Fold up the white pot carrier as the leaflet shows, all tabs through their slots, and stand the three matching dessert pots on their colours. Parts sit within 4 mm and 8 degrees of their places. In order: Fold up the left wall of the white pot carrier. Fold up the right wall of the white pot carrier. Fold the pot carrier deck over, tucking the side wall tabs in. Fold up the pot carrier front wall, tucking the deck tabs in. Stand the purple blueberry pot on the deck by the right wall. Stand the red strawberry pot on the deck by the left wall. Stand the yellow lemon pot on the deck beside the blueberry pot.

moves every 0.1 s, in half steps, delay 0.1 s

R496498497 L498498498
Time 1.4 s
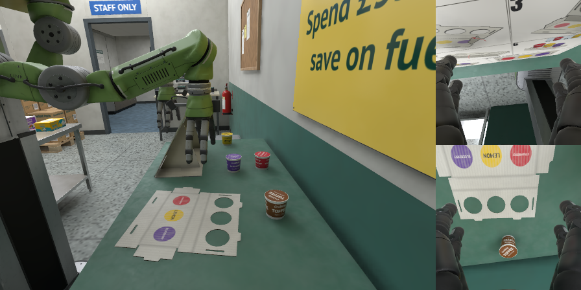C518 R487550395500600500513500599126t518426647i518574647m482574647r482426647e413506382 L444550487500600500487500401126t518574647i518426647m482426647r482574647e373513471

hold
hold
hold
L496498499
hold
hold
hold
R498498500
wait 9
R494500497 Lt500499500i500501500m500501500r500499500
R481506493502500498500t500506500i500494500m500494500r500506500 L497498491t500494500i500506500m500506500r500494500
R466514486504500499500t500512500i500489500m500489500r500511500 L499496484500498500500t500488500i500512500m500512500r500488500
R452522482i500489500m500489500r500511500 L498494477500496500500t500488500i500512500m500512500r500488500
R445526479504500501500t500509499i500489499m500489499r500511499 L499492471500494498500t500491500i500511500m500511500r500489500
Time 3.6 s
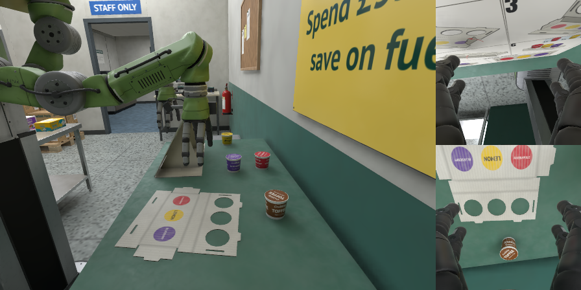C518 R484552394501600501513499599120t518432647i518568647m482568647r482432647e409510381 L445550486500600500487500401120t518568647i518432647m482432647r482568647e373513471

R441530476504500501500t500506500i500489500m500489500r500511500 L500492465500494498500t500494500i500511500m500511500r500489500
R441530476504500501500t500505500i500489500m500489500r500511500 L500492460500492500500t500495500i500511500m500511500r500489500
R441530478504500501500t500506500i500488500m500488500r500512500 L503494456500492500500t500495500i500511500m500511500r500489500
R441530478504500501500t500507500i500489498m500489498r500511498 L504494452500492500500t500494500i500511498m500511498r500489498
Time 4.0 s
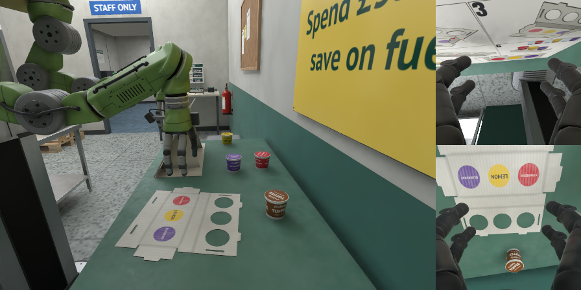C518 R472558390501600504513496599096t518442647i518554647m482554647r482446647e399520377 L445549479500600500492500400095t518557647i518446647m482446647r482554647e373513470

R441532478504500501500t500508500i500489494m500489494r500511494 L502496450498494500500t500493500i500511494m500511494r500489494
R441532478504500501500t500508500i500488488m500488488r500512488 L502498448496496499500t500492500i500512489m500512489r500488489
R441530478t500508499i500488486m500488486r500512486 L503500444492496499500t500491498i500512486m500512486r500488486
R441530478504500503500t500509494i500496493m500496493r500504493e443520487 L499504443492498499500t500491494i500504493m500504493r500496493
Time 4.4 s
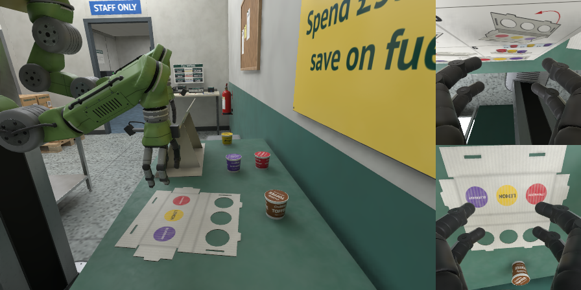C518 R460565386502600507513493599072t518451647i518539641m482539641r482461641e386528374 L446549469500600499497499400072t518549647i518461641m482461641r482539641e373513468

R440530480504500501500t500509491i500497494m500497494r500503494e443520487 L495506444492500501500t500491491i500503494m500503494r500497494e501512492
R441530478504500501500t500510488e443524489 L491508444492502501500t500491488i500501497m500501497r500499497e499514494
R441532478504500501500t500505494e443526489 L484510447492504501500t500495493e491512494
R443530479504500501500t500503495 L480508450492506499500t500497495e485506495
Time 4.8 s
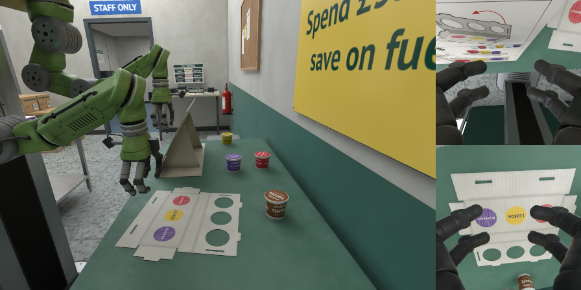C518 R448571381502600510513490599053t518463638i518532631m482532631r482468631e373534371 L445550457500600494497494400053t518537638i518468632m482468632r482532632e373515466

R440532480504500501500t500502496 L473508453492506501500t500498497e480504497
R440530480t500503497i500499500m500499500r500501500 L469508454494506501500t500497498i500501500m500501500r500499500e480504497
R442530481504500501500t500502501i500495499m500495499r500505499e468510497 L468506460494508501500t500498502i500505499m500505499r500495499e480508499
R446528481t500499501i500500501m500500501r500500501e444510497 L469506465494508501500t500500501i500500501m500500501r500500501
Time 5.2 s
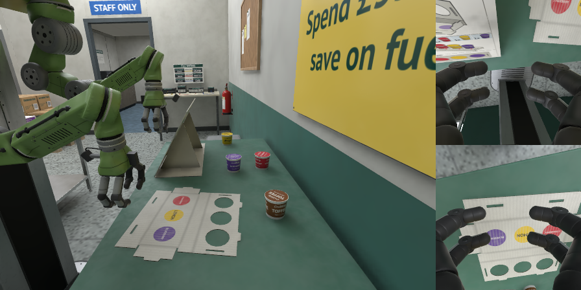C518 R436578377502599513513487598049t518467632i518532630m482532630r482468630e361539370 L441552446500599489493489401049t518533632i518468630m482468630r482532630e369516465

R452524482504502499500t500501498i500501500m500501500r500499500 L473504469494506501500t500499498i500499500m500499500r500501500
R460520485 L474504475496506501500
R469516489t500501498i500501500m500501500r500499500 L477502480
R477512494 L484502485498504500500
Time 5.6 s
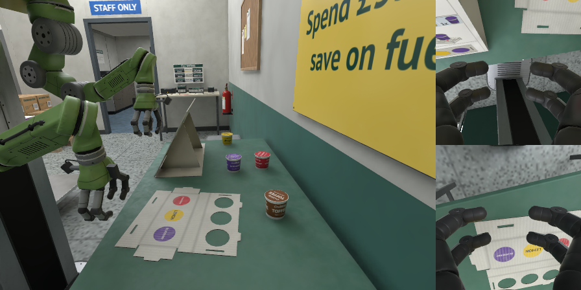C518 R426583373503599515514484598047t518468631i518531630m482531630r482469630e350541369 L435553440498599486488486402047t518532632i518469631m482469631r482531631e365517465

R486506498 L491500492
hold
hold
hold
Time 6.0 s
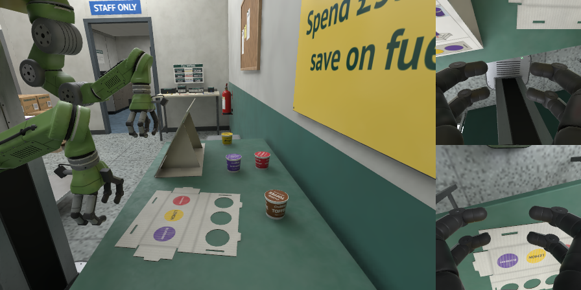C518 R423585372502599515514484598047t518469631i518532630m482532630r482468630e347542369 L433553438498599485486485402047t518531631i518469630m482469630r482531631e364517466

hold
hold
R496498499 L496498499
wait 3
B503498500
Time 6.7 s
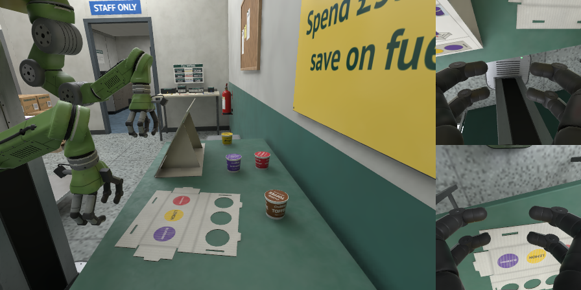C518 R422585372502599515514485598047t518469631i518532630m482532630r482468630e347542369 L432553437498599485486485402047t518531631i518469630m482469630r482531631e363517466

B513494501
B526487501
L505502495500500502500 B538481502
L511504492 B547477502
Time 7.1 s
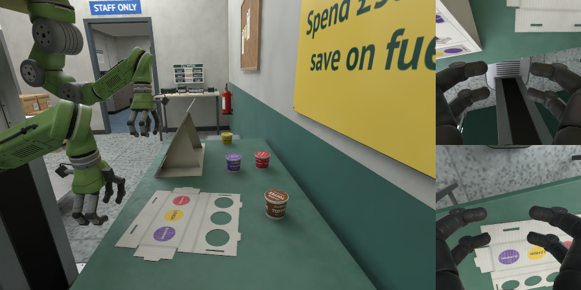C518 R426584370503599515514485598047t518469631i518532630m482532630r482468630e351542366 L435553436499599484486484402047t518531631i518469630m482469630r482531631e368517462

B551475502
B549475502
B543479502
B533484502
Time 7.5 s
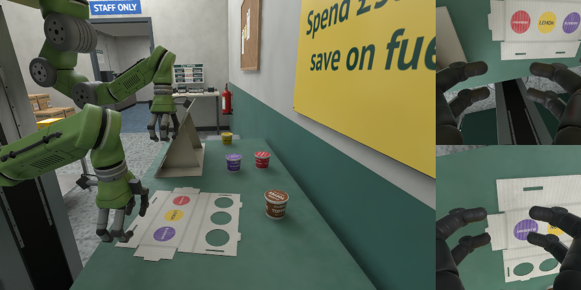C518 R447585357502599516513484598047t518469631i518532630m482532630r482468630e371542354 L457554422497599485487485402047t518531631i518469630m482469630r482531630e387517450

B520490501
hold
hold
hold
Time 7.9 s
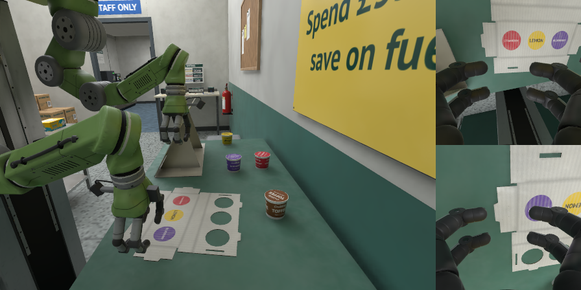C518 R456585351502599516513484598047t518469631i518532630m482532630r482468630e379542348 L465553416498599485487485402047t518531631i518469630m482469630r482532630e395517444

hold
hold
hold
hold
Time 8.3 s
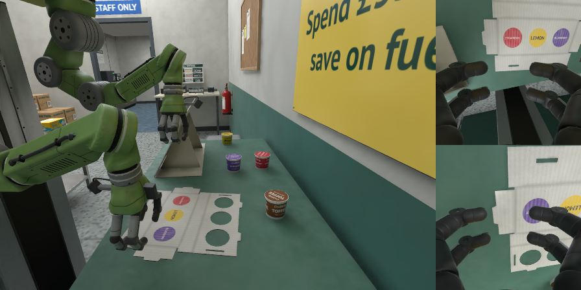C518 R455585352502599515513485598047t518469631i518532630m482532630r482468630e379542348 L464553417498599484487484402047t518531631i518469630m482469630r482532630e395517444

hold
hold
hold
L499528508
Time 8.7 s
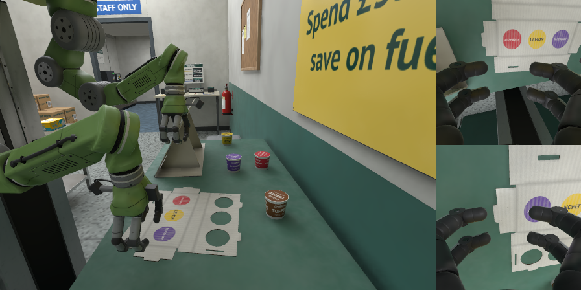C518 R455585352502599515513485598047t518469631i518532630m482532630r482468630e379542348 L464553417498599485487484402047t518531631i518469630m482469630r482532630e395517444

L500560512
L499584516
L499592520e479536506
L496592522e479528506
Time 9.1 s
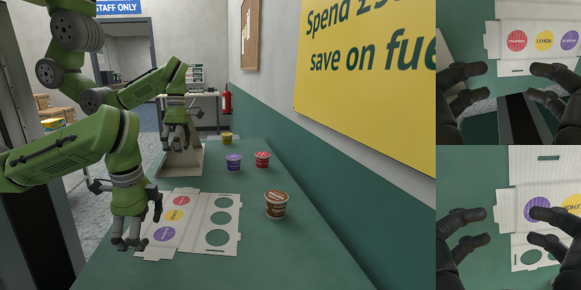C518 R455585352502599515513485598047t518469631i518532630m482532630r482468630e379542348 L465564419497599485487484402047t518531631i518469630m482469630r482532630e394524445

L497584520
L497568516
L498548512
L497526506
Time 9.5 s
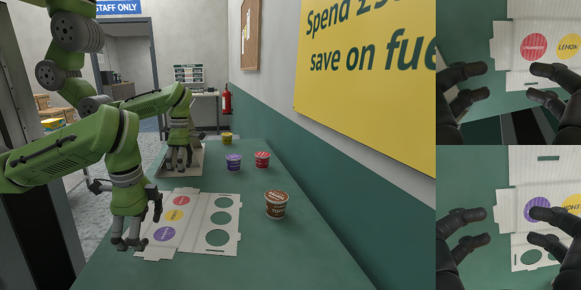C518 R455585352502599515513485598047t518469631i518532630m482532630r482468630e379542348 L464581423497599484487484402047t518531631i518469630m482469630r482532630e391529446

L498508502
hold
hold
R498522500 L498522498
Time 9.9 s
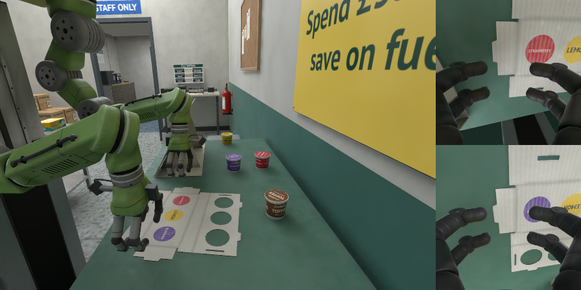C518 R455585352502599515513485598047t518469631i518532630m482532630r482468630e380542348 L464585424498599484487484402047t518531631i518469630m482469630r482532630e390531446

R500546500 L500546498
R500560500 L500558498
R500556500 L500554498
R498546500 L500544500
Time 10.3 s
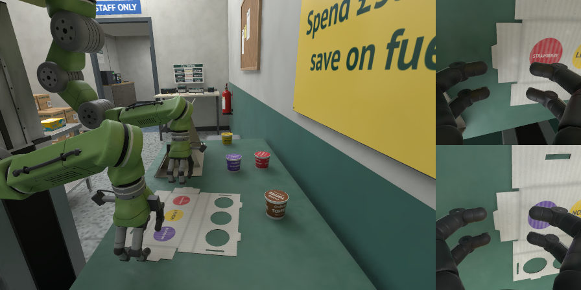C518 R456593352502599515513485598047t518469631i518532630m482532630r482468630e379544348 L465593424497599485487484402047t518531631i518469630m482469630r482532630e390533446

R498532500 L498530500
R498516500 L498516500
hold
R496504501
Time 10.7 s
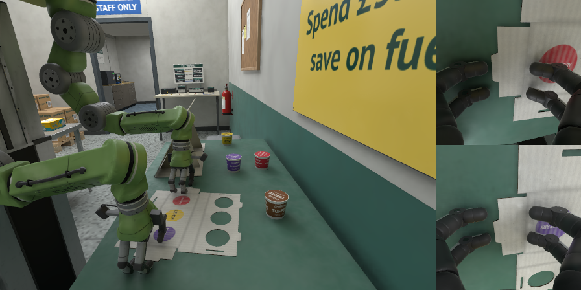C518 R456600352502599515513485598047t518469630i518532630m482532630r482469630e378546348 L465600423498599485487484402046t518531631i518469630m482469630r482532630e390535446

Li500499501
R498504502r500499501 L496502499m500499501
R497502508t500499501 L495500495m500499502
R498502514502498500500 L494498489i500499502
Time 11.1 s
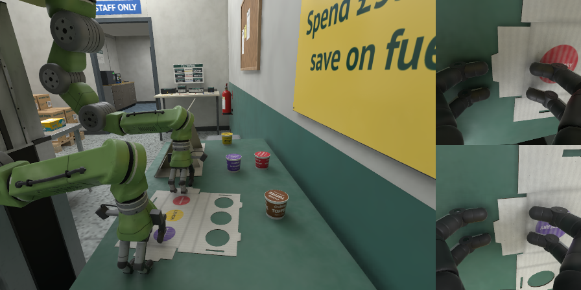C518 R456600352502599515513485598047t518469630i518532630m482532630r482469630e378546348 L465600423498599485487485402046t518531631i518469630m482469630r482532630e390535446

R499502518 L493498483
R499502520t500500501 L495500483498498500500
Rr500500501 L496500489
R497502508t500500501 Lm500500499
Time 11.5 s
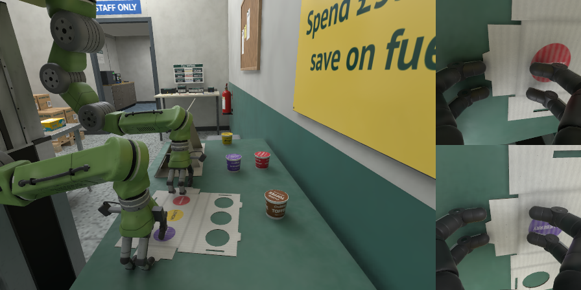C518 R456599355502599515512485598047t518468631i518532630m482532630r482466630e378546348 L464599421499599485488485402050t518531631i518466631m482468631r482532630e390535446

R497500506r500505501 L497500493i500505500
R497496508 L497496493
R497494508r500507501 L497492493i500507499
R497494506t500500499r500509499 L497490493i500509498
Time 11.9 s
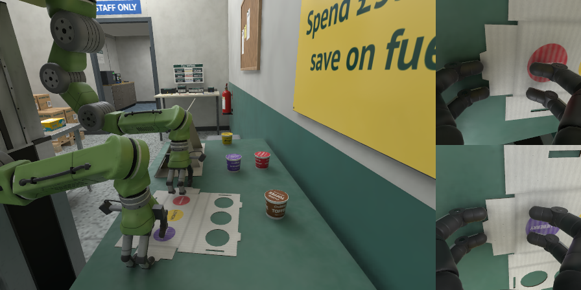C518 R456599355502599515512485598047t518468631i518532630m482532630r482463632e378546348 L464599420499599485488485402052t518531631i518463632m482468631r482532630e390535446

R497490506r500511498 L497488493i500510497
R497486506r500512497 L499486496i500511497
R499480506r500514497 L499480496500502500500i500513496
R499478508r500515496 L497476493i500514496
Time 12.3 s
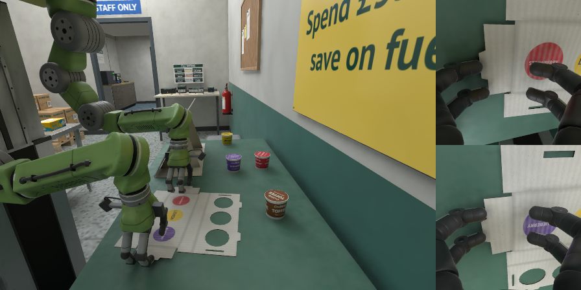C518 R456597356502599515513485598047t518468631i518532630m482532630r482462633e378546348 L464597420498599485489485402053t518531631i518462632m482468631r482532630e390534446

R498476512r500515496 L496476489i500514496
R499476518r500515495 L497478483i500514496
R500478522r500515495e504496501 L496480479e504502499
R499486526r500514496e506492501 L494484475i500511498
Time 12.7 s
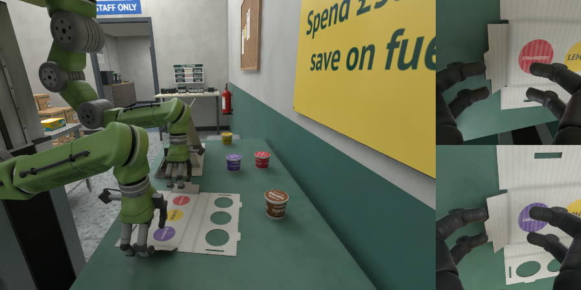C518 R456592357502599515513485598047t518468630i518532630m482532630r482466631e379545348 L464592418499599485488485402047t518531631i518468629m482468630r482532630e390533446

R501492527 L496490475i500506500
R502494523r500501501 L498492479i500499502
R499494506r500492503 L499494496i500492503
R496494487r500490503 L498496512i500491503
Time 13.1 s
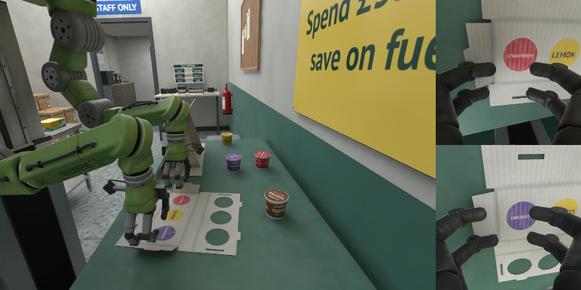C518 R457590362502599515512485598047t518468630i518532630m482532630r482479627e380544348 L463590414498599485488485402037t518532631i518478628m482468630r482532630e391532445

R494494477 L499500526
R498494475r500495501 L502504533
R520484489494500501500 L504512535i500498500
R548474506489500502500 L502522533
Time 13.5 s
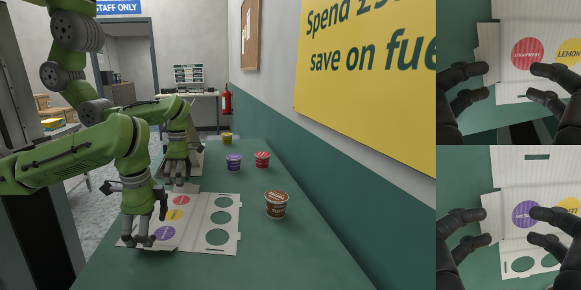C518 R456589358502599516512484598047t518468630i518532630m482532630r482470630e380543348 L464590418498599484488484402046t518532631i518470631m482468630r482532630e390532446

R575480521487500502500 L502530521
R591500526488500500500 L500532510
R585522525488500500500 L500526502
R569540522490500500500 L498516500
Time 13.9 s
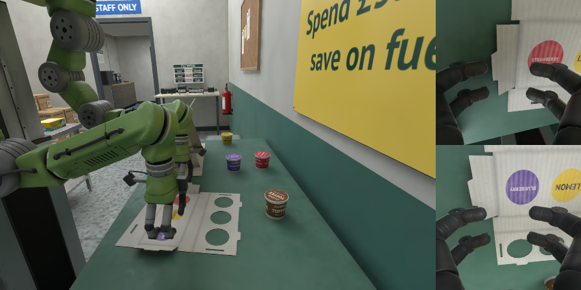C518 R471586361501600508512492599047t518468630i518531630m482531630r482468630e395541350 L464595422498599484488484402047t518532631i518468631m482468630r482532630e390534446

R540546513490500498500 L496506497
R515544505492500499500
R500528502
hold
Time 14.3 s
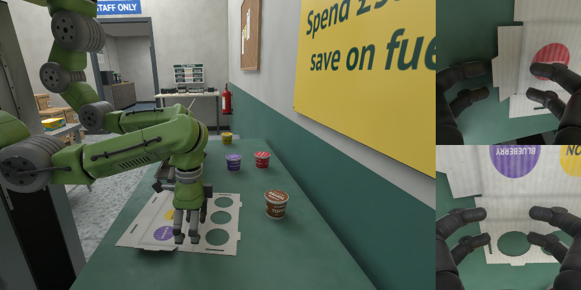C518 R481595364499600500512500599047t518468630i518532630m482532630r482468630e405540352 L464598422498599485488484402047t518532631i518468631m482468630r482532630e389535446

hold
hold
hold
hold
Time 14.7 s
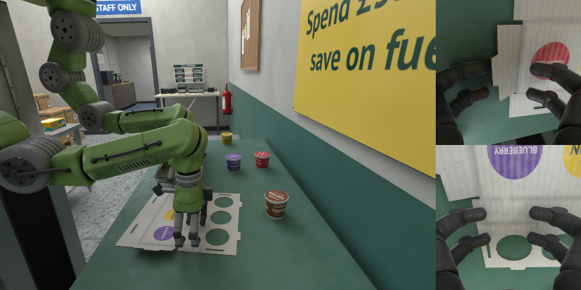C518 R481597364500600500512500599047t518468630i518532630m482531630r482468630e405541353 L464598422498599485488484402047t518532631i518468631m482468630r482532630e389535446

R498516500 L496504487
R500530502 L496508479
R500522502 L495502481
L496494487
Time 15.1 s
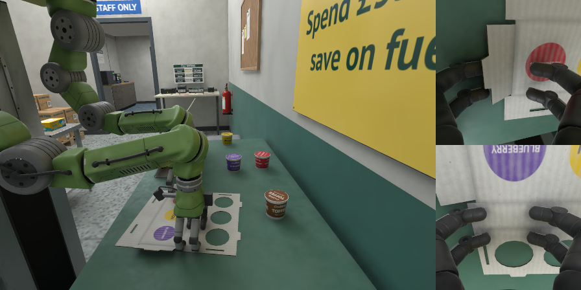C518 R481600364500600500512500599047t518468630i518531630m482531630r482469630e405541353 L464599420498599485488485402047t518532631i518468631m482468630r482532630e390535446

R496506499500502500500r500500501 L498488487
L498484486
Rt500501500i500501501m500501501 L497486483
R496506499500500500500 L497488481m500501500
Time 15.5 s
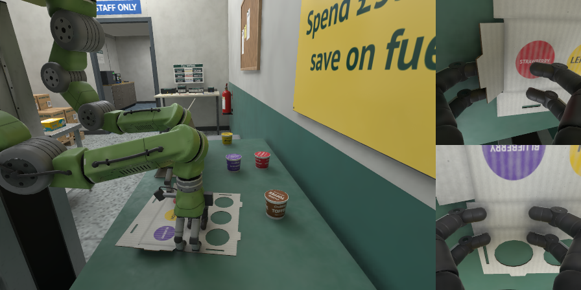C518 R481600364500600500513500599047t518468630i518531630m482531630r482469630e405541353 L463596417498599485488485402047t518532631i518468631m482468630r482532630e390534446

L497490481502500500500
Rt500501501i500501502r500500502 L497494481504500499500i500501500
Rt500500501m500501502 L497498481506500499500
L497500481e507506497
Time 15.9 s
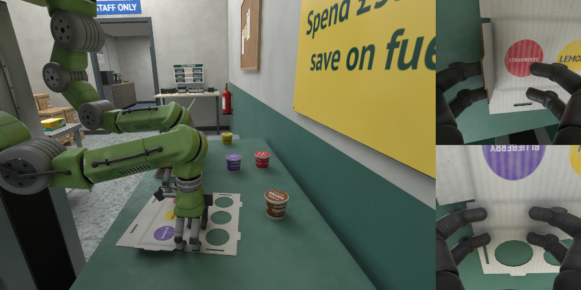C518 R481600364501600500513500599046t518469630i518531630m482531630r482469630e405542353 L463595413499599487488487402048t518531631i518468631m482468631r482532630e391534445

L497502483504500499500m500502500
Ri500502501m500502501 L496506485504500499500
Rr500499501 L498506486504500499500
L498506487504500501500
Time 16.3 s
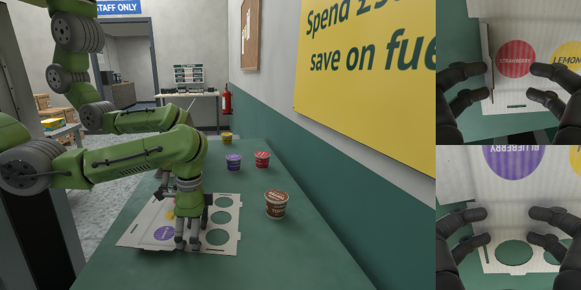C518 R481600364501600500513500599046t518469631i518531631m482531631r482469631e405542353 L463596410499600490488490401047t518531631i518468631m482468630r482532630e391534445

L498506487504500501500
L498506486
L498508486
Rt500499500 L496510487
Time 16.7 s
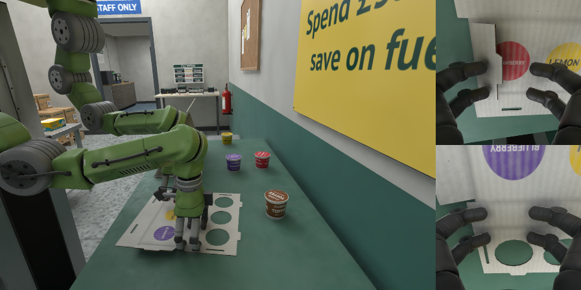C518 R481600364501600500513500599046t518469631i518531630m482531631r482469631e405542353 L463597408499600493488493401047t518531631i518468631m482468631r482532630e393534444

Ri500503502 L497512491i500501499
Rm500503501 L499512496
L498508498
hold
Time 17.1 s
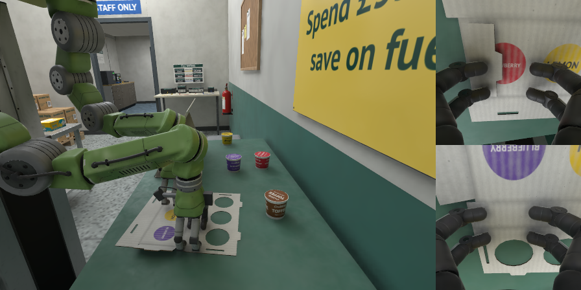C518 R481600364501600500513500599047t518468631i518531631m482531631r482469631e405542353 L462599406499600493488493401047t518531631i518469630m482469630r482532630e393535444

L498504500500500500500
Li500501501
Rr500498501 Lm500500502
hold
Li500500501
Rt500501500 Li500500501
Ri500504502
hold
Li500500501m500499502
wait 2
L499496504i500500501
Rm500502500 L502488511
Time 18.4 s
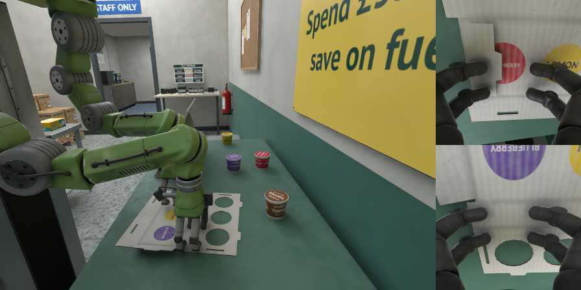C518 R481600364501600500513500599046t518469631i518531631m482532631r482469631e405542353 L462599406499600493488493401047t518532631i518469631m482469631r482532630e393535444

Rt500499500r500497501 L503484519498500500500m500499501
L502486525496500499500
Rm500501501 L503490539i500500499
Ri500505502m500500501 L505492554500500500500m500500499
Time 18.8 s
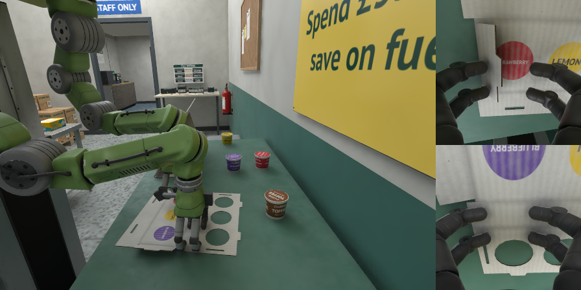C518 R481600364501600500513500599047t518469631i518531630m482533630r482469630e405542353 L463596410499600491488491401047t518532631i518469631m482468632r482532630e392534444

L507498556504500501500
L506502548
L504498533
Rm500500501 L501494520
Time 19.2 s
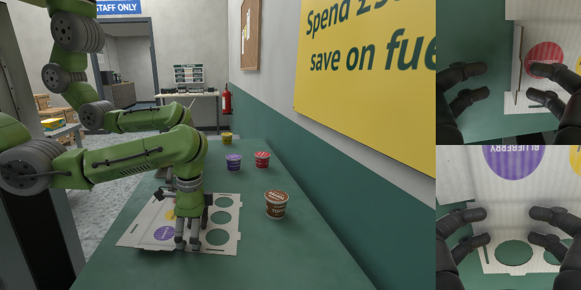C518 R481600364501600500513500599047t518468631i518531630m482532631r482468630e405542353 L464596421499600492488492401047t518531631i518469630m482468631r482532630e391534445

L500494510
Rm500499501 L499496506
L499498504
Rt500501500
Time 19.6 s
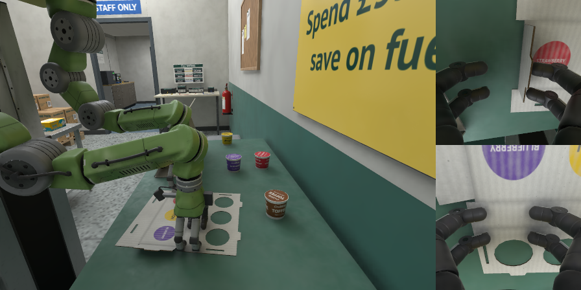C518 R481600364501600500513500599047t518468631i518532630m482532631r482468630e405542353 L465595424499600493488493401047t518531631i518469630m482468631r482532630e390534446

Rr500498502
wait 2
Rm500499500
hold
L500500500
Rt500499500m500499500
hold
Rm500499500
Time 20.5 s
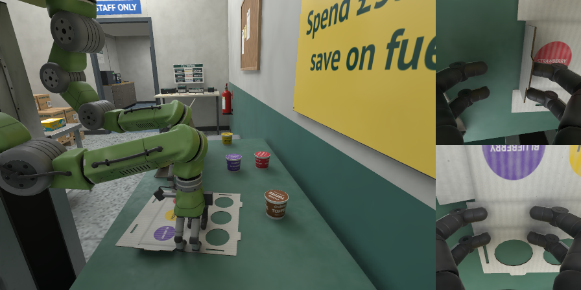C518 R481600364501600500513500599048t518468631i518532631m482531631r482468631e405542353 L465595424499600493488493401047t518531631i518469630m482468631r482532630e390534446

Ri500503502
R494504499 L498496498
R490482496504500501500 L498474489
R481458491508500499500 L492452476
R459450477509500497500i500499499r500500499 L474454453501500496500e487488502
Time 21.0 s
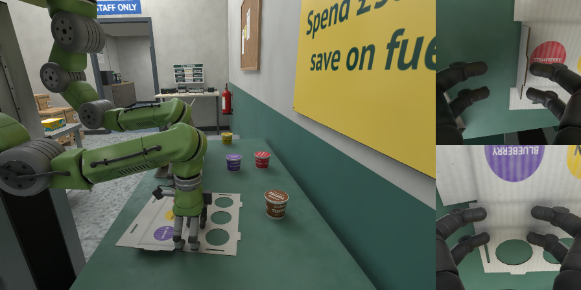C518 R480598364500600502513498599050t518468631i518534632m482531631r482467632e404542352 L465591422499600493488493401047t518531631i518469630m482468631r482532630e390533446

R435462464508500499500i500497499m500501500r500501499 L453470431501500492500e472500509
R420476458510500500500r500502499 L439488418501500484500
R418490457510500500500i500498499r500501499 L438500414500500476500
R427512467508500501500 L440512414501498470500
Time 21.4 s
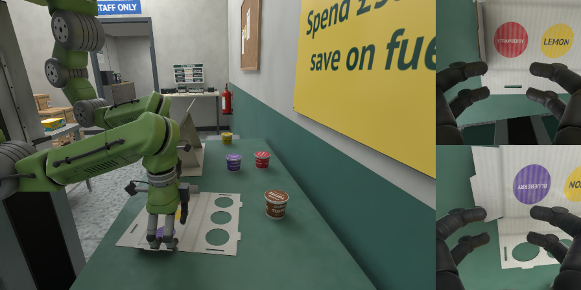C518 R467590357502600509513491599048t518468631i518532631m482531631r482468631e392542349 L455586408508599494487495401047t518531631i518469630m482468631r482532630e385532448

R439530479508500501500 L445522421500498467500
R461538491508500501500 L459542444500500467500
R479536502 L475556467499500469500
R493526515502500500500 L488554486499500480500
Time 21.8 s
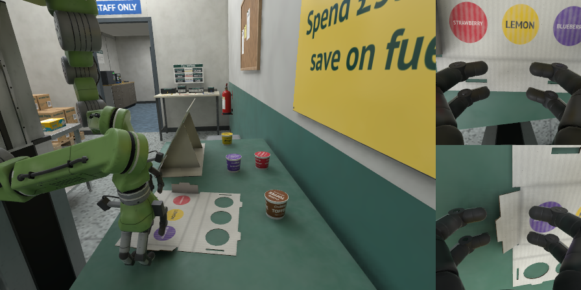C518 R456596353502599515513485598048t518468631i518531631m482532631r482468630e380544348 L446592394531595496488500401047t518531631i518469630m482468631r482532630e379534456

R498516522 L497538495
R501506518 L500520500498500498500
R500500512
R500492510
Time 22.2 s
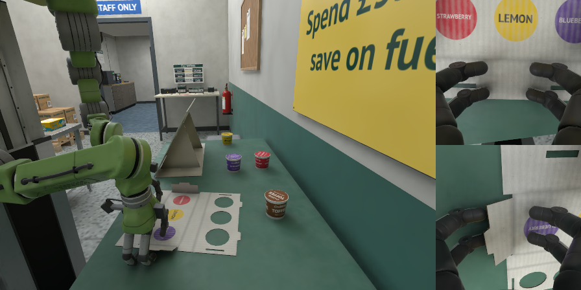C518 R456599357502599515513485598048t518468631i518531631m482532631r482468630e378545348 L445598392537593495488500401047t518531631i518469630m482468630r482531630e379536459

R500486512 Lr500501501
R502484514
R503484517 Lr500501502
R503486519498500500500
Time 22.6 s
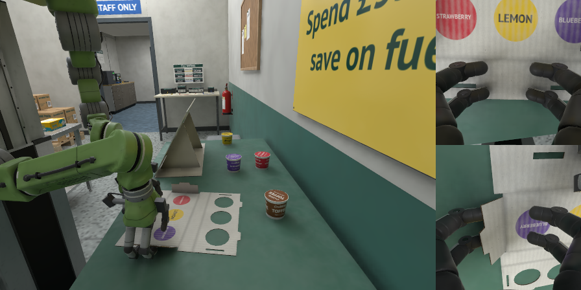C518 R456597359502599515513485598048t518468631i518531631m482532631r482468630e379545348 L445598392537593495487500401047t518532631i518469630m482468630r482531630e379536459

R502490521496500499500t500501500r500501500 Lm500501502
R502496521496500501500
R501500518496500501500 Lm500501502r500502502
R501502518496500501500 Lm500501502
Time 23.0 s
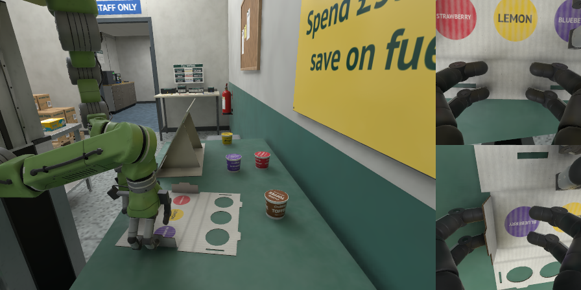C518 R457595363502599513513487598047t518468631i518531631m482532631r482468630e380545349 L445598392537593495487500401047t518532631i518469630m482468630r482531630e379536459

R501506516494500501500
R502508514 Lm500501502r500502502
R502508514496500499500r500501500
R502506514496500499500t500501500
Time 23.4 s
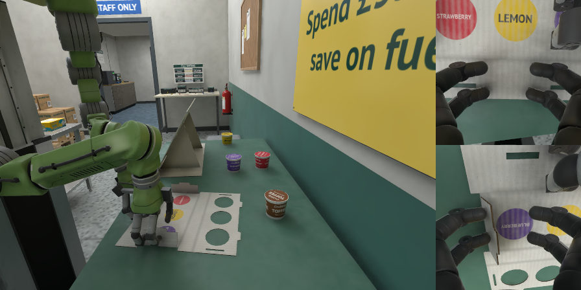C518 R457596367501600509513491599047t518468631i518531631m482532631r482469631e381545349 L445598392537593495487500401047t518532631i518469630m482468630r482531630e379536459

R502506514 Lm500501502
R502508513 Lr500503502
R500510512500500500500
R501512508
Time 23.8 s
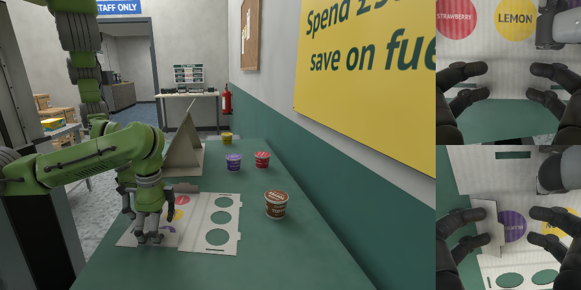C518 R458598369501600507513493599047t518468631i518531631m482532631r482469630e382545349 L445598392537593495487500401047t518532631i518469630m482468630r482531631e379536459

R499514504 L498510502
R500508502r500500501
hold
R500506502
Rt500500501
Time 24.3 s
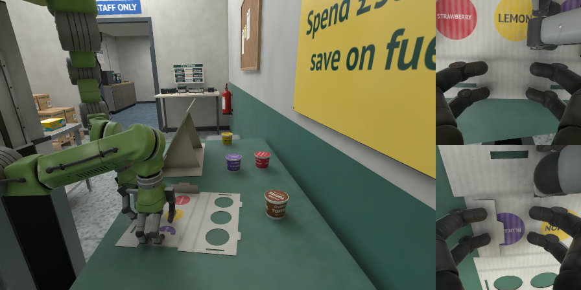C518 R458599370502600506513494599047t518469630i518531631m482532631r482469630e383545350 L445598392537593495487500401047t518532631i518469630m482468631r482531631e379536459

Rr500499502
hold
Rt500500501 Lr500504502
hold
Lm500500502
Rt500500502
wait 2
R499498496r500499503
R497490491
R497486483504502501500
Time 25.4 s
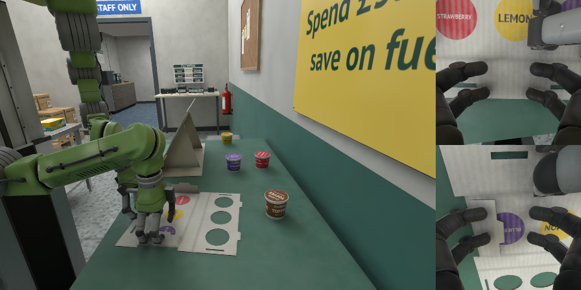C518 R458599370501600506513493599047t518469632i518531631m482532631r482468632e383545350 L445598392537593495487500401047t518532631i518469630m482469631r482531631e379536459

R496486475t500500499 Lr500504501
R495490461r500500499
R493492446r500501498 Lm500500501
R492498444498500500500
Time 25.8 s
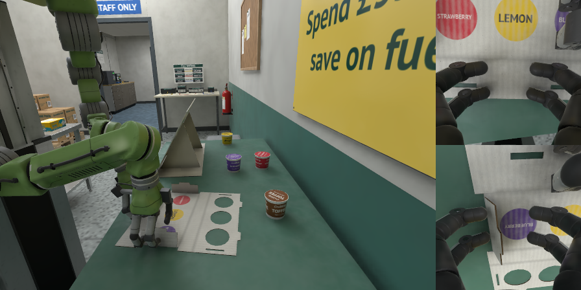C518 R457596364501600508514492599047t518469631i518531631m482532631r482468632e381545349 L445598392537593495487500401047t518532631i518469630m482469631r482532631e379536459

R492502450
R496498465 Lm500499502
R498496479
R498496489 Lr500503502
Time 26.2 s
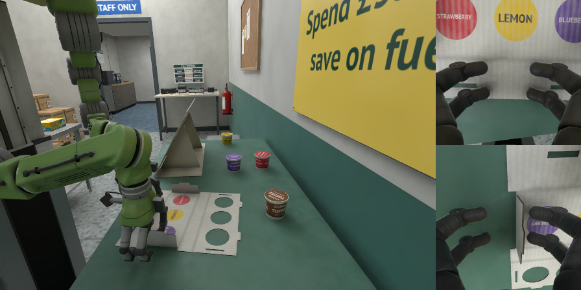C518 R456596354501600508514492599047t518469631i518531631m482532631r482468631e379545348 L445598392537593495487500401047t518532631i518469630m482469630r482532630e379536459

R497496493
R499498496
hold
R500500498
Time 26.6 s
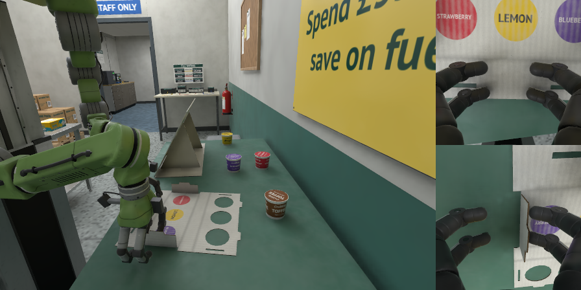C518 R456595353501600507514492599047t518469631i518531631m482532631r482468631e379544348 L445598392537593495487500401047t518532631i518469630m482469630r482532630e379536459

hold
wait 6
R501480508 Lm500499502
R505460517 Lr500503503
R519444522
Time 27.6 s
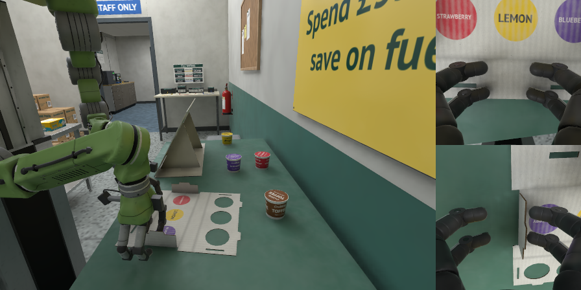C518 R456592354501600507514493599047t518469631i518531631m482532631r482468631e379544348 L445598392537593495487500401047t518532631i518469630m482468630r482532630e379536459

R535444522500494500500
R556466530500472502500
R570492539500450502500 L499506504
R580506542500436500500 L499484504r500504502
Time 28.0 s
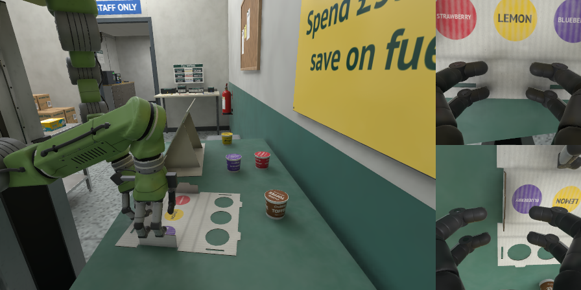C518 R465584360500600507501493600047t518469631i518531631m482532631r482468631e388541349 L445598392537593495487500401047t518532631i518469630m482468631r482531631e379536459

R580508542502434500500 L504462503
R578506542502434500500 L533464498499500494500m500500499r500500499
R576506544502434498500 L564482495498500487500m500501499r500498498
R578508542502432498500 L582496496498500486500r500497498
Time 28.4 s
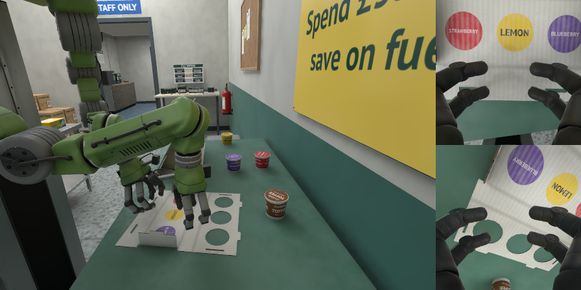C518 R482586369495600506455492589047t518469631i518531631m482532631r482468631e407536353 L450592392539592495487500401047t518531631i518469630m482468632r482534632e379535458

R578508542500432498500 L584498494498500486500
R578508542501434496500 L570512496500500488500m500500499
R576512542503434496500 L551528499500500488500
R563526535502434498500 L525534498
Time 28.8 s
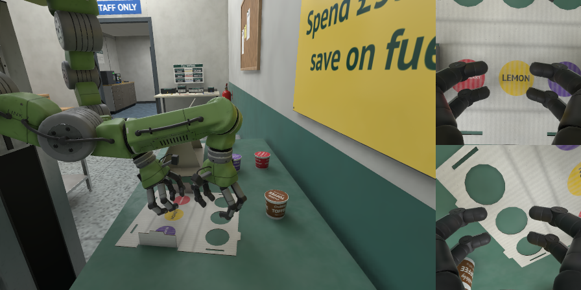C518 R498588377492600504418491557047t518469631i518532631m482532631r482468631e425527358 L466594391547588494487500401047t518531631i518469630m482468631r482532631e383538451

R548540529502436498500 L506530499499500496500
R526550517503448496500 L498516500
R507548505503462496500
R498540498501480496500 Lm500501502
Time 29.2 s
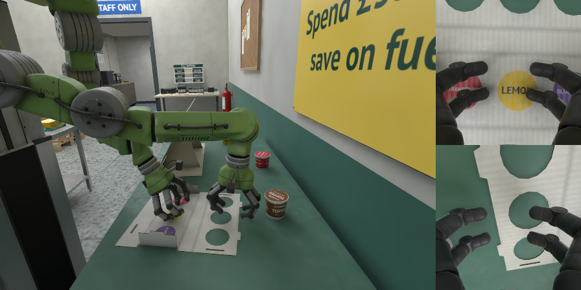C518 R507596383490600501402490519047t518469631i518532631m482532631r482468631e439517363 L469597391550586493487499401047t518532631i518469630m482468629r482531630e384539450

R501526496501492496500 L496512501
Lr500501502
hold
R496504499
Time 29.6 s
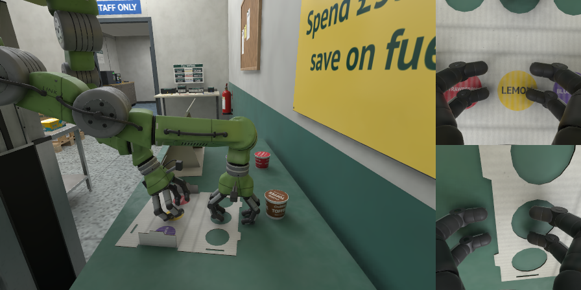C518 R507600382492600501401492512046t518469630i518532631m482532631r482469630e440517364 L469597391550586493487500401047t518532631i518469630m482468630r482531630e384539450

Lm500501502r500502502
Lm500501503
R490502498t500499500r500498501
R482500499500502502500
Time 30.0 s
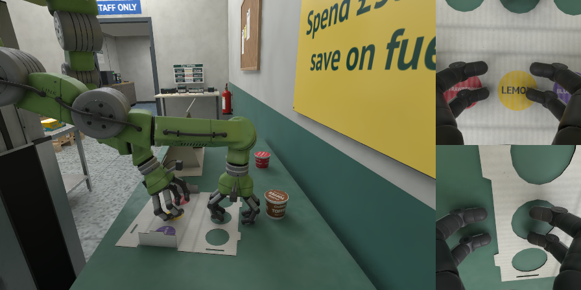C518 R507600382492600501401492512047t518469630i518532631m482532631r482469630e439518364 L469597391550587493487500401047t518532631i518469630m482468630r482531630e384539450

R478502500 Lm500501503r500502502
R478502500
R484502501 Lr500502502
R490502500t500502500
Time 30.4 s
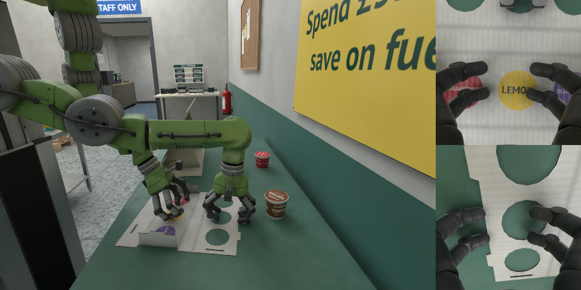C518 R504600383493600501401492513050t518466631i518532631m482532631r482467631e436521363 L469597391550587494487500401047t518532631i518469630m482468630r482531630e384539450

R492496499r500502500
R492488499501500504500t500505499
R494482501 Lr500503503
R492480501501500504500t500506498r500504499
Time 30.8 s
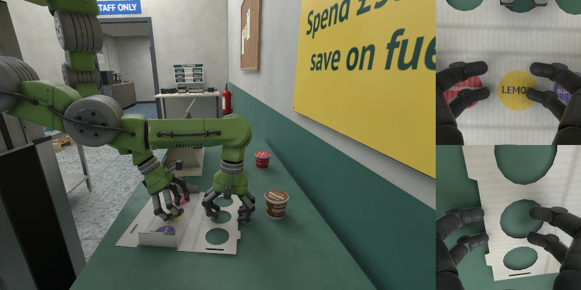C518 R503598383491600501401491513050t518465632i518532631m482532631r482466632e435522363 L469597391549587494487500401047t518532631i518469630m482469630r482531630e384539450

R490474500501502506500t500506498
R488470500501502508500t500507498r500504499
R484466501r500504499
R479462502501500506500t500507498r500504499
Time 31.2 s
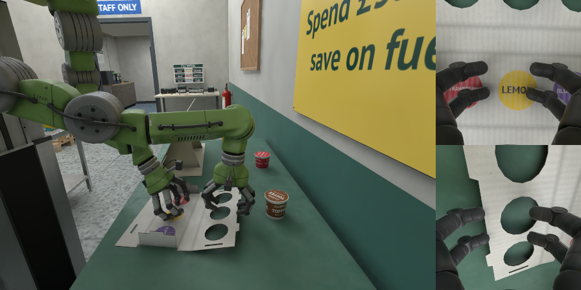C518 R503592383488599502402488513049t518466631i518532631m482532631r482467631e436520363 L469597391549587494487500401047t518532631i518469630m482468630r482531631e384539450

R473462503t500507498r500504499
R469464503t500507498r500505499
R465470504t500508498
R465478504r500505499 Lm500500503r500504502
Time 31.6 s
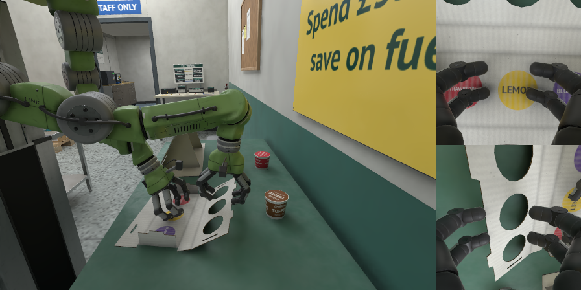C518 R499583383488599502402488513048t518467631i518532631m482532631r482468631e433520363 L469597391549587493487500401047t518532631i518469630m482469630r482531631e384539450

R473492503r500504499
R487504502
R506514499t500504500r500501500
R523524496 L498514502
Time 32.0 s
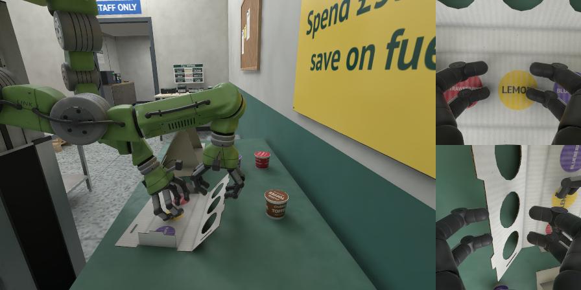C518 R496580384487599502402487513044t518471629i518532631m482532631r482471629e430520362 L469597391549587494487500401047t518532631i518469630m482469631r482531631e384539450

R536536494t500502501r500499501
R542544491t500501501r500498501
R538548478499502496500t500498501r500497501
R527546462499502494500t500496501 Lm500499502
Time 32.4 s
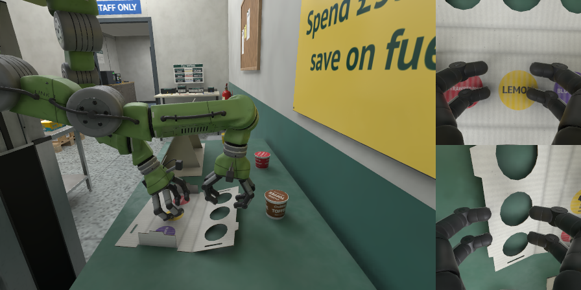C518 R504588382485599502402485512042t518473630i518532631m482532631r482471630e438517363 L469597391549587494487500401047t518532631i518469630m482469631r482532631e384539450

R509536435501500494500t500496500
R496520418 Lm500498502
R492508442
R494502477
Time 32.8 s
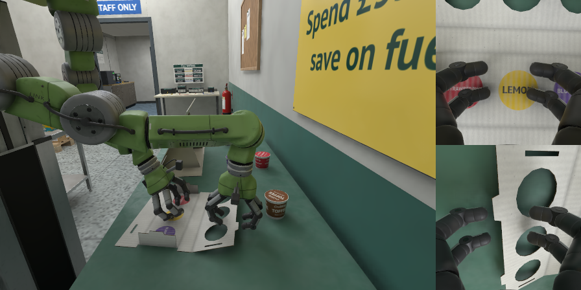C518 R506594369488599502402488513046t519469631i518532631m482532631r482469631e438519358 L469597391549587493487500401047t518532631i518469630m482469630r482532630e384539450

hold
hold
R479514504498502500500
R458522507498502502500
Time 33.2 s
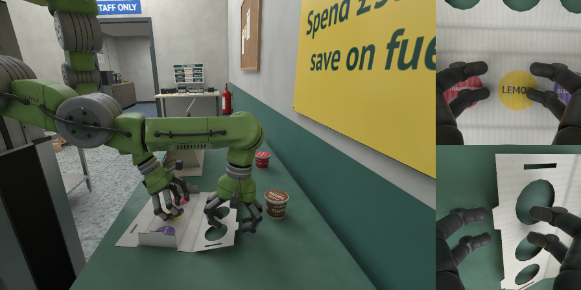C518 R505594368489599502401489513047t519469631i518532631m482532631r482469631e437520356 L469597391549587493487500401047t518532631i518469630m482469630r482531630e384539450

R459502505 Lm500498503
R473466503501500504500
R471442503
R463432504
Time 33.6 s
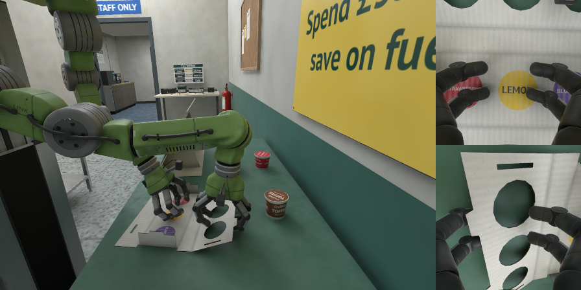C518 R498592369487599501402487514047t519469631i518532631m482532631r482469631e430525357 L469597391550587493487500401047t518532631i518469630m482469630r482531630e384539450

R452434506499500504500 Lr500504503
R446438509
R437444509
R429452510500500502500
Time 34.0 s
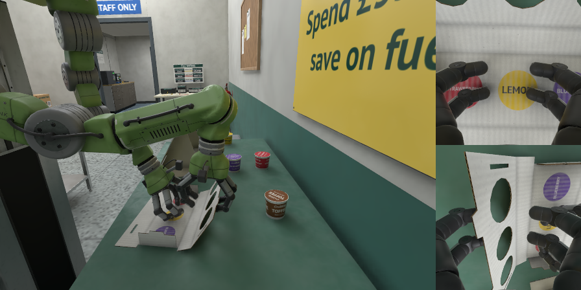C518 R488579370487599501402487514047t519468631i518532631m482532631r482468631e422525356 L469597391549587493487500401047t518532631i518469630m482469630r482531630e384539450

R423466511500500500500 Lm500498503
R425478509500500498500
R448488507
R481498503t500501499r500501500 Lm500497503
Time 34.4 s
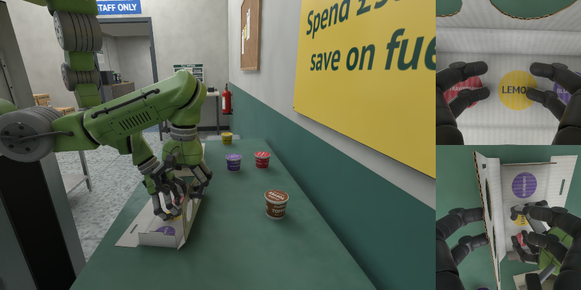C518 R473572372489599502402489514047t519468631i518532631m482532631r482468631e408526355 L469597391549587493487500401047t518532631i518469630m482469631r482531631e384539450

R527506497499498504500e528474503 Lr500505502e498504502
R566516491499500506500
R589534489
R591548487502500502500 L498510502
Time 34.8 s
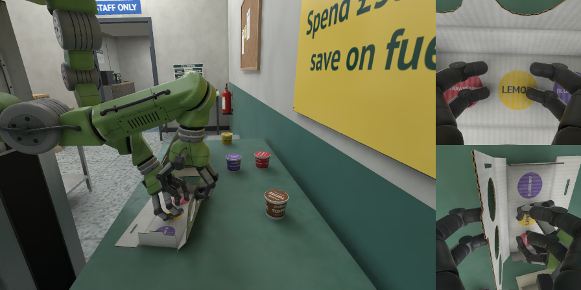C518 R480574372486599501402486514047t518469630i518532631m482532631r482469631e412522356 L469597391550587493487500401047t518532631i518469630m482469631r482531631e384539450

R575546489 L498488502
R552534491501500496500 L493466505
R525516496 L468466523499500504500m500499500r500501500
R504504499t500500501 L436482544500500510500m500502498r500497498
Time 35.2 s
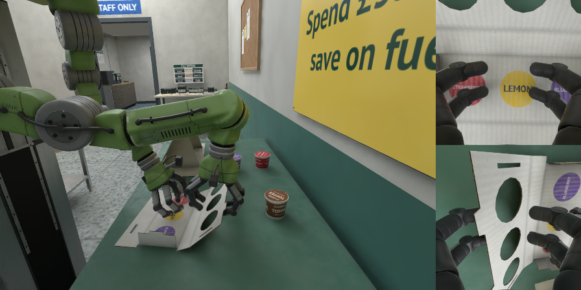C518 R495583369484599501402484513047t518469630i518532631m482532631r482469631e427521356 L468593391549587493487500401047t518532631i518469630m482466633r482536633e384539450

L421496557502500513500r500496498
L421502559502500513500m500502498
L433516549502500513500
L449530538502500513500
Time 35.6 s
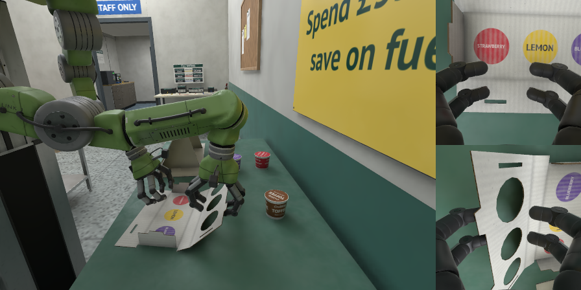C518 R494583370486599501402486513047t519469631i518532631m482532631r482469631e427521356 L452592403542591494487499401047t518531631i518469630m482468631r482532631e374535461

L472536521
L489532506
L496520501
L496512501
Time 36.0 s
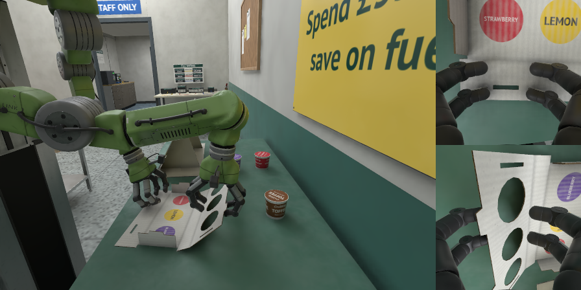C518 R495583370486599501402486513047t519469631i518532631m482532631r482469631e427521356 L448598407538592494487499401047t518531631i518469630m482469629r482531630e370533465

L496512501m500500502
hold
R498498500 Lr500501502
R492492499 Lm500500503
R484486499502500502500
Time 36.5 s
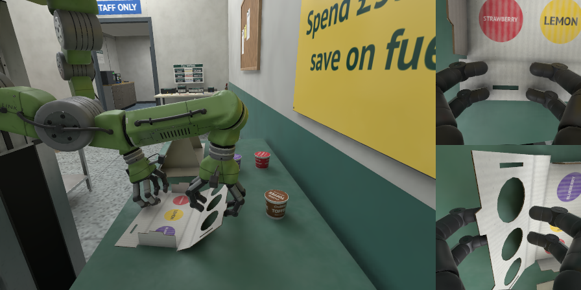C518 R495583370486599501402486513047t519469631i518532631m482532631r482469631e427521356 L448598407537593495487499401047t518532631i518469630m482468629r482531629e370534464

R465472500 Lr500501503
R449458503 Lm500500503
R438452507
R437454509 Lm500500504r500502503
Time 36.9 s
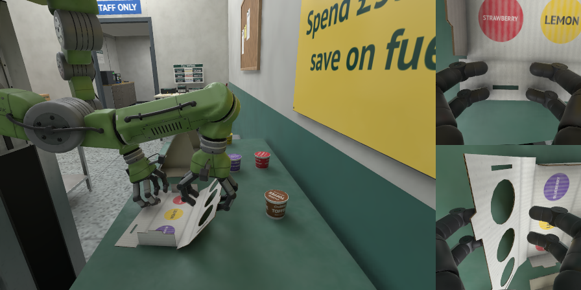C518 R488577370486599502402486513047t519469631i518532631m482532631r482469631e421522356 L447598407537593495487499401047t518532631i518469630m482468629r482531630e370534464

R438466507500500500500
R440478508498500498500
R438484507
R438486507500500498500
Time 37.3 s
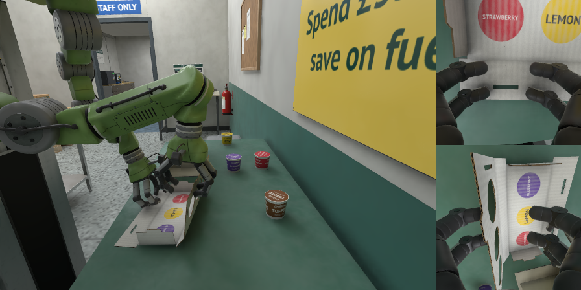C518 R475570372488599502402488513047t519469631i518532631m482532631r482469631e409522355 L447598407537593495487499401047t518532631i518469630m482469630r482531631e370534464

R440496508500500498500t500500499
R440506508498500498500r500499500 Lr500503502
R440512508498500498500 Lm500499503
R440516508498498498500
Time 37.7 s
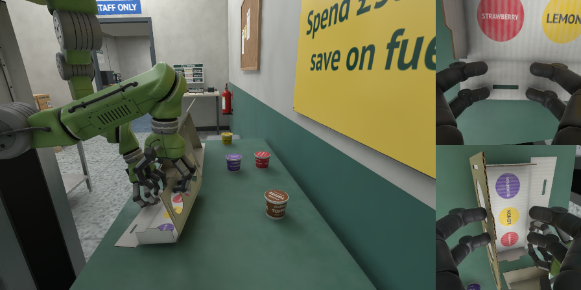C518 R463569373491600502401491514047t518468630i518532631m482532631r482468631e396524354 L447598407537593495487500401047t518532631i518469630m482469630r482531631e370534464

R438532507500500498500r500501500 L496514501500500500500
R438546507r500502499
R455552504500500500500
R473550503
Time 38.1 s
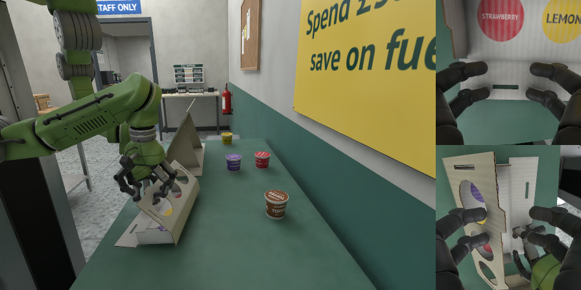C518 R450575375493600501401493514047t518468630i518532631m482532631r482467631e383530351 L447598407537593495487499401047t518532631i518469630m482469630r482531631e370534464

R487546502t500500501r500502500 Lr500504502
R494540501r500502500
R498532500
R500526498
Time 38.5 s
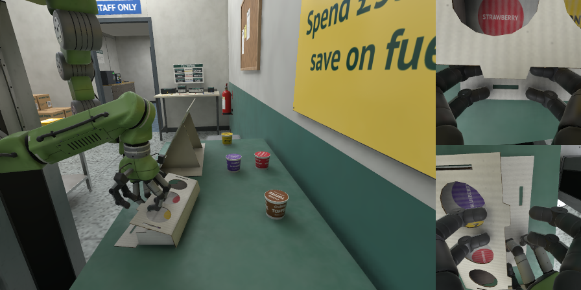C518 R446584376493600501401493514047t519468631i518532631m482532631r482468630e379534349 L447598407537593495487500401047t518532631i518469630m482469631r482531631e370534464

R504520499r500502501 Lm500498503
R504518499
R502514498
R502510498
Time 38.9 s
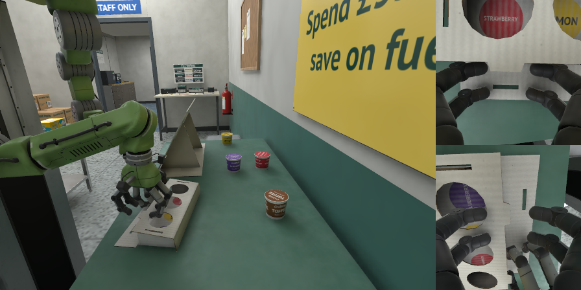C518 R447589376493600501401493514047t519468631i518532631m482532631r482469630e380536349 L447598407537593495487500401047t518532631i518469630m482469631r482531631e370534464

R502510498
R500512498 Lr500505502
Rr500499502
R500500500r500499502
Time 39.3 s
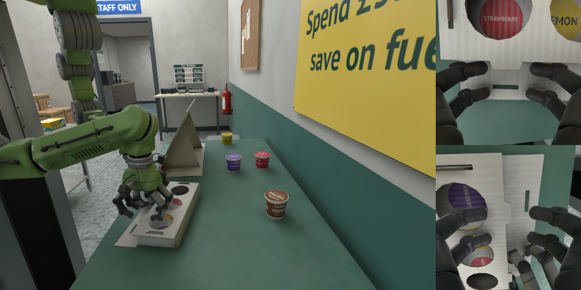C518 R448591376493600501401493514047t519468631i518532631m482532631r482470630e380537350 L447598407537593495487500401047t518532631i518469630m482469631r482531631e370534464

R502480498
R507460497r500498502 Lm500497503
R508466499r500499500
R504486499
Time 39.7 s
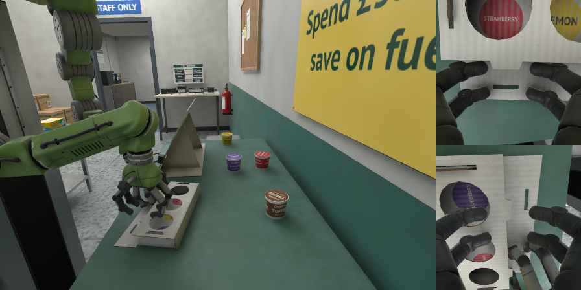C518 R448587375493600501401493513047t519468631i518532631m482532631r482469632e380536350 L447598407537593495487500401047t518532631i518469630m482469631r482531631e370534464

Rr500500499
hold
R504500503500500502500t500502500i500497500m500497500r500502500 L496512501
R528502513501500508500t500507500i500492500m500491500r500507500 L495504503
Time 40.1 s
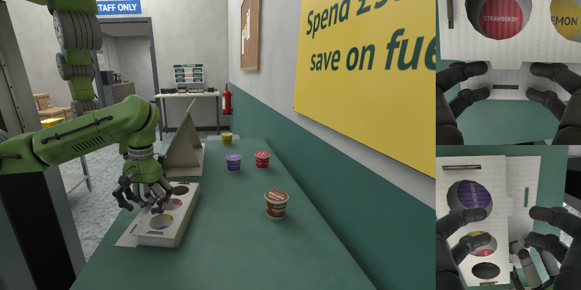C518 R449585375493600501401493513047t519468631i518532631m482532631r482469631e381535350 L447598407537593495487500401047t518532631i518469630m482469631r482531631e370534464

R555504524503500517500t500511500i500488500m500488500r500512500 L491494503
R577504534502500521500t500512500i500488500m500488500r500512500 L483476503m500497502r500504501
R586506541502500521500t500503498i500496498m500496498r500505498 L475462502500504500500t500498500i500503500m500501499r500498499
R582508543503500519500t500497500i500499500m500499500r500502500 L478466496508526501500t500493500i500508501m500509498r500490499
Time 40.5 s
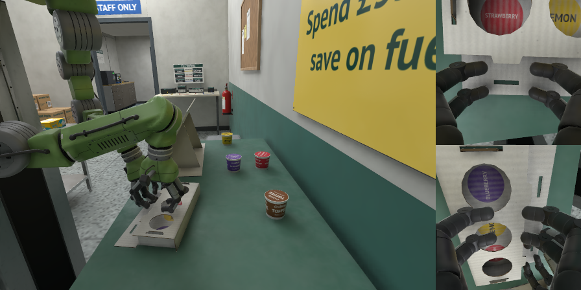C518 R458586380483598502402482513027t519479631i518522631m482521631r482478631e396532355 L445596407537593495487500401047t518532631i518469630m482466633r482536632e369533466

R572510541503498519500t500499500i500498500m500498500r500502500 L486476489514548502500t500489500i500512501m500512498r500486499
R555510532504500515500t500502501 L489482482518558503500t500489500i500512500r500488499
R538510525504500511500t500505500 L486488477519560505500t500489500i500513500m500510499r500490499
R518508513t500505498i500493497m500493497r500508497 L480492474519560505500t500492500i500506499m500512499r500488499
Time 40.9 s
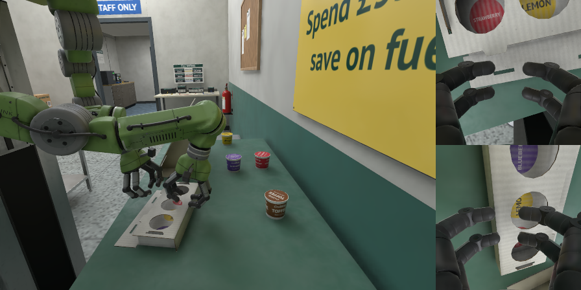C518 R474588388468595503406468512024t518479631i518519630m482519630r482481631e420525362 L442590405534594493460508409027t518522631i518479631m482476631r482524631e369531467

R505502505t500502500i500499500m500499500r500501500e506498503 L480496474517560505500i500505500m500506500r500492500e516520489
Rt500502499i500495498m500495498r500505498 L480502474517560505500t500496500i500504500m500505500r500495500
Rt500500501i500503502m500503502r500497502 L482506477517560505500t500500499m500504500r500496500
R498498500500500500500r500497501 L487510481517560505500t500499500
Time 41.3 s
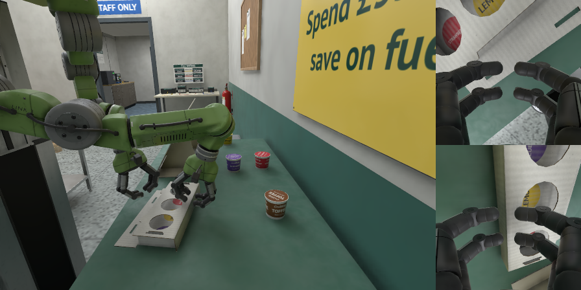C518 R476589390466594504407465512016t518483630i518515629m482515629r482485630e424523364 L438589400527596492424516437011t518514631i518486631m482485631r482514631e373534465

L492518486517560505500t500501499i500503498m500503498r500496498
L496520489517560505500t500497498i500507496m500507496r500493496
L499518494517560505500t500500499i500501499m500501499r500499499
L500516498517556505500t500497499i500503499m500504499r500496499
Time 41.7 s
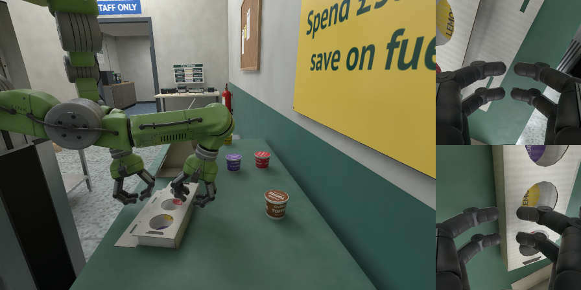C518 R476589390466594504407465512018t518483631i518517631m482517631r482483631e425523364 L436593397521598494404519478006t518513630i518491629m482490629r482510629e376535462

L500514498514548502500t500500501i500496502m500497502r500503502
L500514498508528501500
L500510498504510501500
L500506500t500500501r500502501
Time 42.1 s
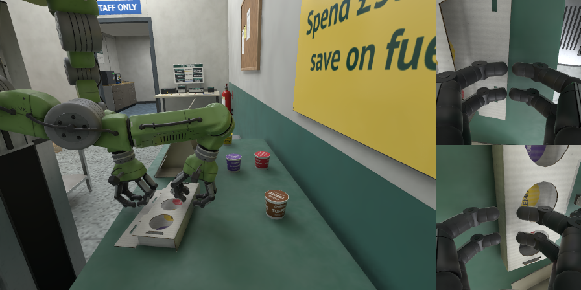C518 R476589390466594504407465512019t518483631i518517631m482517631r482482631e424523364 L437596397517598497402518512005t518511630i518490630m482490630r482510630e378537459

hold
hold
hold
hold
R488514500 L502512500
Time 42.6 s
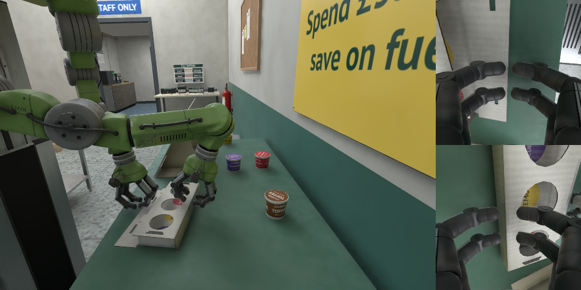C518 R476589390466594504407465512019t518483631i518517631m482517631r482482631e424523364 L437597397517598498402517513007t518511631i518489630m482489630r482511630e378537458

R480524501500502498500 L508524501500502500500
R482520501 L512520500
L514506498
R492502501 L515500496
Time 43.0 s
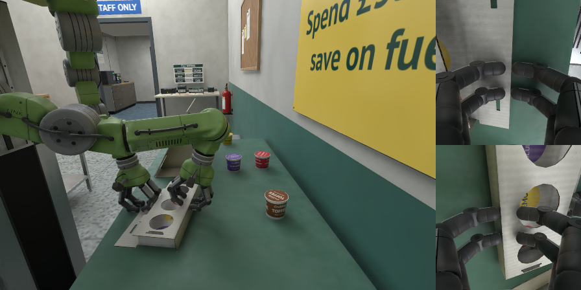C518 R474592390466594505407466513018t518483631i518517630m482517630r482482631e422526363 L439600397517599498402517513006t518511630i518489630m482489630r482511630e378538457

R490502500 L517500497
hold
Rt500503499r500503499 Lm500498501r500498500
Rt500504499r500504499 L506496499500498498500i500498501
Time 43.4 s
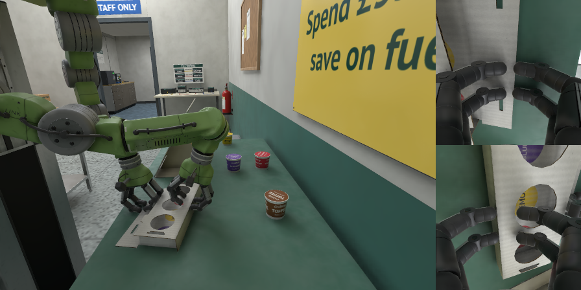C518 R474592390467594504406467513022t518479632i518517631m482517631r482479631e421526363 L441600397517598498402517514007t518513631i518490630m482490630r482513631e379538456

Rt500505499r500505499 L506492499499498496500
Rt500506499 L506488499499500496500t500497499i500497501m500497501r500496499
Rt500503498i500499499m500499499r500503498 L505484497499500494500t500496498
Rt500504498i500495498m500495498r500505498 L505480497499500492500t500494497i500498501m500498501r500494497
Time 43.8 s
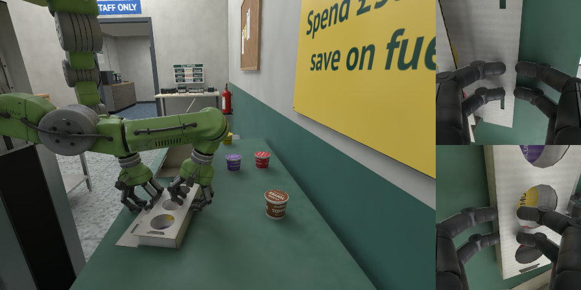C518 R474592390467594505406467513021t519480631i518517631m482517631r482480631e421526363 L441599397519598497403519513011t518515633i518489631m482488631r482515633e379538457

Rt500505497i500493497m500493497r500507497 L507480497497500491500i500500501m500501500
Rr500508497 L511478496498500489500t500493496i500501500m500501500r500492496
L513476496498498487500t500492496
Rt500504499i500499500m500499500r500506498 L515476495498498487500t500491495r500491495
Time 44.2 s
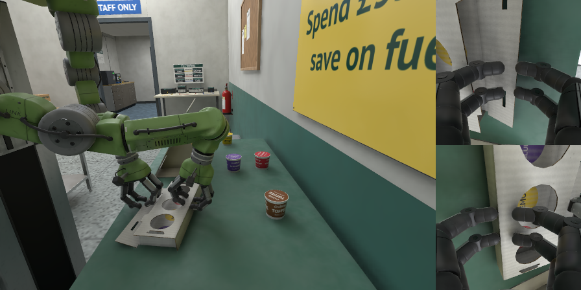C518 R474592390468594505406467513015t519481630i518511628m482511628r482481630e421526363 L442595397525597496404525513011t518515632i518488631m482488631r482515632e378537459

Rt500503500i500502501m500502501r500504499 L515478495498500487500r500491495
R492506501t500502500i500503501m500503501r500503500 L507480497t500496497i500503498m500503498r500495497
R496506499r500502500 L494486499t500498500i500506497m500506497r500496499
R502502498t500502500i500503501m500503501r500503500 L482498501501498504500r500497499
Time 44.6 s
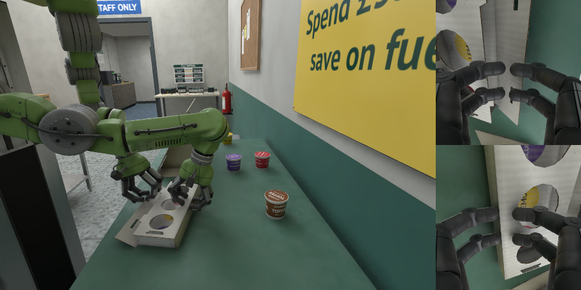C518 R473592390466594505407466513014t519482630i518513629m482513629r482482630e421526363 L444591396531595495406532513003t518509628i518489630m482489630r482509628e377537460

R502500498t500500501i500505502m500505502r500500501 L473508501501500508500t500502502i500498501m500498501r500503502
R502500498i500505502m500505502 L473522501502500513500
R500500498i500505502m500505502 L479532502502500514500t500502501
Ri500504502m500504502 L487522502
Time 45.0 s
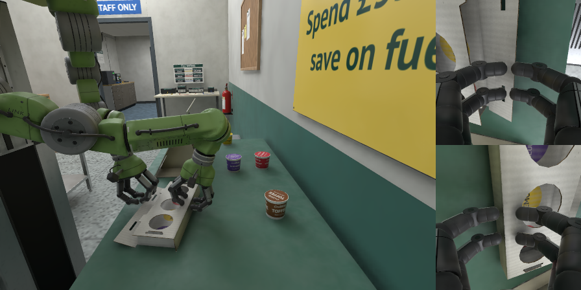C518 R474592390466594505407466513018t519483631i518517630m482517630r482483631e422526363 L439594397525597497404525513005t518511630i518490630m482490630r482510630e377536461

Lr500501501
hold
hold
Ri500500501m500501501
Rm500500501
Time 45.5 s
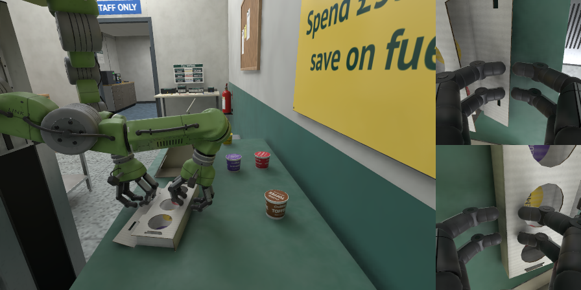C518 R474592390466594505407466513021t519482631i518519631m482519631r482483631e422526363 L438596397522597496403523513007t518511630i518489630m482489630r482511631e377536461

R494500499 L498504498502500502500
R488500500 L498510498503500505500
R487502502i500500501m500500501 L505508497
R490502500m500500501 L511504498
Ri500500501 L513502498
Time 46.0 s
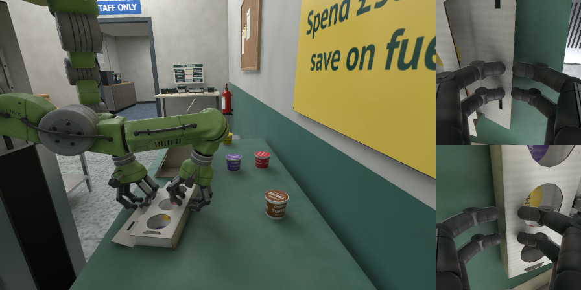C518 R473592390466594505407466513020t519482631i518518631m482518631r482483631e421526363 L438597397520598498403520513007t518512630i518489630m482489630r482512631e378537459

Rm500500501 L513502498
L511494498499500496500
Rt500501499i500499499 L509484497499498492500r500497499
Rt500502499 L509476497498498489500t500497499
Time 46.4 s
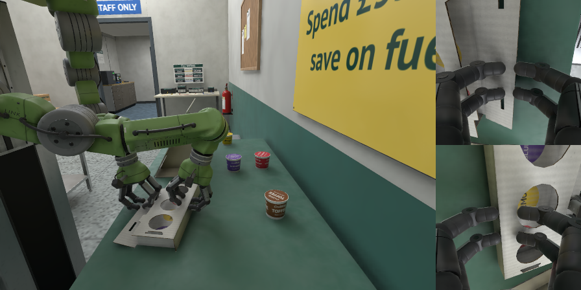C518 R473592390467594505407466513021t519481631i518518632m482517631r482482631e421526363 L440597397521598497403521513009t518514631i518489630m482489630r482514632e378537458

L513472498498500487500r500496498
L517472497499500484500t500496499r500496498
Rt500503499m500501500 L519474495499500484500r500496498
R496502499 L521476496499500484500t500496499r500495498
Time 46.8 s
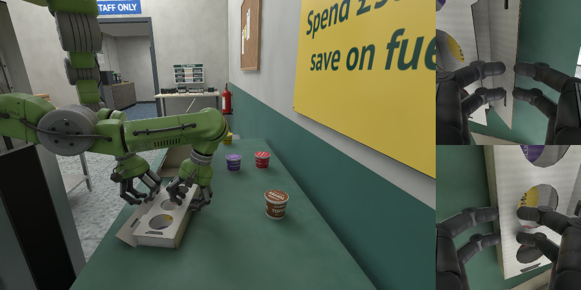C518 R473592390467594505407466513020t519481631i518517631m482517631r482481631e421526363 L442592396529596497405529513008t518513631i518489630m482489630r482513631e378536460

Rr500502499 L525478496498500486500
R496502499r500502499 L525484496498500486500
R496502499t500503499 L523488496498500487500
L521492496498500489500
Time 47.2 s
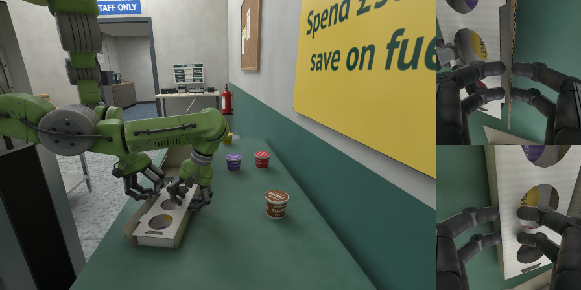C518 R473592390466594505407466513020t519482631i518517631m482518631r482482631e421526363 L448588396539592495409539512005t518510630i518489630m482489630r482510630e378537460

Rm500499500r500502500 L519494497r500499500
L515496496
L513498496t500500501
Rt500503498 L513500498r500499500
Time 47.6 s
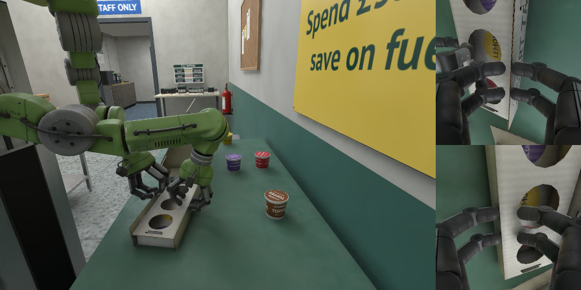C518 R473592390467594505407466513020t519482631i518518631m482518631r482482631e421526363 L452586395543590494411543512006t518510630i518489630m482489630r482510630e378537459

L513500498r500499500
Rt500504498r500503499 Lt500499500
Rr500504499
Rt500506497 L500500500t500498499
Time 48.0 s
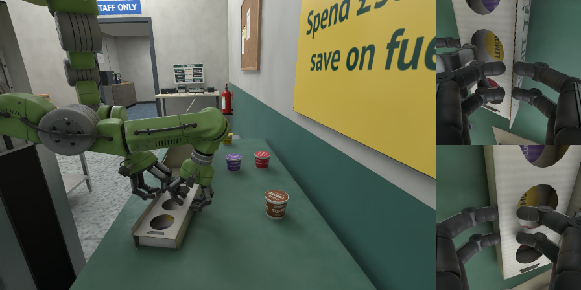C518 R474592390467594505407467513021t519481631i518517631m482517631r482481631e421526363 L453586395543590494411543512008t518512631i518489630m482489630r482513631e378537458

L492496501
R498488500r500505499 L484490501t500497499r500497499
R509466495 L477484502r500497499
R515442484497500491500r500501500 L471480505502500511500e502496500
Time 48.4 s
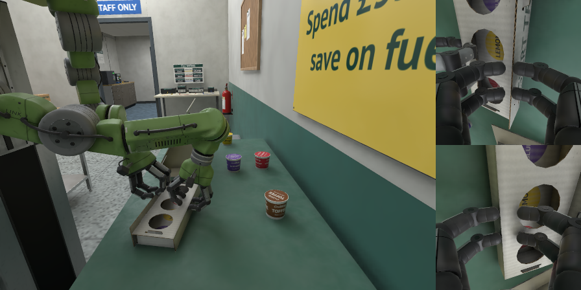C518 R473591390466594505407466513019t519484630i518519631m482518631r482484630e421526363 L452585395543590494411543512006t518511631i518489630m482489630r482511631e378537459

R511428473498498479500t500498501r500498500e493486495 L468478507504500525500t500501500r500501500e509496483
R505428460497500471500t500497502e451500479 L468474507505500531500e507498483
R505438446496500467500t500497502 L466470508504500533500
R506452444495500469500t500498501 L466472510506500536500
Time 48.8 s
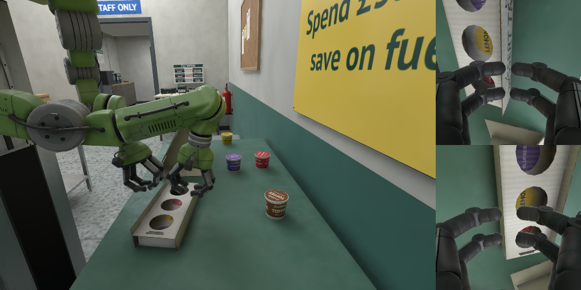C518 R477578385478598503403478513017t519485629i518517631m482517631r482484630e416523361 L446581397531595496406531513006t518511630i518489630m482489630r482510630e378536458

R506464452495500471500 L470474509506500536500
R505478470496500479500 L474476510505500531500
R502490488 L478480508503500527500
R500496498498500498500 L485486505503500517500
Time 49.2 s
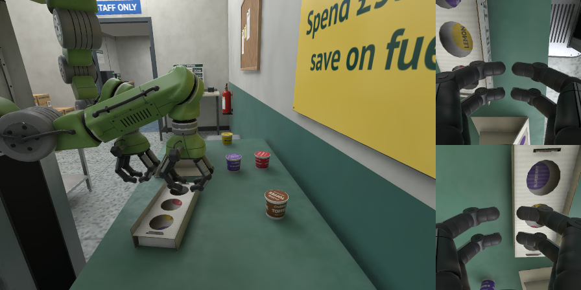C518 R478570375499600501401499513019t519483630i518517631m482517631r482483630e407526356 L439575399508600499401508513006t518511630i518489630m482489630r482511630e381531453

L493494503503500509500
hold
hold
hold
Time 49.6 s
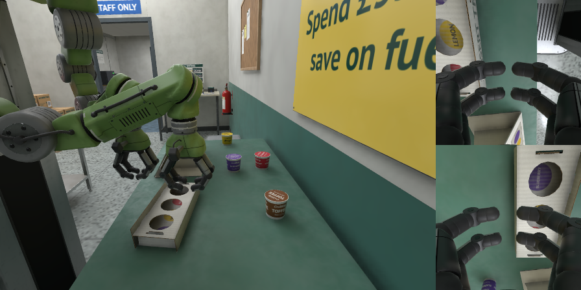C518 R479570375500600500401500513019t519483630i518517631m482517631r482483630e406526356 L437574399500600500401500513006t518511630i518489630m482489630r482511630e383529451

hold
hold
L496500501
hold
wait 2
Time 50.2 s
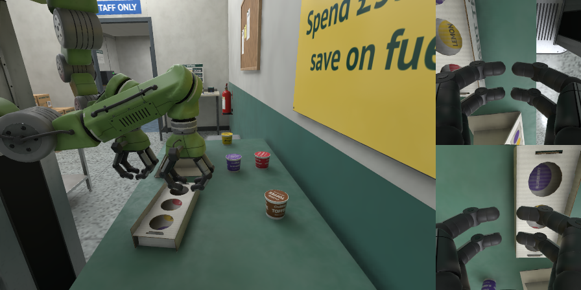C518 R479570375500600500401500513019t519483630i518517631m482517631r482483630e406526356 L436574400500600500401499513006t518511630i518489630m482489630r482511630e383529451

Lt500504504i500496504m500496504r500504504
Lt500516512i500481514m500481514r500520514
Lt500542518i500458518m500458518r500543518
Lt500551513i500450513m500450513r500551513
Lt500545504i500456503m500456503r500544503
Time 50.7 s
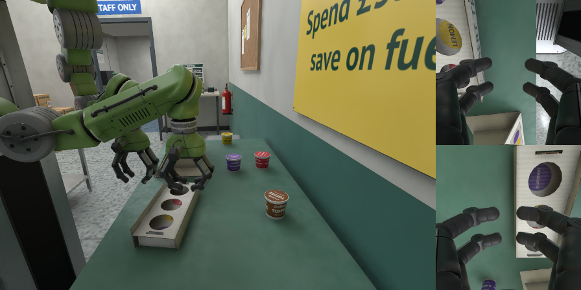C518 R479570375500600500401500513019t519483630i518517631m482517631r482483630e406526356 L436574400499600500401499513060t518538647i518462647m482462647r482538647e383529451

Lt500525498i500473498m500473498r500526498
Lt500511497i500487497
Lt500504499m500495499
hold
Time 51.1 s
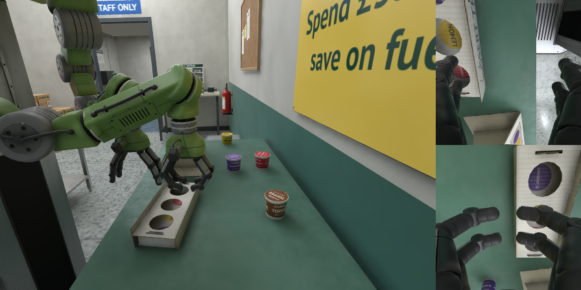C518 R479570375500600500401500513019t519483630i518517631m482517631r482483630e406526356 L436574400499600500401499513126t518573647i518427647m482426647r482573647e383529451

hold
R498492500e500502500 L498492500e500486500
R498476500e502478502 L498476500e500474500
R498460500e500456500 L498460500e500460500
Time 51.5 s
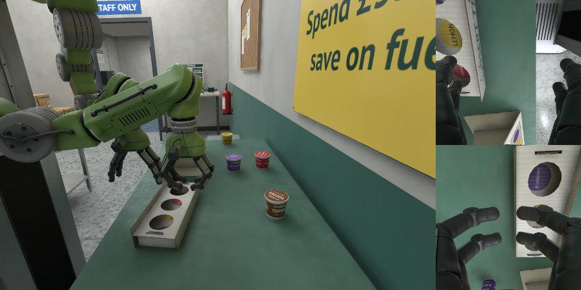C518 R479569375500600500401500513019t519483630i518517631m482517631r482483630e406526356 L436573400499600501401499514126t518574647i518426646m482426647r482574647e383528451

R498448500e498444500 L498448498e500448500
R498442502e500444500 L498442500e500442500
R498438502e502444500 L498440500e500444500
R498442500e502448500 L498444500e500448500
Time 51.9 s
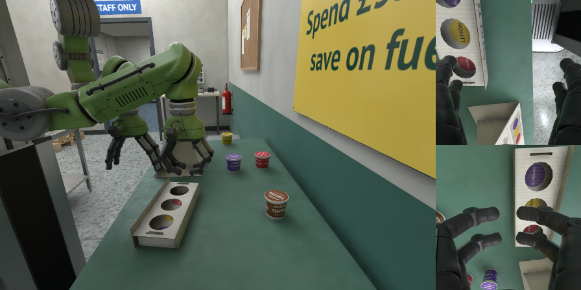C518 R479558375500600500401500513019t519483630i518517631m482517631r482483630e406516356 L437561400500600500401500514126t518574647i518426646m482426647r482574647e383517451

R498454500e500452500 L498452500e500454500
R498466500e498460500 L498466500e500462500
R498482500 L498482500e500476500
Le500492500
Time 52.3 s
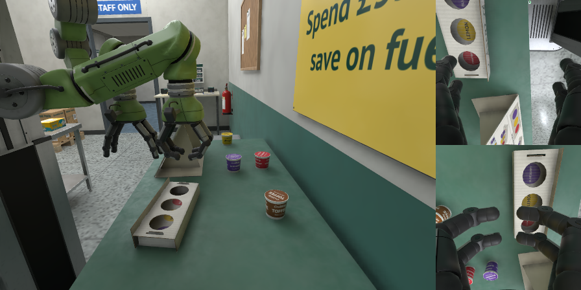C518 R479549375500600500401500513019t519483630i518517631m482517631r482483630e406505356 L436553400499600500401499514126t518574647i518426646m482426647r482574647e383508451

hold
hold
hold
R515472484 L529506519t500498500i500502500m500502500r500499500
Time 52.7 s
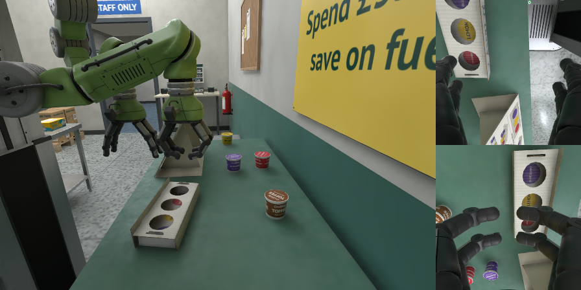C518 R479549375500600500401500513019t519483630i518517631m482517631r482483630e406505356 L436553400499600500401499514126t518574647i518426646m482426647r482574647e382507451

R534442469 L561512537t500492500i500508500m500507500r500493500
R550422458 L582516551t500488500i500512500m500512500r500489500
R555418455 L592518555500498498500t500489500i500512500m500511500r500489500
R555416453 L595520559t500491500i500512500m500510499r500490499
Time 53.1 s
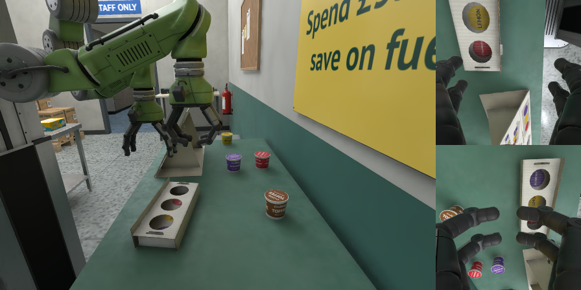C518 R486537369500600500401500514019t519483630i518517631m482517631r482483630e412498355 L450555407499600500401499513113t518565647i518436647m482435647r482565647e385508448

R550418456 L593520559t500494500i500512500m500510499r500490499
R538432466e534426490 L593518559t500495500i500512500m500510500r500490500e562520482
R526450476e522438492 L593516559t500495500i500510500m500511500r500489500
R511474486e513470496 L593516559t500494500i500505500m500505500r500495500e542508493
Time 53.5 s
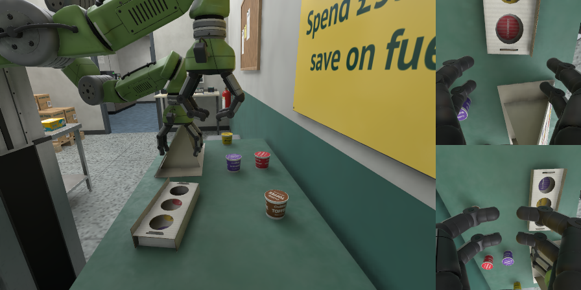C518 R497522360500600500401500513019t519483630i518517631m482517631r482483630e423483353 L470560420499600500401499513090t518556647i518450647m482447647r482553647e396512443

R503490494 L593518561t500492500i500503500m500504500r500495500
L593518563t500499500i500502500r500498500
L593518563t500496500i500513499m500513499r500487499
L590518568t500501500i500501500m500502500r500498500
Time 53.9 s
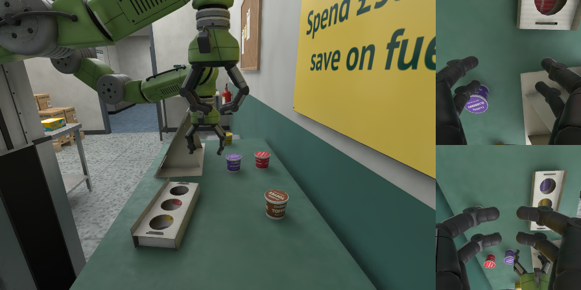C518 R498520359500600500401500513019t519483630i518517631m482517631r482483630e424480352 L490564432499600500401499513080t518550647i518454647m482452647r482547647e412511442

L585518574t500498500i500499500m500501500r500499500
R496498501 L573518582t500497499i500494500m500495500r500505500
L560518590r500503500
L545520593
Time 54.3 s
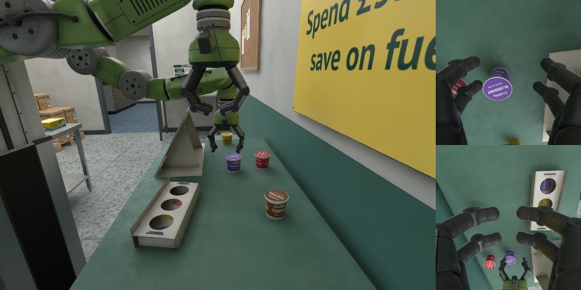C518 R498520359500600500401500513019t519483630i518517631m482517631r482483630e424480353 L507569448499600500401499513076t518547647i518455646m482455647r482545646e428509446

L532524587501500496500t500499500
L518534558
L507538530
L501524508
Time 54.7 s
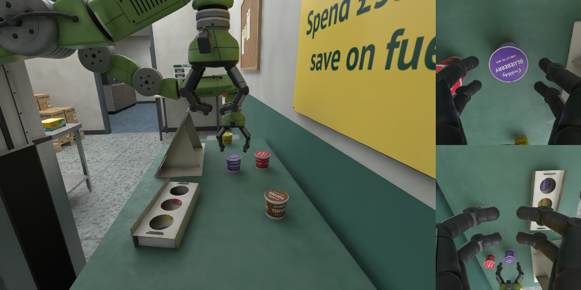C518 R498520360500600500401500513019t519483630i518517631m482517631r482483630e424480353 L513575463499600500401499513075t518546646i518454646m482454646r482546647e437506453

L498506500
hold
hold
L498498500
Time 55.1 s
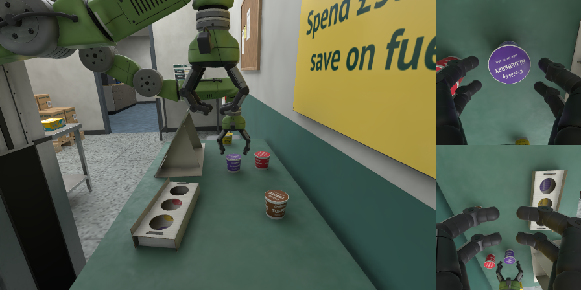C518 R498520359500600500401500513019t519483630i518517631m482517631r482483630e424480353 L513578464500600500401500513075t518546646i518454646m482454646r482546647e437507453

hold
hold
R496498497
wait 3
L496514497
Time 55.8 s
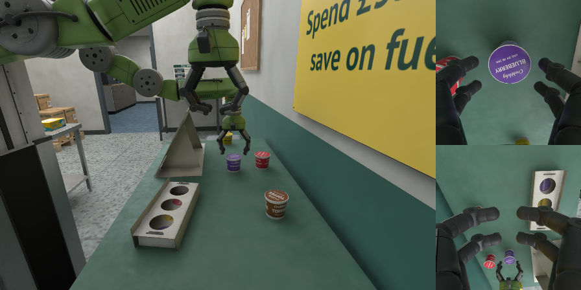C518 R498520359500600500401500513019t519483630i518517631m482517631r482483630e424480353 L513578464500600500401500513075t518546646i518454646m482454646r482546647e437507453

L495532495
L495536495
L496530497
Re504498501 L496518499e504510501
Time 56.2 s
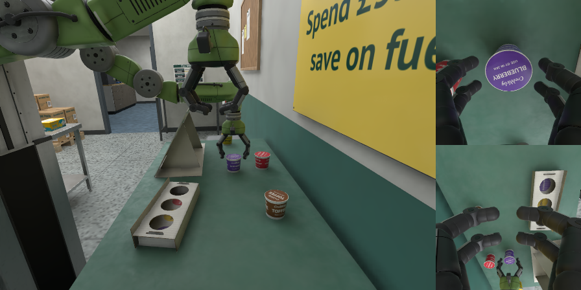C518 R498520359500600500401500513019t519483630i518517631m482517631r482483630e424480353 L513583463500600500401500513075t518546646i518454646m482454646r482546647e437508453

hold
R496498499
Lt500497500i500503500m500503500r500497500
Lt500491500i500509500m500509500r500492500
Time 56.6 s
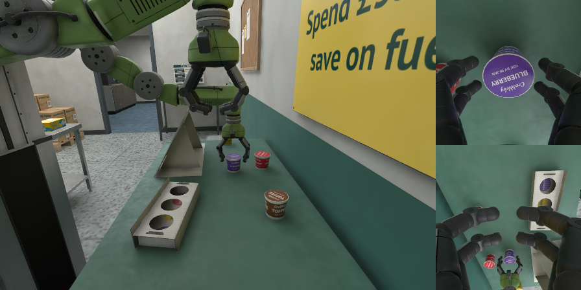C518 R498520359500600500401500513019t519483630i518517631m482517631r482483630e424479353 L513585463500600500401500513075t518546646i518454646m482454646r482546647e437509453

L498498498t500488500i500512500m500512500r500488500
Lt500488500i500512500m500512500r500488500
Lt500498500i500504500m500504500r500496500
Lt500495499i500509499m500509499r500491499
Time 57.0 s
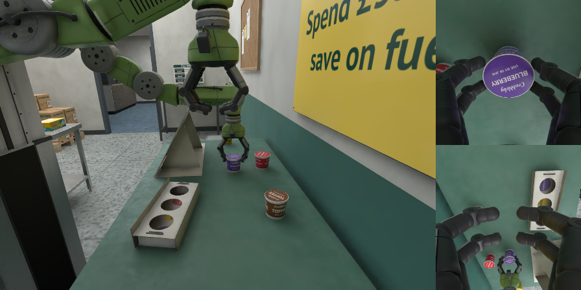C518 R498520359500600500401500513019t519483630i518517631m482517631r482483630e424479353 L513585463500600500401500513054t518535646i518465646m482464646r482536647e437509453

Lt500491498i500514497m500514497r500486497
Lt500488498i500517497m500516497r500484497
Li500515497
Lt500490498r500485497
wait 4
L498494498
hold
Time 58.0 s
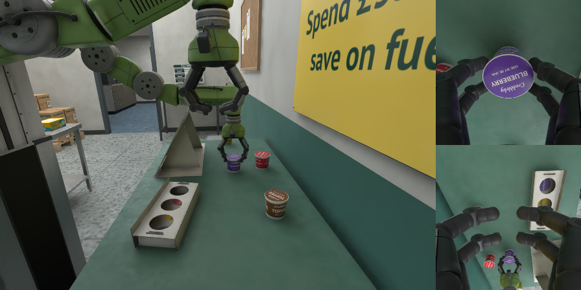C518 R498520359500600500401500513019t519483630i518517631m482517631r482483630e424479353 L513585463500600500401500513049t519533646i518467646m482468646r482533646e437509453

hold
hold
L496460499
L496424497
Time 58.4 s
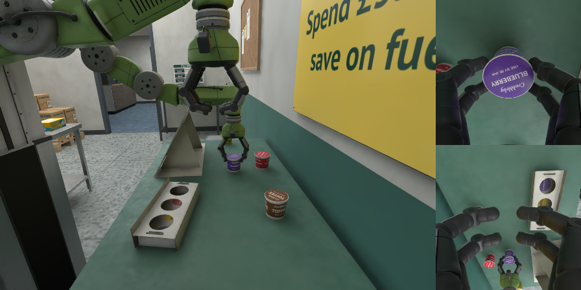C518 R498520359500600500401500513019t519483630i518517631m482517631r482483630e424479353 L513585463500600500401500513049t519533646i518467646m482468646r482533646e437509453

L494400489
L482402473
L467428444
L454464417
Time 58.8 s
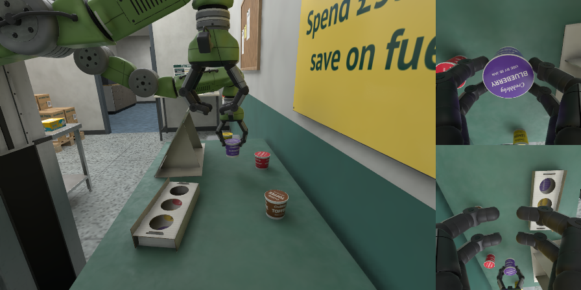C518 R498520359500600500401500513019t519483630i518517631m482517631r482483630e424479353 L511566460501600500401501513049t519533646i518467646m482468646r482533646e434507452

L444488401
L443494397
L443498397
L445498397
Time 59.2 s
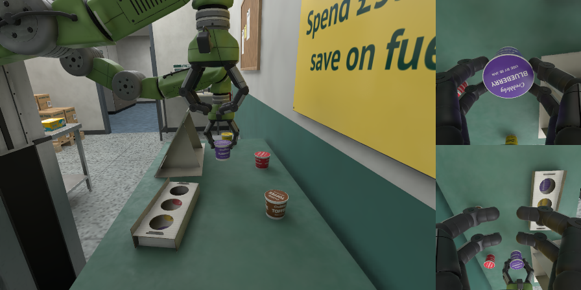C518 R498520359500600500401500513019t519483630i518517631m482517631r482483630e424479353 L500563439501600501401501513049t519533646i518467646m482468646r482533646e424509445

L443500397
L443498397
L443500399
L444498399
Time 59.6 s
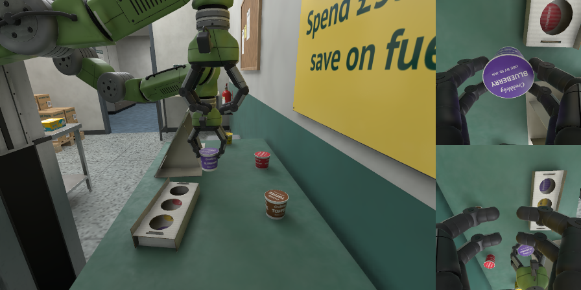C518 R498520359500600500401500513019t519483630i518517631m482517631r482483630e424479353 L488563418501600501401501513049t519533646i518467646m482468646r482533646e415510439

L443498399
L443498397
L443498399
L444498399
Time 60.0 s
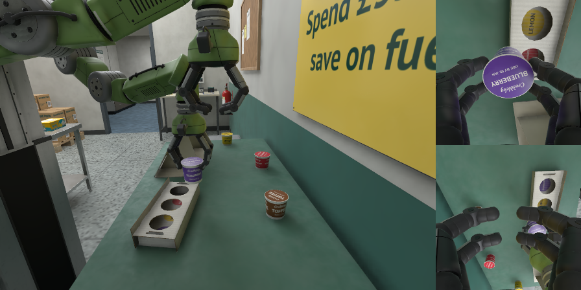C518 R498520359500600500401500513019t519483630i518517631m482517631r482483630e424479353 L477563397501600501401501513049t519533646i518467646m482468646r482533646e410509435

L444500399
L444500401
L449512410
L456526423
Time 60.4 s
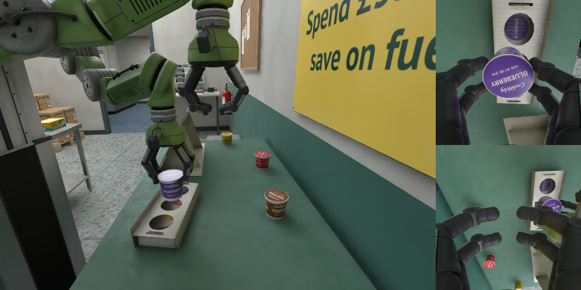C518 R498520359500600500401500513019t519483630i518517631m482517631r482483630e424479353 L466564376501600501401500513049t519533646i518467646m482468646r482533646e408507428

L474538453
L487540481
L496526497
hold
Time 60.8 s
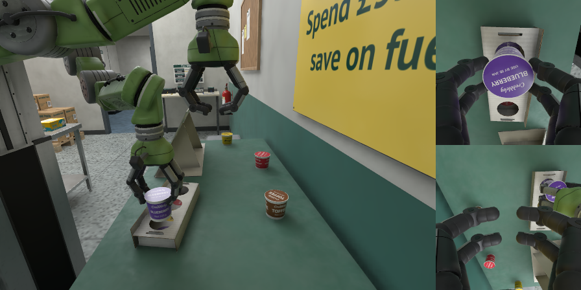C518 R498520359500600500401500513019t519483630i518517631m482517631r482483630e424479353 L461572368500600501401500513049t519533646i518467646m482468646r482533646e408508424

hold
hold
hold
hold
L498500502
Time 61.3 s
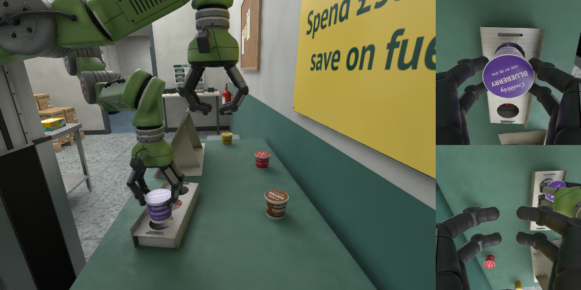C518 R498520359500600500401500513019t519483630i518517631m482517631r482483630e424479353 L461572368500600500401500513049t519533646i518467646m482468646r482533646e408509424

hold
hold
hold
L498518502
L499536504
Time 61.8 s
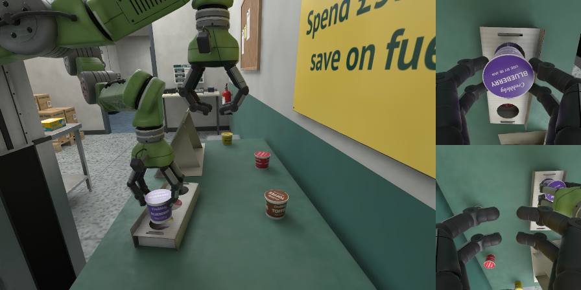C518 R498520359500600500401500513019t519483630i518517631m482517631r482483630e424479353 L461572368500600500401500513049t519533646i518467646m482468646r482533646e408509424

L499546504
L498544502498498500500
L498538502
L498528502
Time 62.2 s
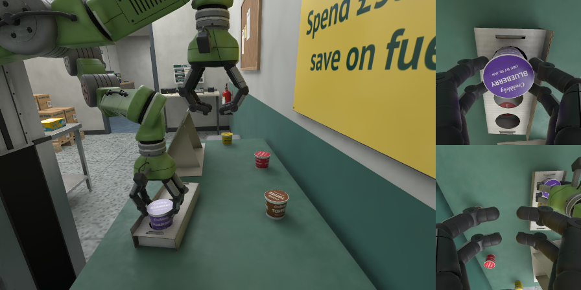C518 R498520359500600500401500513019t519483630i518517631m482517631r482483630e424479353 L461581368500600500401500512049t519533646i518467646m482468646r482533646e408511424

L498514502
L498506502t500493499i501511498m501511498r501489498
Lt500498500i500504500m500504500r500496500
Lt500501500i500499500m500499500r500501500
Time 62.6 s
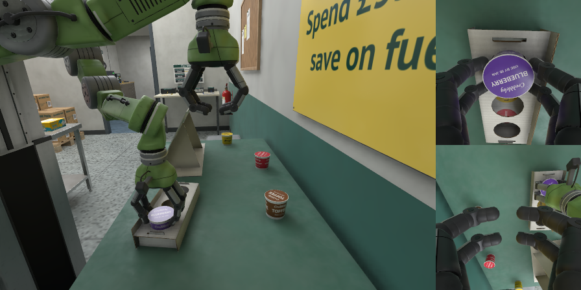C518 R498520359500600500401500513019t519483630i518517631m482517631r482483630e424479353 L461585368500600500401500512049t519533646i518467646m482468646r482533646e408512424

Lt500501500i500499500m500499500r500501500
Lt500502500i500498500m500498500r500502500
Lt500502500i500498500m500498500r500502500
Lt500506500i500494500m500494500r500506500
hold
Lr500504500
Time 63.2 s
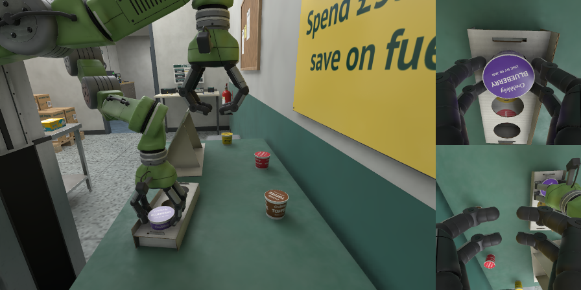C518 R498520359500600500401500513019t519483630i518517631m482517631r482483630e424479353 L461585368500600500401500512059t519538646i518463646m482463646r482538647e408512424

hold
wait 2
L498462502
L501428506
L514420527
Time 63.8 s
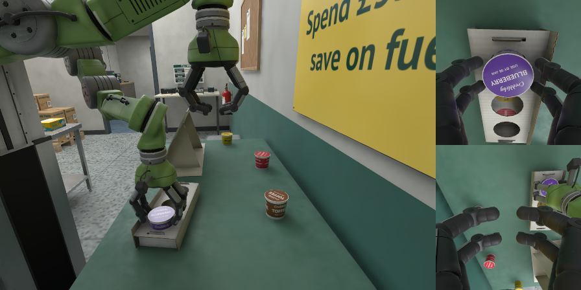C518 R498520359500600500401500513019t519483630i518517631m482517631r482483630e424479353 L461583368500600499401500512065t519540646i518460646m482460646r482540647e408512424

L527434555t500503500i500497500m500497500r500503500
L543460581t500506500i500494500m500494500r500506500
L551488594502498502500t500505500
L554502601502496502500
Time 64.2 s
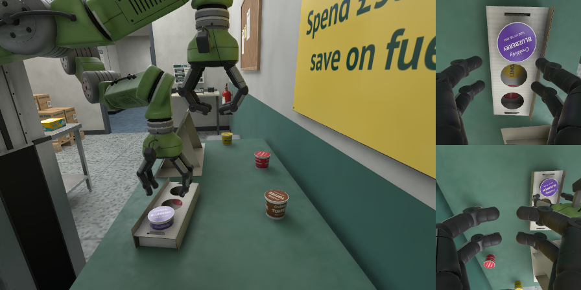C518 R497520359500600500401500513019t519483630i518517631m482517631r482483630e424479353 L467569378500600499401501512069t519543646i518458646m482458646r482542647e408509429

L556502601502496500500
L556500601502496498500
Re502498500 L554500599e519510522
L552502598500498498500
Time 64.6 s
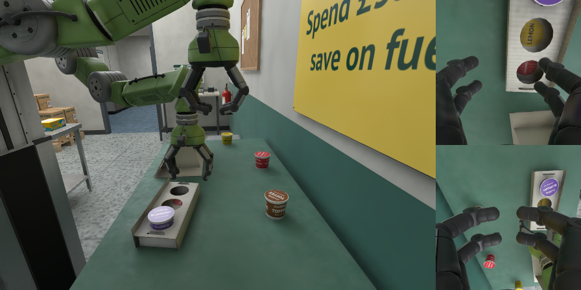C518 R498520359500600500401500513019t519483630i518517631m482517631r482483630e424479353 L479570399499600499400499509075t519546646i518454646m482455646r482546647e410509435

L554502599500496498500
L554500601502496498500
L554502599502496498500
L554502599
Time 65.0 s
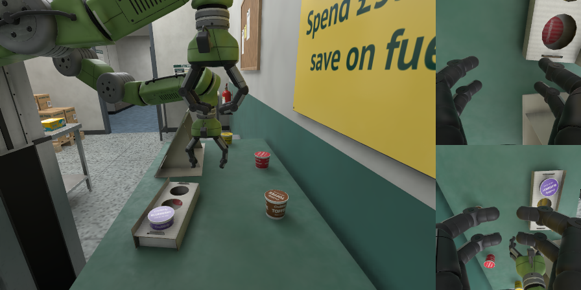C518 R498520359500600500401500513019t519483630i518517631m482517631r482483630e424479353 L490570420500600499400500507075t519546646i518454646m482454646r482546647e416510439

L554500599502496498500
L554500599
L554502599502496498500
L554500599
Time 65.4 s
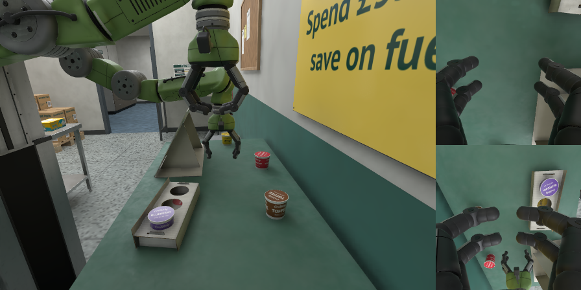C518 R498520359500600500401500513019t519483630i518517631m482517631r482483630e424479353 L502571440500600499400500504075t519546646i518454646m482454646r482546647e425508444

L554500597500496498500
L551500592
L546500585502498498500
L535498567
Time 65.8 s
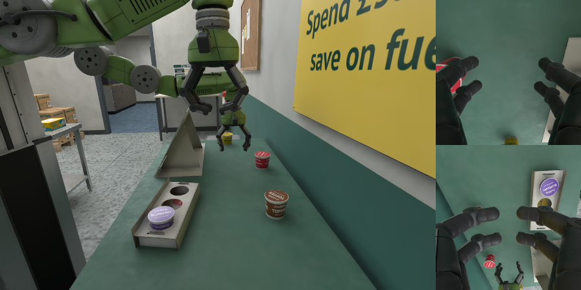C518 R498520359500600500401500513019t519483630i518517631m482517631r482483630e423479353 L514572461499600499400499502076t519546646i518454646m482454646r482546647e437503452

L526498547
L512498522
hold
hold
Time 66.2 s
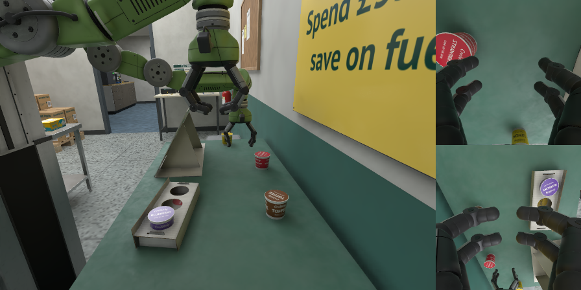C518 R498520359500600500401500513019t519483630i518517631m482517631r482483630e423479353 L520572472499600499400499502076t519546646i518454646m482454646r482546647e445499457

hold
hold
hold
L498498498
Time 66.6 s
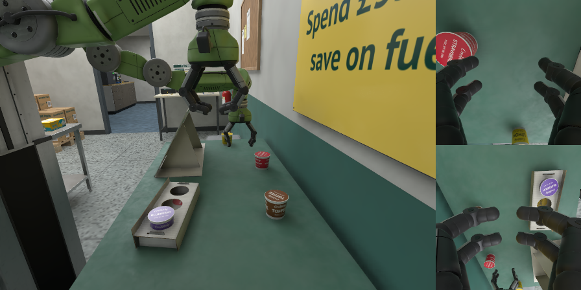C518 R498520359500600500401500513019t519483630i518517631m482517631r482483630e423479353 L520572472500600500400500502076t519546646i518454646m482454646r482546647e445499457

hold
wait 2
B503503497
B512512488
B523524477
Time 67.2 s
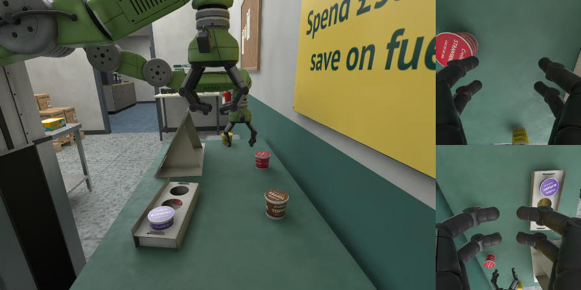C518 R498520359500600500401500514019t519483630i518517631m482517631r482483630e424479353 L521572472500600500400500502076t519546646i518454646m482454646r482546647e445499457

L506504503 B530532469
B531533469
B526528474
B515516485
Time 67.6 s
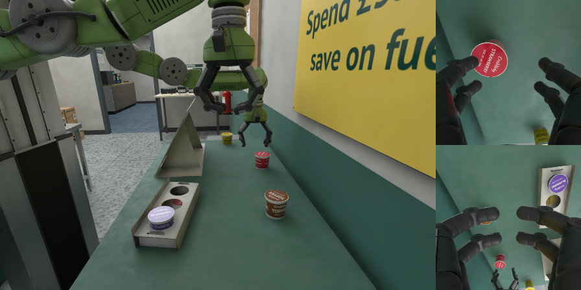C518 R507520359500600500402500521019t519483630i518517631m482517631r482483630e433479358 L538572469500600500400500510076t519546646i518454646m482454646r482546647e462499461

hold
hold
hold
hold
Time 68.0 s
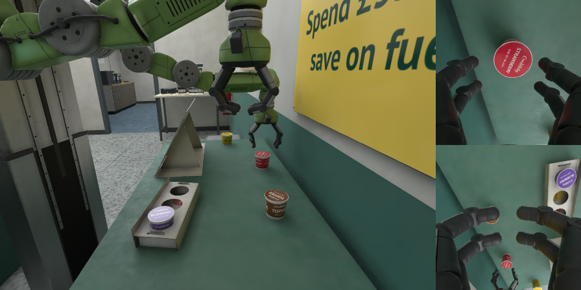C518 R510520359500600500403500524019t519483630i518517631m482517631r482483630e434479359 L545572468500600500401500512076t519546646i518454646m482454646r482546647e466500461

hold
hold
hold
hold
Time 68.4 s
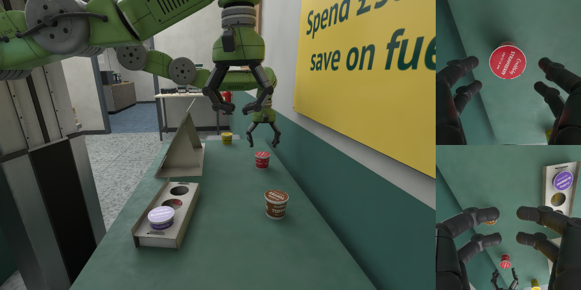C518 R510520358500600500403500524019t519483630i518517631m482517631r482483630e436479359 L544572467500600500401500512076t519546646i518454646m482454646r482546647e468499461

hold
hold
L490514493e506488498
L494536494
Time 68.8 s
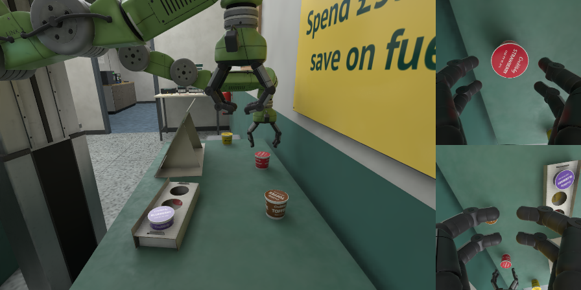C518 R509519358500600500403500524019t519483630i518517631m482517631r482483630e435479360 L544572468500600500401500512076t519546646i518454646m482454646r482546647e467500461

L498530496
R502502502 L500512498
hold
hold
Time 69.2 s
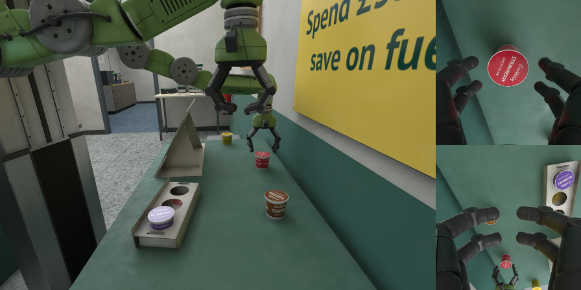C518 R510520358500600500403500524019t519483630i518517631m482517631r482483630e435479360 L544577467500600500401500512076t519546646i518454646m482454646r482546647e468499461

hold
hold
L496496500
hold
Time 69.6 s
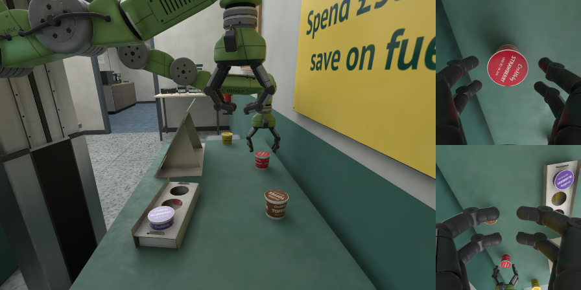C518 R510520358500600500403500524019t519483630i518517631m482517631r482483630e435479360 L543577467500600500401500512076t519546646i518454646m482454646r482546647e468499461

L498498502
hold
hold
hold
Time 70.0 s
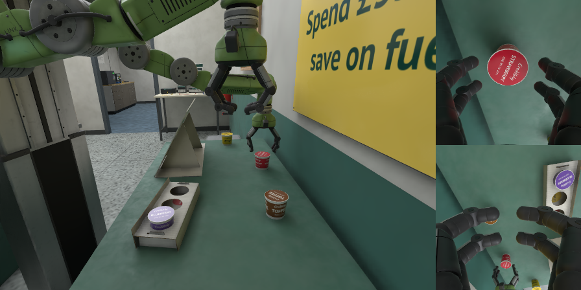C518 R510520358500600500403500524019t519483630i518517631m482517631r482483630e435479360 L544577467500600500401500512076t519546646i518454646m482454646r482546647e467499461

L498514502
L500534504
L500540504
L500532502
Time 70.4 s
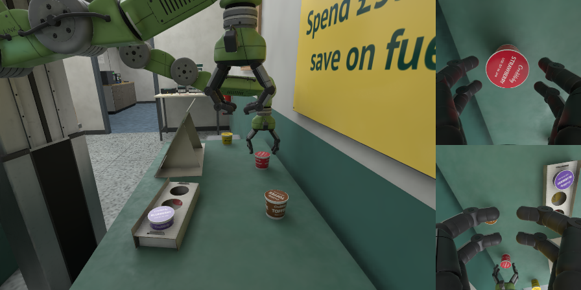C518 R510520358500600500403500524019t519483630i518517631m482517631r482483630e435479360 L543581468500600500401500512076t519546646i518454646m482454646r482546647e469499461

L498518500502500498500
hold
L496496498
Lt500497500i500503500m500503500r500497500
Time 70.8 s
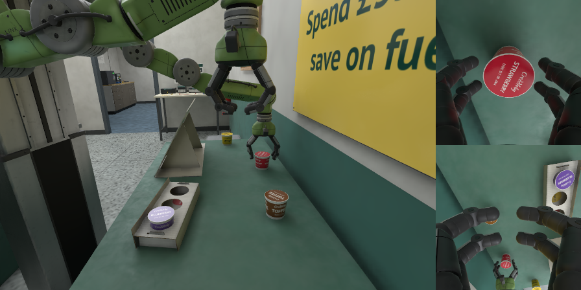C518 R510520359500600500403500524019t519483630i518517631m482517631r482483630e435479360 L544585468500600500401500512076t519546646i518454646m482454646r482546647e470500462

L496498500t500491500i500509500m500509500r500492500
Lt500488500i500512500m500512500r500488500
Lt500488500i500512500m500512500r500488500
Lt500498500i500503500m500503500r500497500
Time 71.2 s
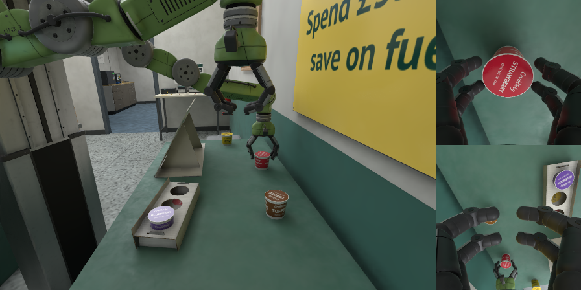C518 R510520358500600500403500524019t519483630i518517631m482517631r482483630e435479360 L544585468500600501401500512061t519538646i518461646m482461646r482540647e469500462

Lt500495499i500509499m500509499r500492499
Lt500490498i500514497m500514497r500487497
Lt500488497i500517496m500517496r500483496
Li500515497m500514497r500485497
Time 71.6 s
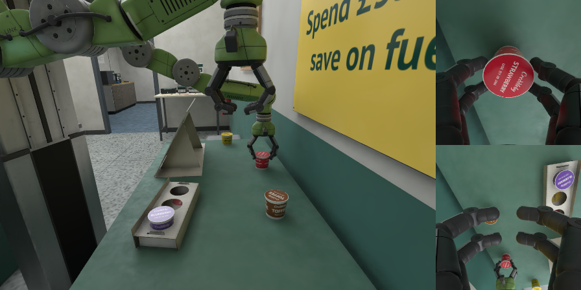C518 R510520358500600500403500524019t519483630i518517631m482517631r482483630e435479360 L544585468500600501401500512051t519534646i518467646m482468646r482533646e469500462

hold
Lm500514497
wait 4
L498496498
hold
L498496500
hold
hold
L496464498
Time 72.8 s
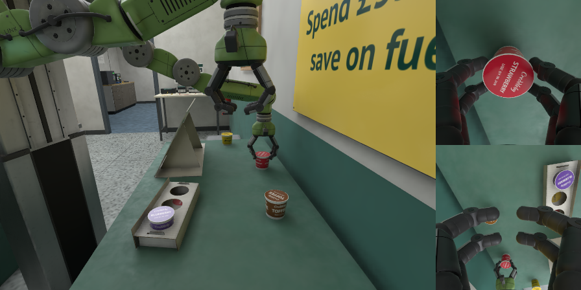C518 R510520358500600500403500524019t519483630i518517631m482517631r482483630e435479360 L544585468500600501401500512050t519533646i518467646m482468646r482532646e470500462

L496428498
L491406491
L481404483
L458426461e461504483
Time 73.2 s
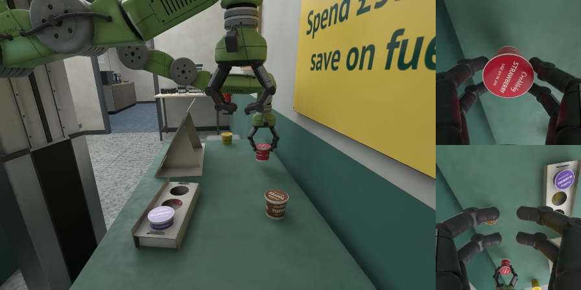C518 R510520359500600500403500524019t519483630i518517631m482517631r482483630e435479360 L544574468501600501401501512050t519533646i518467646m482468646r482532646e466499461

L438458440e443524476
L423484427
L421494425
L419500425
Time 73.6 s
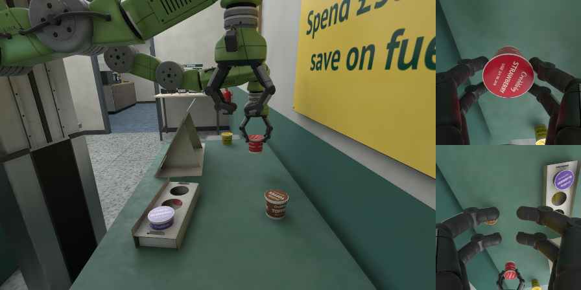C518 R510520358500600500403500524019t519483630i518517631m482517631r482483630e435478360 L533563457501600501401501512050t519533646i518467646m482468646r482532646e454502457

L419500425
L419500425
L419500427
L416500428
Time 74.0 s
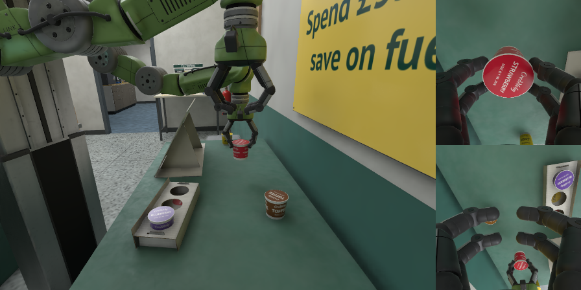C518 R510520358500600500403500524019t519483630i518517631m482517631r482483630e435479360 L516563442501600501401501512050t519533646i518467646m482468646r482532646e439506452

L412500430
L412500432
L410502434
L408500438
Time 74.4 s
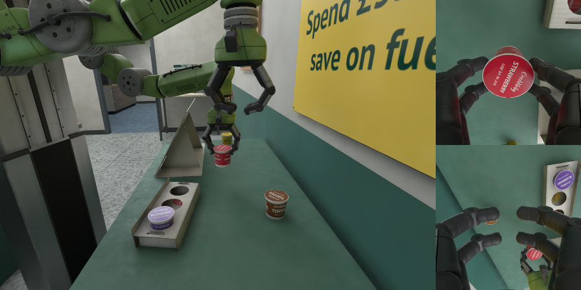C518 R510520358500600500403500524019t519483630i518517631m482517631r482483630e435479360 L499563427501600501401501512050t519533646i518467646m482468646r482532646e425507451

L406500442
L405500444
L407504448
L417516454
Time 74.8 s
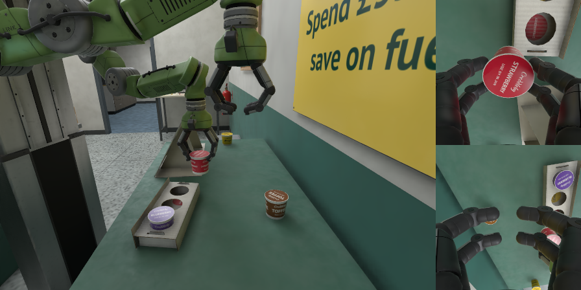C518 R510520358500600500403500524019t519483630i518517631m482517631r482483630e435479360 L480564415501600501401501512050t519533646i518467646m482468646r482532646e413506454

L430530461
L455540477
L481540491
L494526498
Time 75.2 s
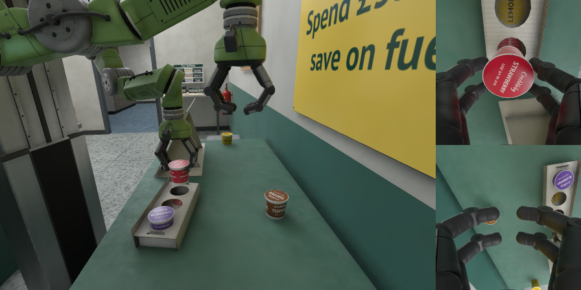C518 R510520358500600500403500524019t519483630i518517631m482517631r482483630e436479360 L466569407501600501401501512050t519533646i518467646m482468646r482532646e408506458

L498508500
hold
hold
hold
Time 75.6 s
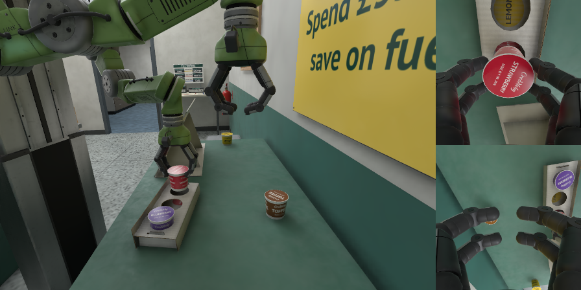C518 R510520358500600500403500524019t519483630i518517631m482517631r482483630e436479360 L466573407500600501401500512050t519533646i518467646m482468646r482532646e408507458

hold
L498500500
hold
hold
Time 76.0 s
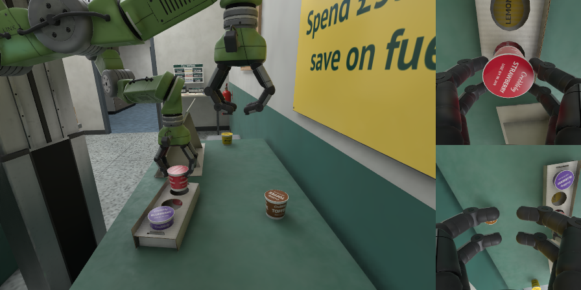C518 R510520358500600500403500524019t519483630i518517631m482517631r482483630e436479360 L466573407500600501401500512050t519533646i518467646m482468646r482532646e408507458

L498498502
hold
L498502500
L498516498
L498532498498500500500
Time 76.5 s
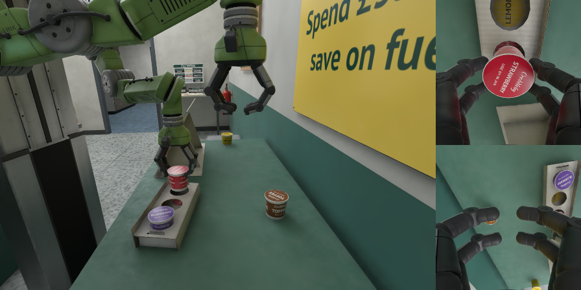C518 R510520358500600500403500524019t519483630i518517631m482517631r482483630e435479360 L466573407500600501401500512050t519533646i518467646m482468646r482532646e408508458

L498542500
Re502498500 L500542500e502522498
L498536500
L498526500
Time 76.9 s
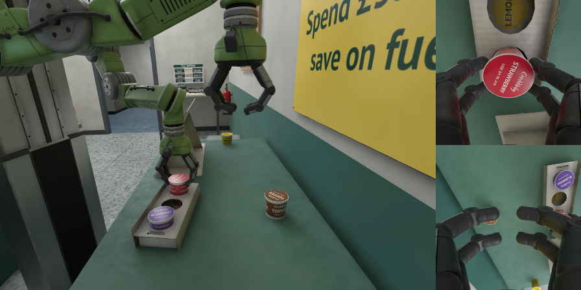C518 R510520358500600500403500524019t519483630i518517631m482517631r482483630e435478360 L466581407500600500401500512050t519533646i518467646m482468646r482532646e408511458

L498512502
L498504502t499492499i501511498m501511498r501490498
Lt500497500i500504500m500504500r500496500
Lt500501500i500499500m500499500r500501500
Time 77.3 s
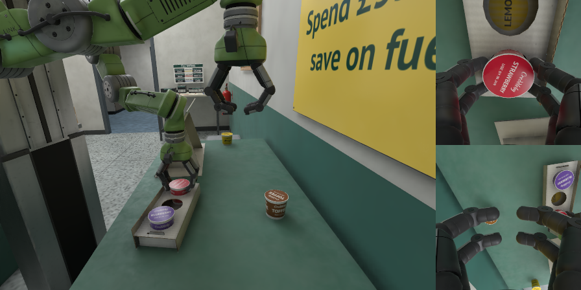C518 R510520358500600500403500524019t519483630i518517631m482517631r482483630e435478360 L466585407500600500401500512050t519533646i518467646m482468646r482532646e408512458

Lt500501500i500499500m500499500r500501500
Lt500502500i500498500m500498500r500502500
Lt500502500i500498500m500498500r500502500
Lt500505500i500495500m500494500r500506500
Lt500505500i500495500r500506500
hold
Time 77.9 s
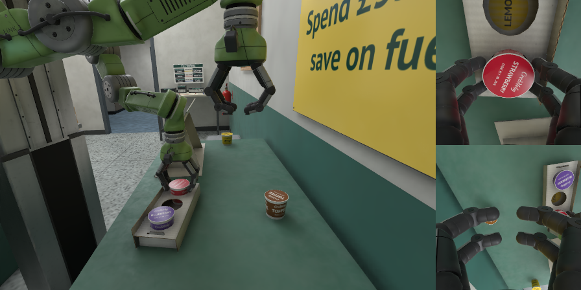C518 R510520358500600500403500524019t519483630i518517631m482517631r482483630e435478360 L466585407500600500401500512059t519538646i518463646m482463646r482537646e408512458

hold
hold
hold
L498462500
L500426502
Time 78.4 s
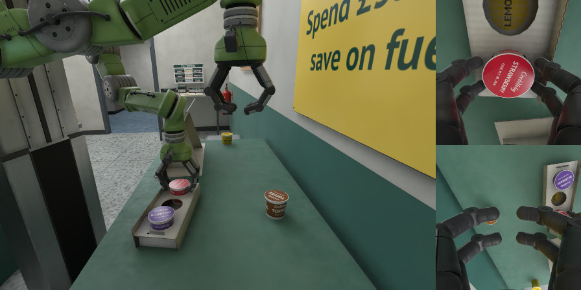C518 R510520358500600500403500524019t519483630i518517631m482517631r482483630e435478360 L466585407500600500401500512064t519540646i518460646m482460646r482540646e408512458

L519412513
L542420531t500503500i500497500m500497500r500503500
L567440546t500506500i500494500m500494500r500506500
L583460556
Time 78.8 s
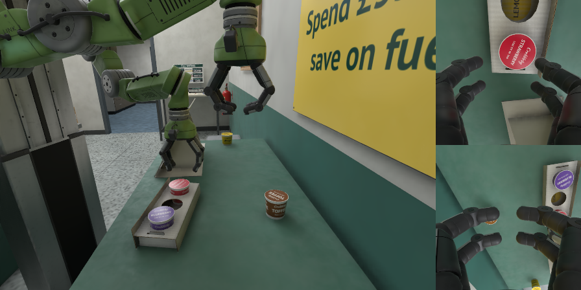C518 R510520358500600500403500524019t519483630i518517631m482517631r482483630e435478360 L472568411501600499401501512067t519542646i518459646m482459646r482541646e409507457

L586474564
L584478572
L571482585
L558486594
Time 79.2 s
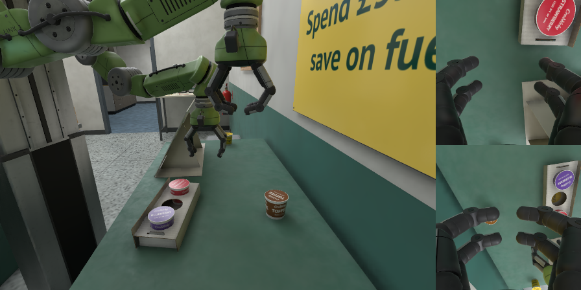C518 R510520358500600500403500524019t519483630i518517631m482517631r482483630e435478360 L490562425500600499401500512076t519546646i518454646m482455646r482546646e417506453

L546494601
L535498607
L525504610
L519506611
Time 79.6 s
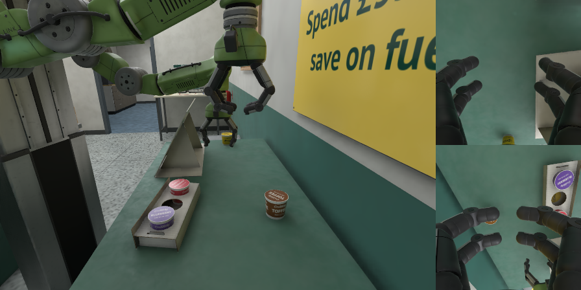C518 R510520358500600500403500524019t519483630i518517631m482517631r482483630e435478360 L499561446500600499401500512076t519546646i518454646m482455646r482546646e422506455

L513510611
L509510611
L509510613
L507510613
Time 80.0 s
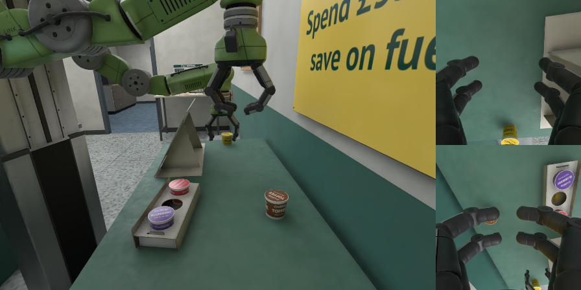C518 R510520358500600500403500524019t519483630i518517631m482517631r482483630e435478360 L503564469500600499401500512076t519546646i518454646m482455646r482546646e426507458

L507510613
L509510611
L509510611
L507510613
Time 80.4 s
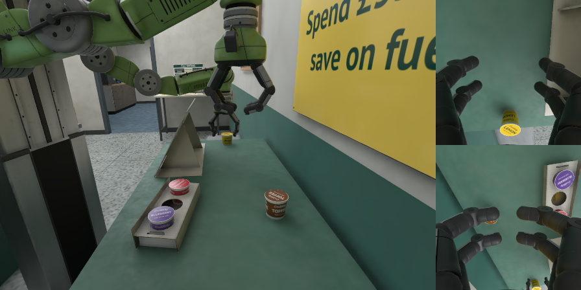C518 R510520358500600500403500524019t519483630i518517631m482517631r482483630e435478360 L505566493500600499401500512076t519546646i518454646m482455646r482546646e432508465

L507510613
L509508611
L509508611
L507508611
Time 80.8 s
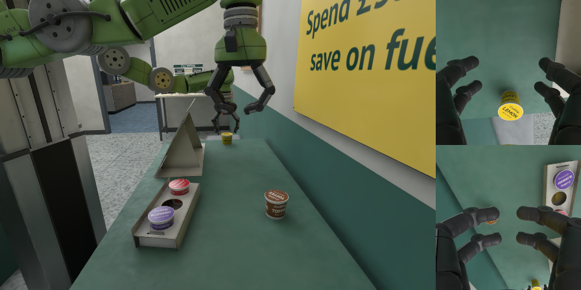C518 R510520359500600500403500524019t519483630i518517631m482517631r482483630e435478360 L507568516500600499401500512076t519546646i518454646m482455646r482546646e440506475

L507508611
L507510609
L507514601
L506522589
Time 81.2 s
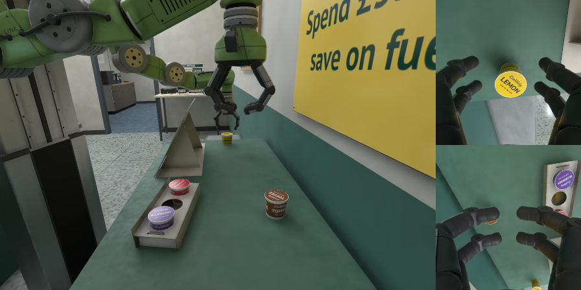C518 R510520359500600500403500524019t519483630i518517631m482517631r482483630e435478360 L509571539500600498401500512076t519546646i518454646m482455646r482546646e449501489

L504530558
L500532526
L498522506
hold
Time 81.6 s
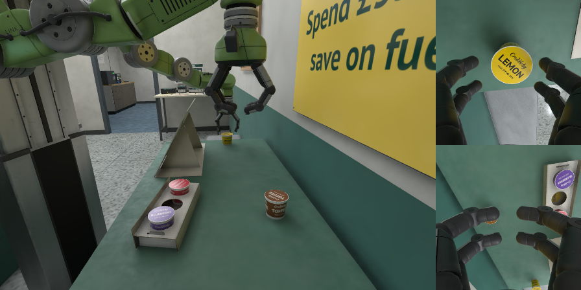C518 R510520359500600500403500524019t519483630i518517631m482517631r482483630e435478359 L510578550500600499401500512076t519546646i518454646m482455646r482546646e455496499

hold
hold
hold
hold
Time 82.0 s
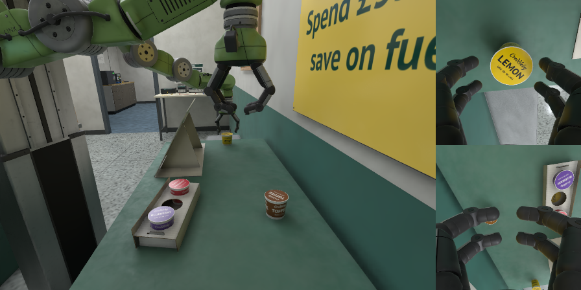C518 R510520358500600500403500524019t519483630i518517631m482517631r482483630e435478359 L510578550500600500401500512076t519546646i518454646m482455646r482546646e455497499

L494514498
L490530497
L492534497
L496526500
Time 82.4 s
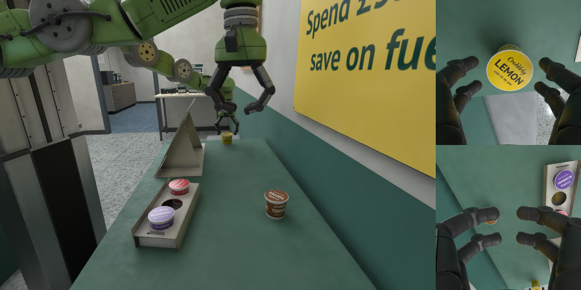C518 R510520359500600500403500524019t519483630i518517631m482517631r482483630e435478359 L509582550500600499401500512076t519546646i518454646m482455646r482546646e455498499

L496516498
hold
hold
Lt499497500i500503500m500503500r500497500
Lt500491500i500509500m500509500r500491500
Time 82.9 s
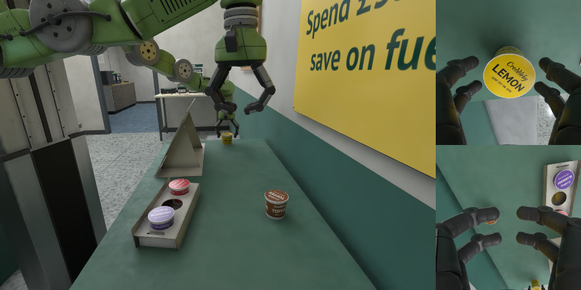C518 R510520359500600500403500524019t519483630i518517631m482517631r482483630e435478359 L509586550500600500401500512076t519546646i518454646m482455646r482546646e456498500

Lt500487500i500512500m500513500r500488500
Lt500488500i500512500m500512500r500488500
Lt500498500i500504500m500504500r500496500
Lt500494499i500509499m500509499r500490499
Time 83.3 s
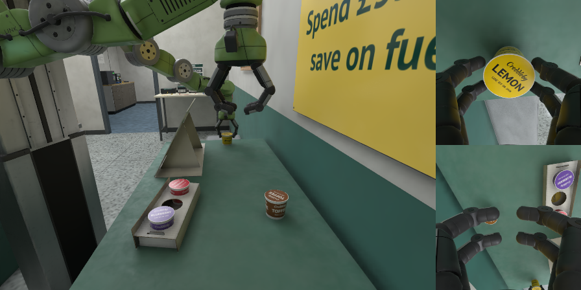C518 R510520359500600500403500524019t519483630i518517631m482517631r482483630e435478359 L509586550500600500401500512054t519535646i518464646m482465646r482536646e456498500

Lt500490498i500515497m500515497r500486497
Lt500488498i500517497m500517497r500483497
Lr500485497
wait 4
L496496498
hold
hold
L498460498
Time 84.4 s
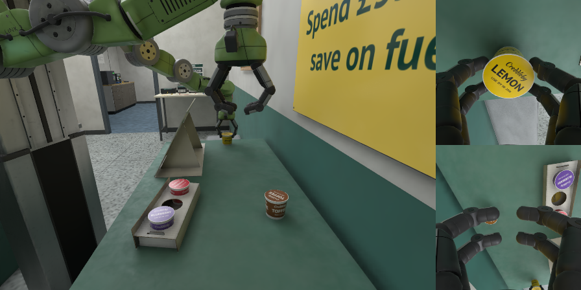C518 R510520359500600500403500524019t519483630i518517631m482517631r482483630e435478359 L509586550500600500401500512049t519533646i518468646m482468646r482532646e455498500

L498422496e487502485
L499400486e485502479
L496402470
L498428438
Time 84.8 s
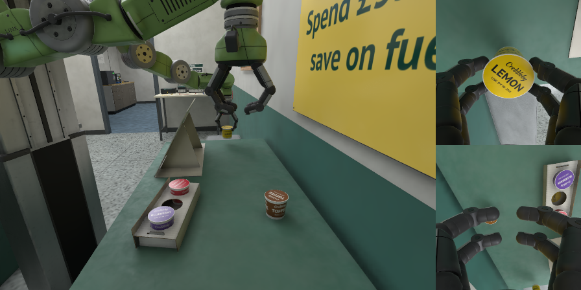C518 R510520359500600500403500524019t519483630i518517631m482517631r482483630e435478359 L509573549501600500401501512049t519533646i518468646m482468646r482532646e453499497

L500464408
L501488390
L501494386
L499498386
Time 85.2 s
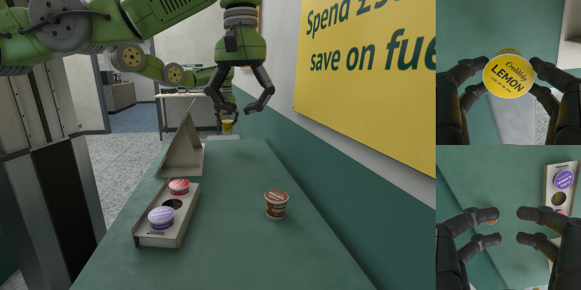C518 R510520359500600500403500524019t519483630i518517631m482517631r482483630e435478359 L510564533501600501401501512049t519533646i518468646m482468646r482532646e447502485

L499498386
L499498388
L501498386
L501498386
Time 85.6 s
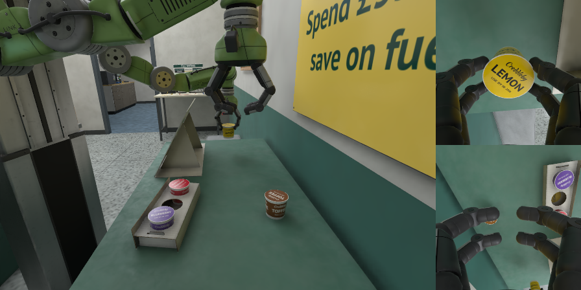C518 R510520359500600500403500524019t519483630i518517631m482517631r482483630e435478360 L510564510501600501401500512049t519533646i518468646m482468646r482532646e441506473

L499498386
L495498385e478508463
L491498385e478508465
L485498387e476506468
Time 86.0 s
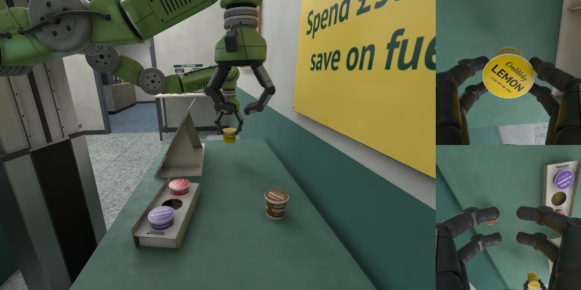C518 R510520359500600500403500524019t519483630i518517631m482517631r482483630e435478360 L510564486500600501401500512049t519533646i518468646m482468646r482532646e436507464

L481498389
L473498388
L467498390
L461498393498498502500
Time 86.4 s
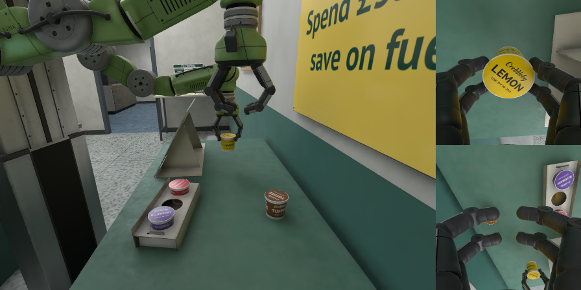C518 R510520358500600500403500524019t519483630i518517631m482517631r482483630e435478360 L506564463501600501401500512049t519533646i518468646m482468646r482532646e429508458

L455500397
L449500398
L444498400
L440498402
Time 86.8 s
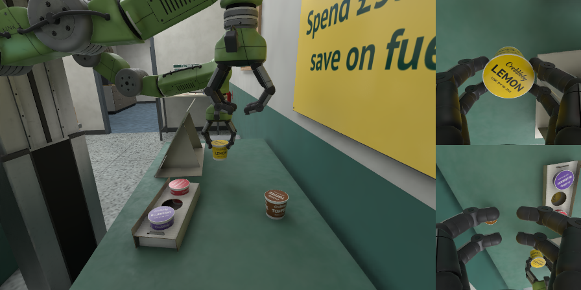C518 R510520358500600500403500524019t519483630i518517631m482517631r482483630e435478360 L498564441500600501401500511049t519533646i518468646m482468646r482532646e421507454

L438498404
L438500404
L440498404e488500495
L440498404e494502494
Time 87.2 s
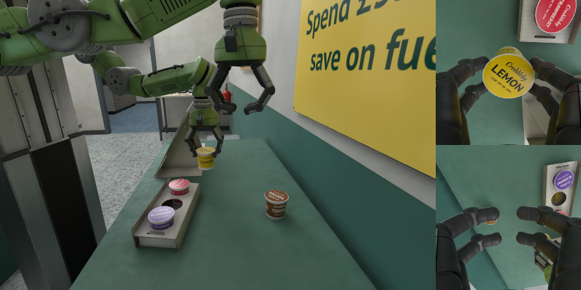C518 R510520358500600500403500524019t519483630i518517631m482517631r482483630e435478360 L485564421500600501401500511049t519533646i518468646m482468646r482532646e415505454

L438498404
L438498404
L440502406
L445514416
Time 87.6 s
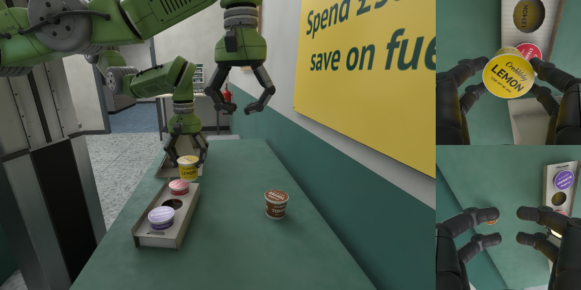C518 R510520358500600500403500524019t519483630i518517631m482517631r482483630e435478360 L473564402500600501401500511049t519533646i518468646m482468646r482532646e415505452

L454528431
L473540458
L487540483
L494524498
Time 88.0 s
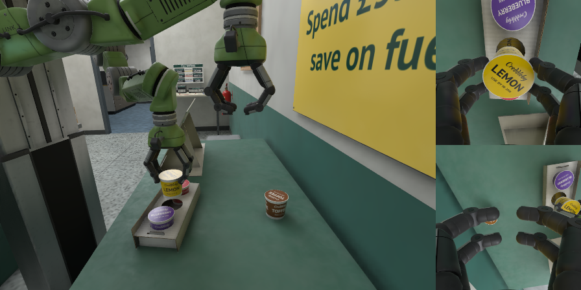C518 R510520358500600500403500524019t519483630i518517631m482517631r482483630e435478360 L464569387500600501401500511049t519533646i518468646m482468646r482532646e417506448

hold
L498498500
hold
hold
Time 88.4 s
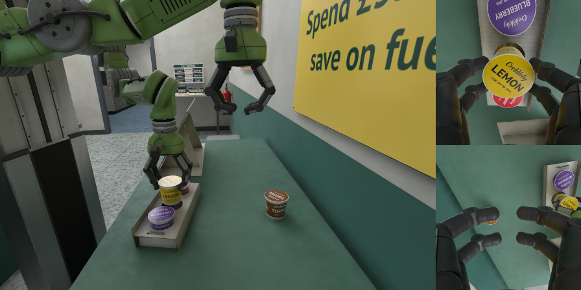C518 R510520358500600500403500524019t519483630i518517631m482517631r482483630e435478360 L464572387500600500401500511049t519533646i518468646m482468646r482532646e417507448

hold
L500500502
hold
L500500502
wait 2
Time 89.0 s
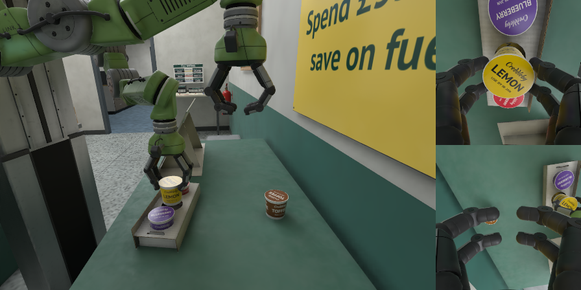C518 R510520358500600500403500524019t519483630i518517631m482517631r482483630e435478360 L464573387500600500401500511049t519533646i518468646m482468646r482532646e417507448

hold
L494516500
L492534499502502498500
L494544502
L496542502
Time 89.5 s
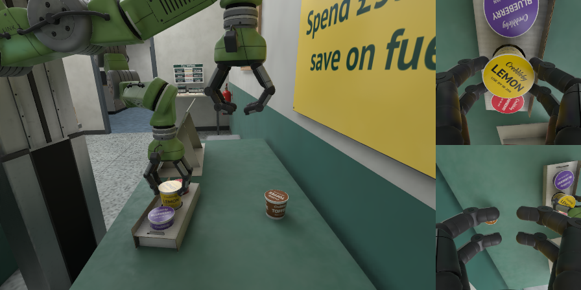C518 R510520358500600500403500524019t519483630i518517631m482517631r482483630e435478360 L464578387500600501401500512049t519533646i518468646m482468646r482532646e417508448

L498536500
L498528502
L498514500
L498504500t499492499i501511498m501511498r501489498
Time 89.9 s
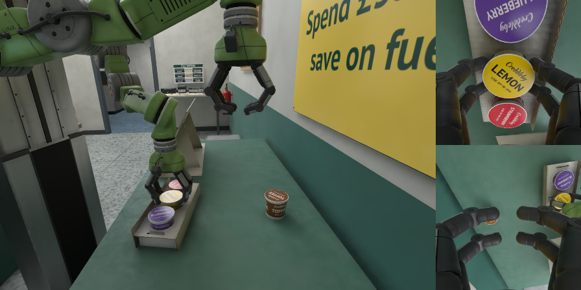C518 R510520358500600500403500524019t519483630i518517631m482517631r482483630e435478360 L464585387500600501401500512049t519533646i518468646m482468646r482532646e417511447

Lt500497499i500504499m500504499r500496499
Lt500501500i500499500m500499500r500501500
Lt500501500i500499500m500499500r500501500
Lt500502500i500498500m500498500r500502500
Lt500502500i500498500m500498500r500502500
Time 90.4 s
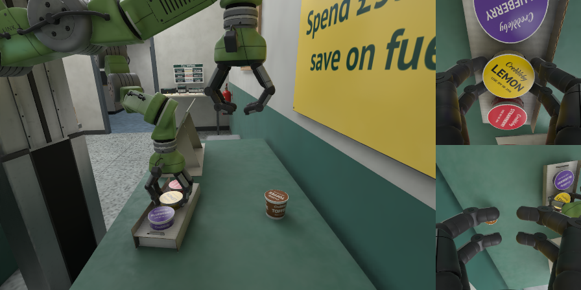C518 R510520358500600500403500524019t519483630i518517631m482517631r482483630e435478360 L464585387500600501401500512053t519535646i518466646m482466646r482534646e417511447

Lt500506500i500494500m500493500r500506500
Lt500505500i500494500r500506500
L498500502t500503500m500495500
Li500498500r500502500
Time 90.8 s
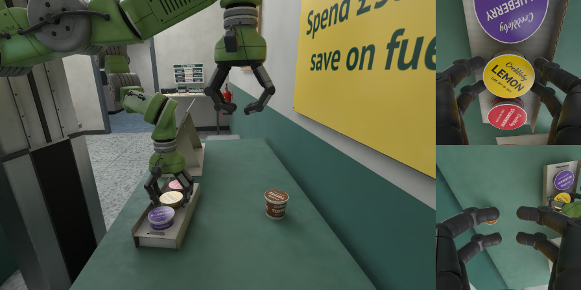C518 R510520358500600500403500524019t519483630i518517631m482517631r482483630e435478360 L464585387500600501401500512063t519540646i518461646m482461646r482539646e417511447

hold
hold
L498462500
L498426500
L498402498
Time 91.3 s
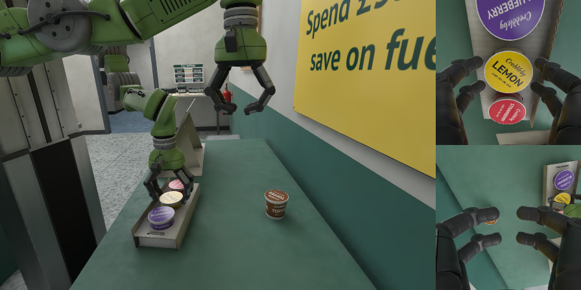C518 R510520358500600500403500524019t519483630i518517631m482517631r482483630e435478360 L464580387501600500401500512064t519540646i518460646m482460646r482540646e417510448

L498400500
L498414500e502474496
L498436500e504484496
L498464500
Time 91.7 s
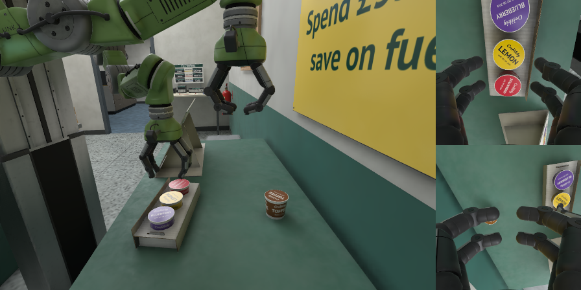C518 R510520358500600500403500524019t519483630i518517631m482517631r482483630e435478360 L463562387501600500401501512064t519540646i518460646m482460646r482540646e416504448

hold
hold
hold
hold
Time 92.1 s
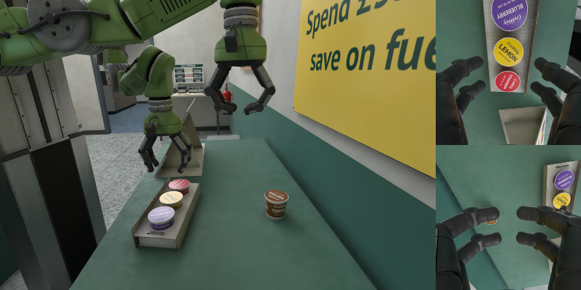C518 R510520358500600500403500524019t519483630i518517631m482517631r482483630e435478360 L463559387500600501401500512064t519540646i518460646m482460646r482540646e416503448

hold
hold
hold
hold
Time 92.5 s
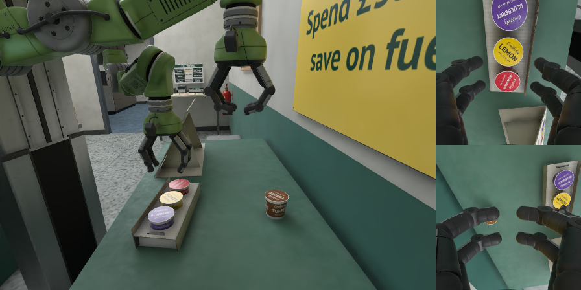C518 R510520358500600500403500524019t519483630i518517631m482517631r482483630e435478360 L463559387500600501401500512064t519540646i518460646m482460646r482540646e416503448

hold
hold
hold
hold
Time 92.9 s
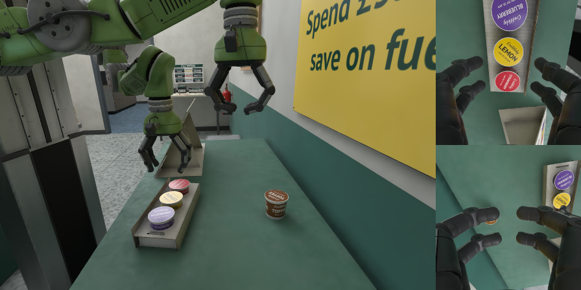C518 R510520358500600500403500524019t519483630i518517631m482517631r482483630e435478360 L463559387500600501401500512064t519540646i518460646m482460646r482540646e416503448

done
